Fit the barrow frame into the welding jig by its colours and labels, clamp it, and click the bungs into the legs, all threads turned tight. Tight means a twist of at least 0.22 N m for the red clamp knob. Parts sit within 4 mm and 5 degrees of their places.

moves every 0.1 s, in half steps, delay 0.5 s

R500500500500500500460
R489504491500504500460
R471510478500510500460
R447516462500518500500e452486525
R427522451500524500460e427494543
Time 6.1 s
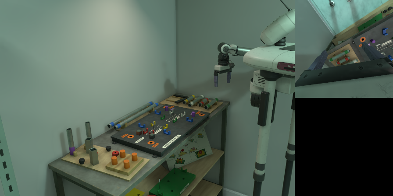C520 R613637684500600499419499442110e701601683

R416526442500528500460e404508557
R410528439500530500470e389516558
R409528438499530501500e382518550
R408526436500530503500e381512538
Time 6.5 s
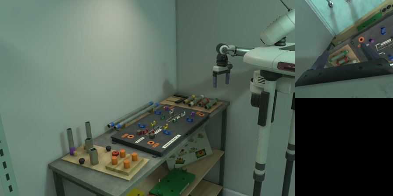C520 R607639680500600500415500448086e696599685

R410526436500530503500e377514528
R410528436500530500500e370522521
R409528438500530500500e374516508
R408528436499532501500e380506494
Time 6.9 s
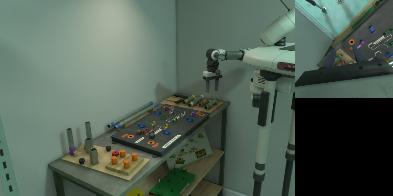C520 R589645667500600499406500466042e674601696

R408526436500532503500e380516488
R409526435500530503500e384514478
R408528436499530501500e393502467
R409526438499530501500e393516464
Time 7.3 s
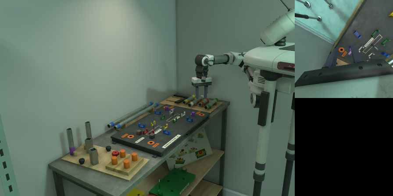C520 R570651653501600500401501488042e647604700

R409526438500532500500e392528460
R409528438500532500500e396524450
R406528438500530503500
R408526436500530503500
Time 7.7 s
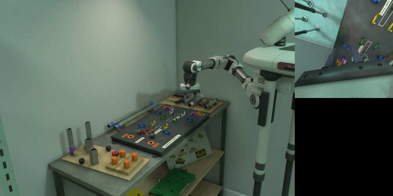C520 R551657640500600500401500510042e622606695

R409526438499530501500
R409528438500530500500
R409528441500530500500
R415526444499528501500
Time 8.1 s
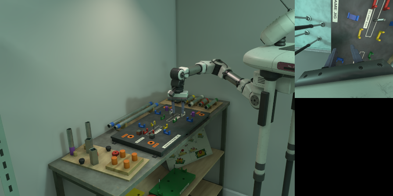C520 R531663626500600500405500532042e600610685

R431526455500524503500
R452528471500518503500
R473522487499512501500
R489510497
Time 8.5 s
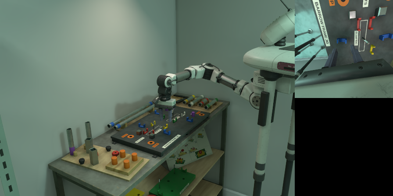C520 R513669613501600500414501552042e583613669

hold
hold
B500501501
B503505508
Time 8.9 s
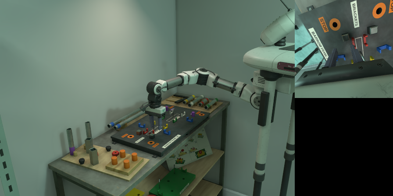C520 R502674605500600500422500563042e575617659

R500500500 B507513520
B512523534
R497504497501500499500 B516531545
B518536553
B519538557
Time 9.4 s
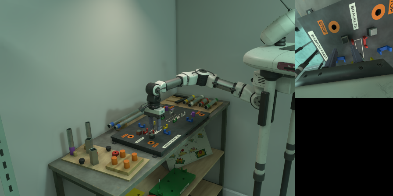C520 R501674604500600499422500563042e574617658

B519538557
B517536553
B515531546
B512523535
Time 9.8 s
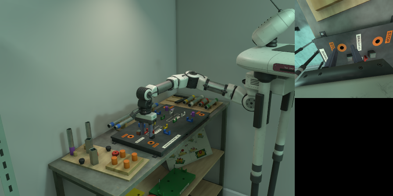C520 R485674579500600500415500553042e551617641

B508514523
R501498504
hold
hold
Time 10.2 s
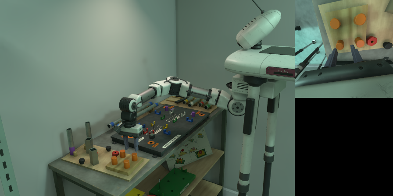C520 R469675544500600500408500539042e525617616

hold
hold
hold
hold
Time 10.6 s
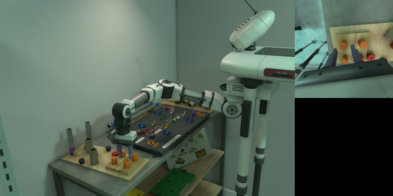C520 R466674535500600500406500535042e519617609

R499516496
R499532493501500501500
R499540493
R500538497
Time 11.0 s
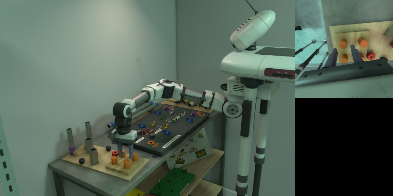C520 R467674535500600500406500535042e519617609

R501532499
R500522500500500500460
R500512500500500500460
R500504500500500500460
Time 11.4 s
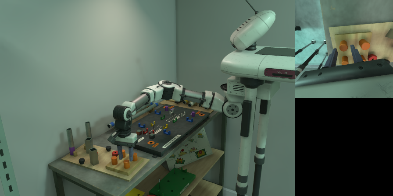C520 R466680534500600501406499535042e518619608

hold
R500500500500500500472
hold
hold
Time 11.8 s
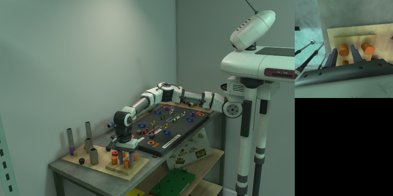C520 R466685534500600501406499535042e518621608

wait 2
R500492500
R500482500
R500468500
R503458503
R512438516
R524424533
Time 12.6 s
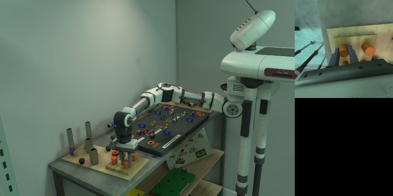C520 R466685534500600501406499535027e518621608

R543428556
R558444574500500500500
R567462586
R569476589
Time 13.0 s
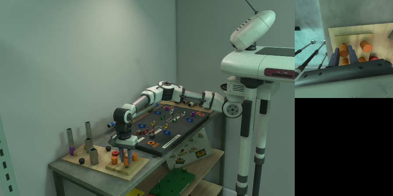C520 R467678534500600501406499535027e519617610

R572486589
R572492589e552516597
R572494592e555528597
R571498593
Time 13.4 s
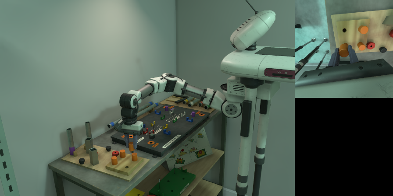C520 R476664547499600500406499535027e527609626

R572502592
R574504590
R571504590500500500500
R571504590
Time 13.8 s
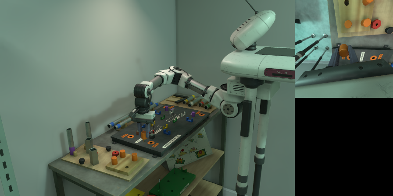C520 R491662565499600500406499535027e538610647

R572506592e609506564
R572506592e617508557
R571504590e618518550
R571504590
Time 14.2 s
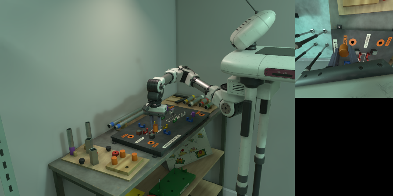C520 R506662584499600500406499535027e556611664

R571504590501500499500
R572504589
R572504589e637524512
R571504590e650504497
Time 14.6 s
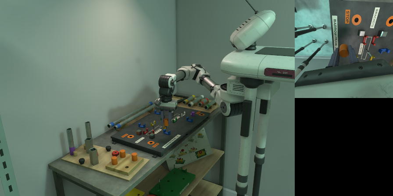C520 R521663603499600500406499535027e579614677

R571504590e649496481
R572504589e638508472
R569504589e629502461
R569502589e618508455
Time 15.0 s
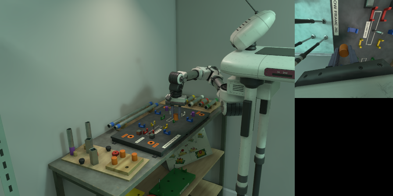C520 R536664622499600500406499535027e607621682

R569504589e608502448
R569506589e598498444
R569510589e583510448
R568518587e570508449
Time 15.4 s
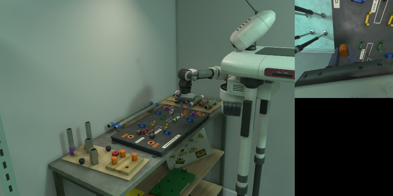C520 R551665641499600500406500535027e636622677

R562530579499500499500e557500453
R553538569e543506464
R533542546
R518540524
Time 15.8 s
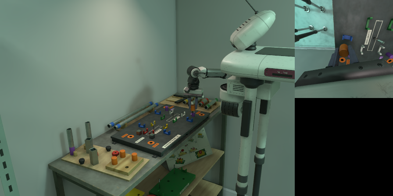C520 R566666660499600500406499535027e658623666

R507526507
hold
hold
hold
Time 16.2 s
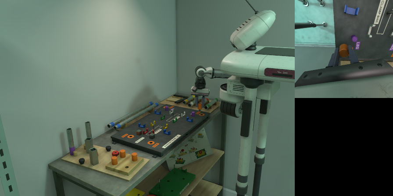C520 R578673676500600499406500535027e667625658

R500500503
R501504507
R503506506
R501506501
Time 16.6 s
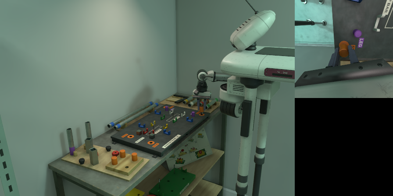C520 R580678678500600499406500535027e668627658

R500510500
R499514499
R499518499
R499520501
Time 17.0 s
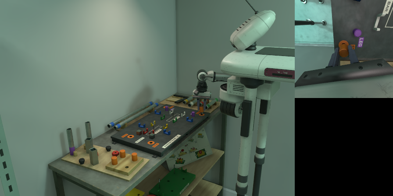C520 R580679679500600499406500535027e668628658

R499516501
R499510501
hold
hold
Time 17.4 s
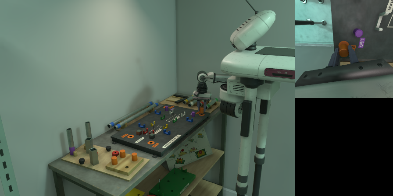C520 R580682679500600500406500535027e668629658

hold
R499502501501500501515
hold
hold
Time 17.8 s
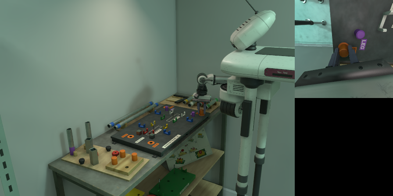C520 R580684679500600499406501535027e668630658

hold
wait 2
R500494500
R500486500
R500474500
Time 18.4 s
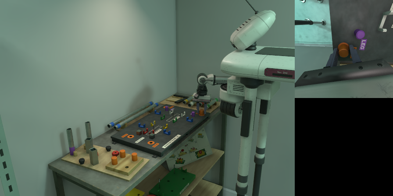C520 R580684679500600500406500535042e668631658

R501464499
R488460484
R468462458
R447472434
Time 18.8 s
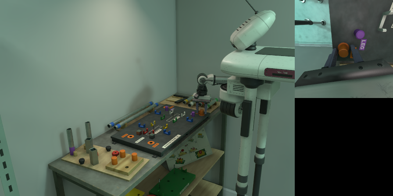C520 R580684679500600500406500535042e668630658

R436488420
R431498414
R429500413
R429500413
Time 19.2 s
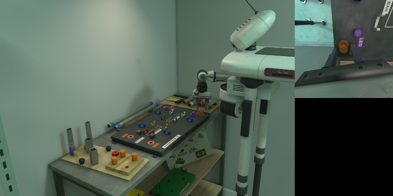C520 R578676677500600500406500535042e666625659

R429500413
R429500413
R429500413
R429500413
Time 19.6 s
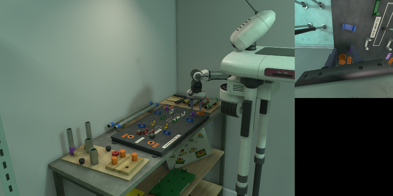C520 R565673660500600500406500535042e653619668

R428500414
R428500414e364490512
R429500413e360510508
R429500413e361504495
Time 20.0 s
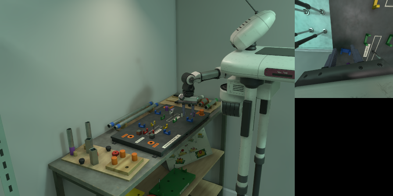C520 R550673641500600500406500535042e630612676

R429498413e366494480
R428498414e366516474
R428498414e370524467
R428500414
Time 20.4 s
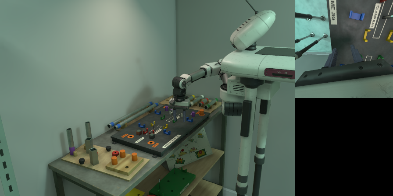C520 R535673623500600500406500535042e602609679

R429500413
R429498410
R428498411
R428500414
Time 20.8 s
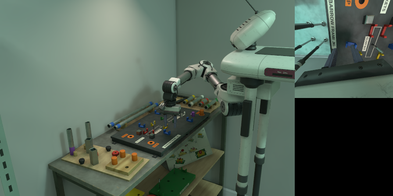C520 R520673604500600500406500535042e573611674

R428500414
R429500413
R429500413
R429500415
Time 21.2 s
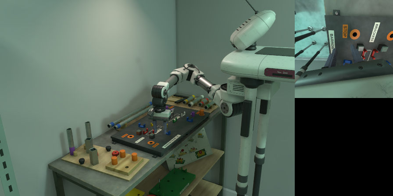C520 R505673585500600500406500535042e551610660

R433500420
R444504434
R460514453
R478516474
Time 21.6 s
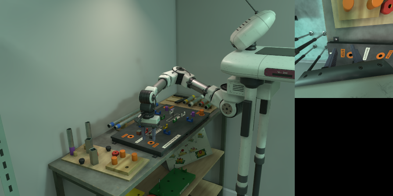C520 R490673567500600501406500535042e534610642

R490510490
hold
hold
hold
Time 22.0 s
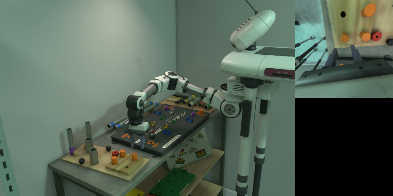C520 R477674551500600501406499535042e525613627

R499510501
R499524501499500499500
R500536500
R501538501
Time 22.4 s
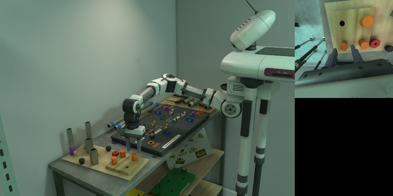C520 R475675549499600501406499535042e524614625

R500532500
R500522500500500500460
R501512499500500500460
R500504500500500500460
R500502500
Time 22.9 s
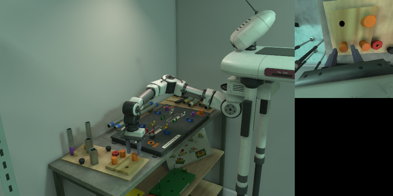C520 R475681549500600500406500535042e524617626

hold
R500500500500500500469
hold
hold
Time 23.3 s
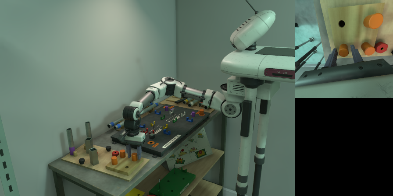C520 R475685549500600500406500535042e523618626

hold
hold
hold
R500492500
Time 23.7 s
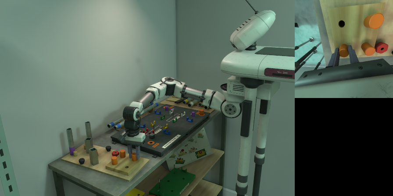C520 R475685549500600500406500535027e523619626

R500482500
R500468500
R503462506
R515460530
R530464560
R543478584
R548492593500500500500
R548500596
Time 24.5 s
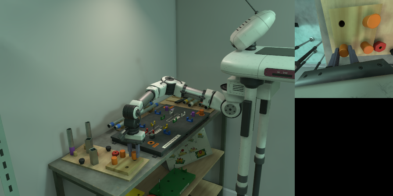C520 R475681549500600500406500535027e524616626

R549502594
R547502591
R541504583
R532512561
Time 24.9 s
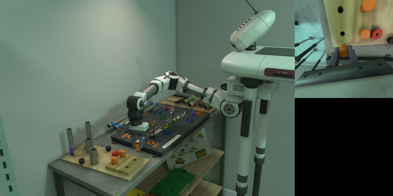C520 R482675562500600500406500535027e533612641

R522516540
R511512520
hold
hold
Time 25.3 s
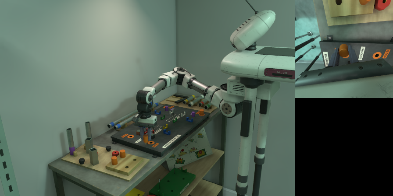C520 R491675582499600500406500535027e547612657

hold
R499504499
R499508499
R499514499
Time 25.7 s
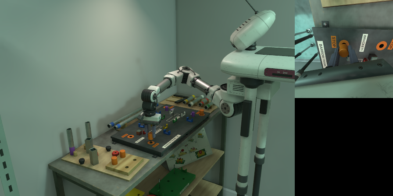C520 R495678589500600500406500535027e551613661

R500516500
R500516500
R500516500
R500514500
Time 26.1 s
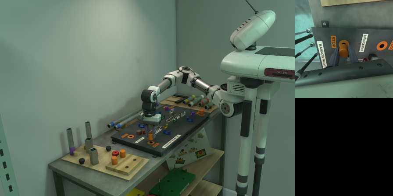C520 R495679589500600500406500535027e551613661

R500510500
hold
hold
hold
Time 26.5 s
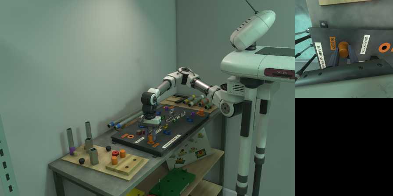C520 R495683589500600500406500535027e550615661

R500500500500500500515
hold
hold
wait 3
R500496500
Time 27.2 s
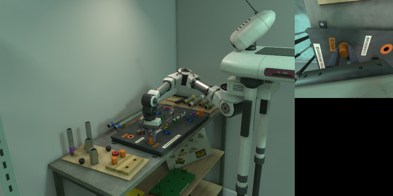C520 R495684589500600500406500535027e550615661

R500486500
R500474500
R501464501
R489458489
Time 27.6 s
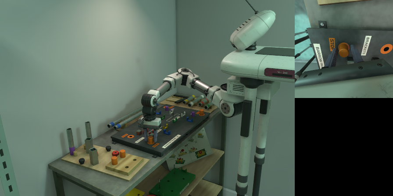C520 R495684589500600500406500535042e550615661

R468460467
R447472443
R435488430
R432496427
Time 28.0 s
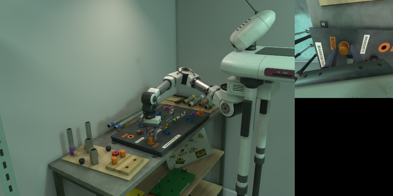C520 R495679589500600500406500535042e551613661

R429500427
R430500425
R429502424
R428500425
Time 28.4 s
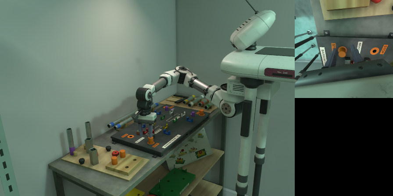C520 R486673579500600500406500535042e541611651

R428500425
R430502428
R436504431
R446508444
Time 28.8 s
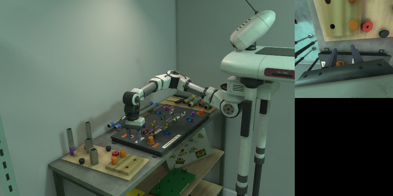C520 R471673563500600500406500535042e528613634

R461514460
R476516478
R489510491
hold
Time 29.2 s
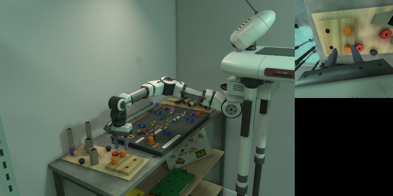C520 R457673548500600500406500535042e520617613

R500500500500500500500
hold
hold
R501510501
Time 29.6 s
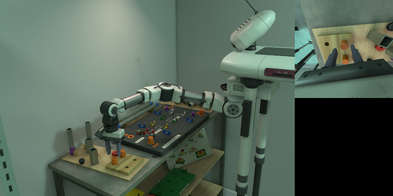C520 R451675542500600500406500535042e518620604

R501522501501500501500
R500534500
R500538500
R500532500
R500522500500500500460
R500512500500500500460
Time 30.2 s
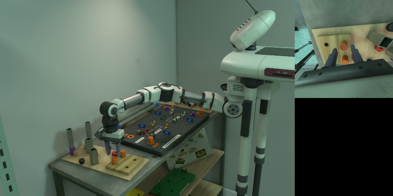C520 R451677543500600500406499535042e517621605

R500506500500500500460
R500502500500500500468
hold
hold
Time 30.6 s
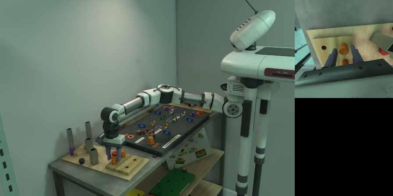C520 R451684543499600501406499535042e517624605

hold
hold
hold
R500492500
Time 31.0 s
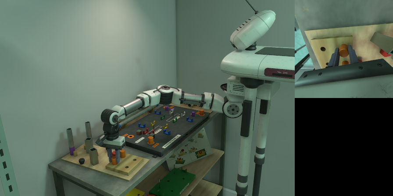C520 R451685542499600501406499535027e517624605

R500482500
R500468500
R500460506
R495450532
R491446565
R491460595
R496478607
R502492615
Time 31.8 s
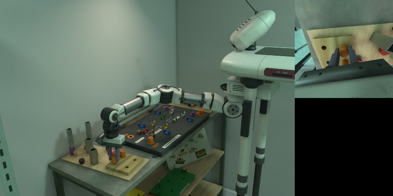C520 R451680543499600501406499535027e517621605

R510498616
R521500616
R529500614
R538500611
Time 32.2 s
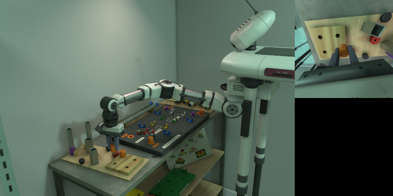C520 R450672557499600501406499535027e521617617

R544502605
R549510597
R548518584
R537526559
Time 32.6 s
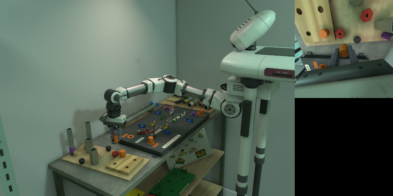C520 R453671582499600501406499535027e529616636

R522530534
R511522514
hold
hold
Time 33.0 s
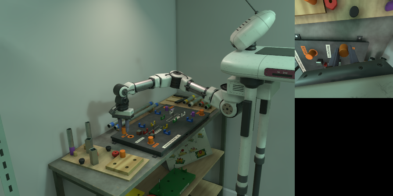C520 R462673603499600501406499535027e541615653

hold
R500504500
R500510500
R500520500
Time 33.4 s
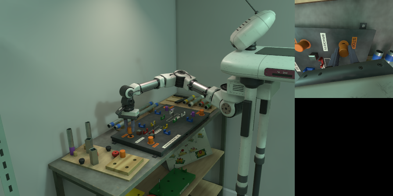C520 R466678610500600501406499535027e544617657

R500526500
R500522500
R500514500
hold
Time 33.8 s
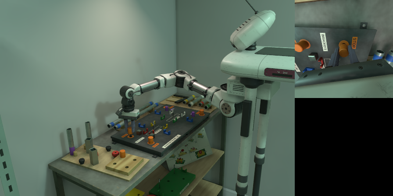C520 R466679610500600501406500535027e544618657

hold
hold
R500500500500500500515
hold
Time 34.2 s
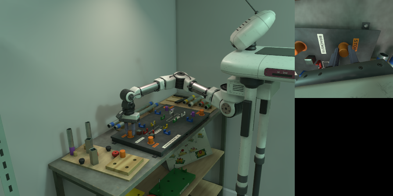C520 R466684610500600501406499535027e544620657

hold
hold
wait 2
R500496500
R500486500
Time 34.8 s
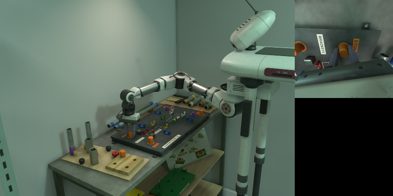C520 R466684610500600501406499535042e544620657

R500474500
R500464500
R499460484
R495460455
R490470426
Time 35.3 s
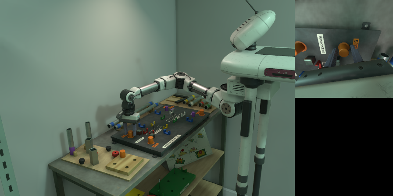C520 R466683610500600501406499535042e544619657

R487486409
R487498401
R487500401
R487500401
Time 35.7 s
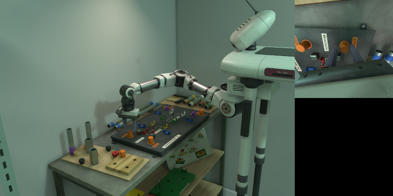C520 R466675606500600501406499535042e543616655

R487500401
R487502404
R489502408
R490506423
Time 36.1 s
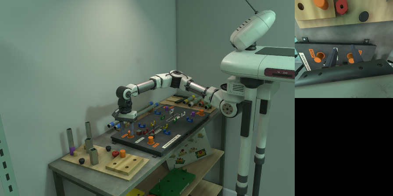C520 R463673586500600501406499535042e534615643

R492514446
R496514470
R497508489
hold
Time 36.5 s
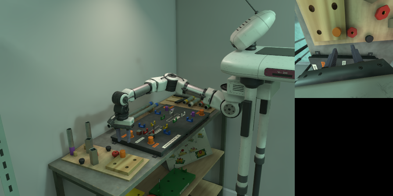C520 R461673566500600501406499535042e526615629

hold
hold
R500512500
R500524500
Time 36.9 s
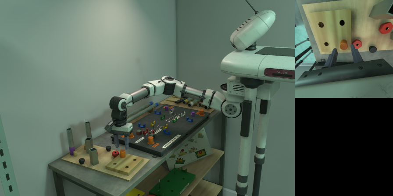C520 R460675558500600501406499535042e523617623

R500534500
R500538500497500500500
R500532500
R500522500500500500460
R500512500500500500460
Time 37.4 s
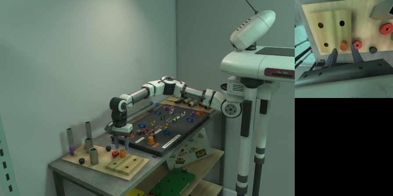C520 R460678558499600501406499535042e522618623

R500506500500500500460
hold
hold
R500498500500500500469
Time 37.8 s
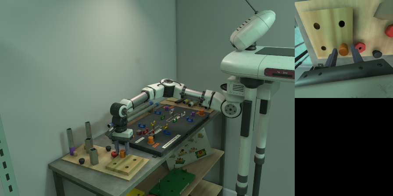C520 R460684558499600500406499535042e522621624

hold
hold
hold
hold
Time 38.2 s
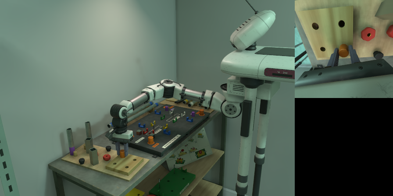C520 R460685558499600500406499535027e522621624

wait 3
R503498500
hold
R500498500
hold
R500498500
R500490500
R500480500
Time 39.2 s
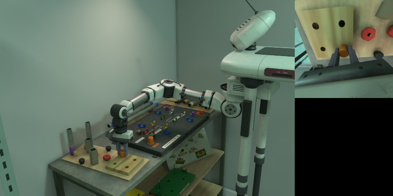C520 R460685558499600500406499535027e522621624

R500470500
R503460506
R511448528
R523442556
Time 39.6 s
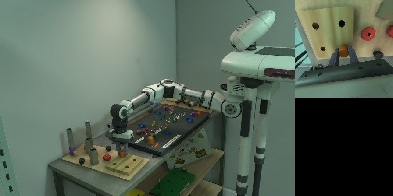C520 R460684558500600500406500535027e522621624

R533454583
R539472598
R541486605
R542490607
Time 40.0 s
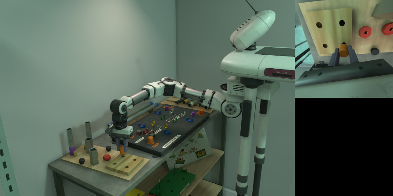C520 R461676560499600500406499535027e524617626

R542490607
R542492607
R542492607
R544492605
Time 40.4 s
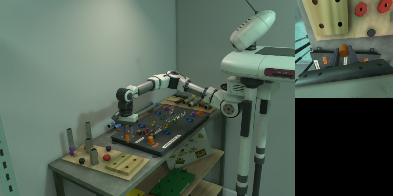C520 R468670579499600500406499535027e534612643

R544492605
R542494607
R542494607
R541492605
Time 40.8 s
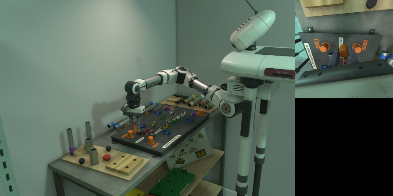C520 R477668602500600500406500535027e549611659

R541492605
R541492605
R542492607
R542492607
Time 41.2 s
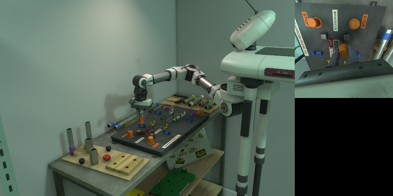C520 R486667624500600499406500535027e565612670

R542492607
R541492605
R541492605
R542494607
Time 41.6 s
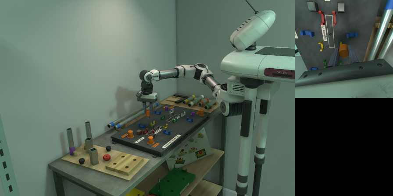C520 R495665647500600499406500535027e581613677

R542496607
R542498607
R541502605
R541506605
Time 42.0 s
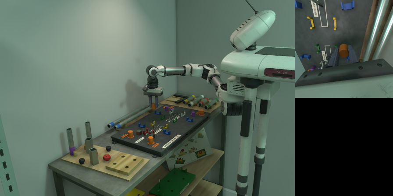C520 R504664669500600499406500535027e593615680

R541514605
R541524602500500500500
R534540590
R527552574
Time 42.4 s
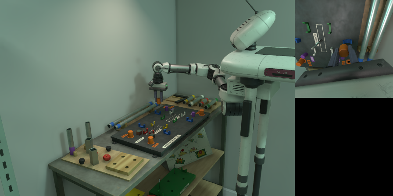C520 R513664692500600499406500535027e602617681

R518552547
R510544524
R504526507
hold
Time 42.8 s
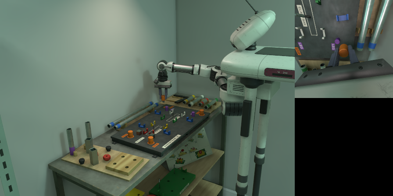C520 R521669713500600499406501535027e606621682

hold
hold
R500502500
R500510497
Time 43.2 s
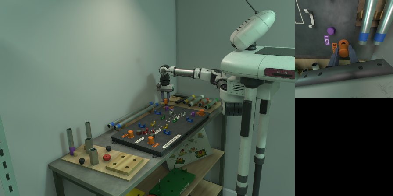C520 R524678720501600499406501535027e606626683

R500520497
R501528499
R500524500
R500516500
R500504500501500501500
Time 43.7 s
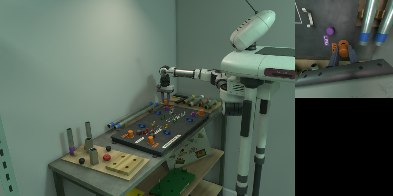C520 R524679719500600499406501535027e607626683

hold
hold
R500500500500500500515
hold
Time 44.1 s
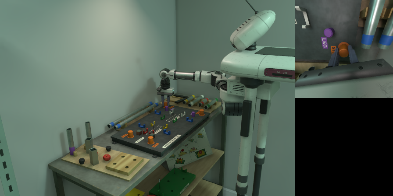C520 R524684719501600499406501535027e607629684

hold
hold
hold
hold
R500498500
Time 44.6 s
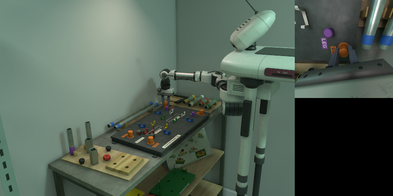C520 R524684719500600500406500535027e608629684

R500490500
R500480500
R500466500
R496458496500500500493
R478458480503504503500
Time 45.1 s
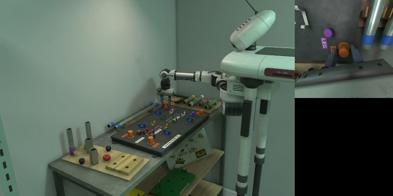C520 R524684719500600500406500535042e608629684

R455464460506508509500
R439478442507510510500
R430490437508512511500
R427496434507512513500
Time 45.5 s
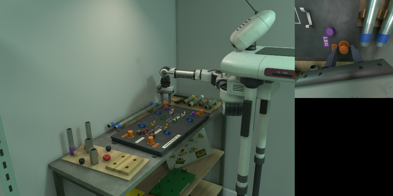C520 R524678719500600500406500535042e607626683

R426496432507512513500
R428496431507510513500
R428498431507510513500
R427498434505512511500
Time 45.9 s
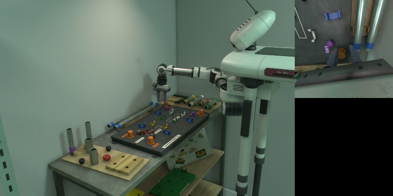C520 R512673709494600505409492541035e604623683

R427498434505512511500
R432498435505510511500
R439500442504510513500
R453508457504508510500
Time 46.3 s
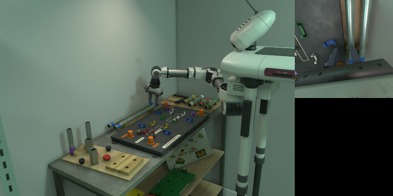C520 R497672694485598511414481548035e596621682

R468514473504504507500
R485510487501502504500
R496504496
hold
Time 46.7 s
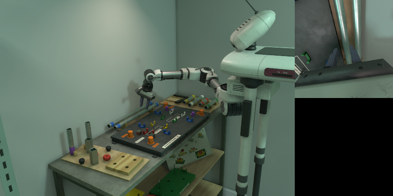C520 R482672681478596516420473554035e586620680

hold
hold
hold
R497510503
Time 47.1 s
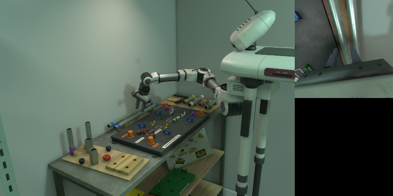C520 R478674677475595519423469555035e582621679

R494524506
R489538508
R489544508
R490536507
R494524506500500500465
R497512503
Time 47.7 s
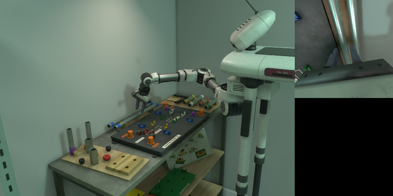C520 R477676678475595518422469555035e582622680

hold
hold
hold
hold
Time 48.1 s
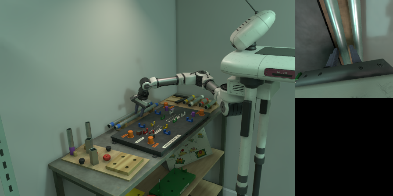C520 R475683679475595518422469555035e580625680

hold
R499476499
R504454496
R526438481499502499500
R557436461494504494500
R577446447493504493500
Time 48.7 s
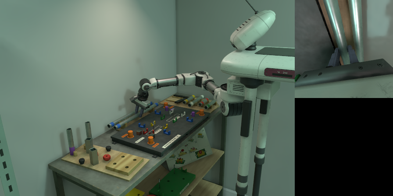C520 R475684679475595518422469555026e580626680

R589462439492504491500
R593472435493506490500
R593472435493506490500
R593472435493504490500
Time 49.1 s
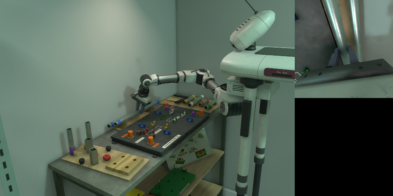C520 R481674675478596517423472557026e584620680

R594472434490504490500
R594476434492504489500
R594482434493504490500
R596492435493504490500
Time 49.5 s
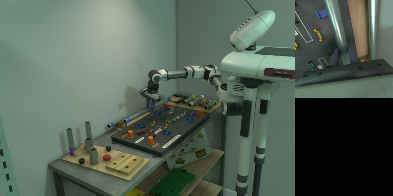C520 R499668662484598512424480561026e596614680

R593502435492506491500
R583524442493506490500e541514502
R567542452493504490500e527522505
R543548470493502493500e515524504
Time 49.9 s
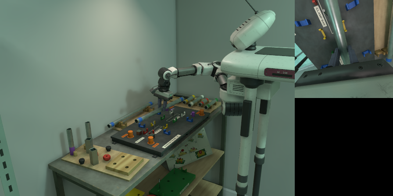C520 R518664648491599507425489565026e607610680

R521542485496502496500e504518504
R506524494497502497500e497510503
hold
R500496500
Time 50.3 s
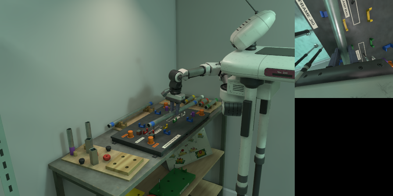C520 R535669636498600502427497568026e616612680

hold
hold
hold
R499500499
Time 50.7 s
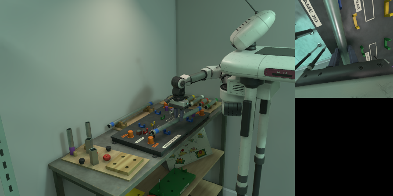C520 R538675634500600499428501569026e616615680

R499506499
R500514497
R501520499
R501524499
R500524500
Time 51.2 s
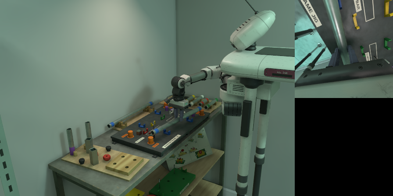C520 R538675634500600499428501569026e616615680

R500516500
R500508500
hold
hold
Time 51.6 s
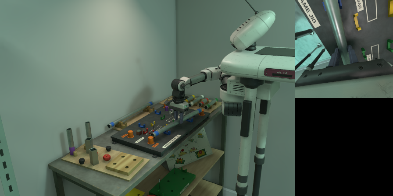C520 R538680634500600499428501569026e616617681

hold
R500500500500500500516
hold
hold
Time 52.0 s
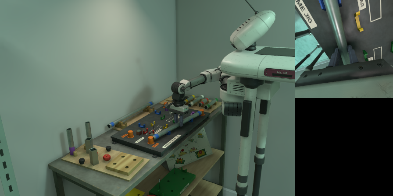C520 R538683634500600500427501569026e615618681

hold
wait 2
R500496500
R500488500
R500476500
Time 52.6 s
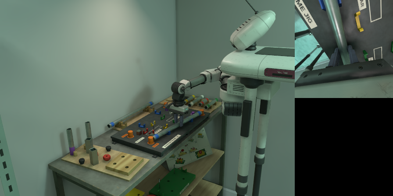C520 R538683634500600500427500569042e615618681

R500466500
R490462515503498503500
R470462543506496509500
R449468571508494511500
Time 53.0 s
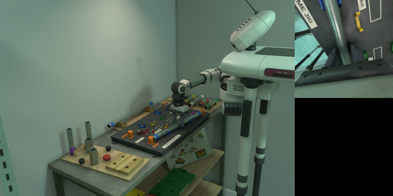C520 R538682634500600500427501569042e615618681

R439482587510494513500
R434492592510492513500
R432496594510492513500
R431494595513492513500
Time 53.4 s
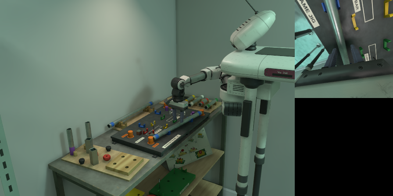C520 R535675638497600501427497568042e616615680

R431496595513494513500
R434496592513494513500
R436496587511494511500
R448502573510494510500
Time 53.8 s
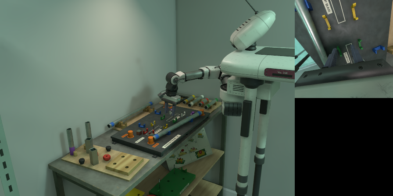C520 R522672657488599507424486563042e615617681

R461512552508496509500
R478514529506498506500
R490508513
hold
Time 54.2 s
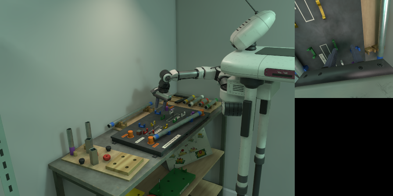C520 R508671676480597515423475558042e610619682

hold
hold
hold
hold
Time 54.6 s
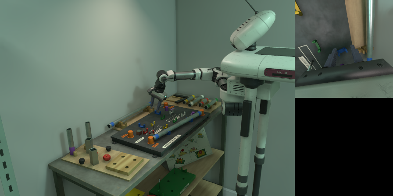C520 R503673684476595518422470556042e607621683

B507505500
B519513500
B533522500
B542528500
R497502500 B546532499
B544531499
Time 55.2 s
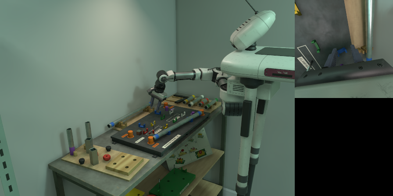C520 R502673684475595518423469556042e606622683

B538526499
B528519500
B514509500
hold
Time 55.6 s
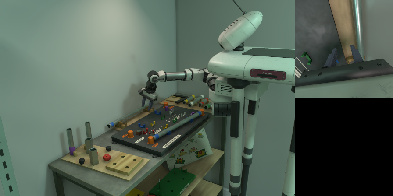C520 R483673684476595518423470556042e587622683

hold
hold
hold
hold
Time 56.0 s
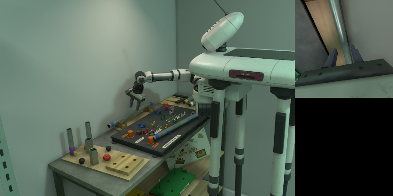C520 R467674685476595518423470556042e572621683

hold
R494512500
R489528503
R486542505500498500500
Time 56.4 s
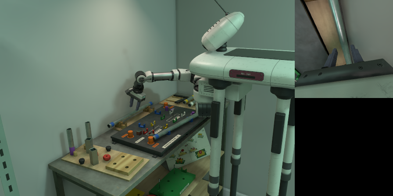C520 R468673685476595518423470556042e573621683

R487546507
R491536506
R494522503499500501460
R497510503501500501460
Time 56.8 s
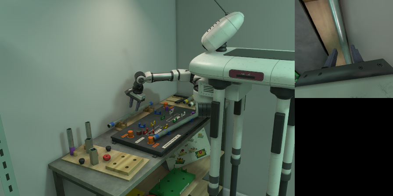C520 R467676685476595518423470556042e572623684

R499504501500500500460
R500502500500500500500
R500500500500500500468
hold
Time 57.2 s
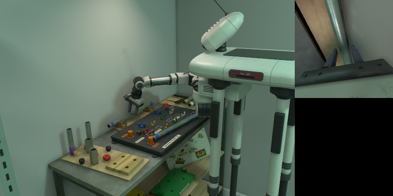C520 R465683686475595518422470555042e570627684

hold
hold
hold
R500478500
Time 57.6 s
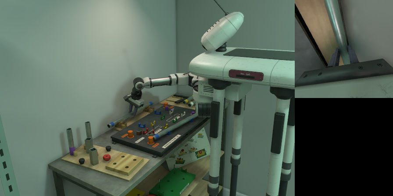C520 R465684686475595518422469555026e570627684

R506456497499500499500
R530444479496496493500
R561446457493492484500
R583464442490490479500
R593480435486488477500
R592490434485488479500
R584492440486490480500
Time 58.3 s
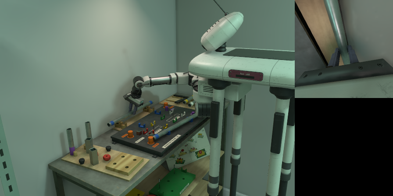C520 R466679686476596517422471555026e571623684

R566500453489492483500
R544510468493494487500
R521508485
R507502493
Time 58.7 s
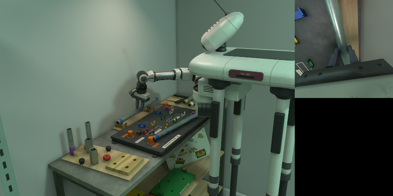C520 R483673674489599507415487550026e580619682

R501496499
hold
hold
R500500500497500500500
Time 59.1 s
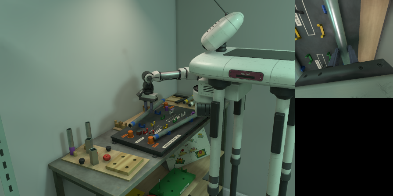C520 R495675665500600501411500546026e584619682

R499506499
R500514500
R501520499
R501524499
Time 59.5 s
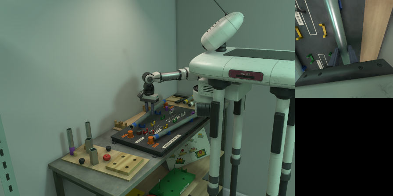C520 R495675665500600500411500546026e584619682

R500524500
R500518500
R501510499
hold
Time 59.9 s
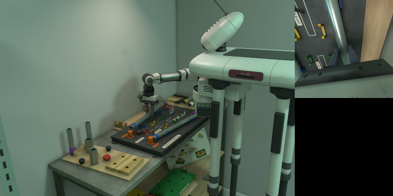C520 R495678665500600499411501546026e584621682

R500496500
hold
hold
R500500500500500500516
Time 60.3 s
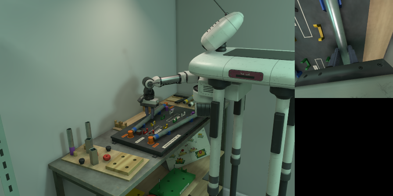C520 R495683665500600499411501546026e584623683

hold
hold
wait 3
R500498500
R500492500
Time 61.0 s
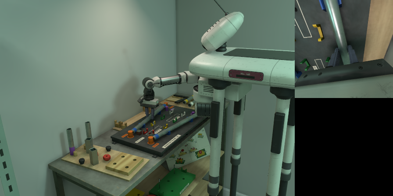C520 R495683665500600499411501546027e584623683

R500484500
R500474500
R506466503
R529464519
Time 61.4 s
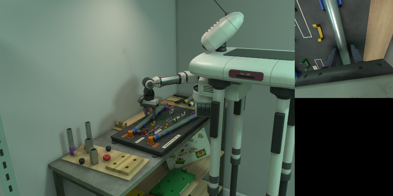C520 R495683665500600499411501546042e584623683

R556468540500502500500
R575480558500504500500
R584494566500504500500
R585502571500504500500
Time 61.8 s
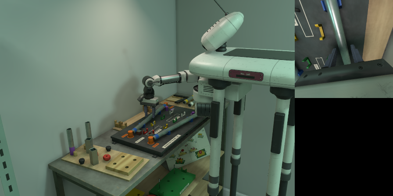C520 R495679665500600499411501546042e585620682

R585504573500504500500
R582504576501504499500
R579502579501504499500
R577502579501504499500
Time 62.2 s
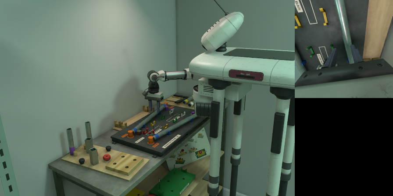C520 R507674674500600499412500548042e600620678

R575502580500504500500
R572502583500504500500
R571504587500504500500
R568504587501504499500
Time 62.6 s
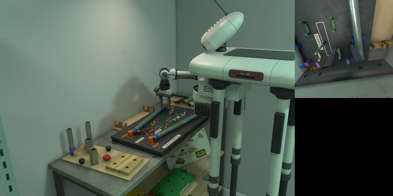C520 R525674690500600500413500550042e615623672

R567502589501504499500
R564502592501504499500
R562504593500504500500
R558504594500504500500
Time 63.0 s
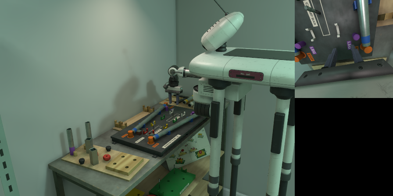C520 R541675707500600499415500552042e623626667

R554504596503504500500
R549504591503504500500
R544506586
R533512566500502500500
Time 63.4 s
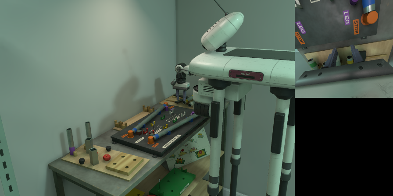C520 R555676726500600499416501555042e623627668

R519518543501502499500
R507512521
hold
R499500501
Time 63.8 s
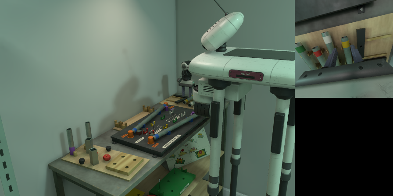C520 R567676745500600499418500557042e617628672

hold
hold
hold
hold
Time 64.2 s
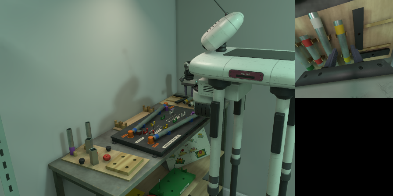C520 R571679753500600500419501558042e614629674

R499502499
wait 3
R500510500
R503520500
R503532500
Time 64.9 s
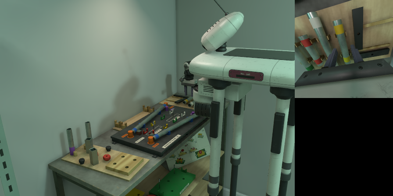C520 R570679753501600500419500558042e614629674

R501534499
R500530500
R500520500500500500460
R500512500500500500460
R500506500500500500460
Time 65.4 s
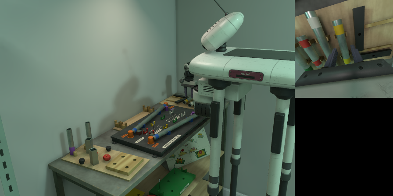C520 R571683753501600500419501558042e614631674

hold
R500500500500500500463
hold
hold
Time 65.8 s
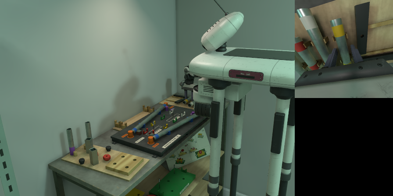C520 R571688753501600500419501558042e615633674

hold
hold
hold
R500476500
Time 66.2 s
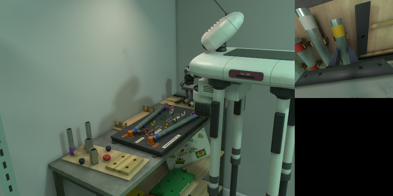C520 R571688753501600500419501558026e615633674

R496454496500502500500
R485442473501514499500
R471448444501526499500
R460462422500532500500e534488478
R453474409499534501500e534490475
R449480404499534501500e530488476
R448482403500536500500
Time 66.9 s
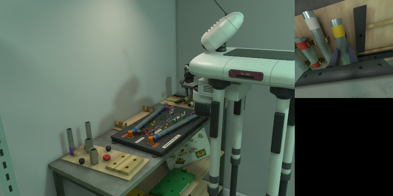C520 R569681751501600500421501561026e615630673

R448480403500536500500
R449484404499536501500
R449482404499536501500
R449482404499536501500
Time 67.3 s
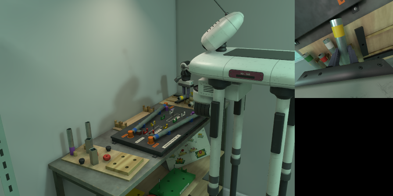C520 R560675733501600501438500578026e622627668

R448482403499536501500
R448484403499536501500
R449484404500534500500
R449482404500534500500
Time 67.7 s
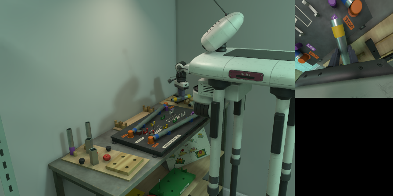C520 R549671713501600501460500592026e625623665

R449482404499536501500
R448484403499536501500
R446486404499536501500
R448490406499536501500e456484523
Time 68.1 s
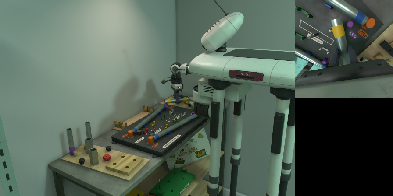C520 R538668693501600501484499599026e624617664

R448494406499536501500e450498532
R449498404500534500500e439490532
R449504404500534500500e427498534
R449514407499536501500e422502534
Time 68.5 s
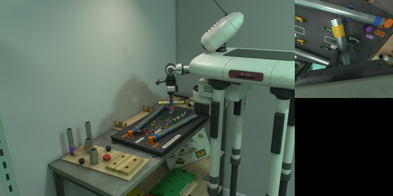C520 R528665673500600501510499599026e618609665

R455530419499534501500e420520538
R463542433499530501500e427518531
R477546456499524501500e450512518
R488540479499518501500
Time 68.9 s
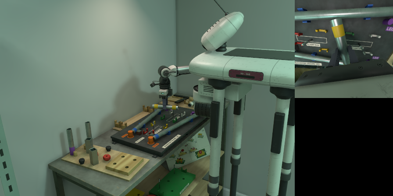C520 R517664653500600501535499594026e605607672

R496524493500510500500
hold
hold
hold
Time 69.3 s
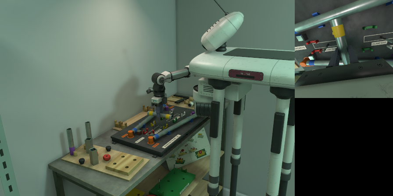C520 R509673639500600500554500584026e591610678

hold
R500502500
R500508500
R500518500
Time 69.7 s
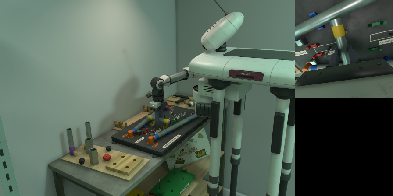C520 R508676638500600500558500581026e589610678

R500524500
R500526500
R499524499
R500518500
R500510500499500501500
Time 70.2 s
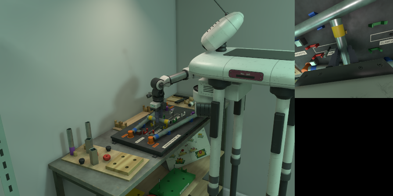C520 R508678638500600500558500581026e589611679

hold
R500500500
hold
hold
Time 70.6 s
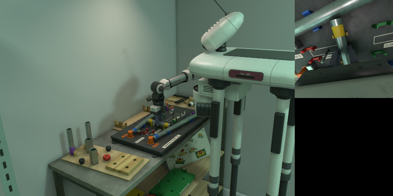C520 R508683638500600500558500581026e588613680

R500502500500500500516
hold
hold
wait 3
Re499516504
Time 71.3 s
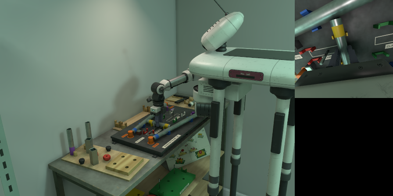C520 R508684638500600500558500581026e589613680

Re497542511
R499498501e496560515
Re491568514
Re493568513
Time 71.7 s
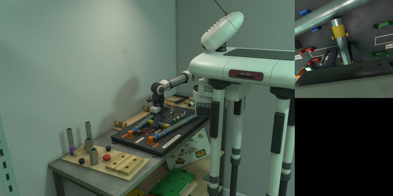C520 R508684638500600500558500581042e589614680

Re490568510
R500494500
R500484500e496508501
R500472500e497490500
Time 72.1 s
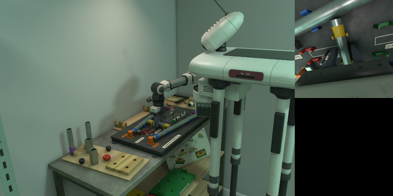C520 R508684638500600499558501581042e588624682

R503462500e499486499
R527460516501512499500
R557464533500526500500
R584476549500534500500e625480460
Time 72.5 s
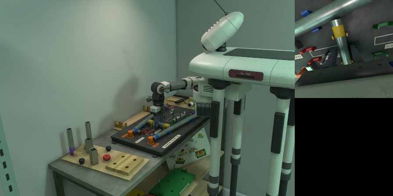C520 R508682638500600499558501581042e587633684

R594490557500538500500e637492446
R598498561501538499500e633508436
R597500562500538497500e623522431
R595500567500538500500
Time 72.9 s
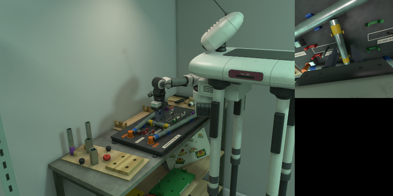C520 R514674641500600500565500576042e594630682

R594500568500538500500
R591498571501538499500
R591498574500538497500
R589500575501538499500
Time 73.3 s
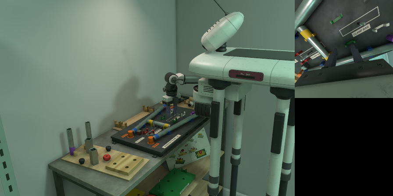C520 R534673654500600500583500556042e622631669

R588500576501538499500e540514444
R585498579501538499500
R582498582500540500500e507572485
R584498583500540500500e493596501
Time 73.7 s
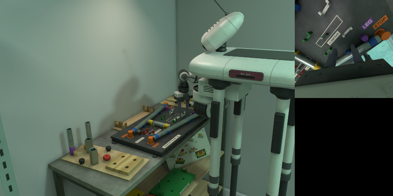C520 R553673669500600500595500531042e640635652

R581502583500538500500e491572503
R579500585501538499500e497524500
R576498587501538499500
R574498590501538499500e500468506
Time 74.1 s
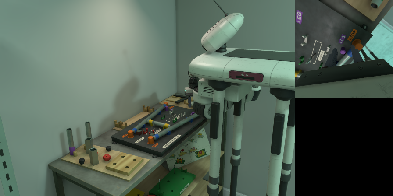C520 R572672686500600500600500503042e647642643

R569502592501538499500e501438507
R564506589501536499500e501422507
R558514583501534499500e496416507
R540524564501528499500e493432507
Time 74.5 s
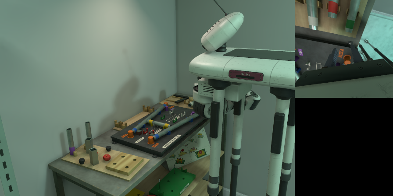C520 R589673703500600499597500475042e646651643

R523532541501520499500e493462507
R510522521503510500500e497484503
R503510509e499490501
Re500498500
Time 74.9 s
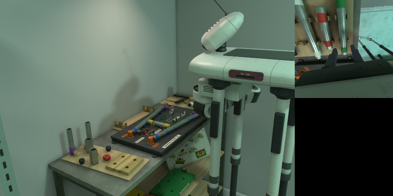C520 R604674721500600499587499450042e646637644

R497500500500500500500
hold
hold
R500510500
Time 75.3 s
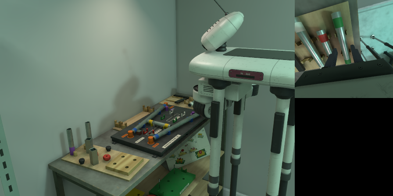C520 R607679727501600500581499442042e646631645

R501522501
R501532501
R500536500
R500530500
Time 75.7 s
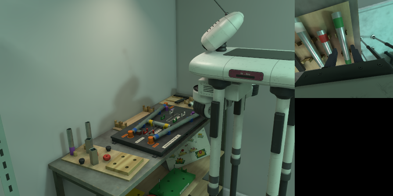C520 R607679727501600500581499442042e645632645

R500522500500500500460
R500514500500500500460
R500508500500500500460
hold
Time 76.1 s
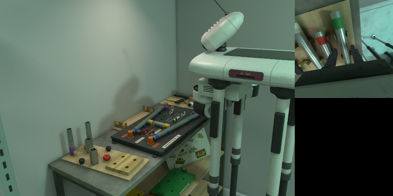C520 R607685727501600500582499442042e646634645

R500500500500500500460
hold
hold
hold
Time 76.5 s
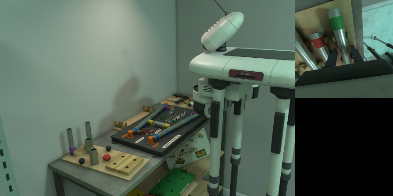C520 R607688727501600500582499442040e646636645

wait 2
R499476501
R494454497500498500500
R478442483500486500500
R458446465500474500500
R441460451500466500500
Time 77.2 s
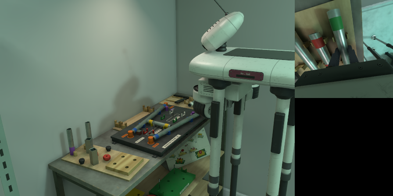C520 R608688727501600500581499442026e646636645

R430472442500462500500
R426480441500460500500
R425480439499462501500
R425480439499462501500e496476501
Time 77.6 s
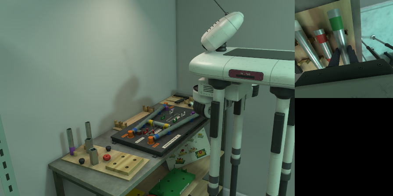C520 R604680724501600500585499447026e646631644

R425480439500462500500e491462503
R426480441500462500500e489468508
R426480441499462501500e486478514
R426482441499462501500e480486522
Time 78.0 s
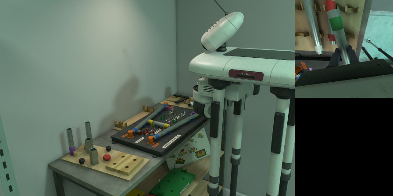C520 R590674713501600500596499472026e646629643

R425482439500460500500e478490527
R425482439500460500500
R427484439500462500500
R427486439500462500500
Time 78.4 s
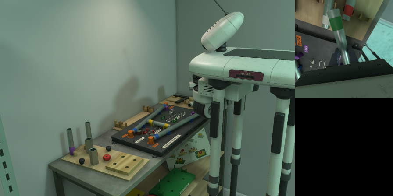C520 R574670700501600500600499500026e644622645

R426488441499462501500
R425492442499462501500
R426496441500462500500
R425504439500462500500
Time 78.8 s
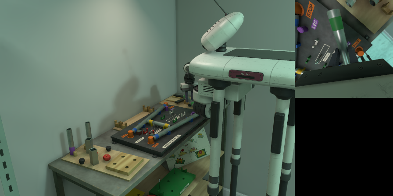C520 R558667688500600500596500528026e639620651

R426512441499462501500
R436528448499464501500
R448540458500468500500
R466542474500474500500
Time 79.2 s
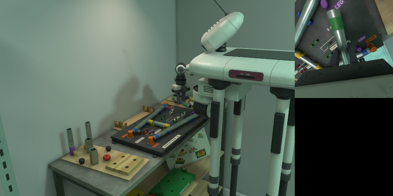C520 R542665675500600500584500553026e629618660

R483536488499482501500e481530518
R494520497500490503500e496522507
hold
hold
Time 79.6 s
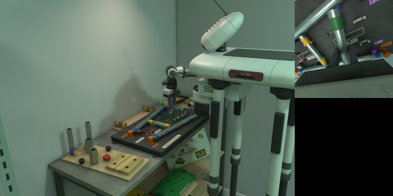C520 R528669663500600500567500574026e617618670

hold
hold
hold
hold
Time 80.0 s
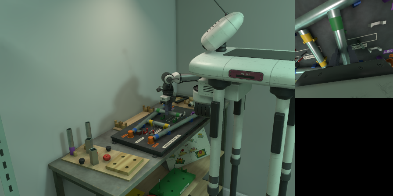C520 R524676661500600500558500581026e615622672

hold
R503504500499500499500
R503510500
R500516500
R499522499
R500526500
R500524500
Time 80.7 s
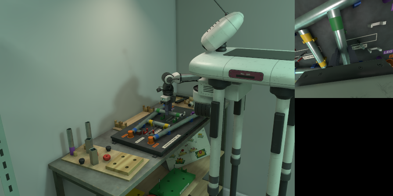C520 R525676661500600500558500581026e615622672

R500518500
R500510500
R500504500
hold
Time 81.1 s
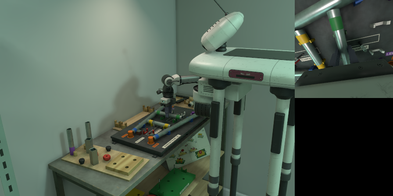C520 R525681661500600499558500581026e615624672

hold
hold
R500500500500500500516
hold
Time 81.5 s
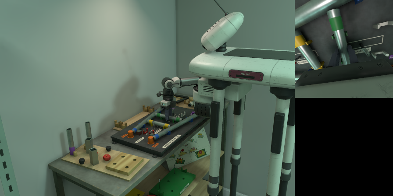C520 R525684661500600499558500581026e615626673

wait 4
R500496500
R500486500
R500476500
R501466501
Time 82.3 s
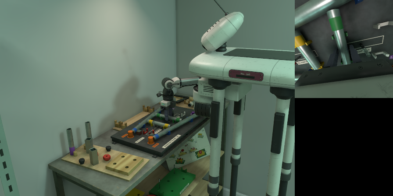C520 R525684661500600499558500581042e615626673

R504450504500492500500
R508432509499480499500
R518426524500468497500
R530430543500464500500
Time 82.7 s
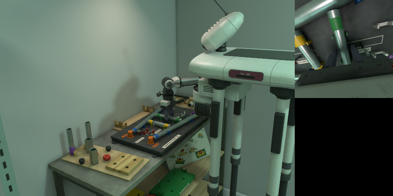C520 R525682661500600499558500581042e615624672

R543446559500462500500e540482470
R550464569500462500500e542482465
R551482576500460500500e539476462
R554494579500460500500e534494469
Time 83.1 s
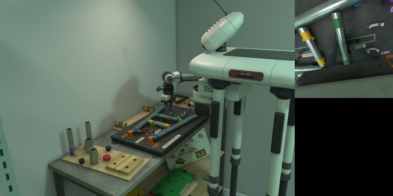C520 R526670662501600499550500586042e616620671

R555502580500462500500e530496474
R555510580500462500500e527500476
R555514580501462499500e520506483
R554518579501460499500
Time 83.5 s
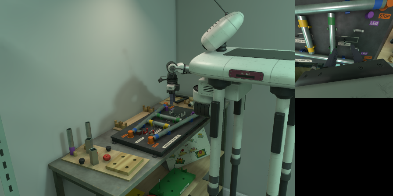C520 R535660675500600499525501597042e625617664

R553522577500460500500e513514493
R553524577500462500500e509498492
R554522579501462499500e507506496
R554522579501460501500e503520503
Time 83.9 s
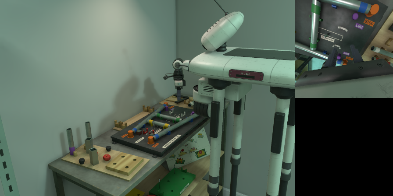C520 R547661692500600499497501600042e630617659

R553524577501460501500
R553524577500462500500
R553522577501462499500
R554524579501462499500
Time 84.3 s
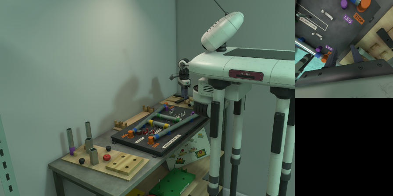C520 R558665708501600499469501595042e632619658

R551524576501462501500
R547524571501464501500
R539524560501468499500
R526526541501476499500
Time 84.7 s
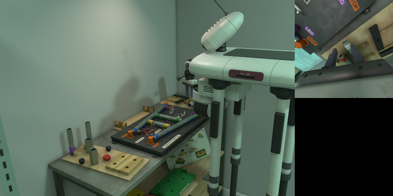C520 R570670725501600499444501583042e631624660

R514520523501486499500
R504510507500494500500
hold
R500500500
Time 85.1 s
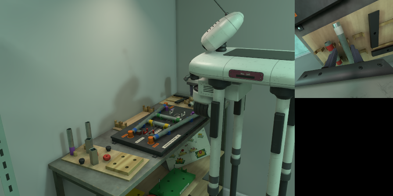C520 R580675740500600500424500565042e628628664

hold
R500506500
R497518500503500500500
R499530501
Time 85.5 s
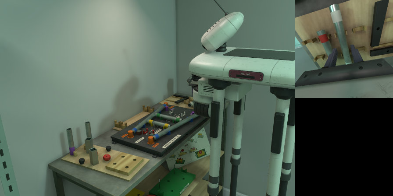C520 R583679744501600499419501558042e627630665

R500536500
R500532500
R500524500
R500516500500500500460
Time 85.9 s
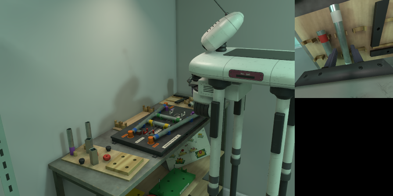C520 R583680744501600500419501558042e627630665

R500508500500500500460
R500502500500500500460
hold
hold
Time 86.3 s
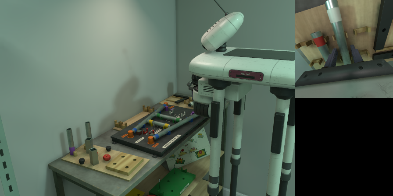C520 R583687744501600501419500558042e628633665

R500500500500500500472
hold
hold
hold
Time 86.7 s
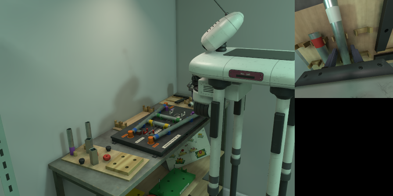C520 R583688744501600501419500558028e628634665

R499478501
R497456497500502500500
R490446484500514500500
R481454469500528500500
R471468459500534500500
R465480450500536500500
R464486446500538500500
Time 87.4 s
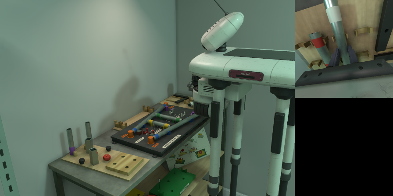C520 R583685744501600501419500558026e627632665

R463488444499538501500
R463490444499538501500
R464490446499538501500
R464490446500538500500
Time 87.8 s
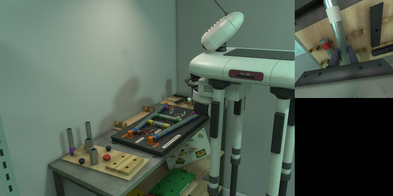C520 R578678738501600501432500573026e630628662

R464490446500538500500
R463490444500538500500
R463490444500538500500e501490496
R463490444499538501500e499492499
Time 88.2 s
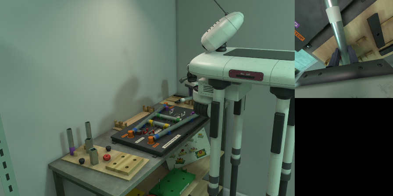C520 R570676726501600500455500589026e632626660

R464490446499538501500
R464490446500540500500
R464490446500538500500
R461492446500538500500
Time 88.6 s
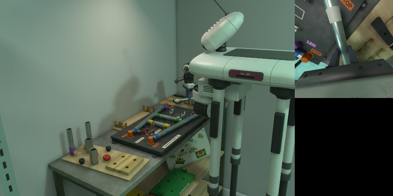C520 R563674714501600501481500598026e633623658

R461492446499538499500
R463494444499538501500
R464498446499538501500
R468506450500536500500
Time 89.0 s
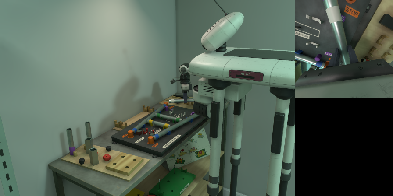C520 R555672703501600500510500600026e633620657

R471512456500534500500
R479518470500526500500
R488518484500518500500
R496512493500510500500
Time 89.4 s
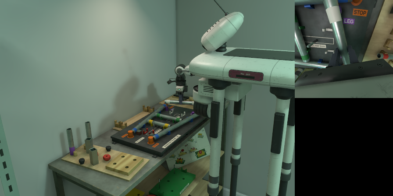C520 R547671691500600500536500593026e631615658

hold
hold
hold
R500502503499500501500
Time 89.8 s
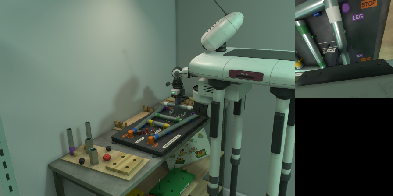C520 R541674684501600500556500583026e628613659

R500508503
R500518500
R500522500
R500526500
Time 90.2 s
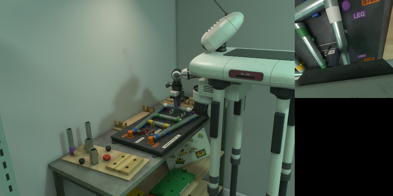C520 R541676683501600500558500581026e628613659

R500524500
R500518500
R500510500
R500504500
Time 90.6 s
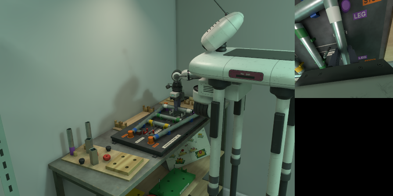C520 R541679683500600499558500581026e629615660

R500500500
hold
hold
R500500500500500500516
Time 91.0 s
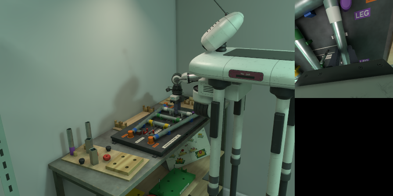C520 R541684683500600499558500581026e629617661

hold
hold
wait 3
R500496500
R500488500
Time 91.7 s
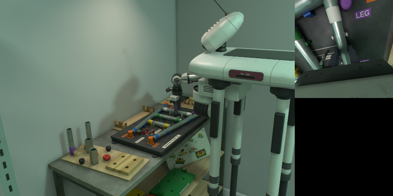C520 R541684683500600499558500581042e628617661

R500476500
R500466500
R508462506500492500500
R521466519500480500500
R533476532500468500500
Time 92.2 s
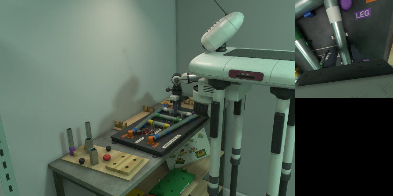C520 R541683683500600499558500581042e628617661

R540486542500462500500
R546496545500462500500
R547502546500462500500
R547504546500462500500
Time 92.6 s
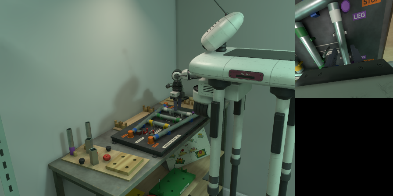C520 R543676685500600499553500585042e630614659

R547502546500462500500
R547502546501462499500
R547502546501462499500
R547504546500462500500
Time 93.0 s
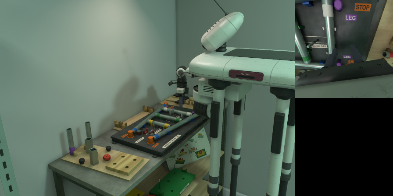C520 R552674694500600499528501596042e634618656

R547502546500460500500
R547502546500460500500
R547502546501462499500
R547504546500462500500
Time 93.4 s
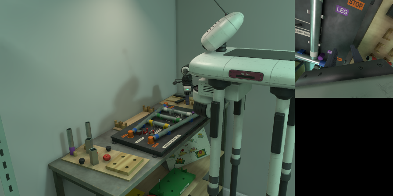C520 R562674704500600500500500600042e637622654

R546502545500462500500
R546502547500462500500
R546502547503462500500
R546504545503460500500
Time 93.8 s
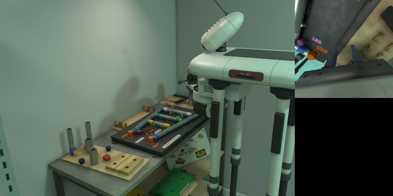C520 R572675713501600499472501596042e639625653

R547504546500460500500
R546504545500462500500
R543506542500466500500
R535510533501470499500
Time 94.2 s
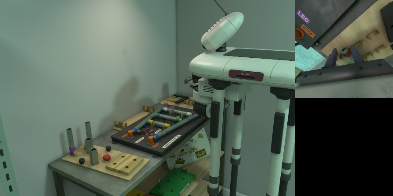C520 R582676723500600500447501585042e639628653

R522514523501476499500
R513514513501486499500
R506508506500494500500
hold
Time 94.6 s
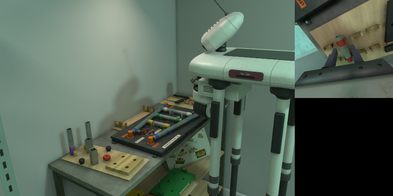C520 R592677732500600500426500568042e638629655

hold
hold
hold
R499510499
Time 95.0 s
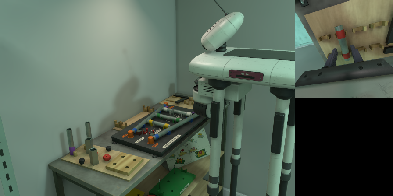C520 R595679736501600500419501558042e637630656

R499522499501500499500
R499534499
R500536500
R500530500
R500520500500500500460
R500510500500500500460
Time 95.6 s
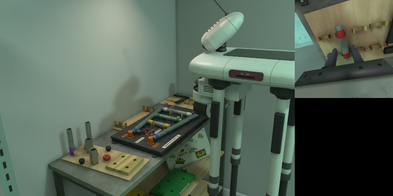C520 R595680735501600500419501558042e637631655

R500506500500500500460
R500502500
R500500500500500500463
hold
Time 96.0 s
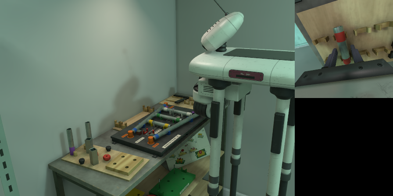C520 R595687735501600500419501558042e638634655

hold
hold
hold
R500476500
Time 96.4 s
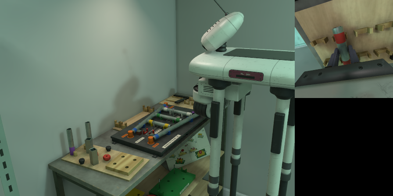C520 R595688735501600500419501558026e638635655

R497452497500498500500
R482436479500490500500
R463436456500480500500
R446450436500472500500
R435466421500470500500
R429478415500470500500
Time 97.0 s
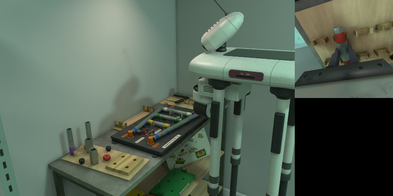C520 R595685735501600500419501558026e638632655

R428486414497470500500
R428488414497470500500
R428488414499468501500
R428488414499468501500e494504508
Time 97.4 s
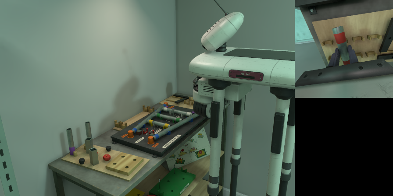C520 R586674725501600501411501545026e640627652

R428490414500470500500e489480508
R425490414500470500500e483456508
R425488414499470501500e476460515
R428488414497470500500
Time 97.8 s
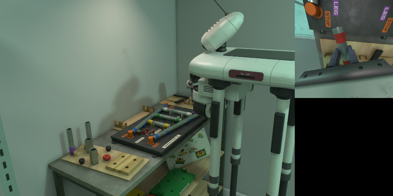C520 R571671708501600501403501524026e641626651

R428490414497470500500
R426490415499468501500
R426488415499468501500
R426488415500470500500
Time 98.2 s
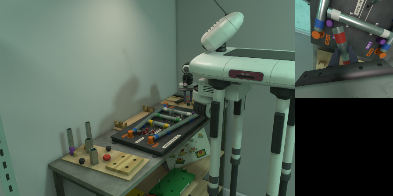C520 R556668690501600501400501502026e637620653

R426488415500470500500
R426488415499470501500
R426488415499470501500e407486551
R426492415499470501500
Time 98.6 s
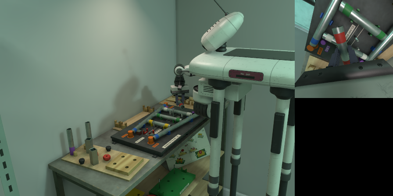C520 R541666672501600500402501480026e628616661

R425494417499470501500
R426498415499470501500
R426502415500470500500
R428508417500470500500e370492521
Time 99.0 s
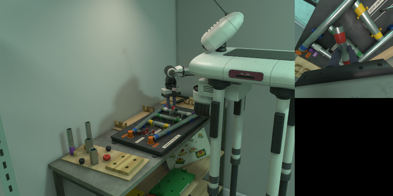C520 R525664654501600500409501459026e611612671

R428518420499470501500e368504514
R436534428499470501500
R447546440499474501500
R465548461499480501500
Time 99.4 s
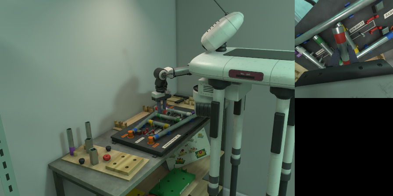C520 R510663636500600500420501440026e586607678

R482542481499486501500
R496526496500492500500
hold
R500500500
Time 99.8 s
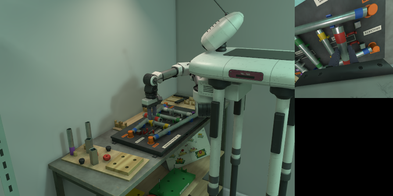C520 R496668619501600501435501424026e561608679

hold
hold
R500502500
R501508499499500501500
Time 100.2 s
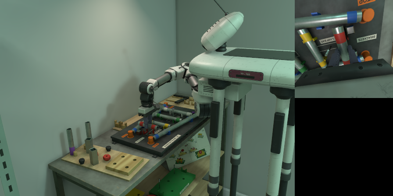C520 R492676616500600500442500419026e556611680

R501518499
R500524500
R499526499
R499526499
R500518500
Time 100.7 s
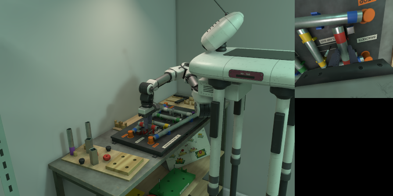C520 R492676615500600500442500419026e556612680

R501510501
R500504500
hold
R500500500
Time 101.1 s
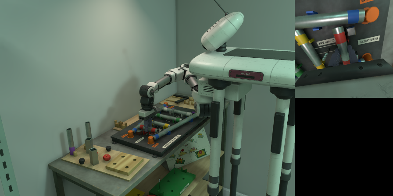C520 R492682615500600500442500419026e555614680

hold
R500502500500500500516
hold
hold
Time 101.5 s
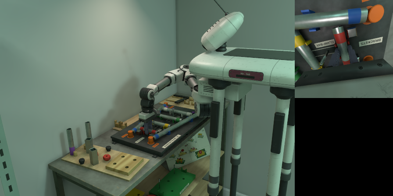C520 R492684615499600500442500419026e555615680

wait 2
R500500500
R500498500
R500490500
R500482500
R501470501
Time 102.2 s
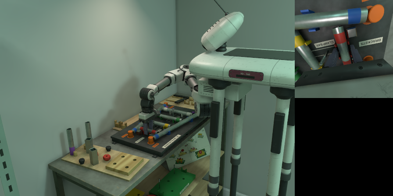C520 R492684615500600500442500419042e555615680

R497460497
R475458477500502500500
R450462454500506500500
R432472438501508499500e397492469
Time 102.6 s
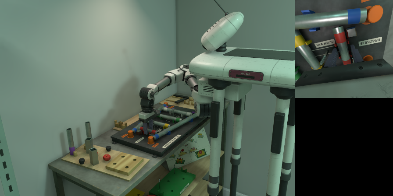C520 R492682615500600500442500419042e555614680

R425484428500508500500e383516463
R421490424500508500500
R419492422500508500500
R419490422500508500500
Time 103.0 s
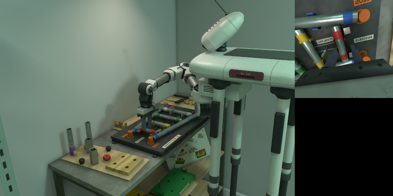C520 R487674611499600500440500420042e549610677

R421492424499508501500
R419492425499508501500
R419492425499508501500
R419492425500508500500
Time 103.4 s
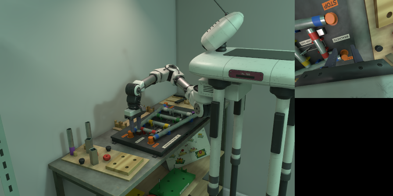C520 R471671595500600501435501424042e525610667

R419492425501508501500
R419492425500508503500
R419492425500508503500
R420492429499508501500
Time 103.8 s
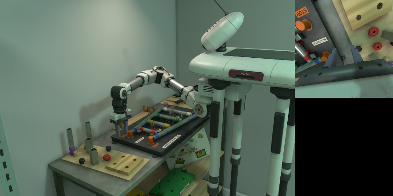C520 R454669579500600500431500428042e507610652

R429496435500508500500
R446506452
R464514468500504503500
R480512486
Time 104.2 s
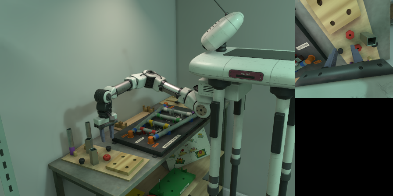C520 R437667563500600501427501432042e494611634

hold
hold
hold
R500510500
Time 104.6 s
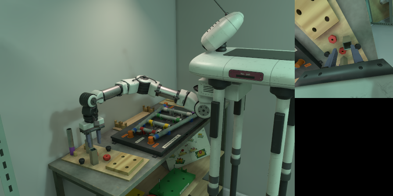C520 R426668552500600501424501435042e487614618

R500522500
R500540500
R500548500
R500540500
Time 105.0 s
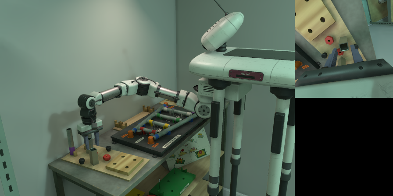C520 R425669552499600501424500436042e487614618

R500524500500500500460
R500512500500500500460
R500506500500500500460
hold
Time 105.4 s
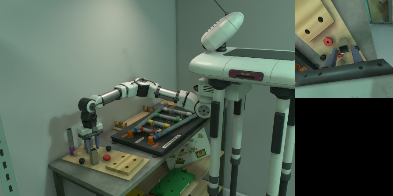C520 R425676552499600501424500436042e486617619

R500500500500500500466
hold
hold
hold
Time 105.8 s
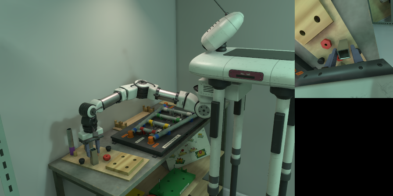C520 R425679552499600501424500435034e486619619

hold
R500490500
R504478501
R522458514500498500500
R545446532500494500500
R567450549500492500500
R581466558500492500500
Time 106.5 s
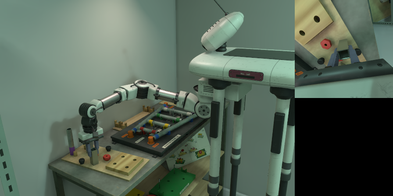C520 R425679552499600501424500435030e486619619

R587480564500492500500
R588486562500492497500
R588490562500492497500
R588490562500492500500
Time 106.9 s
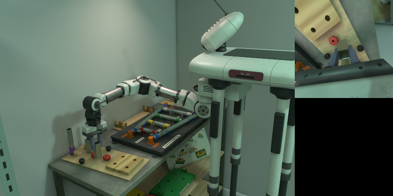C520 R433670557499600501426500433030e491613628

R590490564500492500500e562514579
R590490564501492499500e562526576
R590492564500490497500e570520572
R588492562500490497500e578508566
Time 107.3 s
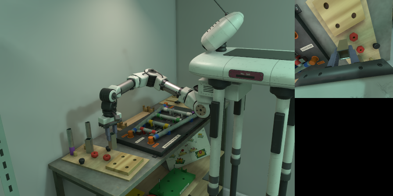C520 R451667570499600500430500429030e502609646

R590490564500492500500e587504561
R588490562500492500500
R584492558501492499500e593508552
R577496554500494497500e593500541
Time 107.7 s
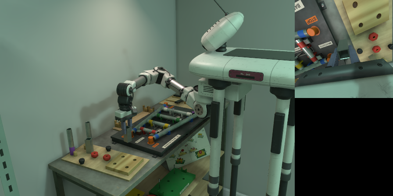C520 R470665583499600500435500424030e516612661

R559504541500494497500e574504531
R538510527e551508521
R518510513
R506504506500500500500
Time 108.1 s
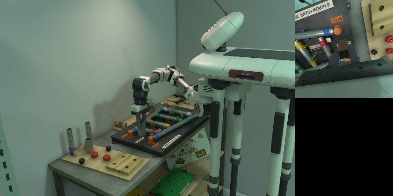C520 R488663596499600500439500421030e535613674

hold
hold
R500504497
R499510496
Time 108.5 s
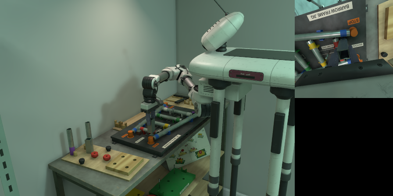C520 R497665603500600500441500419030e547614678

R500520497499498499500
R499526499
R500530500500500500500
R500530500
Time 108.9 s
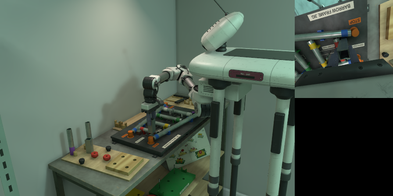C520 R497665603500600500441500419030e547614678

R500522500
R500512500
R500504500
hold
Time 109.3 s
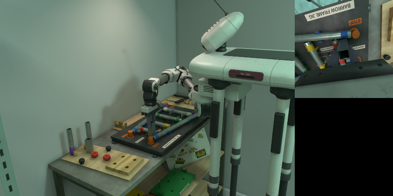C520 R497671602501600500442500419030e546617679

hold
R500500500500500500512
hold
hold
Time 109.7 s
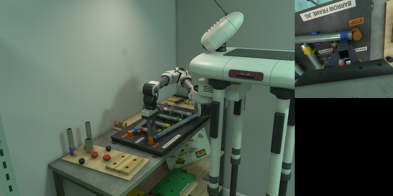C520 R497674602500600500442500419030e545618679

hold
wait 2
R500494500
R500482500
R500468500
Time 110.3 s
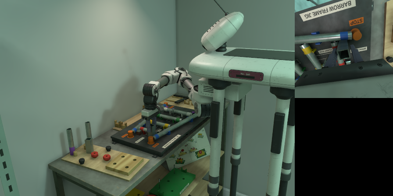C520 R497674602500600500442500419042e545618679

R500456500
R485454496501508499500
R454460487504520499500
R424474479506532500500
R408490475506536500500
R401500473507538502500e413486451
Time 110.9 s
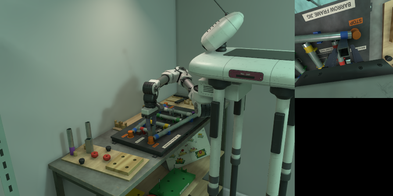C520 R497669602500600500442500419042e546616678

R399504470507538502500e406506449
R399506470507540502500e413504445
R400506472508540503500e422496439
R400506472508538503500e429492435
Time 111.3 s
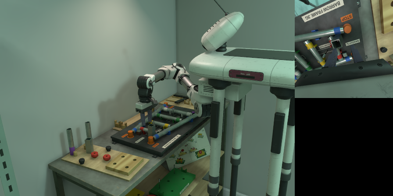C520 R486662599501600503429503429042e534607671

R399506470507538504500e433492431
R399506470508538506500e435498427
R400506472508538506500
R399508473508538506500
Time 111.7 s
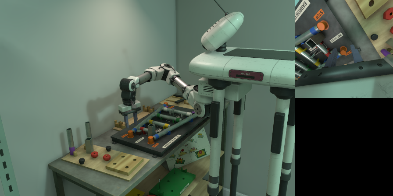C520 R465663593503600508412506452042e516607660

R397508472508538506500
R400508472508538506500
R407508473508536506500
R424514479508530506500
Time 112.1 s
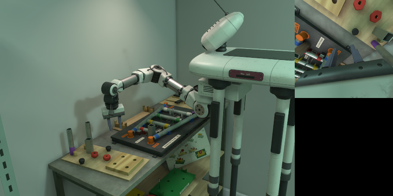C520 R444664587503599513403506478042e502607644

R445522486506522506500e474514439
R469520494504514504500
R487510498
hold
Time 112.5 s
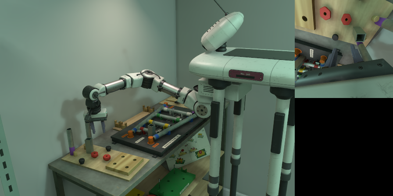C520 R423665581504598518400503506042e491610625

hold
R500510503
R500522503499500501500
R501540507
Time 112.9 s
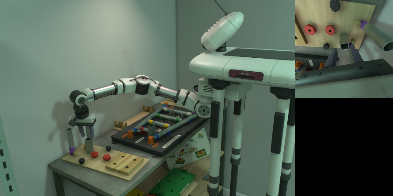C520 R413668579504598521402500521042e487612616

R501550510
R501542510
R501526504500500500460
R503512503500500500460
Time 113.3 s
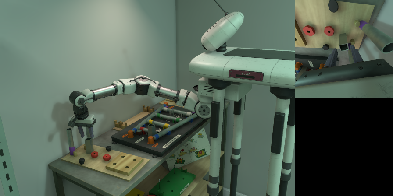C520 R413669579504598521402499520042e487613617

R501506501500500500460
R499502501500500500464
hold
hold
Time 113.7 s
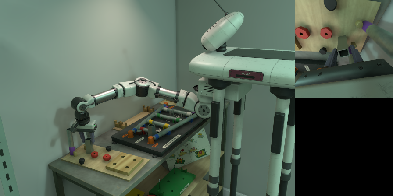C520 R414678580503598521402499520042e487617619

hold
hold
hold
hold
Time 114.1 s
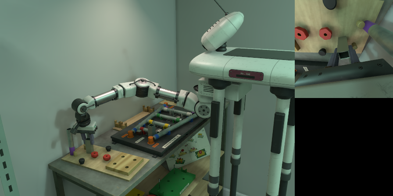C520 R414679581503598521402499520030e487617620

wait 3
R500492500
R506480503500502500500
R528462515500506500500
R553450529500512500500
R574452542500514500500
R587462547499516499500
R593468550499516499500
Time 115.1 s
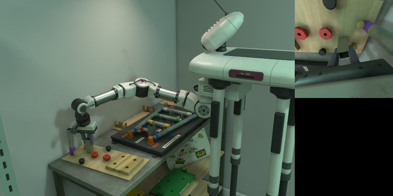C520 R414677581504598521402499521030e487616620

R594470551500516500500e561480583
R594470551500516500500e562488579
R593470550499516499500
R594470551500516497500
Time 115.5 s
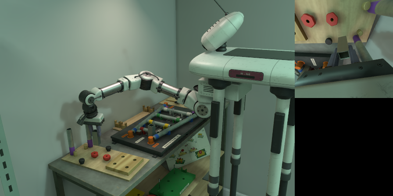C520 R428669589505598520405499530030e496608634

R594474551501516499500e571500568
R593478552501516499500e571514568
R593486552499516499500e578506561
R590500549499516499500e583494551
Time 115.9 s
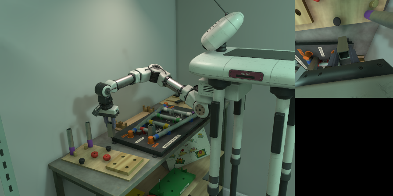C520 R447663599507598519409499541030e509603650

R580512542501514499500e574498542
R555526528501510499500e549506528
R528532515500508497500
R511524506
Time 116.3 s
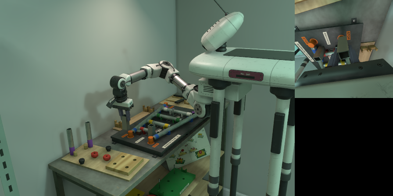C520 R466659610510598518414499551030e525603664

hold
hold
hold
R499504499
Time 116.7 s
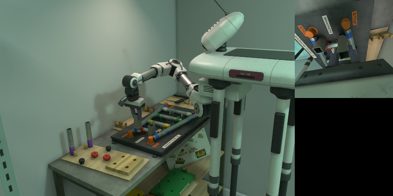C520 R479663616512598517418500558030e536604670

R499510499499500501500
R499518499
R500526500
R500532500
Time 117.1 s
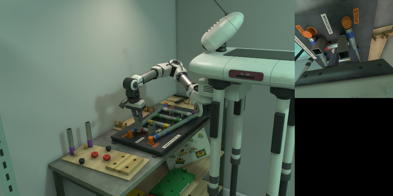C520 R479665617513598517419500558030e536604671

R500530500
R500522500
R500512500
hold
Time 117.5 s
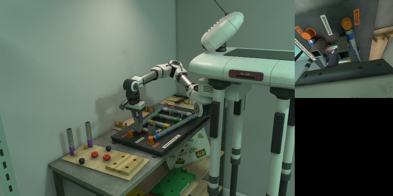C520 R479668616512598517419500558030e536606671

R500500500
hold
hold
R500500500500500500512
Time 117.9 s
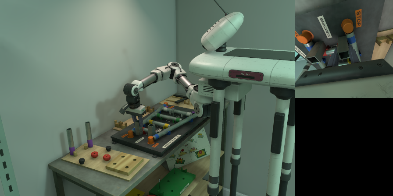C520 R479673616512598517419500558030e535608672

hold
hold
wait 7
R500494500
R500484500
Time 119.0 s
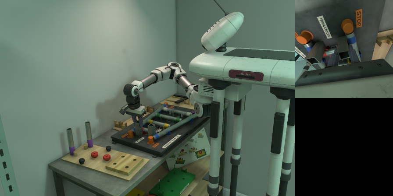C520 R479674616512598517419500558042e535608672

R500468500
R500454500
R483446494500496500500
R452444482500488500500
R420452472499480501500
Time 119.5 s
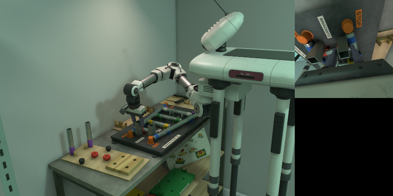C520 R479672616512598517419500558042e535608672

R400462466497478500500
R393472464497478500500
R392474463499476501500
R390474462500476503500
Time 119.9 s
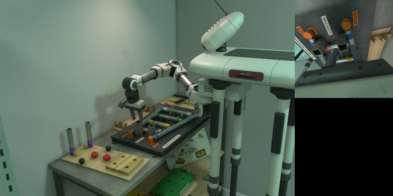C520 R475662615511598517417500555042e533603669

R390474462500476503500
R390476462499476501500
R389476463499476501500
R392480463500478503500
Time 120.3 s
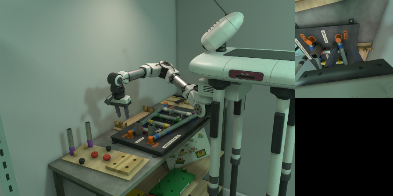C520 R453654607508598517409501541042e516603657

R396488464500478503500
R414504472501482501500
R442520481501486501500
R469524491500490503500
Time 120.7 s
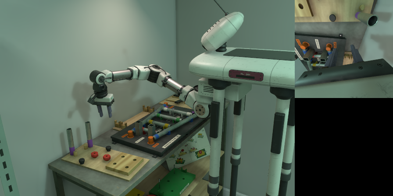C520 R430649600505598517403501525042e501605641

R487514498500496503500
hold
hold
hold
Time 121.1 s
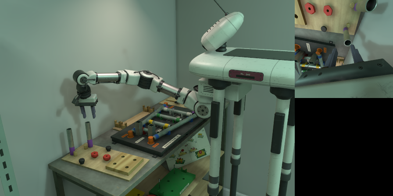C520 R413649593503598518401501512042e491608624

hold
R499510501
R500524503
R501546507
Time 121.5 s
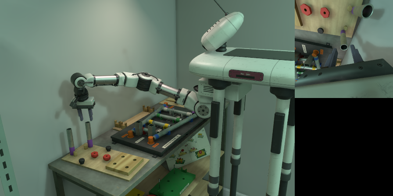C520 R411650593501598518401499510042e490609623

R501560510
R501550510
R501528504500500500460
R500510503500500500460
R500506500500500500460
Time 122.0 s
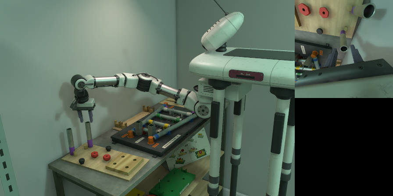C520 R411655594501598518400499510042e490611625

hold
R500500500500500500468
hold
hold
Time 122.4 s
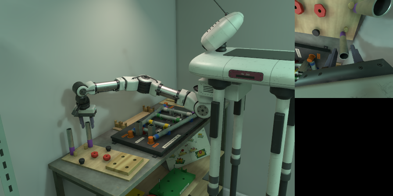C520 R412663595501598518401499510042e490615627

hold
hold
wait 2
R500490500
R500478500
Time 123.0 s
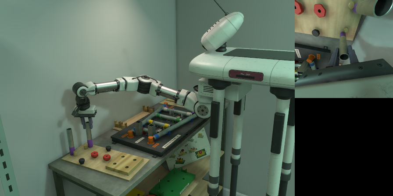C520 R411663595501598518401499510026e490615628

R500462500
R504448501
R520436514
R539430529
R564442549
R581460558
R591478565
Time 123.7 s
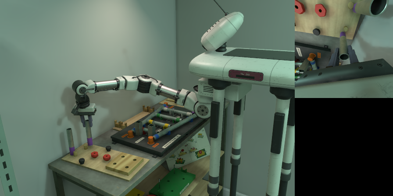C520 R411658595501598518401499510026e491612626

R594486565
R595494564
R597498562
R597500559500500500500
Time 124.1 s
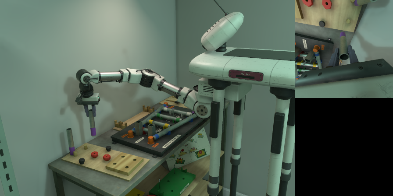C520 R421646602501598518401499510026e500604639

R597500559
R598500558
R599502560
R600502557
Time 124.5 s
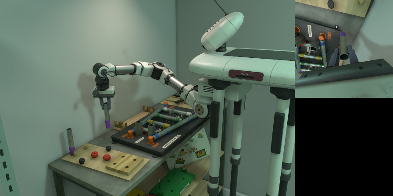C520 R441643616501598518401499510026e517601657

R600502557
R600502554
R600502554
R601502552
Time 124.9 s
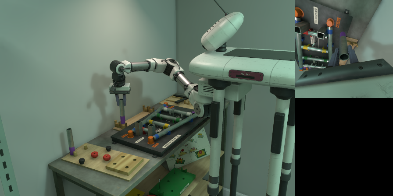C520 R461644628501598518400499510026e537601670

R602502551e621512510
R604502550e630500494
R604500547e630504485
R603500545e633500471
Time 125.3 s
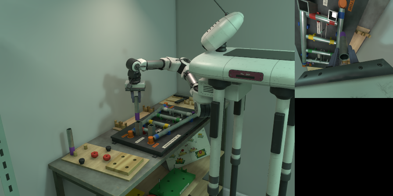C520 R482644640501598517400499510026e560604677

R603502545e628510465
R604502544e628512454
R604502541e625508440
R604500541500500497500e623496423
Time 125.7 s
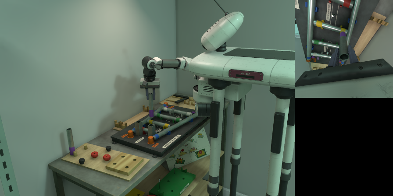C520 R503645651501599517400499510026e587606677

R605500540e612508420
R605500540e605510413
R604502538e595510405
R600500534e579520415
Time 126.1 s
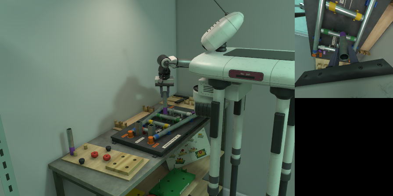C520 R525645660501599517400499510026e614608668

R590502530e560552444
R569508522e536576482
R545516515e520574500
R521512507e506548509
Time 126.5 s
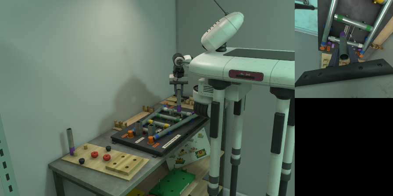C520 R547646669501599517400500509026e637610649

Re500516506
hold
hold
R500500500
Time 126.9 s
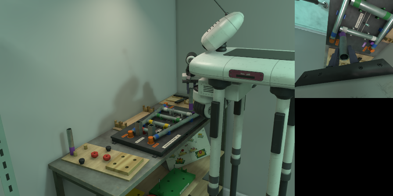C520 R564647674501599517400500509026e646623642

hold
R499502499
R497506500499502501500
R497512500
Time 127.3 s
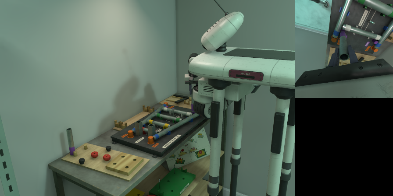C520 R566648675502599517400500509026e646625643

R497516500
R499518499
R500520500e501530507
R500520500e500532508
R500520500
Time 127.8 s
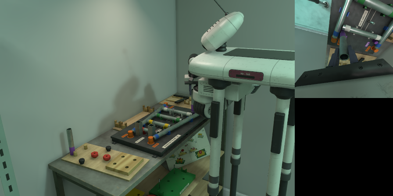C520 R566650675501599516401500510026e646626643

R500518500
R500512500
R500506500
R500502500
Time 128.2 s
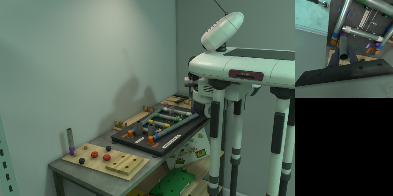C520 R565655675501599516401500510026e646631644

hold
hold
R500500500500500500516
hold
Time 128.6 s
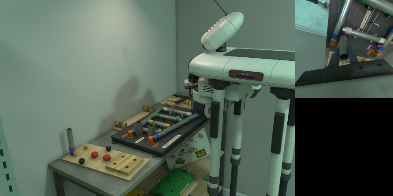C520 R565658675501599516401500510026e646633644

hold
hold
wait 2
R500498500
R500486500
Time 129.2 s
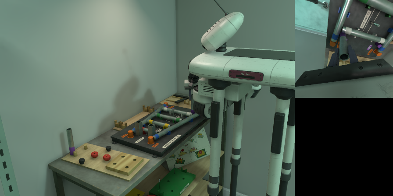C520 R565658675501599516401500510037e646633644

R500472500e500468494
R500454500e497454494
R496442496500498500500e492446497
R468448481500492500500e487418493
R436462462501486501500e478392488
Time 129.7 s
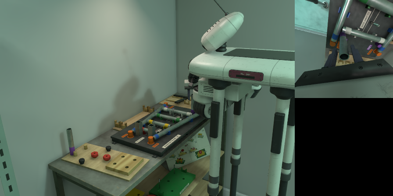C520 R565657675501599516401500510042e646633644

R413482448501484501500e460406511
R402496442500482503500e444438540
R399504442500482503500e433452557
R398504440500482503500e420470572
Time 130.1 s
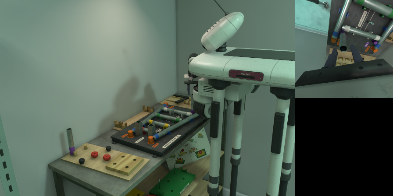C520 R563646674501599516400499508042e645620643

R399504439501482504500e402490586
R398504440501482504500e387504593
R398504443501482504500e379494579
R398504440500482503500e373480559
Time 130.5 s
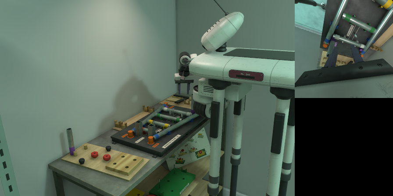C520 R543644662498598517400498496042e634604649

R398502440503482503500e368486550
R398502440503482503500e361494543
R399502442501482504500e357504533
R398500440501482504500e358506520
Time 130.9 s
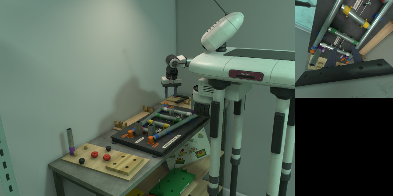C520 R522644649494598518402497483042e611601666

R398502440503480503500e363500505
R398502440503482503500e361512498
R398502440503482503500e370510487
R398502440503482503500e382502473
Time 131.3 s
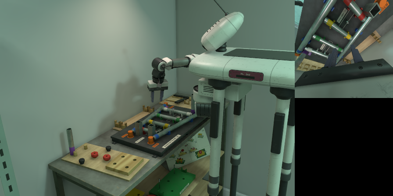C520 R500645637490598518405496471042e582599675

R398502440503482503500
R398500440503482503500e390510462
R398500443503482503500e387526459
R398502443503482503500e396522450
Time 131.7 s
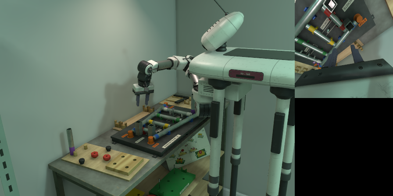C520 R479645624486597519409495458042e553601675

R398504440504482501500
R398502440506482503500
R396502442504482504500
R398502443504482504500
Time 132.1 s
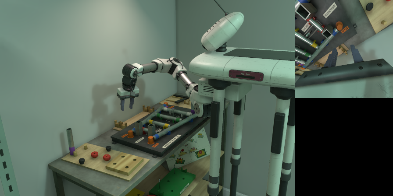C520 R458646611483597519415495447042e529602666

R396502442503482503500
R396502442504482501500
R396502442506482503500
R398502443506482503500
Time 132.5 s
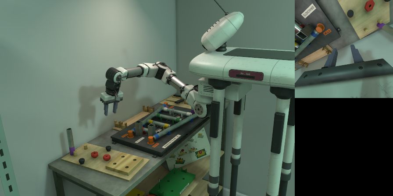C520 R436646598479596520423497436042e510603652

R400504446504482504500
R409506452504484504500
R430512465504488501500
R454518478504492501500
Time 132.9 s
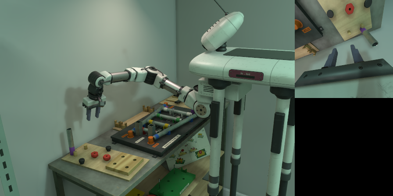C520 R415647585476595520432498427042e496606633

R476514493
R492504500500498503500
hold
hold
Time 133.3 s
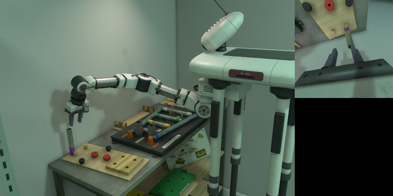C520 R397648575473594521440500420042e487610613

R496512504
R493524507
R491534508
R489536508
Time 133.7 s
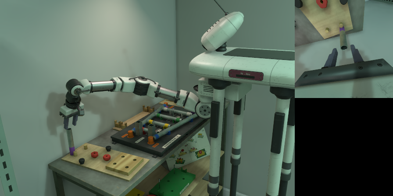C520 R394650574471594521442500419042e486611610

R489538508
R490536507
R491530506
R493520504500500500460
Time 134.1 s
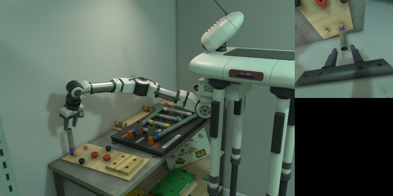C520 R393654575471593521442500419042e486613611

R496510501500500500460
R499504501500500500460
R500502500
hold
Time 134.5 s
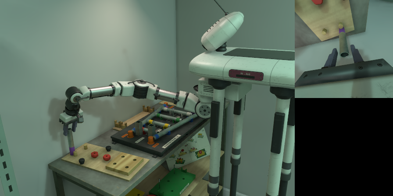C520 R391661576471593521442500419042e485617611

R500500500500500500472
hold
hold
hold
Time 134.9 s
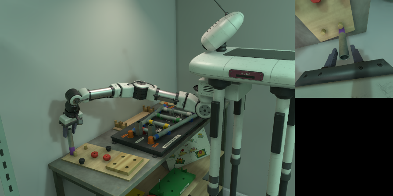C520 R390663577471593521442500419028e484618611

R500490500
R500478500
R500462500
R506452503
R528450526500506500500
R553456552499514499500
R574470573497518497500
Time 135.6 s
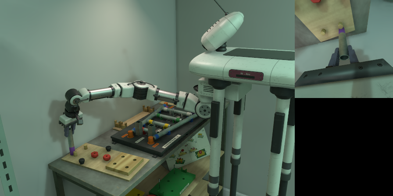C520 R390662577471594521442500419026e484617611

R584482581497518497500e549482611
R589490583499518499500
R589494583499520499500
R589494583497520497500
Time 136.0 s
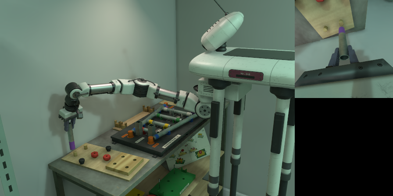C520 R394653580472594522439500421026e488611617

R588492585497520497500
R588492585499520499500
R588494585500520497500
R589494583500520497500
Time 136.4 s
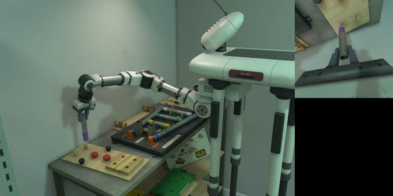C520 R411650596476594523430499429026e499607639

R589492583499520499500
R589492583499520499500
R588492585499520499500
R586494583501520499500
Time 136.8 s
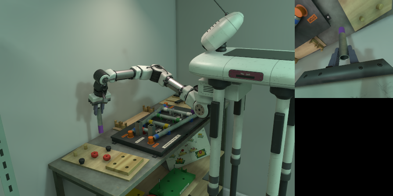C520 R429648614480595525420499440026e514604656

R588494582501520499500
R588492582501520499500
R588492585499520499500
R586494583499518499500
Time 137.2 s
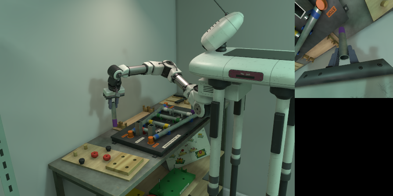C520 R447647631484595526413499451026e533603668

R586494581501518499500e597514520
R586492581503520500500
R585492582501520499500
R585494582501520499500
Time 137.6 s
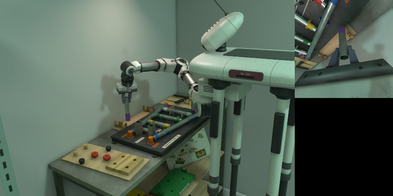C520 R465646648489595529407500464026e553603676

R585494582501520499500
R586492581503518500500
R586492581503518500500
R585492582503518500500
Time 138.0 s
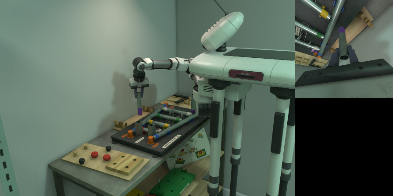C520 R483645666493595530403500477026e574606679

R584494581503520500500
R579502576503518500500e568498473
R571512568503516500500e561488468
R553522549503514500500e544494477
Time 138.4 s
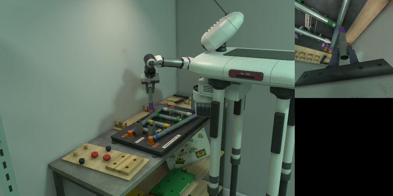C520 R501644683497595532400500490026e593608677

R531526529501510499500e524506490
R513518513500504500500e510508499
R503508503e503504500
hold
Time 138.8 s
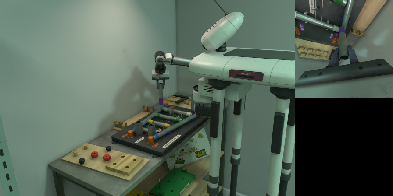C520 R519644700502594533400500504026e607609672

hold
hold
hold
R500502500
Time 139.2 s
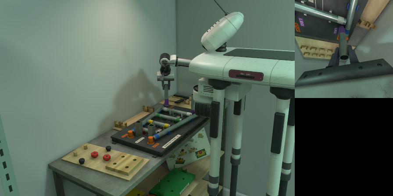C520 R525648706504594534400500510026e611610670

R500508500
R499516499
R499520499
R500522500
R500522500
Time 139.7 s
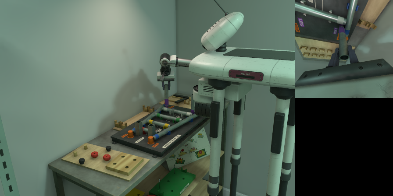C520 R525649705503594534400500510026e611610670

R500520500
R500520500
R500516500
R500510500
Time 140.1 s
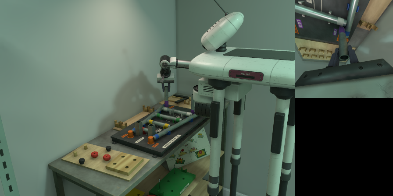C520 R524653705504594534400500509026e611612671

hold
hold
hold
R500500500500500500516
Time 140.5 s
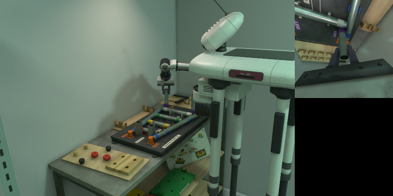C520 R524657706504594534400500510026e611614671

hold
hold
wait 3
R500492500
R500480500
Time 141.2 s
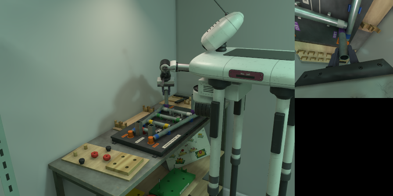C520 R524658706504594534400500510027e611614672

R500462500
R500444500
R507452510494506503500
R515482527484512507500
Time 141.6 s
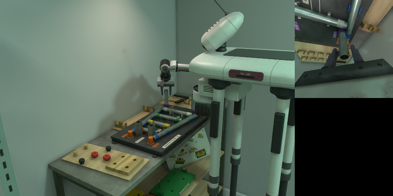C520 R524658706504594534400500510042e611614671

R523516544479518510500
R525538551476522512500
R525550551474524511500
R525552551474524511500
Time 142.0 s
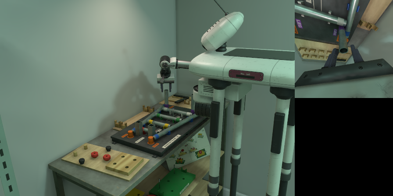C520 R524649706503594534400500510042e611610670

R525552551473524509500
R526552553473524509500
R525552551473522507500
R525550551473522507500
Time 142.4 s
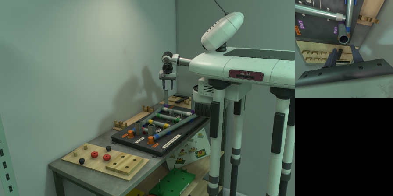C520 R529653715500598518403495524042e612617672

R525550548474522505500
R523548544475522502500
R518544536479518501500
R511536523484514501500e477508511
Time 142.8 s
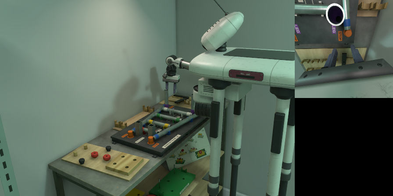C520 R535664726495600499409496542042e610626675

R505524511490508501500e487494504
hold
R500502500
hold
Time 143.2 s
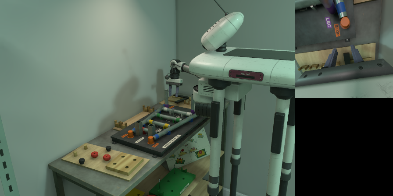C520 R540674735490598481417502556042e603632679

hold
B500497500
B500491500
B500482500
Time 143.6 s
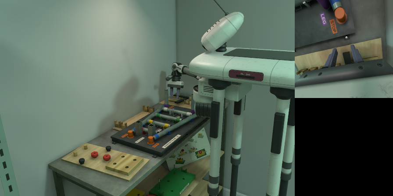C520 R541678738488596475420505559042e602631679

B500473500
B500467500
B500464500
B500464500
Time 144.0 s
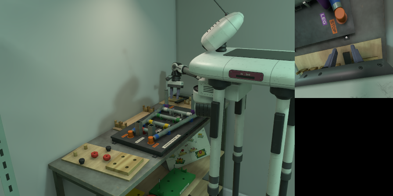C520 R541678738488596476420505559042e603631681

B500468500
B500475500
B500484500
B500493500
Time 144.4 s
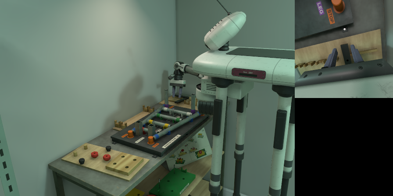C520 R548678747488596476420505559042e610631691

hold
hold
R500500500
hold
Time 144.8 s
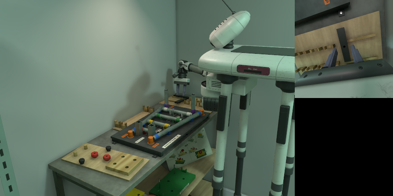C520 R555678758488596476420505559042e617631700

hold
hold
R497520494
R496542490
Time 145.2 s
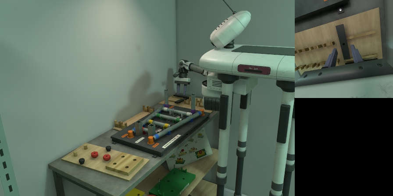C520 R556678758488596476420505559042e617631700

R495548489499502499500
R496538490
R496526493
R497518494500500500460
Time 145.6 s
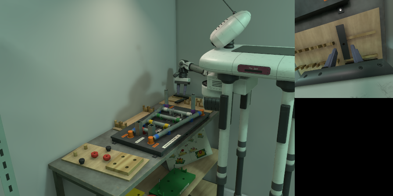C520 R556678758488596476420505559042e617632700

R497512497500500500460
R499506499500500500460
R500502500500500500461
R500500500
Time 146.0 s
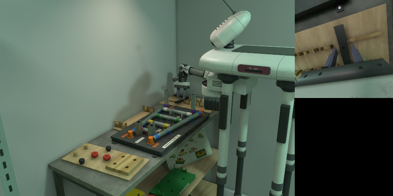C520 R555687756489596475420506560042e618636700

hold
hold
hold
hold
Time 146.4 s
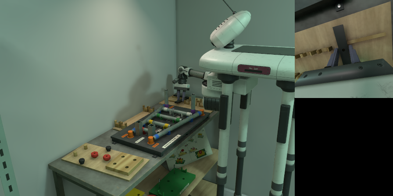C520 R554690755489596475420506560028e619637700

hold
hold
R499500499
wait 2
R499488499
R499472496
R502448473503500500500
R504434446503498500500
R504440421503498500500
R500456402503500500500
R497470394503500500500
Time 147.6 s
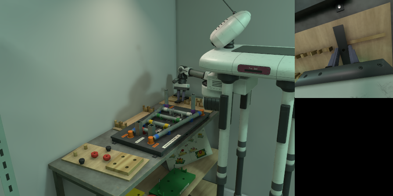C520 R554687755489596475420506560028e619636700

R493474390503500500500
R488476389503500500500
R482478392503498500500
R478478394503498500500
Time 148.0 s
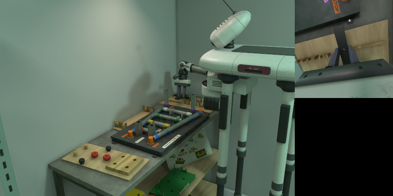C520 R554676740489597478420504560028e629630694

R472478393
R468478395501500499500
R462478398503500500500
R458480399503500500500e480464505
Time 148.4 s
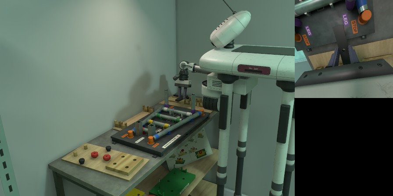C520 R552672717489597481420503559028e638628688

R455482402503500500500
R452488407503498500500
R453498417
R461512440
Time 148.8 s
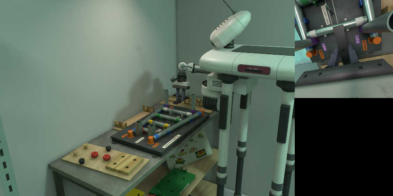C520 R545667696490598483419502559028e639623687

R474522464501500501500
R488516484
R497504494500500500500
hold
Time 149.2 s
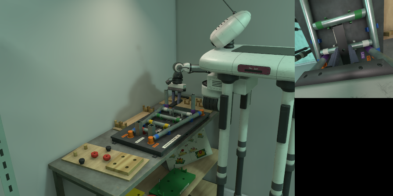C520 R535665676490598485419501558028e632616690

hold
R500502503
R501508504
R501518501
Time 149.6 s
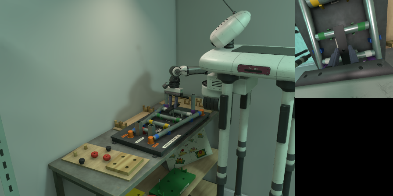C520 R532669671490598485419500558028e628616692

R500524500
R499528499
R500524500
R500518500
R500510500
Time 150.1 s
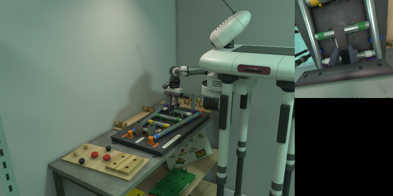C520 R532670672490598485419501558028e628617692

R500504500
hold
hold
hold
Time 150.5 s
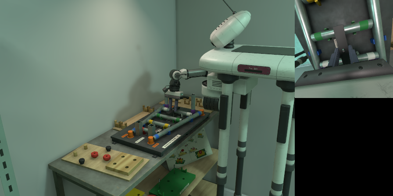C520 R532676672490598485419501558028e628619693

R500498500500500500514
hold
hold
hold
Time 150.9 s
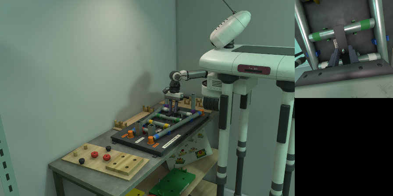C520 R532677672490598485419501558028e628620693

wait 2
R500494500
R500482500
R501462510501508499500
R507440527501522496500
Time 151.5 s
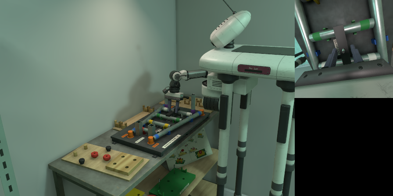C520 R532677672490598485419501558042e628620693

R513438551499532493500
R519454577499536493500
R523476595499538493500
R524494602502538493500
R524504602502538493500
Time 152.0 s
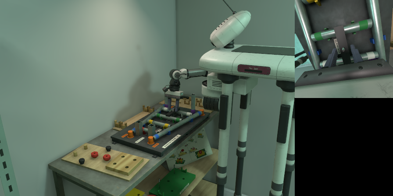C520 R532671673490599486421501561042e629615691

R522510601502538493500e499488496
R524516602502538493500
R524518602502538493500
R522522601503538494500
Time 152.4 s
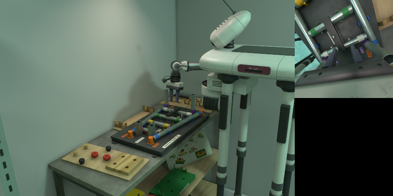C520 R536663690492599488440505580042e632612688

R521524599503538494500
R521526599503538494500
R522526601503538494500
R521526599503538494500
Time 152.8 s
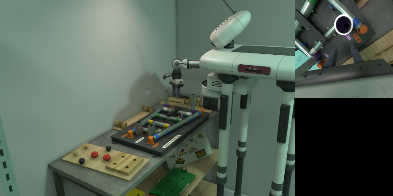C520 R542665711494599490465507593042e631611688

R522526601504538496500
R521526599504538496500
R521526599504538496500
R521526599504540496500
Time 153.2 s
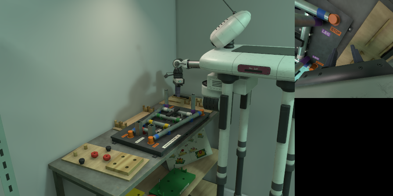C520 R547670733496600493492507599042e627612691

R522528601504540496500
R521528599504538496500
R518528594504534499500
R514528575504530499500
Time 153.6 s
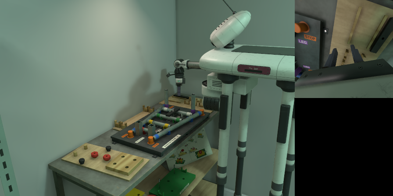C520 R552675754498600496520504598042e619616696

R511530551504522499500
R504522530503514497500
R501512513
hold
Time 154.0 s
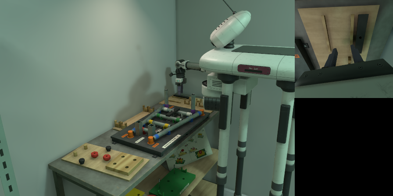C520 R557681774500600498547502588042e607622702

hold
hold
R501508501501500501500
R504514501
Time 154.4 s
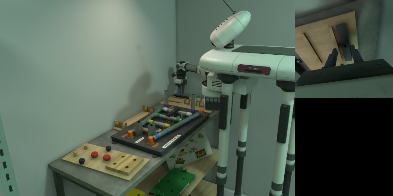C520 R559685784501600500559499581042e601626704

R504518501
R501518501501500501460
R499514501501500501460
R500506500500500500460
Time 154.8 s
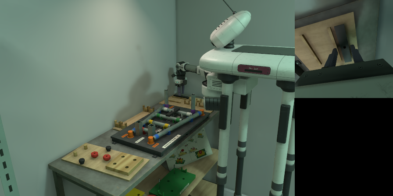C520 R559686784501600500559499581042e601626704

hold
R500502500500500500463
hold
hold
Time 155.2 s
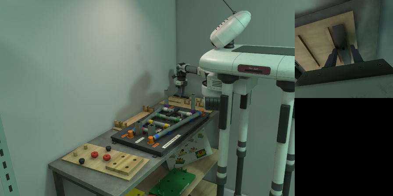C520 R560689784500600501559499581042e602627704

hold
hold
hold
hold
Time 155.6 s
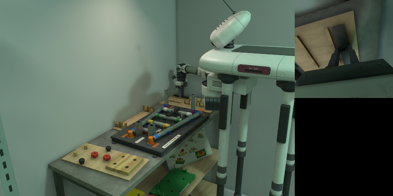C520 R560690784501600501559499581028e602627704

R500494500
R500482497500498500500
R505452482500486500500
R509426461500474500500
R517420434500468500500
R520436411500466500500
R520454397500464500500
R519464393500464500500
R516470390499464499500
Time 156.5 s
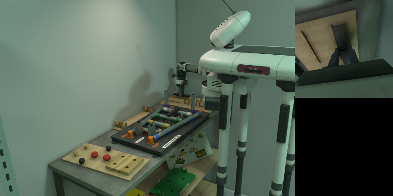C520 R560682780500600501551499586028e607622702

R512476388497464500500
R505482387497464500500e563494456
R502484387500464500500e559512463
R497486388500464500500
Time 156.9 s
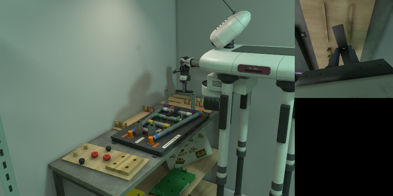C520 R564672761500600502528498596028e625613692

R495490388499464499500
R488492387497464500500
R483494388499464501500
R478494388500464500500
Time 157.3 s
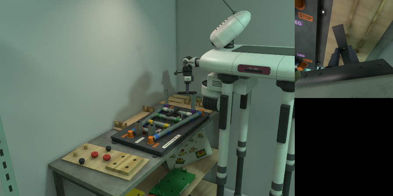C520 R565668737500600501502499600028e639611683

R473494389499464499500
R466494393499464499500
R461494393497464500500
R455494396499464501500
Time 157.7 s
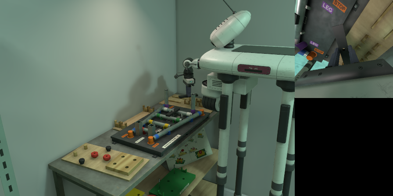C520 R563666714500600501477499597028e646610676

R449494399499464501500
R444494402500464500500
R441492404500464500500e426508561
R435492407499464501500e408510566
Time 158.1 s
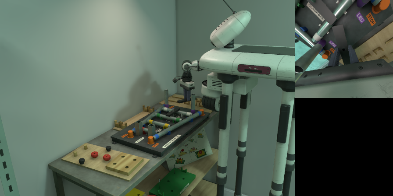C520 R556665691501600501452500588028e646609676

R432494410499466501500e393498562
R428494414499476501500e373498559
R424492415499486501500e362496550
R419492420e351502542
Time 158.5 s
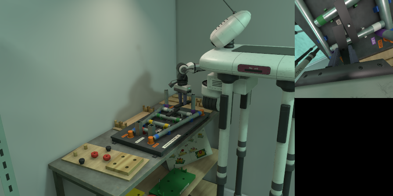C520 R545664671501600501431500573028e635607684

R416494422e348496525
R415494424e344508515
R415496429e356500498
R418504435499500501500e366512491
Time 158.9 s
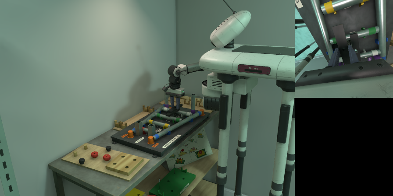C520 R530663652500600500419500559028e609607696

R423512444e381522487
R443520458e414524489
R464526477e451518492
R483518491499500501500e482506495
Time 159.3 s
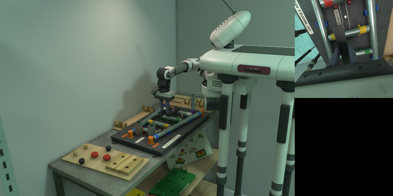C520 R513663636500600500419500558028e577607700

hold
hold
hold
R501502499
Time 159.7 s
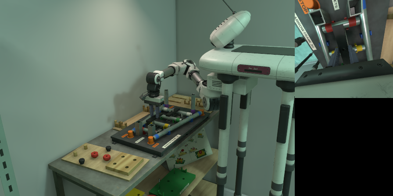C520 R500667627500600500419500559028e558611697

R501508499
R501516499
R500524500
R500530500
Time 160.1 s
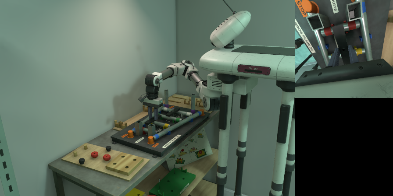C520 R500668627500600500419500558028e558611697

R500526500
R500518500
R500510500
hold
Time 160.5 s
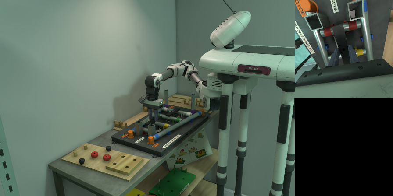C520 R500672627500600500419500558028e557612697

R500500500
hold
hold
R500500500500500500514
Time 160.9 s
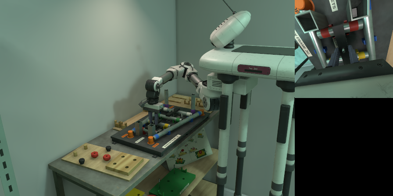C520 R500676627500600500419500558028e557614698

hold
hold
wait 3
R500496500
R500490500
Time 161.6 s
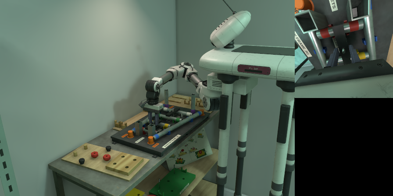C520 R500676627500600500419500558042e557614698

R496466496500494500508
R487432490500482500500
R466420474500472500500
R441430457500466500500
R420456441501464499500
R412480432501464499500
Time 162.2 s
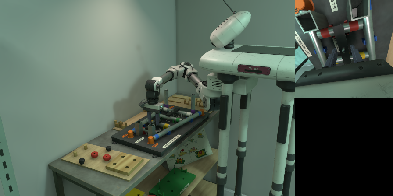C520 R500675627500600500419500558042e557613697

R409500429500466500500
R408514431499466501500
R408524431499466501500
R409532432500466503500
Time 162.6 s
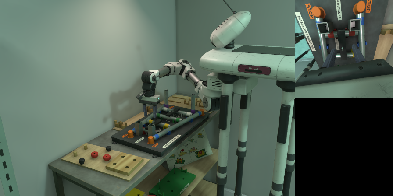C520 R491660620500600500408500540050e544608690

R409536432500466503500
R411536434501466501500
R411538434500464500500
R411540434499464501500
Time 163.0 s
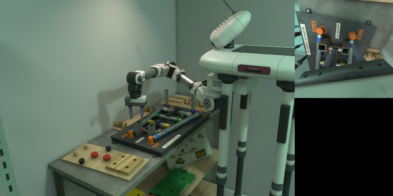C520 R472660605500600500401500516050e524611675

R409540432500466503500
R409538432500466503500
R413538434499466501500
R418538438499468501500
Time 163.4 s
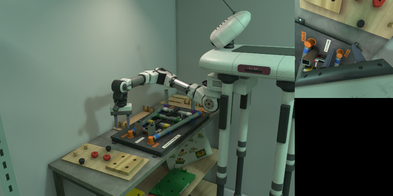C520 R454667591500600501400500491050e509617658

R433540451501474501500
R451538467501480501500
R472528483500486503500
R487514496
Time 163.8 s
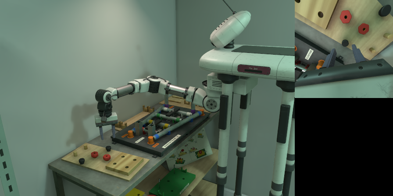C520 R435674577500600501406500466050e499623637

hold
hold
hold
R501510499500498500500
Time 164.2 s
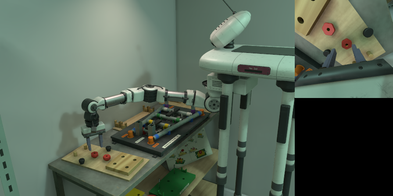C520 R423682567500600501413501450050e496628620

R503520497
R501526496
R500524497
R500520500
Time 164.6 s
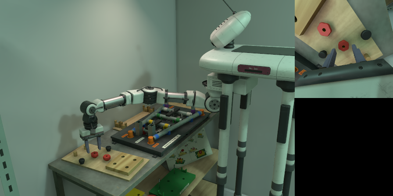C520 R422683567499600501414500449050e496629620

R500516500500500500460
R500512500500500500460
R500506500500500500460
hold
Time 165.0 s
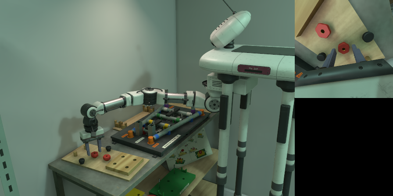C520 R422687567499600501415500448050e496631620

R500500500500500500460
R500500500500500500490
R500500500500500500490
R500500500500500500490
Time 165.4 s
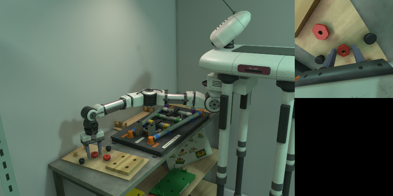C520 R422690567499600501415500448045e496632620

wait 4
R500490500
R504478501500498500500
R524454510500492500500
R549436522500486500500
R574434534500482500500
R591446542500480500500
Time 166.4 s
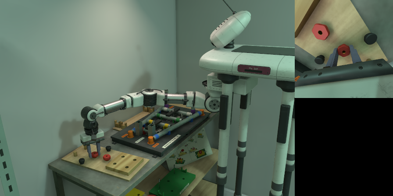C520 R422690567499600501415500448036e496632620

R598458550501480499500
R600462554500480497500
R598466555500480497500
R597466559500480497500
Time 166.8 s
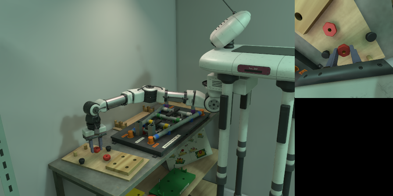C520 R429680570499600501419499442036e498625633

R595466564500480497500
R592466566501482499500
R588468571501482499500
R585472573500480497500e567504580
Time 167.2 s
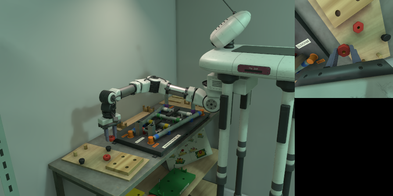C520 R449671580498600501428499431036e506619654

R584474578499480499500
R584480581500480500500
R581486583501480499500e594490571
R576496585500480497500e605484565
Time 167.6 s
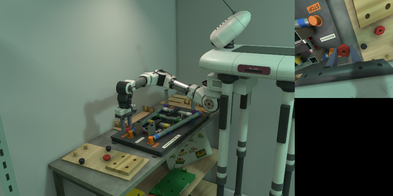C520 R468664593499600501438500422036e519616671

R568514582500482497500e601502558
R557532570501484499500e583532551
R535542547501486499500e552538533
R517542523499490499500
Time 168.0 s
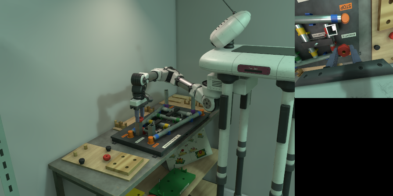C520 R486659609499600500450499413036e536616687

R507528507
R501510501500498500500
hold
hold
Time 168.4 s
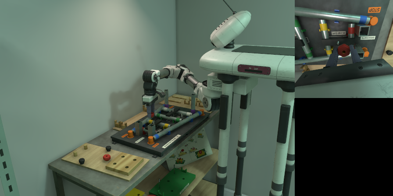C520 R499663625499600500461500408036e553620698

R500504500
R500510500
R499516499
R499518499
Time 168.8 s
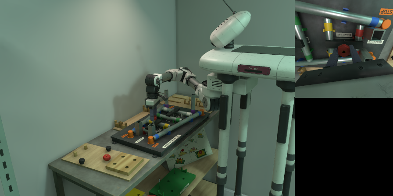C520 R500668626500600500465500406036e554623699

R500516500
R500512500
hold
hold
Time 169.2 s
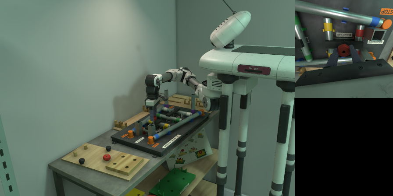C520 R500669626500600500465500406036e554624699

R500502500500528500500
R500502500500556500500
R499502499500582500500
R499504499500600500500
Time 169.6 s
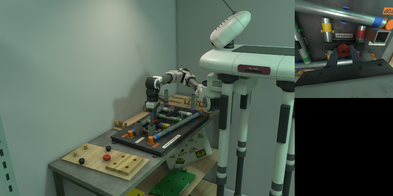C520 R500672626500600500465500406036e554625699

R499504499500608500500
R500504500500610500500
R499504499500610500500
R499504499500610500500
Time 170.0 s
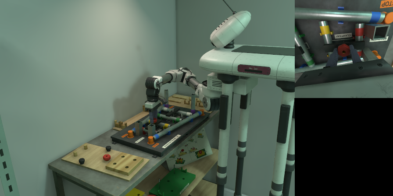C520 R500672626500600500442500418036e555621698

R499504499500610500500e506478494
R499504499500610500500e501494499
R499504499500610500500e497508503
R499504499500610500500e497506503
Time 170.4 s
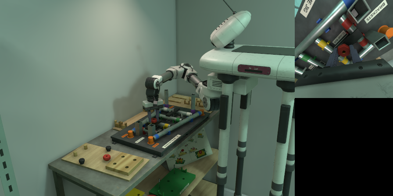C520 R500672626500600500402500482036e557613697

R499504499501610501500e500496500
R499504499501610501500e499502501
R499504499501610501500
R499504499501610501500e499504501
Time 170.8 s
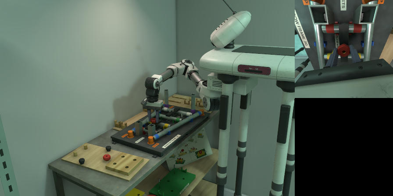C520 R500672626500600500417500556036e558610696

R499504499501610501500e497502500
R499504499501610501500e497504500
R499504499501610501500e499498499
R499504499501610501500e500494497
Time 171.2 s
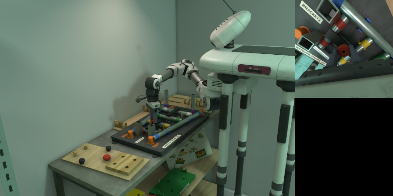C520 R500672626501600500482500598036e558609696

R499504499501610501500e497500500
R499504499501606501510
R499504499500580500500e502482493
R499504499501546499500
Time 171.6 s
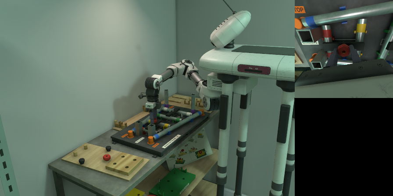C520 R500672626500600500556500583036e558610696

R499504499503498500500
R500502500500454500500
R500500500500420500500
R500500500500400500500e487548513
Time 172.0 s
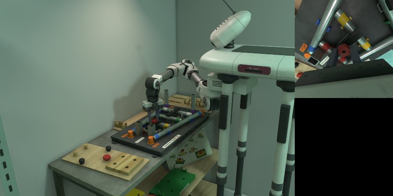C520 R500672626500600500598500522036e559608696

R500500500500390500500
R500500500500388500500
R499500501500388500500
R500500500500388500500
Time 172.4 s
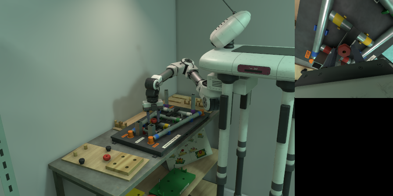C520 R500673626500600500595500532046e558611696

R500500500500388500500
R500500500500388500500
R500500500500388500500
R500500500500386500500e497506500
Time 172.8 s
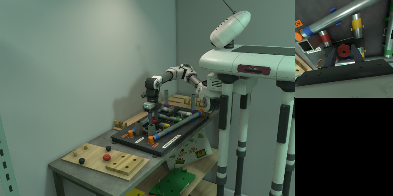C520 R500673626500600500544500590046e555620698

R500500500501386499500
R500500500500388500500e501492499
R500500500500388500500e503494500
R500500503500388500500
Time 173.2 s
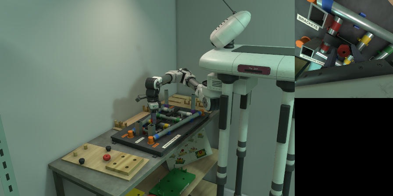C520 R500673626500600500465500594046e553627699

R500500500500388500500e500502500
R500502500500388500500e503494500
R500500500500388500500
R500500500500388500500e501494499
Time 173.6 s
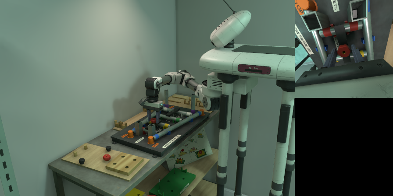C520 R500673626500600500408500539046e553626699

R500500500500388500500e501494499
R500498500501388499500
R500500500500388500500e500494497
R500502500500388500500
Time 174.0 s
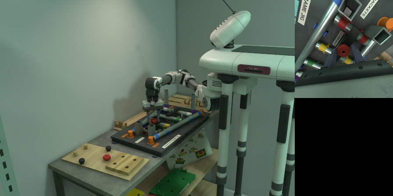C520 R500673626500600500408500460046e553628699

R500500500500388500500
R500500500500392500460
R499500501500418500460
R500500500501450499460
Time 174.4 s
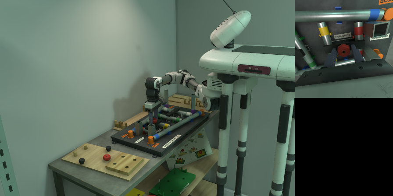C520 R500673626500600500466500406046e553627699

R500500500501478499500
R500500500
R499500501500500500490
R499500501501500501490
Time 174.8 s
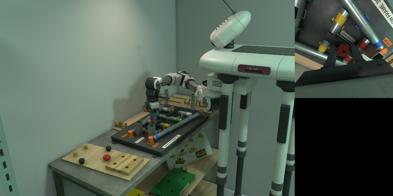C520 R500673626500600500542500409046e552632699

R499500501501500501490
hold
hold
hold
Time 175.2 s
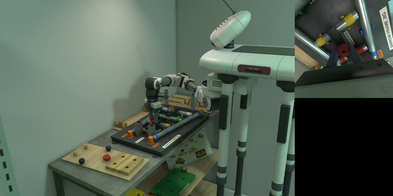C520 R500673626501600500555500417036e551632699

hold
R499500501500528500500
R499500501500556500500
R500500500501584501500
R500500500500602500500
R500500500500612500500
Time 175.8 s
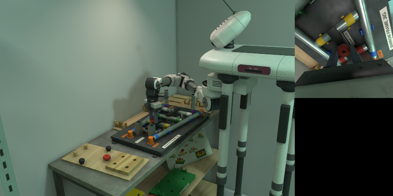C520 R500673626501600500555500417036e551632699

R500500500501612501500
R500500500500612500500
R501500499500612500500
R501502499501612501500e513452493
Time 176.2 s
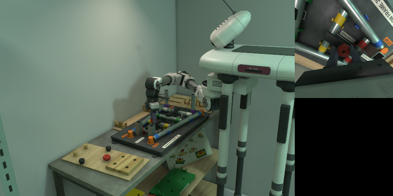C520 R500673626501600500504500400036e553628699

R500502497500612500500
R500502497500612500500
R500502497500612500500
R500502497500610500500e504486496
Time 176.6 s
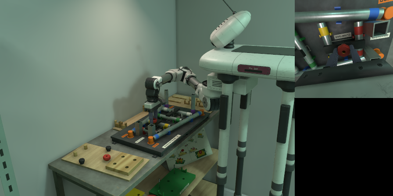C520 R500673626500600500430500428036e555620698

R500502497501610501500e501494499
R500502497501612501500e494512503
R500502497501612501500
R497502497501612501500e497500500
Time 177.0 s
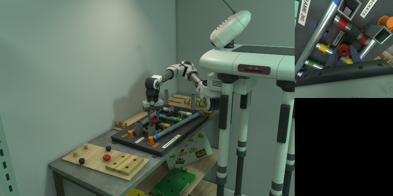C520 R500673627501600500400501501036e558610696

R497502497501612501500e497500500
R497502497501612501500e499496499
R499502499501612501500e499500499
R499502499501612501500e499500499
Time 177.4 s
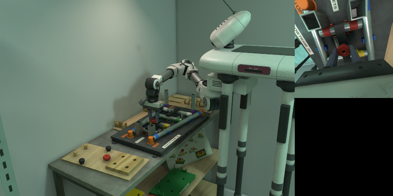C520 R500673627501600500432500573036e558610696

R499502499501612501500e494506500
R499502499501612501500e499490496
R497502500503612500500e494502500
R497502500501612499500e496500499
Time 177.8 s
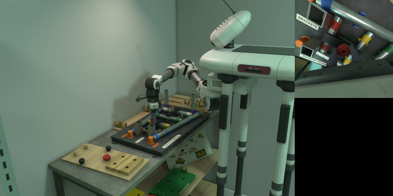C520 R500673626500600500506500600036e558610696

R497502500500606500510e499492496
R500502500501580499500e500490497
R500502500501544499500
R500502500500496500500
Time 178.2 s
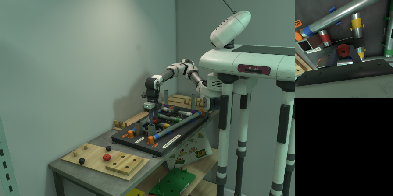C520 R500673626500600500576500565036e558610696

R499500501500454500500
R499498501500420500500
R500500500500398500500
R500500500500390500500e486546508
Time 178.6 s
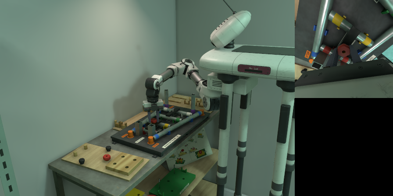C520 R500673626500600500599500513044e558609696

R500500500500388500500
R499500501500388500500
R500500500501388501500
R500500500501388501500e487538501
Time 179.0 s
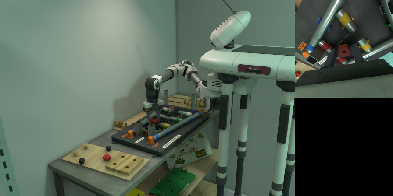C520 R500673626500600500581500559046e557614697

R500500500501388499500
R499500501501388499500e494514500
R500500500500386500500e500500500
R501500501500386500500
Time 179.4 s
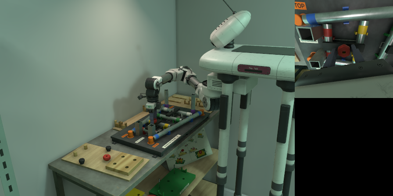C520 R500673626500600500513500599046e554623699

R500500500500388500500e500502500
R500502500500388500500e503490497
R500500500501388499500
R500498500501388499500e500494500
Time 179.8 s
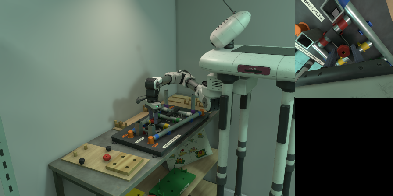C520 R500673626500600500436500577046e553627699

R500500500500388500500e501494499
R500500500500388500500
R500500500499388499500e500502500
R500500500501388499500e500494500
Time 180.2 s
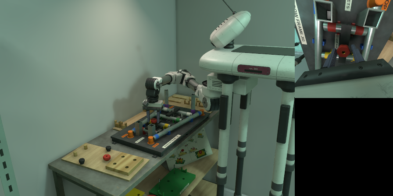C520 R500673626500600501400500507046e553627699

R500500500500388500500
R501500499500386500500e500502500
R500500500500388500500e501494499
R500500500501388499500
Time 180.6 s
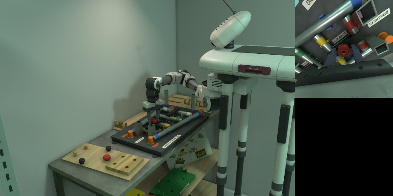C520 R500673626500600500426500432046e553627699

R499500501501392499460
R499500501500420500460
R500500500500452500460
R501500499500478500500
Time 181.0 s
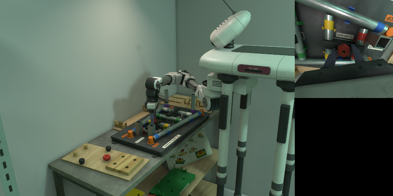C520 R500673626500600500499500400046e553627699

R500500500500492500460
hold
hold
hold
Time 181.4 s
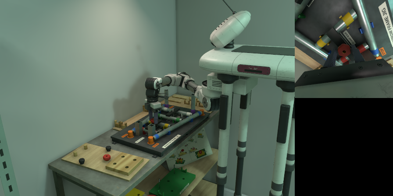C520 R500673626500600500554500416041e552632699

hold
R499500501500528500500
R499500501500556500500
R500500500500584500500
R500500500500602500500
R500502500500612500500
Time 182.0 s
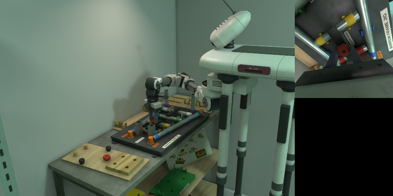C520 R500673626500600500557500418037e551632699

R500502500500614500500
R500502500500612500500
R500502500500612500500
R501502499500612500500
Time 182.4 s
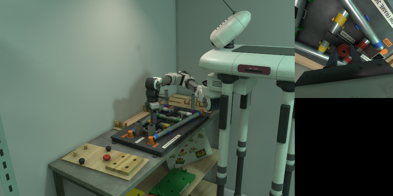C520 R500673626500600500506500400037e553627699

R500502497500612500500
R500502497500612500500
R500502497500612500500
R500502497501612501500e503486497
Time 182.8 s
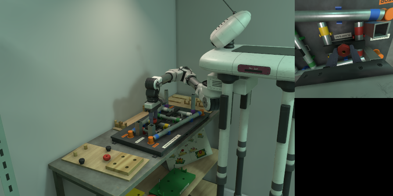C520 R500673626501600500432500427037e555619698

R500502497501612501500
R500502497500612500500e499498499
R499502499501614501500e497502500
R499502499501612501500e499498499
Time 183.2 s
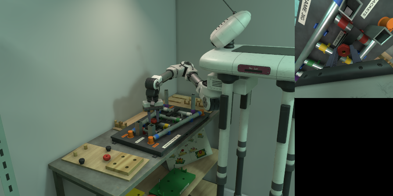C520 R500673627501600500400501499037e558611697

R499502499501612501500e497502500
R499502499501612501500e499498499
R499502499501612501500e494506500
R499502499501612501500
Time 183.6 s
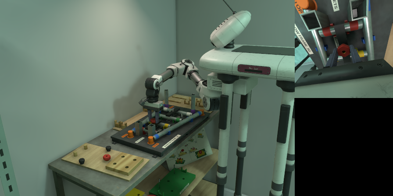C520 R500673627501600500431500572037e558610696

R499502499501612501500e496504499
R499502499501614501500e497498497
R499502499500614500500e496502499
R499502499500612500500e497496497
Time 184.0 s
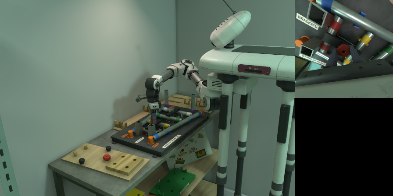C520 R500673626500600500505500600037e558610696

R499502499501606499510e499490496
R500502500501580499500e496500499
R500502500500546500500e493520504
R499502501500496500500
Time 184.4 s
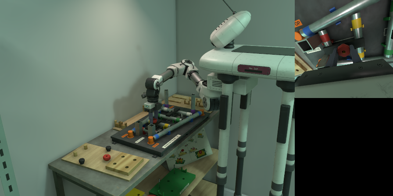C520 R500673626500600500576500565037e558609696

R499500501500454500500
R500498500501420499500e487534507
R500500500501398499500e489530505
R499500501500388500500
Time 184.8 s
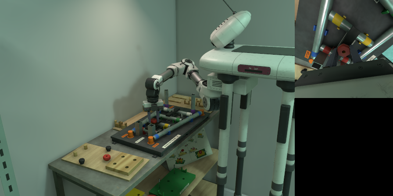C520 R500673626500600500599500513047e558610697

R500500500500388500500
R500500500500388500500
R500500500500388500500
R500500500500388500500
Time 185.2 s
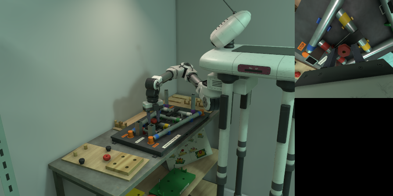C520 R500673626501600500581499559047e556617698

R500500500500388500500
R500500500500388500500e494518500
R500500500500388500500
R500500500500388500500e501492499
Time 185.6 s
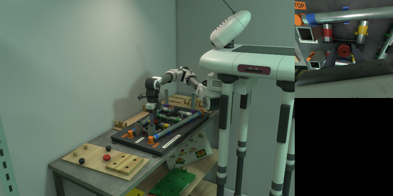C520 R500673626500600500512500599047e554623699

R500500500500388500500e503492500
R500500500500388500500e500500500
R500500500500386500500e501494499
R500500500500388500500
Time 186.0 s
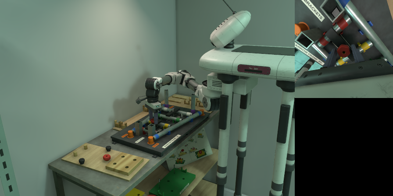C520 R500673626500600500437500577047e553628699

R500500500501388499500e497504500
R500500500501388499500e500492500
R500500500500388500500
R500500500500388500500e499510501
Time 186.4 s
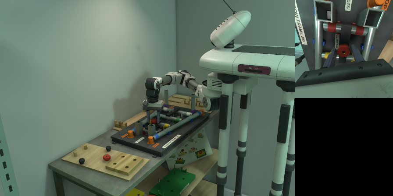C520 R500673626500600500400500507047e553627699

R500502500500386500500e503496500
R500500500500388500500
R500498500501388499500e497504500
R500500500501388499500e500494500
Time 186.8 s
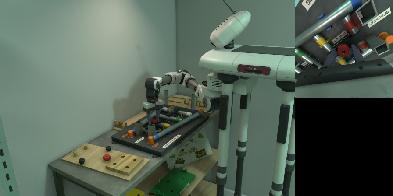C520 R500673626500600500426500433047e553627699

R500500500500392500460e501494499
R500500500500420500460
R500500500500450500460
R500500500500476500500
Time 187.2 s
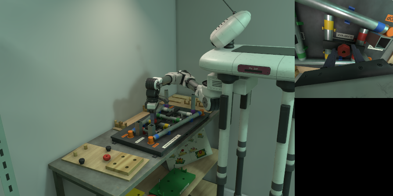C520 R500673626500600500498500400047e553628699

R500500500500492500460
hold
hold
hold
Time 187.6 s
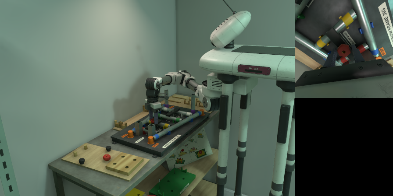C520 R500673626500600500554500416040e553629699

hold
R499500501500528500500
R500500500500558500500
R500500500500584500500
R500500500500602500500
R500500500500610500500
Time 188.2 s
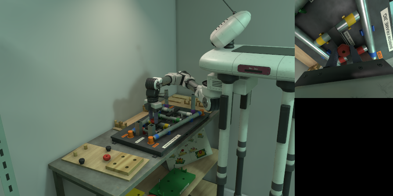C520 R500673626500600500557500418037e552629699

R500502500500612500500
R500502500500612500500
R501502499500614500500
R501502499500614500500
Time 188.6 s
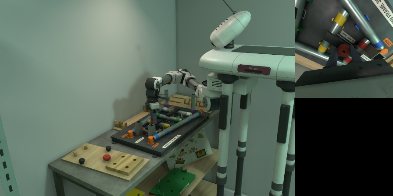C520 R500673626500600500506500400037e554624699

R500502497500612500500
R500502497500612500500e504480496
R500502497500612500500e500492497
R500502497500612500500e500492497
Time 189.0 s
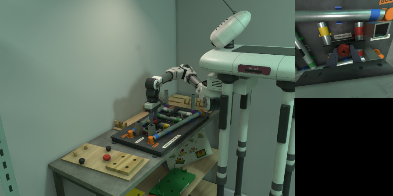C520 R500673626500600500431500427037e556616698

R500502497501612501500e497502500
R500502497501612501500
R499502499501614501500e497504500
R499502499501614501500e499498499
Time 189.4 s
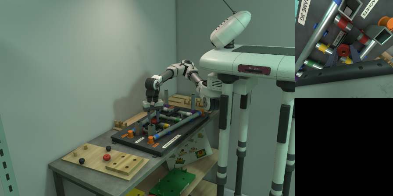C520 R500673627500600500400500500037e558611697

R499502499501612501500e497502500
R499502499501612501500e499498499
R499502499501612501500e496506501
R499502499501612501500e496502499
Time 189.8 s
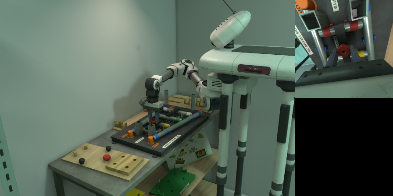C520 R500673627501600500431500573037e558610696

R499502499501612501500e497496497
R499502499501614501500e497498497
R499502499503614500500e497492497
R499502499503612500500e494502500
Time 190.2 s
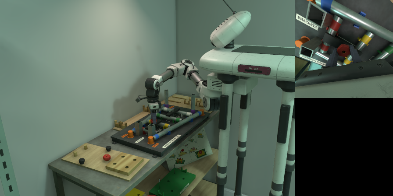C520 R500673626500600500506500600037e558610697

R499502499503608500510e496496499
R500502500501580499509
R500502500501546499500
R500502500501496499500
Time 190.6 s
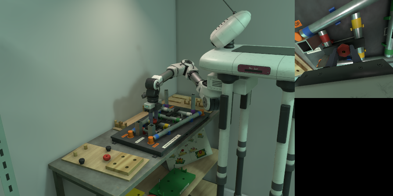C520 R500673626500600500577500564037e558610696

R499500501500454500500
R499498501500418500500
R500498500500398500500
R500500500500390500500e487548510
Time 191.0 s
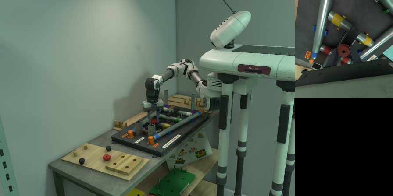C520 R500674626500600500599500511046e558608696

R500500500500388500500
R500500500500388500500
R500500500500388500500
R499500501501388501500
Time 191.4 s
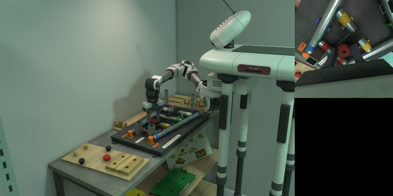C520 R500673626500600500581500558046e557613697

R499500501501388501500
R500500500500388500500
R500500500500388500500e499504499
R500500500501388499500
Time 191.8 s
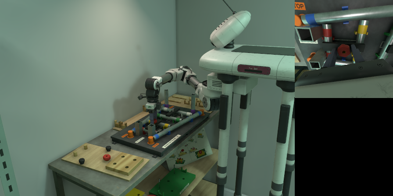C520 R500673626500600500514500599046e554622699

R500500500501386499500e497502500
R500502500500386500500e503494500
R500502500500388500500
R500500500500388500500e497510500
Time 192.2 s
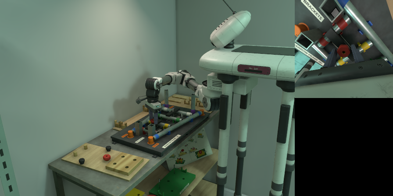C520 R500673626500600500438500578046e553627699

R500500500501388499500e500496500
R500500500501388499500
R501498499500388500500e499504499
R500500500499388499500e503494500
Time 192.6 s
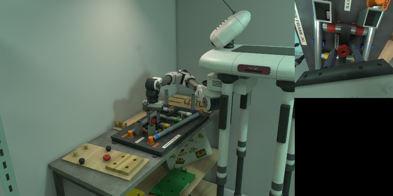C520 R500674626500600500400500508046e553627699

R500500500501388499500
R500500500501388499500e497504500
R500500500500388500500e504490499
R500500500500388500500
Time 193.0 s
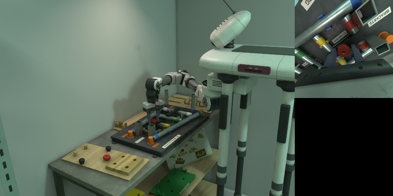C520 R500673626500600500425500433046e553628699

R500500500500392500460
R500500500500418500460
R499500501500450500460
R500500500501478499500
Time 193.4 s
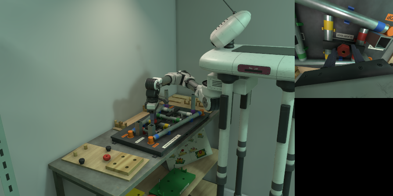C520 R500674626500600500497500400046e553627699

R500500500500494500460
R499500501500500500490
R499500501500500500490
R499500501500500500490
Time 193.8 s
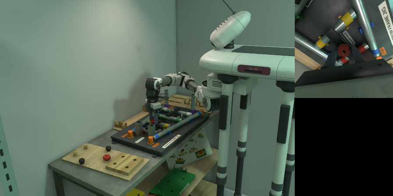C520 R500673626500600500554500416042e552631699

hold
hold
hold
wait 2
R499500501500528500500
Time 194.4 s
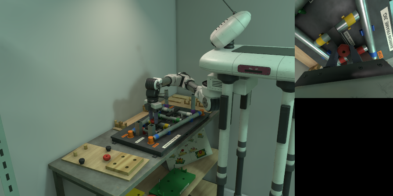C520 R500673626500600500556500417036e552632699

R499500501500558500500
R500500500500584500500
R500500500500600500500
R500500500500608500500
R500500500500610500500
R500502500500610500500
R500502500500610500500
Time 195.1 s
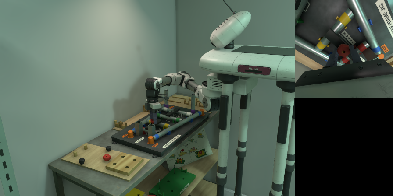C520 R500673626500600500525500403036e553628699

R500502500500608500500
R500502497500608500500
R500502497500610500500
R500502497500610500500
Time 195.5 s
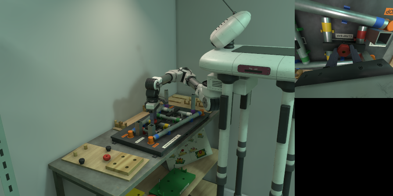C520 R500673626500600500449500414036e555621698

R500502497500608500500e503484497
R500502497501608501500e500490497
R500502497501608501500e497502500
R499502499501610501500e497502500
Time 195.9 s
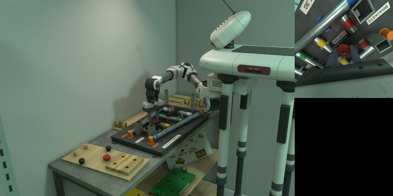C520 R500673627500600500403500476036e557613697

R499502499501610501500e499496499
R499502499501610501500e497502500
R499502499501608501500e497502500
R499502499501604501510e496508501
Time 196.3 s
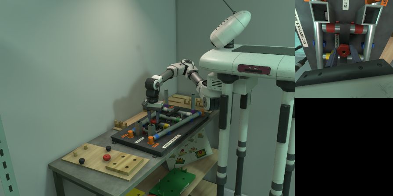C520 R500673627500600500414500552036e558610696

R499502499501578501500
R499502499501544501500e497498497
R499502499501496501500
R499502499501456501500
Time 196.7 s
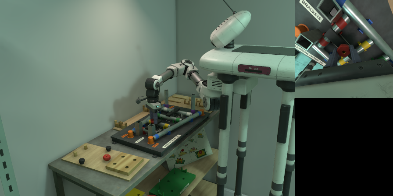C520 R500673626500600500477500597036e558610696

R499500501500426500500
R499498501501410499500
R499498501500406500500
R500500500500410500460
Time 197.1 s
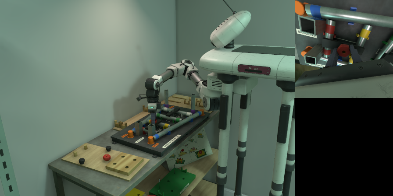C520 R500674626500600500510500600046e558611697

R501502501500430500460
R500500500500454500460
R500500500500478500460
hold
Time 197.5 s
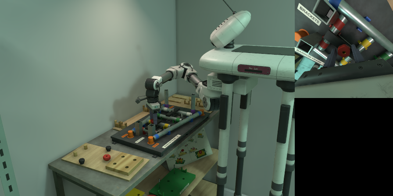C520 R500674626500600500452500588046e556617698

hold
hold
hold
R500500500501516501500
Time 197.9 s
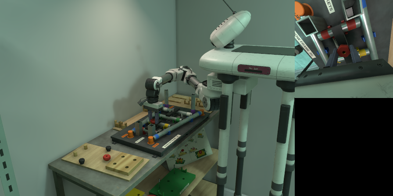C520 R500674626500600500424500565036e555621699

R500500500501532501500
R500500500500540500500e503488497
R500500500500542500500
R500500500501542501500
R500500500501540501500
R500500500500540500500
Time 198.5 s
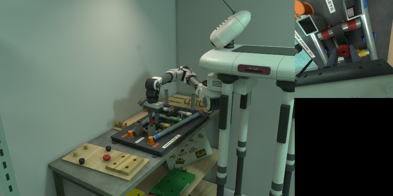C520 R500674626500600500428500570036e555620698

R500500500500540500500e500492497
R500500500501540501500
R499500499500540500500
R499500499500540500500
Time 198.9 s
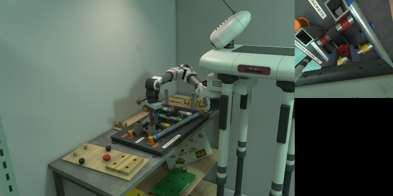C520 R500674626500600500452500588036e556617698

R500500500500540500500
R500500500501542501500
R500500500500540500500
R500500500500494500500
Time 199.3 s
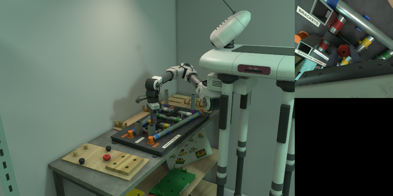C520 R500674626500600500480500598036e557614698

R500500500500480500500
hold
hold
hold
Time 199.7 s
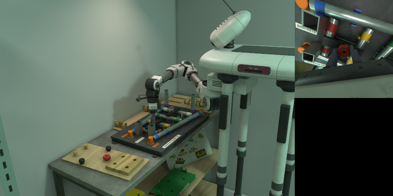C520 R500674626500600500508500600036e557611697

R500500500500504500500
R500500500500512500500
R500500500500518500500
R500500500500518500500
R500500500500514500500
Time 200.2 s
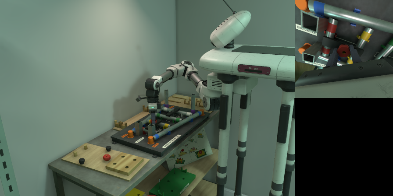C520 R500674626500600500503500600036e557612697

hold
hold
R500500500500504500514
hold
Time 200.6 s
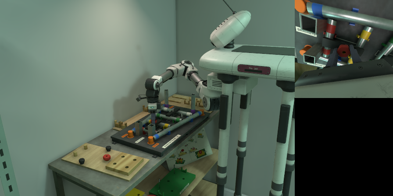C520 R500674626500600500510500599036e558611697

hold
hold
R500496500
R500478500
R499456496
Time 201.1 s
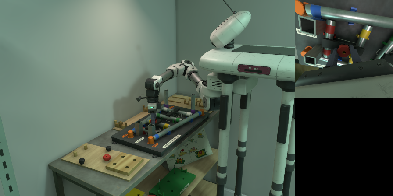C520 R500674626500600500512500599036e558611697

R489442474e476480484
R475442449e438496474
R459464423e407502459
R449490407e396496442
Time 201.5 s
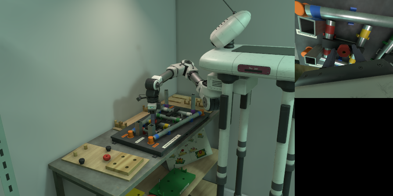C520 R500673626500600500514500599050e558610696

R444508402500496500500e396492430
R439518403500492500500e402498428
R435524407499490501500e409504424
R429528410499488501500e415514421
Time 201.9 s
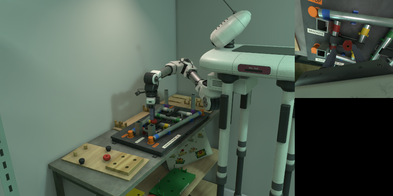C520 R497662619500600500514500599050e547608691

R426530413500488503500e422518420
R424530415499488501500e428522417
R421530421499488501500e433526414
R416532425499488501500e442532417
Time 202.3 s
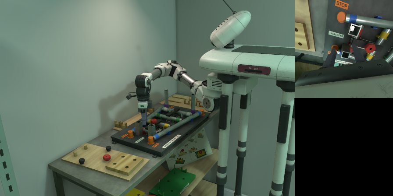C520 R484664599501600500510500599050e526607676

R413532428500488503500
R411530431500488503500
R412530438499488501500
R417530446499488501500
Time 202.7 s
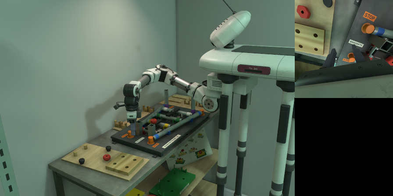C520 R469670581501600500502500600050e511612658

R436532462499490501500
R458528477500494503500
R479520493
hold
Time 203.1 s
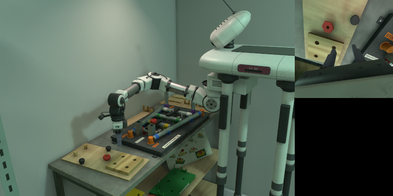C520 R451676565500600501493499600050e501618639

hold
hold
R499512501
R496524501
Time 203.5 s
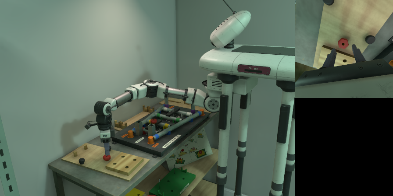C520 R440682558499600501487499599050e498623628

R499528501500502497500
R500524500
R500520500500500500500
R500516500499500501460
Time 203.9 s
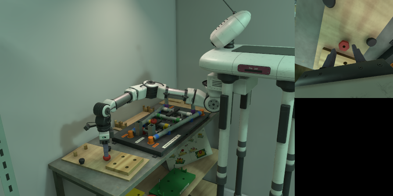C520 R439682558499600500487499599050e498623628

R500512500500500500460
R500506500500500500460
hold
hold
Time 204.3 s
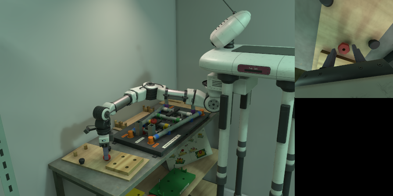C520 R439688558500600500488500599050e497626628

hold
R500500500500500500462
hold
hold
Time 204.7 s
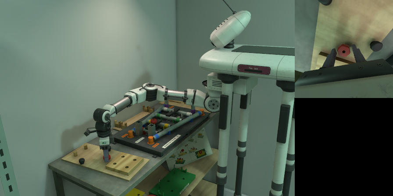C520 R439690558499600500488500599050e497627628

R500490500
R501476501500498500500
R508446511500486500500
R519420526500472500500
R536412546500464500500
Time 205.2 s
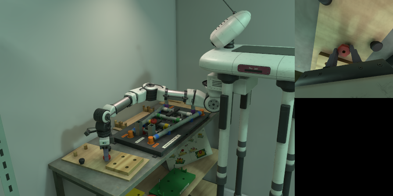C520 R439690558499600500488500599037e497627628

R551422562500462500500
R562440576500462500500
R567452583501460499500
R571462587501460499500
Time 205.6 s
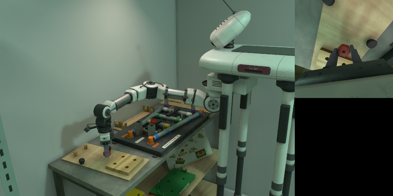C520 R441680561499600500478500598037e498621632

R574470587501460499500
R574478590501462499500
R575482592501462499500
R575486592499462499500
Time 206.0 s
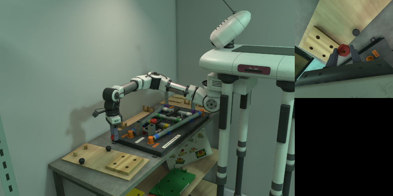C520 R453666575499600500452499588037e506613650

R575490592499460499500e575522589
R575492592501460499500
R575496592501460499500
R575496592501462499500
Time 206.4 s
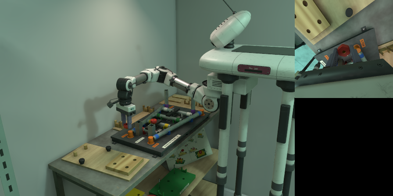C520 R468661594499600500429499571037e519611669

R575498592500462497500e609502564
R575498592500462497500e618496556
R576496590501460499500e628488546
R576496590500460500500e632500539
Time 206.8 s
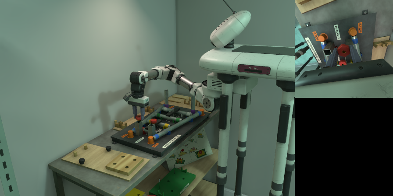C520 R484659613499600500412499548037e535615687

R576498590501462499500e635498528
R574498590501462499500e637496515
R574500590500462497500e640496504
R575504589500460497500e639500494
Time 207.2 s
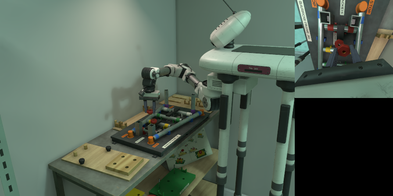C520 R499658632499600500402499521037e560616699

R574512587500460500500e635502481
R567522580500462500500e621512478
R557534570501466499500e592534483
R537540547501474499500
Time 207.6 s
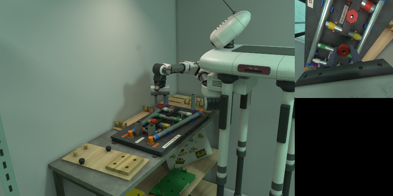C520 R515657651500600500400500494037e589615703

R519540526500480500500
R507526510
hold
hold
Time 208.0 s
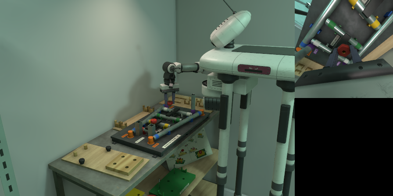C520 R530662668500600499406500467037e614619699

hold
R500504497501500499500
R500510497
R499516499
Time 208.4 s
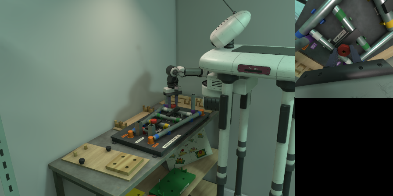C520 R532668672500600499409500459037e618625699

R500518500
R500516500
R500510500
R500504500
hold
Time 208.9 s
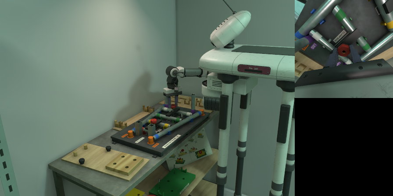C520 R532669671501600500409501459037e617625699

hold
R499502501500526500500
R497502500500556500500
R499502499500580500500
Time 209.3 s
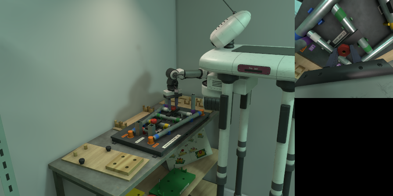C520 R532672671501600500409500459037e617626699

R499502499500596500500
R499502499500602500500
R499502499500604500500
R499502499500604500500
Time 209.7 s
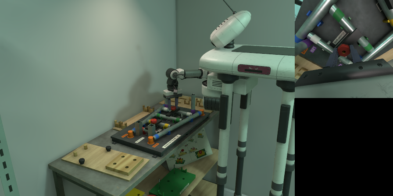C520 R532672671501600500403501476037e618624699

R499502499500604500500
R499502499500604500500
R499502499501604501500e502486493
R499502499501604501500e500500500
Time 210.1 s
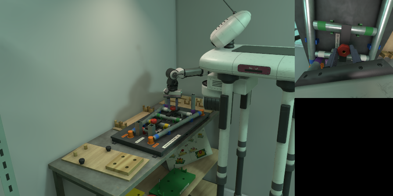C520 R532672672501600500411501546037e619616696

R500502497500604500500e499510504
R500502497500604500500
R500502497501604499500e499502501
R500502497501604499500e496500501
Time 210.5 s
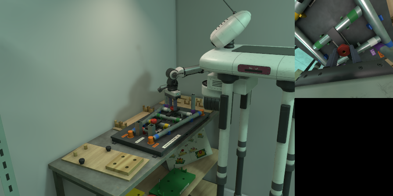C520 R532672672500600500466501594037e620609693

R500502497501604499500e497510506
R500502497501604499500e497494500
R500502497501604499500e497496500
R500502497501604499500e497494500
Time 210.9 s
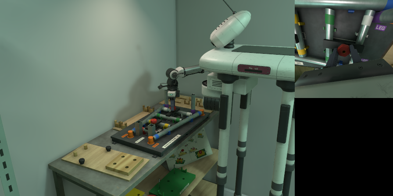C520 R532672672500600499540501592037e620609693

R500502497501604499500e496504504
R500502497501604499500e496498501
R499504496501600499510e497486497
R499502496500576500509e496494499
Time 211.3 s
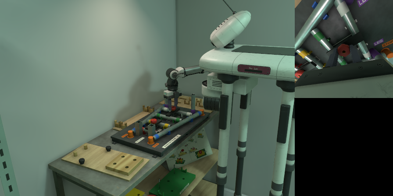C520 R532672672500600499592500540037e621609693

R499502496500542500500e493516507
R499502499499496499500
R499502499499454499500
R497502497500418500500
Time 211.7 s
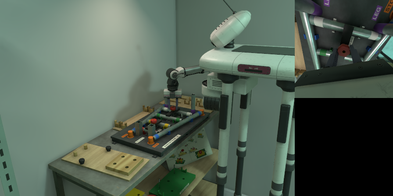C520 R532672672500600500594500467037e621609693

R497502497500396500500e493532513
R499502499500386500500
R499502499500384500500
R500502500500386500500
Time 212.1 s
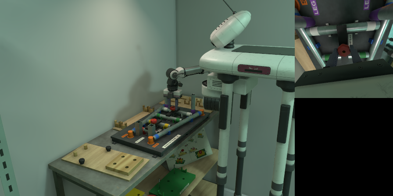C520 R532672672500600500593500463037e620612695

R500500500500388500500
R500500500501388499500
R500500500501388499500e493522507
R500500500499388499500e503496500
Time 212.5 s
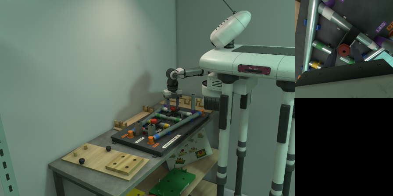C520 R532672671500600500592500539046e619620697

R500500500500388500500e501496499
R500500500500386500500e501494499
R500500500500386500500e501496499
R501500501500388500500e499502499
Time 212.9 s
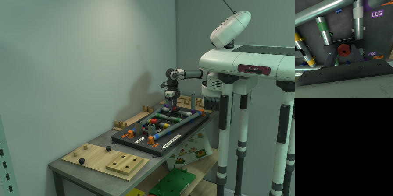C520 R532672671500600500535500594046e617627699

R500500500500388500500e501498499
R500500500500388500500
R500500500500388500500e500502500
R500500500499388499500e500496500
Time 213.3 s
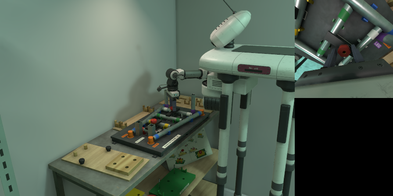C520 R532672671500600500456500590046e618626699

R500500500501388499500e499500501
R500500500501388499500e500494500
R500500500500388500500
R500500500499388499500e501492499
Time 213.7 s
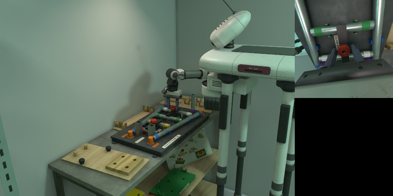C520 R532672671500600500405500530046e618627699

R500500500499388499500e500496500
R501500501500388500500
R500500500500392500460
R499500501500418500460
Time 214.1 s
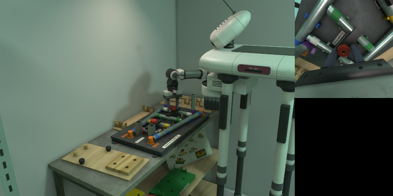C520 R532672672500600500413500451046e618627699

R500500500500450500460
R500500500500478500500
R500500500500492500460
R500500500500500500490
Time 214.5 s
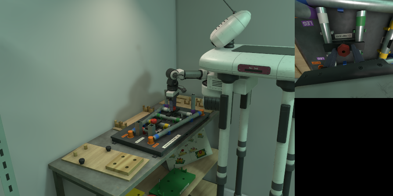C520 R532672671500600500474500403046e617631700

R500500500500502500490
R500500500500500500490
hold
hold
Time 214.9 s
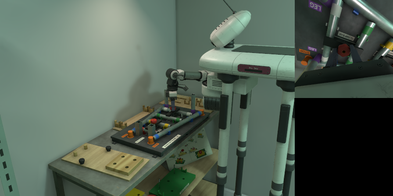C520 R532672671500600499497499400037e616633701

hold
R500500500500528500500
R500500500500556500500
R500500500500584500500
R499500499500602500500e510454490
R499500499500610500500
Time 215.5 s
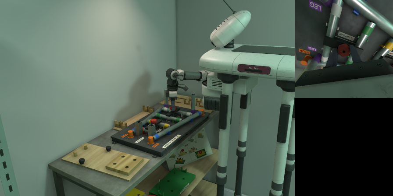C520 R532672671500600499497499400037e616633701

R499500499500612500500
R499500499500612500500
R499500499500612500500
R499500499500612500500
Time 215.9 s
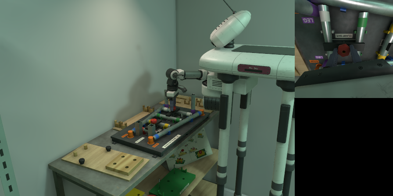C520 R532672672500600500445500416037e618627699

R499502499500612500500
R500502497500612500500
R499502499500612500500e497480491
R499502499501612499500e496486496
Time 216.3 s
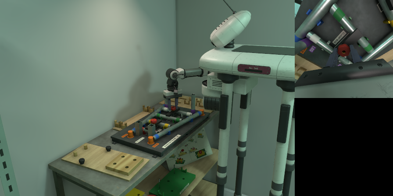C520 R532672672500600500402500482037e619617697

R499502499500612500500e499502501
R499502499500612500500e499494499
R499502499500612500500e497504503
R499502499500612500500e499496499
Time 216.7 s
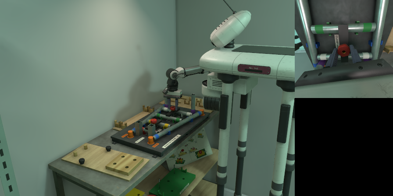C520 R532672672500600500419500559037e620609694

R499502499500612500500e497506503
R499502499500612500500e499496499
R499502499500612500500e497506503
R499502499501612499500e497496500
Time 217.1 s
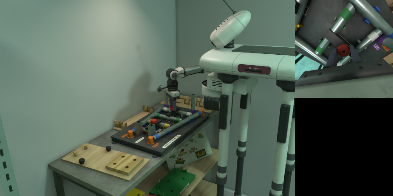C520 R532672672500600500487500599037e620609693

R499502499500612500500e497508503
R499502499501612499500e497496500
R499502499501612499500e496504504
R499502499501612499500e497500503
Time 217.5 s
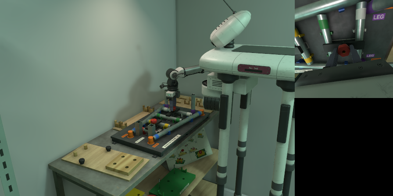C520 R532672672500600500563500578037e620609693

R499500499501606499510e496512507
R499500499501580499500
R499500499500544500500
R499500499500496500500
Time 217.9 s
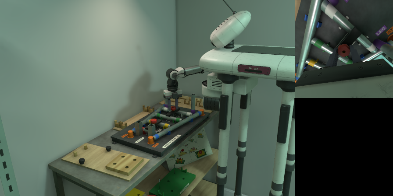C520 R532672672500600500600500508037e620609693

R499500499500454500500
R500500500500418500500e494542517
R501500501501398499500
R500500500501390499500
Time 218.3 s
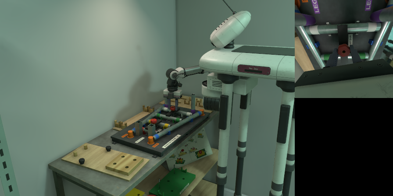C520 R532672672500600500588500452037e621609693

R500500500500388500500
R500500500500388500500
R500500503500388500500
R500500500500388500500e491524506
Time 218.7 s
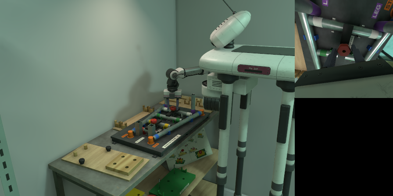C520 R532672671500600500600500501047e620616696

R500500500500388500500e499508501
R500500500500388500500
R500500500500388500500e500500500
R500502500500388500500e500502500
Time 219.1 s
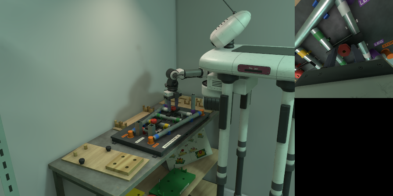C520 R532672672500600500568500573047e618625699

R500500500501388499500e503494500
R500500500501388499500e500496500
R500500500500388500500e499498499
R500500500499386499500e500498500
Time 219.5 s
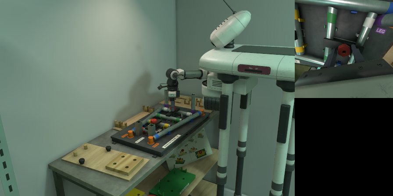C520 R532672671500600500494500600047e618627699

R501500501499386499500e499506501
R500500500500388500500e500502500
R500500500500388500500e500502500
R500500500500388500500e500502500
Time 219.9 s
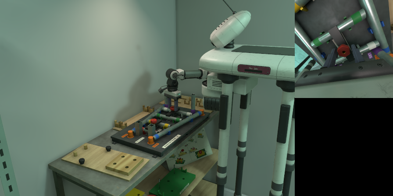C520 R532672671500600500423500564047e618627699

R500500500500388500500e500492497
R500500500500388500500
R500500500501388499500e503492500
R500500500500388500500e501496499
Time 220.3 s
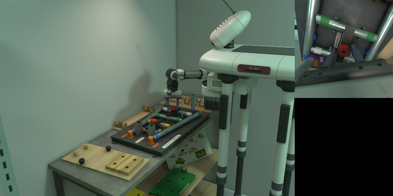C520 R532672672500600500401500488047e618627699

R500500500500392500460
R500500500499420499460
R500500500501450499460
R500500500501478499500
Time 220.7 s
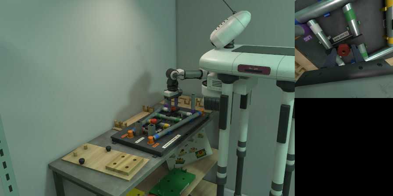C520 R532672671500600500440500420047e618627699

R500500500500492500500
R500500500499500501462
hold
R500500500500500500500
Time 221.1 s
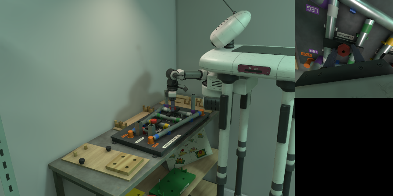C520 R532672672501600500495500400047e617630700

hold
hold
R500500500500526500500
R500500500500556500500
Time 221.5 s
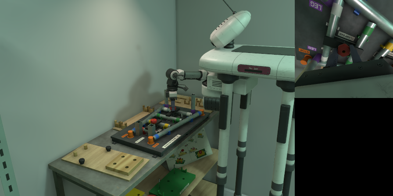C520 R532672672500600500498500400036e617631700

R500500500500584500500
R500500500500602500500
R499500499500610500500e509454489
R499500499500612500500
R500502497501612501500
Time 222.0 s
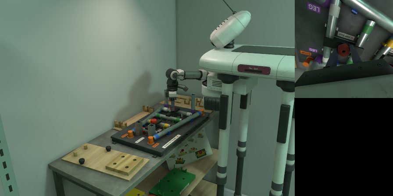C520 R532672672501600500480500402036e617629700

R500502497501612501500
R500502497500612500500
R500502497500612500500
R500502497500612500500e502476490
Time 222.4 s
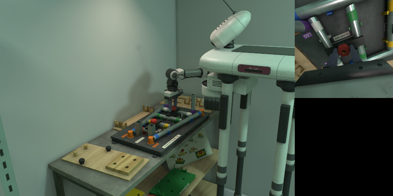C520 R532672672501600500417501444037e619620697

R499502496500614500500e500484494
R497502497501614501500e499502501
R497502497501612501500e499496499
R497502497501612501500e500506503
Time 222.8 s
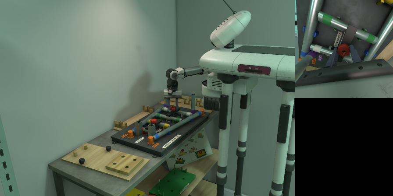C520 R532672672501600500402501521036e620610694

R497502497501612501500e499496499
R497502497501612501500e497506503
R497502497501612501500e499496499
R499502499503612500500e497504503
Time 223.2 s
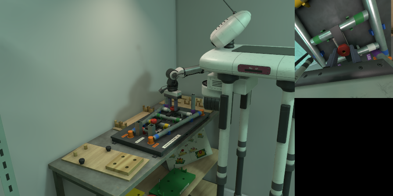C520 R532672672501600500449501586036e620609693

R499502499501612499500e497494500
R499502499501612499500e497504503
R499502499501612499500e496494499
R499502499501612499500e496504504
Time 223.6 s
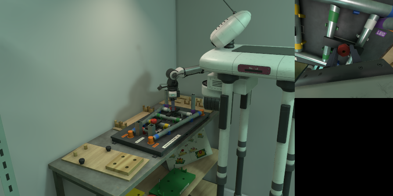C520 R532672672500600499527501596036e620609693

R499502499501612499500e494494500
R499502499501612499500e496504504
R499502499501608499510e496492499
R499502499501580499500
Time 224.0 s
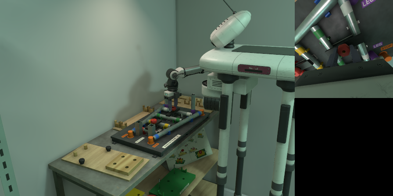C520 R532672672500600499588500547036e621609693

R499502499501544499500
R499502499500496497500
R499502499499454499500
R500500500500418500500e497542517
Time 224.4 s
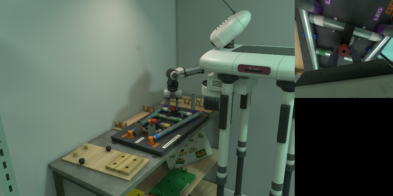C520 R532673672500600500595500469036e621609693

R501498501500398500500
R500500500500390500500
R500500500500388500500
R500500500500388500500
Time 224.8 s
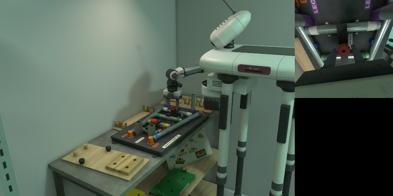C520 R532673671500600499594499465046e620608693

R501500501500388500500
R500500503500388500500e488552514
R500500500500388500500e493536510
R499500499500388500500e499502501
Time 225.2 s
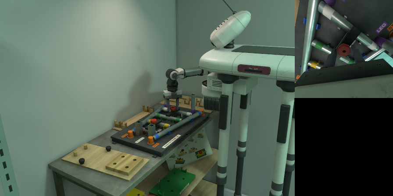C520 R532673671500600499592500540046e619618697

R500500500500388500500
R500500500500388500500e501494499
R500500500500388500500e503500500
R501500501500388500500e503492497
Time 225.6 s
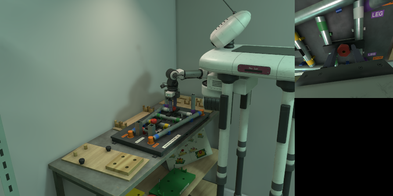C520 R532673672500600499534500594046e617627699

R500500500500388500500e501496499
R500500500500388500500
R500500500500386500500e500502500
R500500500500386500500e501496499
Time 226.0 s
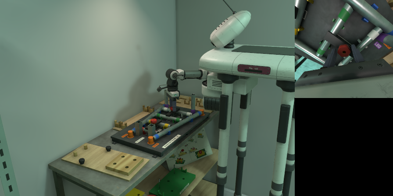C520 R532673672500600500455500589046e618627699

R500500500500388500500e503490497
R500500500500388500500e501496499
R500500500501388499500
R500500500501388499500e499500501
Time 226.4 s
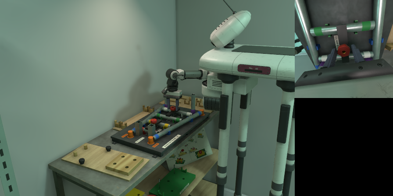C520 R532673671500600500404500529046e618627699

R500502500499388499500e499504501
R500500500499388499500
R500500500500392500460
R499500501500420500460
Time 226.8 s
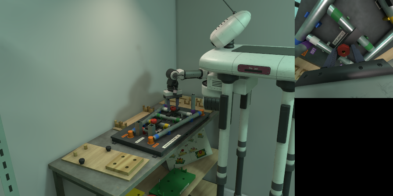C520 R532673671500600500413500450046e618627699

R500500500500450500460
R500500500500478500500
hold
R500500500500500500490
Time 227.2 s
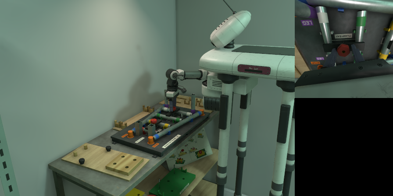C520 R532673672500600500475500403046e617631700

R500500500500500500490
R500500500500500500490
hold
hold
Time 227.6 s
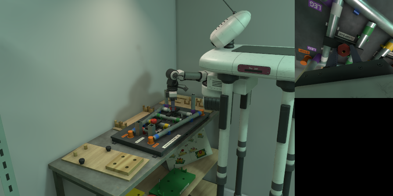C520 R532673671500600500498500400036e616634701

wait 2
R500500500500526500500e511448489
R500500500500556500500e516430485
R500500500500584500500
R500500500500602500500
R500500497500610500500
R500502497500612500500
R500502497500612500500e503468489
R500502497500612500500
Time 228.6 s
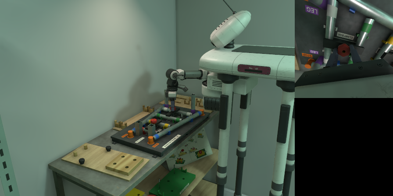C520 R532673672500600500472500404036e618624698

R500502497500612500500
R500502497500612500500e500460486
R499502496500612500500e499478493
R499502496500612500500e496502501
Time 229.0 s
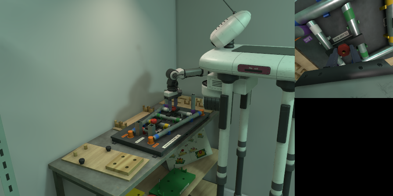C520 R532673672500600500412500453036e620616696

R499502496500612500500e496504501
R497502497500612500500e497506503
R497502497500612500500e497498500
R497502497500612500500e497504503
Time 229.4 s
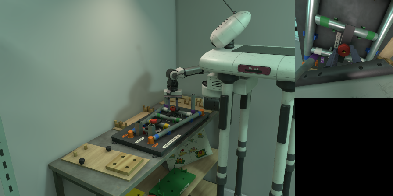C520 R532673672500600500405500531036e620609693

R497502497500612500500e499498501
R497502497500612500500e496506504
R497502497501612499500e499488499
R497502497501612499500e497500503
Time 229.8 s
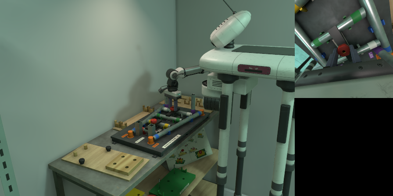C520 R532673672500600500457500590036e620610693

R499502499501612499500e499494499
R499502499501612499500e497504503
R499502499501612499500e497494500
R499502499501612499500e496504504
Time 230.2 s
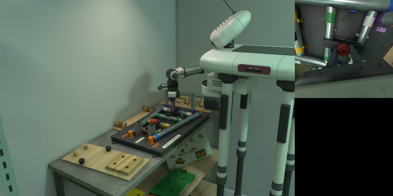C520 R532673672500600499536500593036e620609693

R499502499501612499500e497494500
R499502499501606499510e496506504
R499502499501580499500e494506506
R499502499501546499500
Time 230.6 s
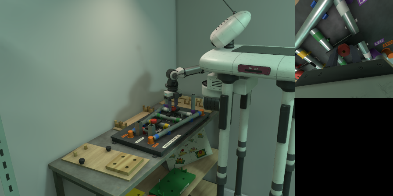C520 R532673672500600499592500538036e621609693

R500500500501496499500
R500498500500454500500
R500500500500418500500
R501500501500398500500e494552517
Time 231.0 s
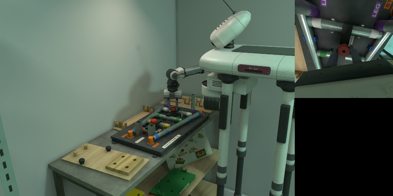C520 R532673672500600500593500463039e620610694

R500500500500390500500
R500500500500388500500
R501500501501388499500
R501500501500388500500
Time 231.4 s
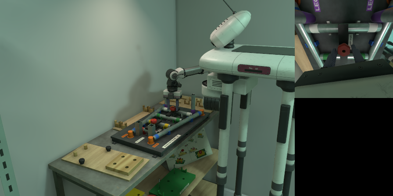C520 R532673671500600500596500473046e620613695

R499500501500388500500
R499500501500388500500e496506501
R500500500501388499500
R501500499501388499500e500486497
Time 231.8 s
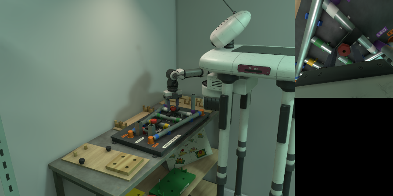C520 R532673671500600500587500550046e619623698

R500502500499388499500e500496500
R500500500499388499500e499504501
R500500500500388500500e503502500
R500500500500388500500
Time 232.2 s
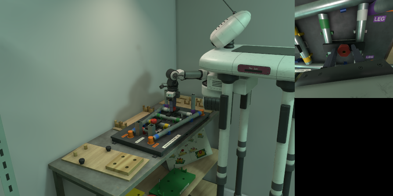C520 R532673672500600500524500597046e618627699

R500500500500388500500e503492497
R500500500500386500500e501498499
R501500501500388500500e500506500
R500500500499388499500e500496500
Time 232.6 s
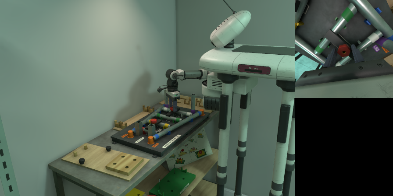C520 R532673671501600500446501584046e618627699

R500500500499388499500
R500500500500388500500e503490497
R500500500500388500500e499496499
R500500500501388499500e500504503
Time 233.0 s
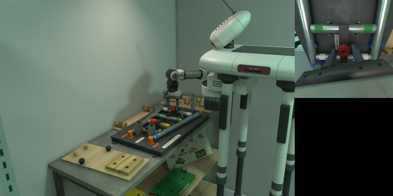C520 R532673671500600500402500518046e618628699

R499500499500386500500e500498500
R500500500500392500460
R501500501500420500460
R500500500500450500460
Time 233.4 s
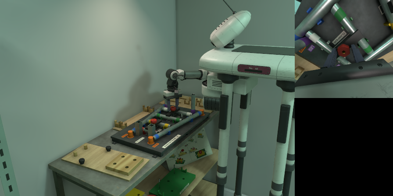C520 R532673672500600500419500441046e618627699

R499500501500478500460
R500500500500492500490
R500500500500500500490
R500500500500500500490
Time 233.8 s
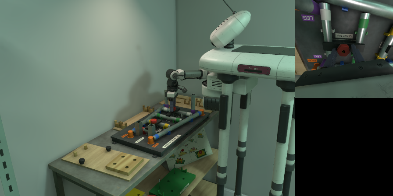C520 R532673671500600500484500401046e617629700

hold
hold
hold
hold
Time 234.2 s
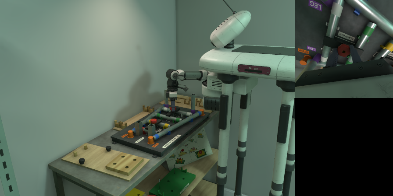C520 R532673672500600500499500400037e617630700

hold
R499500499500528500500
R499500499500556500500
R499500499500582500500e506462492
R499500499500596500500
R499500499500604500500
R499500499500604500500
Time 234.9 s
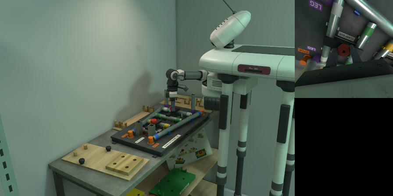C520 R532673672500600500498500400037e617630700

R499500499500606500500
R499500499500606500500
R499502499500606500500
R500502497500604500500
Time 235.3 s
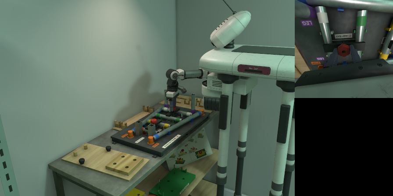C520 R532673672500600500441500420037e619622698

R499502499500604500500e500480494
R499502499500606500500e499486496
R499502499500606500500e499496499
R499502499500606500500e499498499
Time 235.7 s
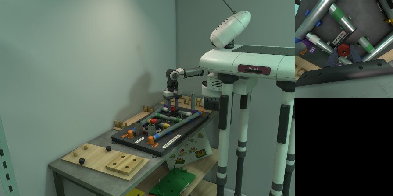C520 R532673672500600500401500483037e620613695

R499502499500606500500e500506503
R499502499500606500500e497504503
R499502499500604500500e499494499
R499502499500604500500e500500500
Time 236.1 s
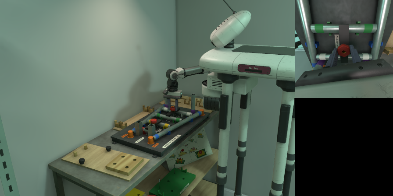C520 R532673672500600500417500556037e620609694

R499502499501606499500e496500501
R499502499501606499500e496508504
R499502499501606499500e499492499
R499502499501602499500e496504504
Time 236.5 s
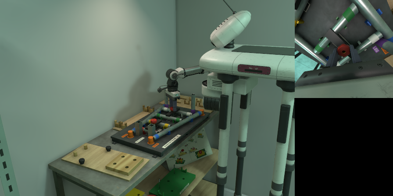C520 R532673672500600499479501598037e620609694

R499502499501580499500e497506506
R499502499501554499500
R499502499501542499500
R499502499501540499500
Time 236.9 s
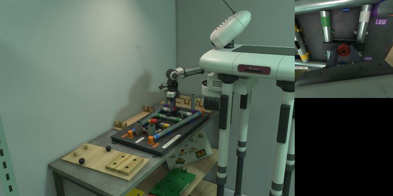C520 R532673672500600499552501585037e620610693

R499502499501540499500e496510507
R499500499501540499500e494522511
R499500499501540499500
R499502499501540499500
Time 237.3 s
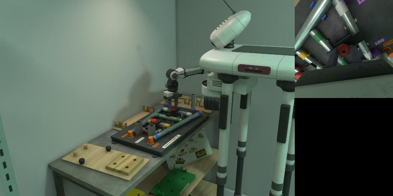C520 R532673672500600499588500548037e621609693

R499502499501538499500
R499502499501538499500e496484496
R499502499501540499500e496512507
R499502499501540499500e496520510
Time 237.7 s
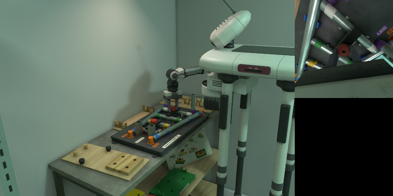C520 R532673672500600499598500520037e620611694

R499502499501540499500
R499502499500540500500
R499502499500540500500
R499502499500538500500
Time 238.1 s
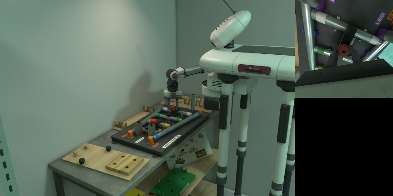C520 R532673672500600500600500491037e621609693

R500502497500538500500
R499502499500540500500e494504503
R499502499500540500500e496524513
R499502499500536500500
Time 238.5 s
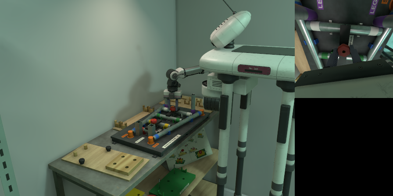C520 R532673672500600500593500463037e621608693

R499502499500524500500
hold
hold
R500502497500510500500
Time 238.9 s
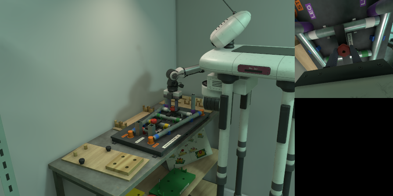C520 R532673672500600500578500438037e621608693

R500502497500522500500
R500502497500526500500
R500502497500524500500
R500502497500516500500
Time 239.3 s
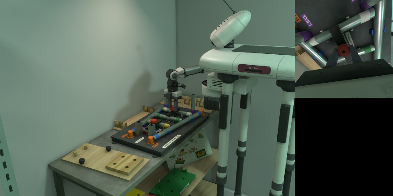C520 R532673672500600500569500427037e620608693

hold
hold
R500500500500500500500
hold
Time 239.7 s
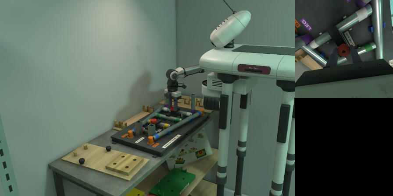C520 R532673672500600500558500418037e620605692

hold
hold
R500500500500500500514
hold
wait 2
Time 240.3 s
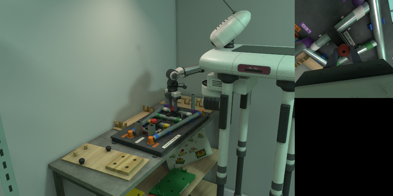C520 R532673672500600500554500416037e621605692

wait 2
R500498500
R500484497
R497464497500500500491
R473458490501492499500
R439466481503480500500
R413484470504472501500e398500535
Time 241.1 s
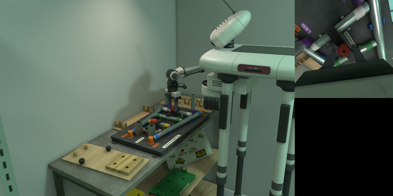C520 R532673672500600500554500416051e621605692

R402500465504468501500e379528545
R399508459504468501500e372526535
R400508455504468501500e375506515
R402508450504468501500e380500502
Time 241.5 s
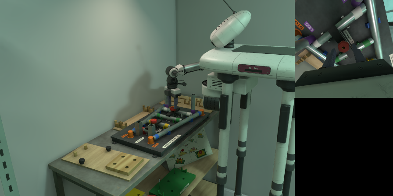C520 R529666670500600501558500418048e614601693

R405510448506468503500e381500492
R408510442506468503500e384502484
R409510438504468501500
R412510435504468501500
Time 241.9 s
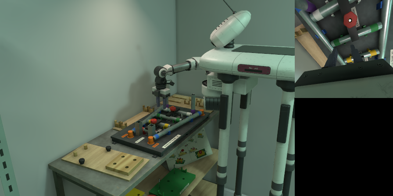C520 R508666662499600504574503433042e588604699

R415508432506468500500
R421508427506468500500
R423510424506468500500
R428510420506468500500e406516446
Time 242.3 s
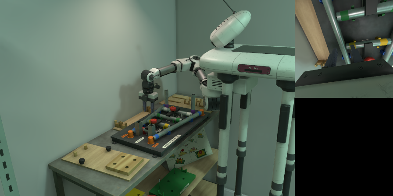C520 R488668651497600507588506453042e563605696

R431508417506468500500
R435510413506468500500
R438510410506470500500
R442510409506470497500
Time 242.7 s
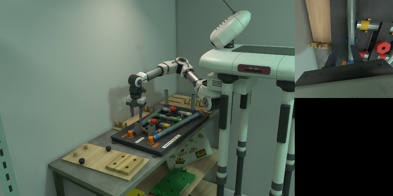C520 R471670636496599510597506475042e540605686

R446508407506468497500
R451510403507468499500
R455512402507468499500
R460518405504470499500
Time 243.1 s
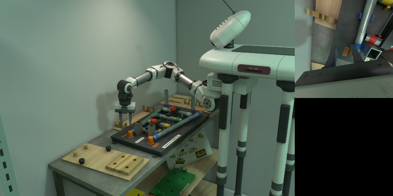C520 R456672618494599514600506498042e522609672

R466524413504472499500
R476532435504478499500
R486534460504484499500
R493524484503490500500
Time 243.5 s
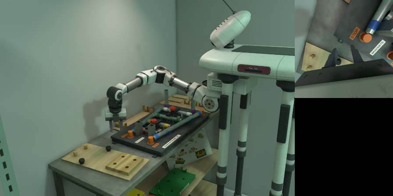C520 R445674598493598517598503521042e508612653

hold
hold
R500500500
hold
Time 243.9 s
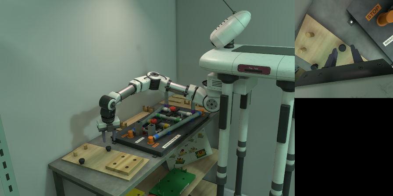C520 R439680582492598519592500539042e502616640

R500510500
R500520503497500500500
R499522504
R499516504
R499514501
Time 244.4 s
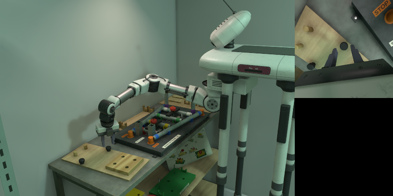C520 R438682581491598520591500541042e501617639

R499514501500500500460
R497512503500500500460
R499506501500500500460
R500502500
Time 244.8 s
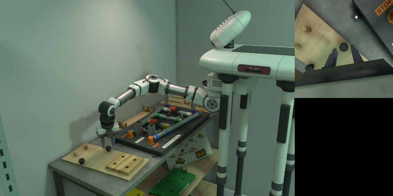C520 R438685581491598519591501541042e501619640

R500500500500500500468
hold
hold
hold
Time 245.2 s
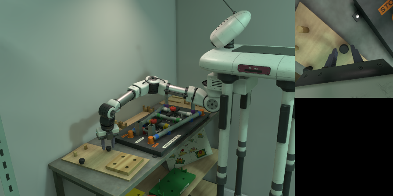C520 R438688582491598519591501541039e501620640

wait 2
R500490500
R503480506
R515462530
R526452558
R538454583
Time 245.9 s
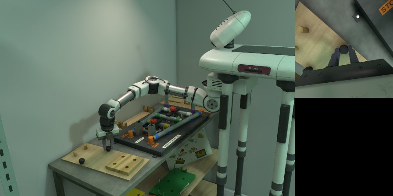C520 R438688582491598519591501541027e501620640

R547464594
R549470600e557478590
R551470598
R552470597
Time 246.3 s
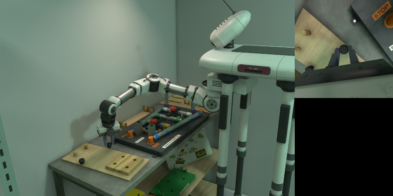C520 R441681588490598519591501541027e504615646

R554470596e569494580
R557470596e569514580
R557472596e577508573
R558472594e584494564
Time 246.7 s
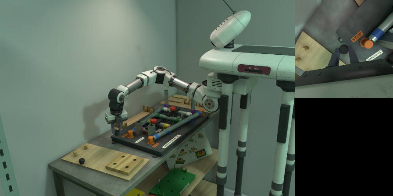C520 R451674608491598518591501541027e516610665

R559470593e588490557
R561470591
R561472591
R562470590
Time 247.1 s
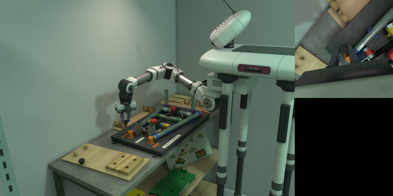C520 R462668628491598518591501541027e532610682

R565470587
R567470586
R568472587
R569472586e597510517
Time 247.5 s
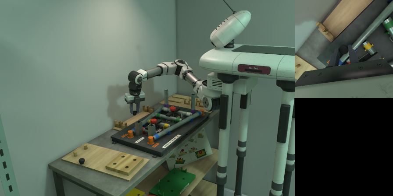C520 R475662647491598518591501541027e551608693

R569470583e599500507
R571470582e599494499
R574470582
R574472582
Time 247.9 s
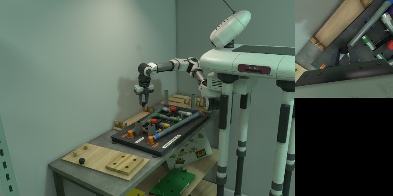C520 R489655666491598518591501541027e573608699

R574472579
R572472575
R567476566501500499500
R552490553
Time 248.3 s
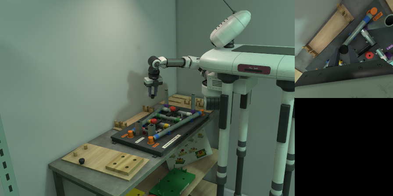C520 R504649683491598518591501541027e594608700

R535504536e536502488
R517508517e521496490
hold
hold
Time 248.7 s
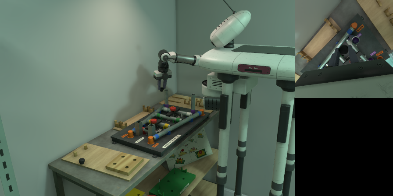C520 R519643699491598518591501542027e611611698

R500500500
hold
R499504499
R496510499499500499500
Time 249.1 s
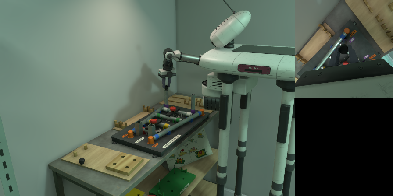C520 R524644704492598518591500542027e616611696

R497514500
R500516500
R500518500
R500524500
R499526501
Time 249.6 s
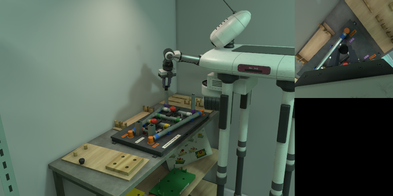C520 R524645704492598518591500542027e616611696

R499528501
R499534501
R499536501
R499534501
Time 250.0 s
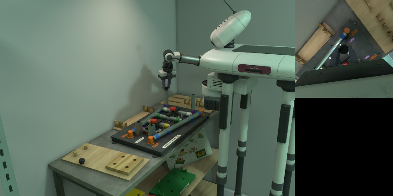C520 R524647704492598518591500542027e616612696

hold
hold
R499514501
R499500501
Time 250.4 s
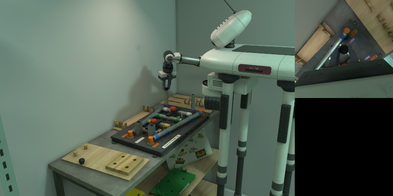C520 R524648704492598519591500541027e617613696

R499498501
hold
R501498499
hold
hold
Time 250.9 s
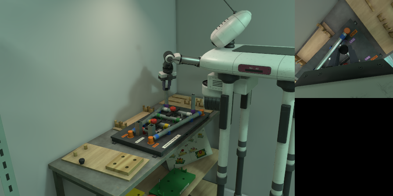C520 R524648704492598518591500542027e616613696

R500500500
R500504500500500500515
hold
hold
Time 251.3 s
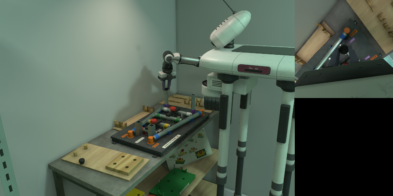C520 R524648704492598518591500542027e616613696

hold
hold
hold
R500498500
R500484500
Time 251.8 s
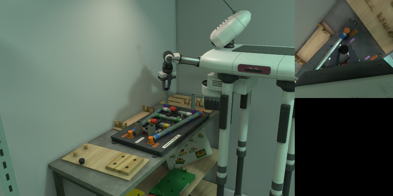C520 R524648704492598518591500542028e616613696

R497472494
R479472470
R457482441
R440500421500500500500
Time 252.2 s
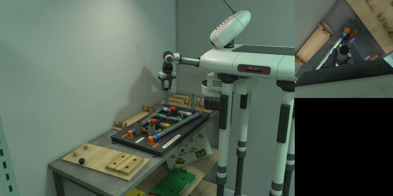C520 R524649704492598518591500542042e616613696

R435514413
R436522411
R436524408e415484507
R435524410e409486504
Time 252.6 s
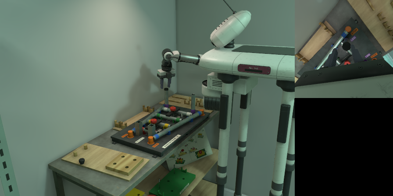C520 R519643698492598518591500541042e611608697

R433522411499498501500e405490500
R433522411500494503500e398514504
R435522410501488504500e395524501
R433524411501484504500e400514491
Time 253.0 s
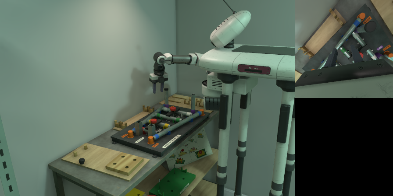C520 R506647679493598518591499541042e595603698

R433522411500482506500e404502479
R432520410500482506500e406498472
R432522410501482504500e403500466
R433522411501482504500e403508463
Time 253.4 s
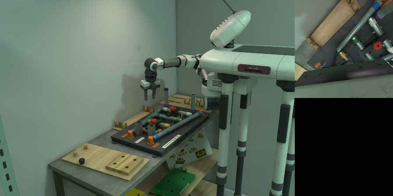C520 R492652660490598518589500545042e574604698

R433522411501482504500e400534463
R433522411501482504500e402538456
R432522410501482504500e409524446
R432520410503482506500e419508439
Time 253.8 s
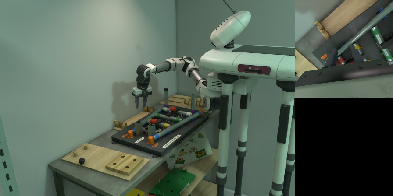C520 R478656641485597518583502556042e553604692

R432522410503482506500e423510435
R432522410503482506500e428512431
R432522410503482506500e432514427
R433522411503482506500
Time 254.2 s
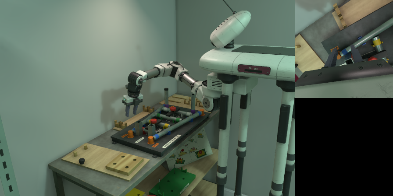C520 R464661622481597517575503566042e533610683

R433522411503482506500
R432522410503482506500
R432522410504482504500
R432522410506484506500
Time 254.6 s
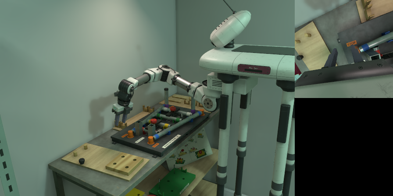C520 R449666603475596516565504576042e517612668

R432522410504484507500
R431522411504482507500
R432524413504482504500
R435522416504484504500
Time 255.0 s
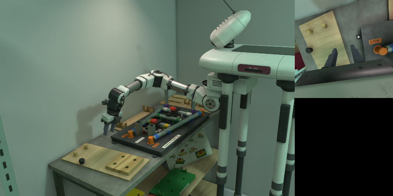C520 R435671584471594516555503584042e505616649

R440522424504486504500
R454524444503488506500
R471526464503490506500
R483516486
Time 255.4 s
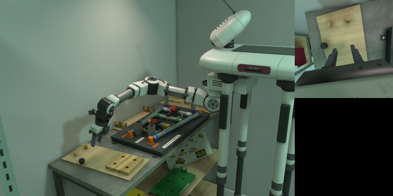C520 R422675565466593515544502590042e498621628

hold
hold
hold
hold
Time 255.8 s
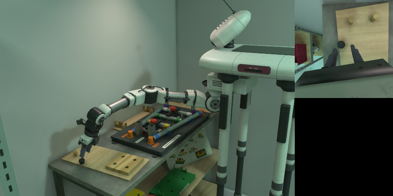C520 R412680552461591515536500593042e496626611

R494512503
R491522503
R491524503
R493516501
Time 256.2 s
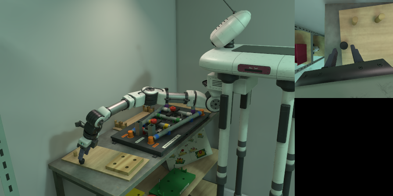C520 R411681552461591515535500594042e496626610

R494514503
R494514503500500500460
R494510503501500499460
R496506501501500499460
R500502500500500500500
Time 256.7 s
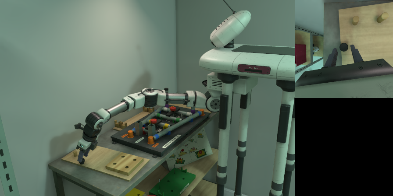C520 R410685552461591515535500594042e496629609

R500500500499500501470
hold
hold
hold
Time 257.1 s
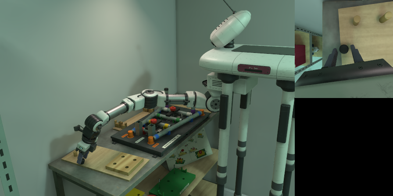C520 R409687553461591515535500594037e496630608

hold
hold
R501490501
R503476503
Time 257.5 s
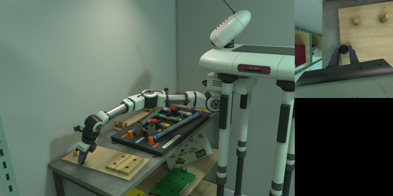C520 R409687553461591514535500594027e496630608

R515450516500494497500
R532430533500488497500
R552428553499484499500
R567442569500484497500
R577456576500484497500
R581466578500484497500
R582472579500484497500
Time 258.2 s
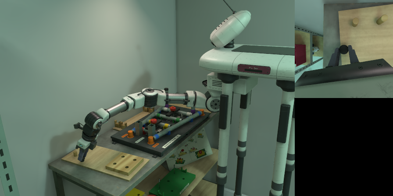C520 R411680555461591514532500595027e496624615

R584474581500482497500
R585478579500482497500
R586480578500484497500e563492603
R585480576500484497500
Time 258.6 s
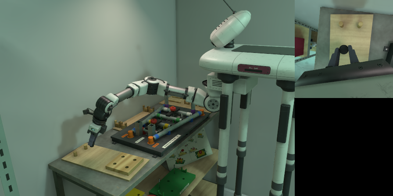C520 R425669569460591509521500598027e502615641

R587480575500484497500
R587480575499482499500
R589480575499482499500
R589480575500484500500
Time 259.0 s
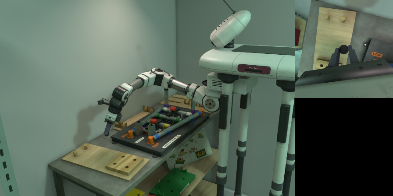C520 R442664585461592504509500600027e514611663

R589480572500484500500
R589480572500484500500
R591480571500482500500
R591480571500482500500
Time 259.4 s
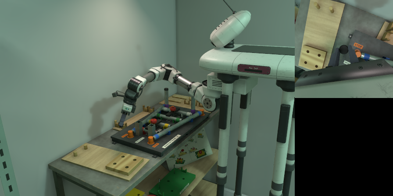C520 R460660601461592498497500600027e531611682

R592480569500484500500e615546544
R592480569500484500500
R592480566500484500500
R592480566500484500500
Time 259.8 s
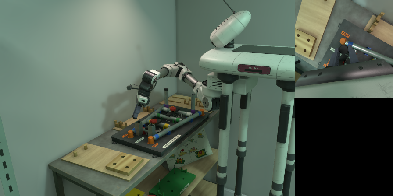C520 R479655616461592494485500599027e554615697

R594480565500482500500
R594482565500482500500
R597480565500484500500
R597480565
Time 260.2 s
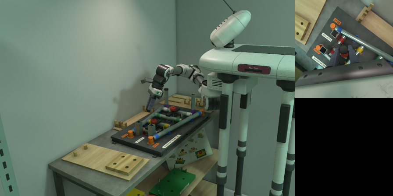C520 R498651631461592489473500596027e579625705

R597480562e626528461
R597480562e642502443
R598478561500500497500e640492431
R598480561e633492419
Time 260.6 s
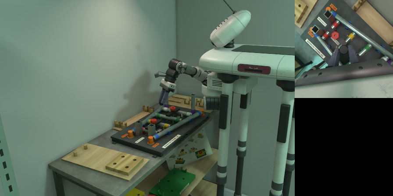C520 R517647644462591484461500592027e604638704

R597484559e627482404
R592488555499498499500
R586498548
R560514536
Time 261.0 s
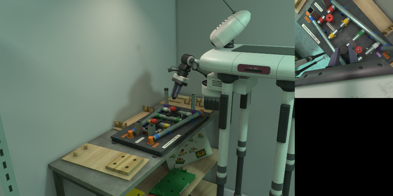C520 R538642658462591483459500591027e632642693

R536524523e571456415
R517520509
hold
hold
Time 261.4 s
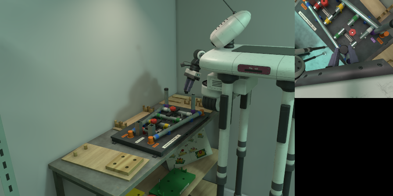C520 R558639670462591482458501591027e651644678

hold
hold
hold
R499504501
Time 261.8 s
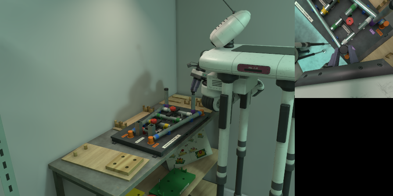C520 R565643673463591482458501591027e661640666

R499510501
R500514500
R500516500
R500516500
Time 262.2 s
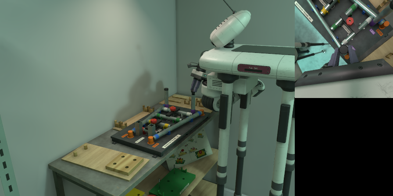C520 R565643674463591482458501591027e660640666

R500520500
R500522500
R499524499
R499528499
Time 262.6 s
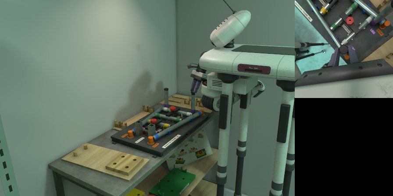C520 R565645674463591482458501591027e661642666

R499528499500500497500
R499524499
hold
hold
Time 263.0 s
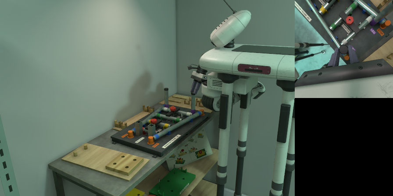C520 R565646674461591482459500591027e661644666

R499510499
R499498499
R499496499
hold
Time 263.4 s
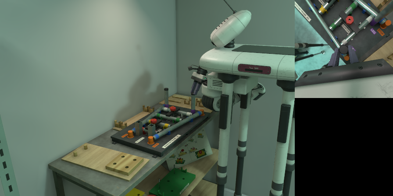C520 R565647674461590482459500591027e661645665

hold
hold
R501500501
R501504501500500500515
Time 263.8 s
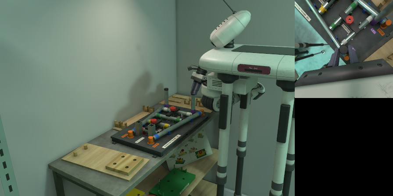C520 R565647674462591482458500591027e661644666

hold
hold
hold
hold
hold
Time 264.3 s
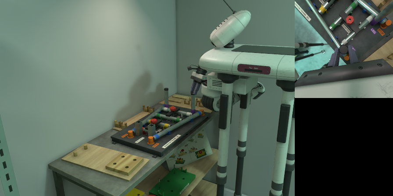C520 R565647674462591482458500591027e661644666

R500498500
R500484500
R500466500
R507448507
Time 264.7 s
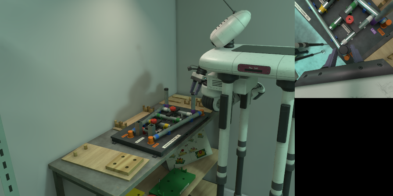C520 R565648674462591483459500591042e661644666

R512436516e510428482
R515432521499500499500e510422479
R517434520e502442490
R512450519e494468503
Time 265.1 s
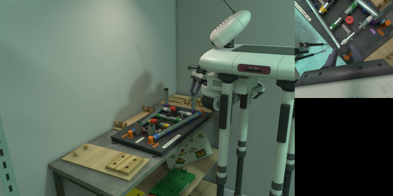C520 R565644674462591483459500591042e660641667

R510468516
R506484509
hold
hold
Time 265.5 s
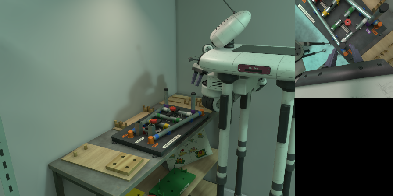C520 R568630678463591482459501591042e661628664

hold
hold
hold
hold
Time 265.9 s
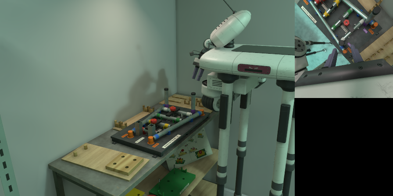C520 R569626680463591482459501591042e660625665

hold
hold
hold
hold
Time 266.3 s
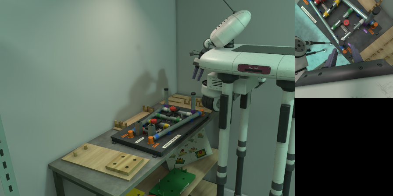C520 R569626680463591482459501591042e660625665

hold
hold
hold
hold
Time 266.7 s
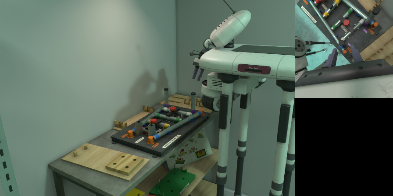C520 R569626680463591482459501591042e660625665

done
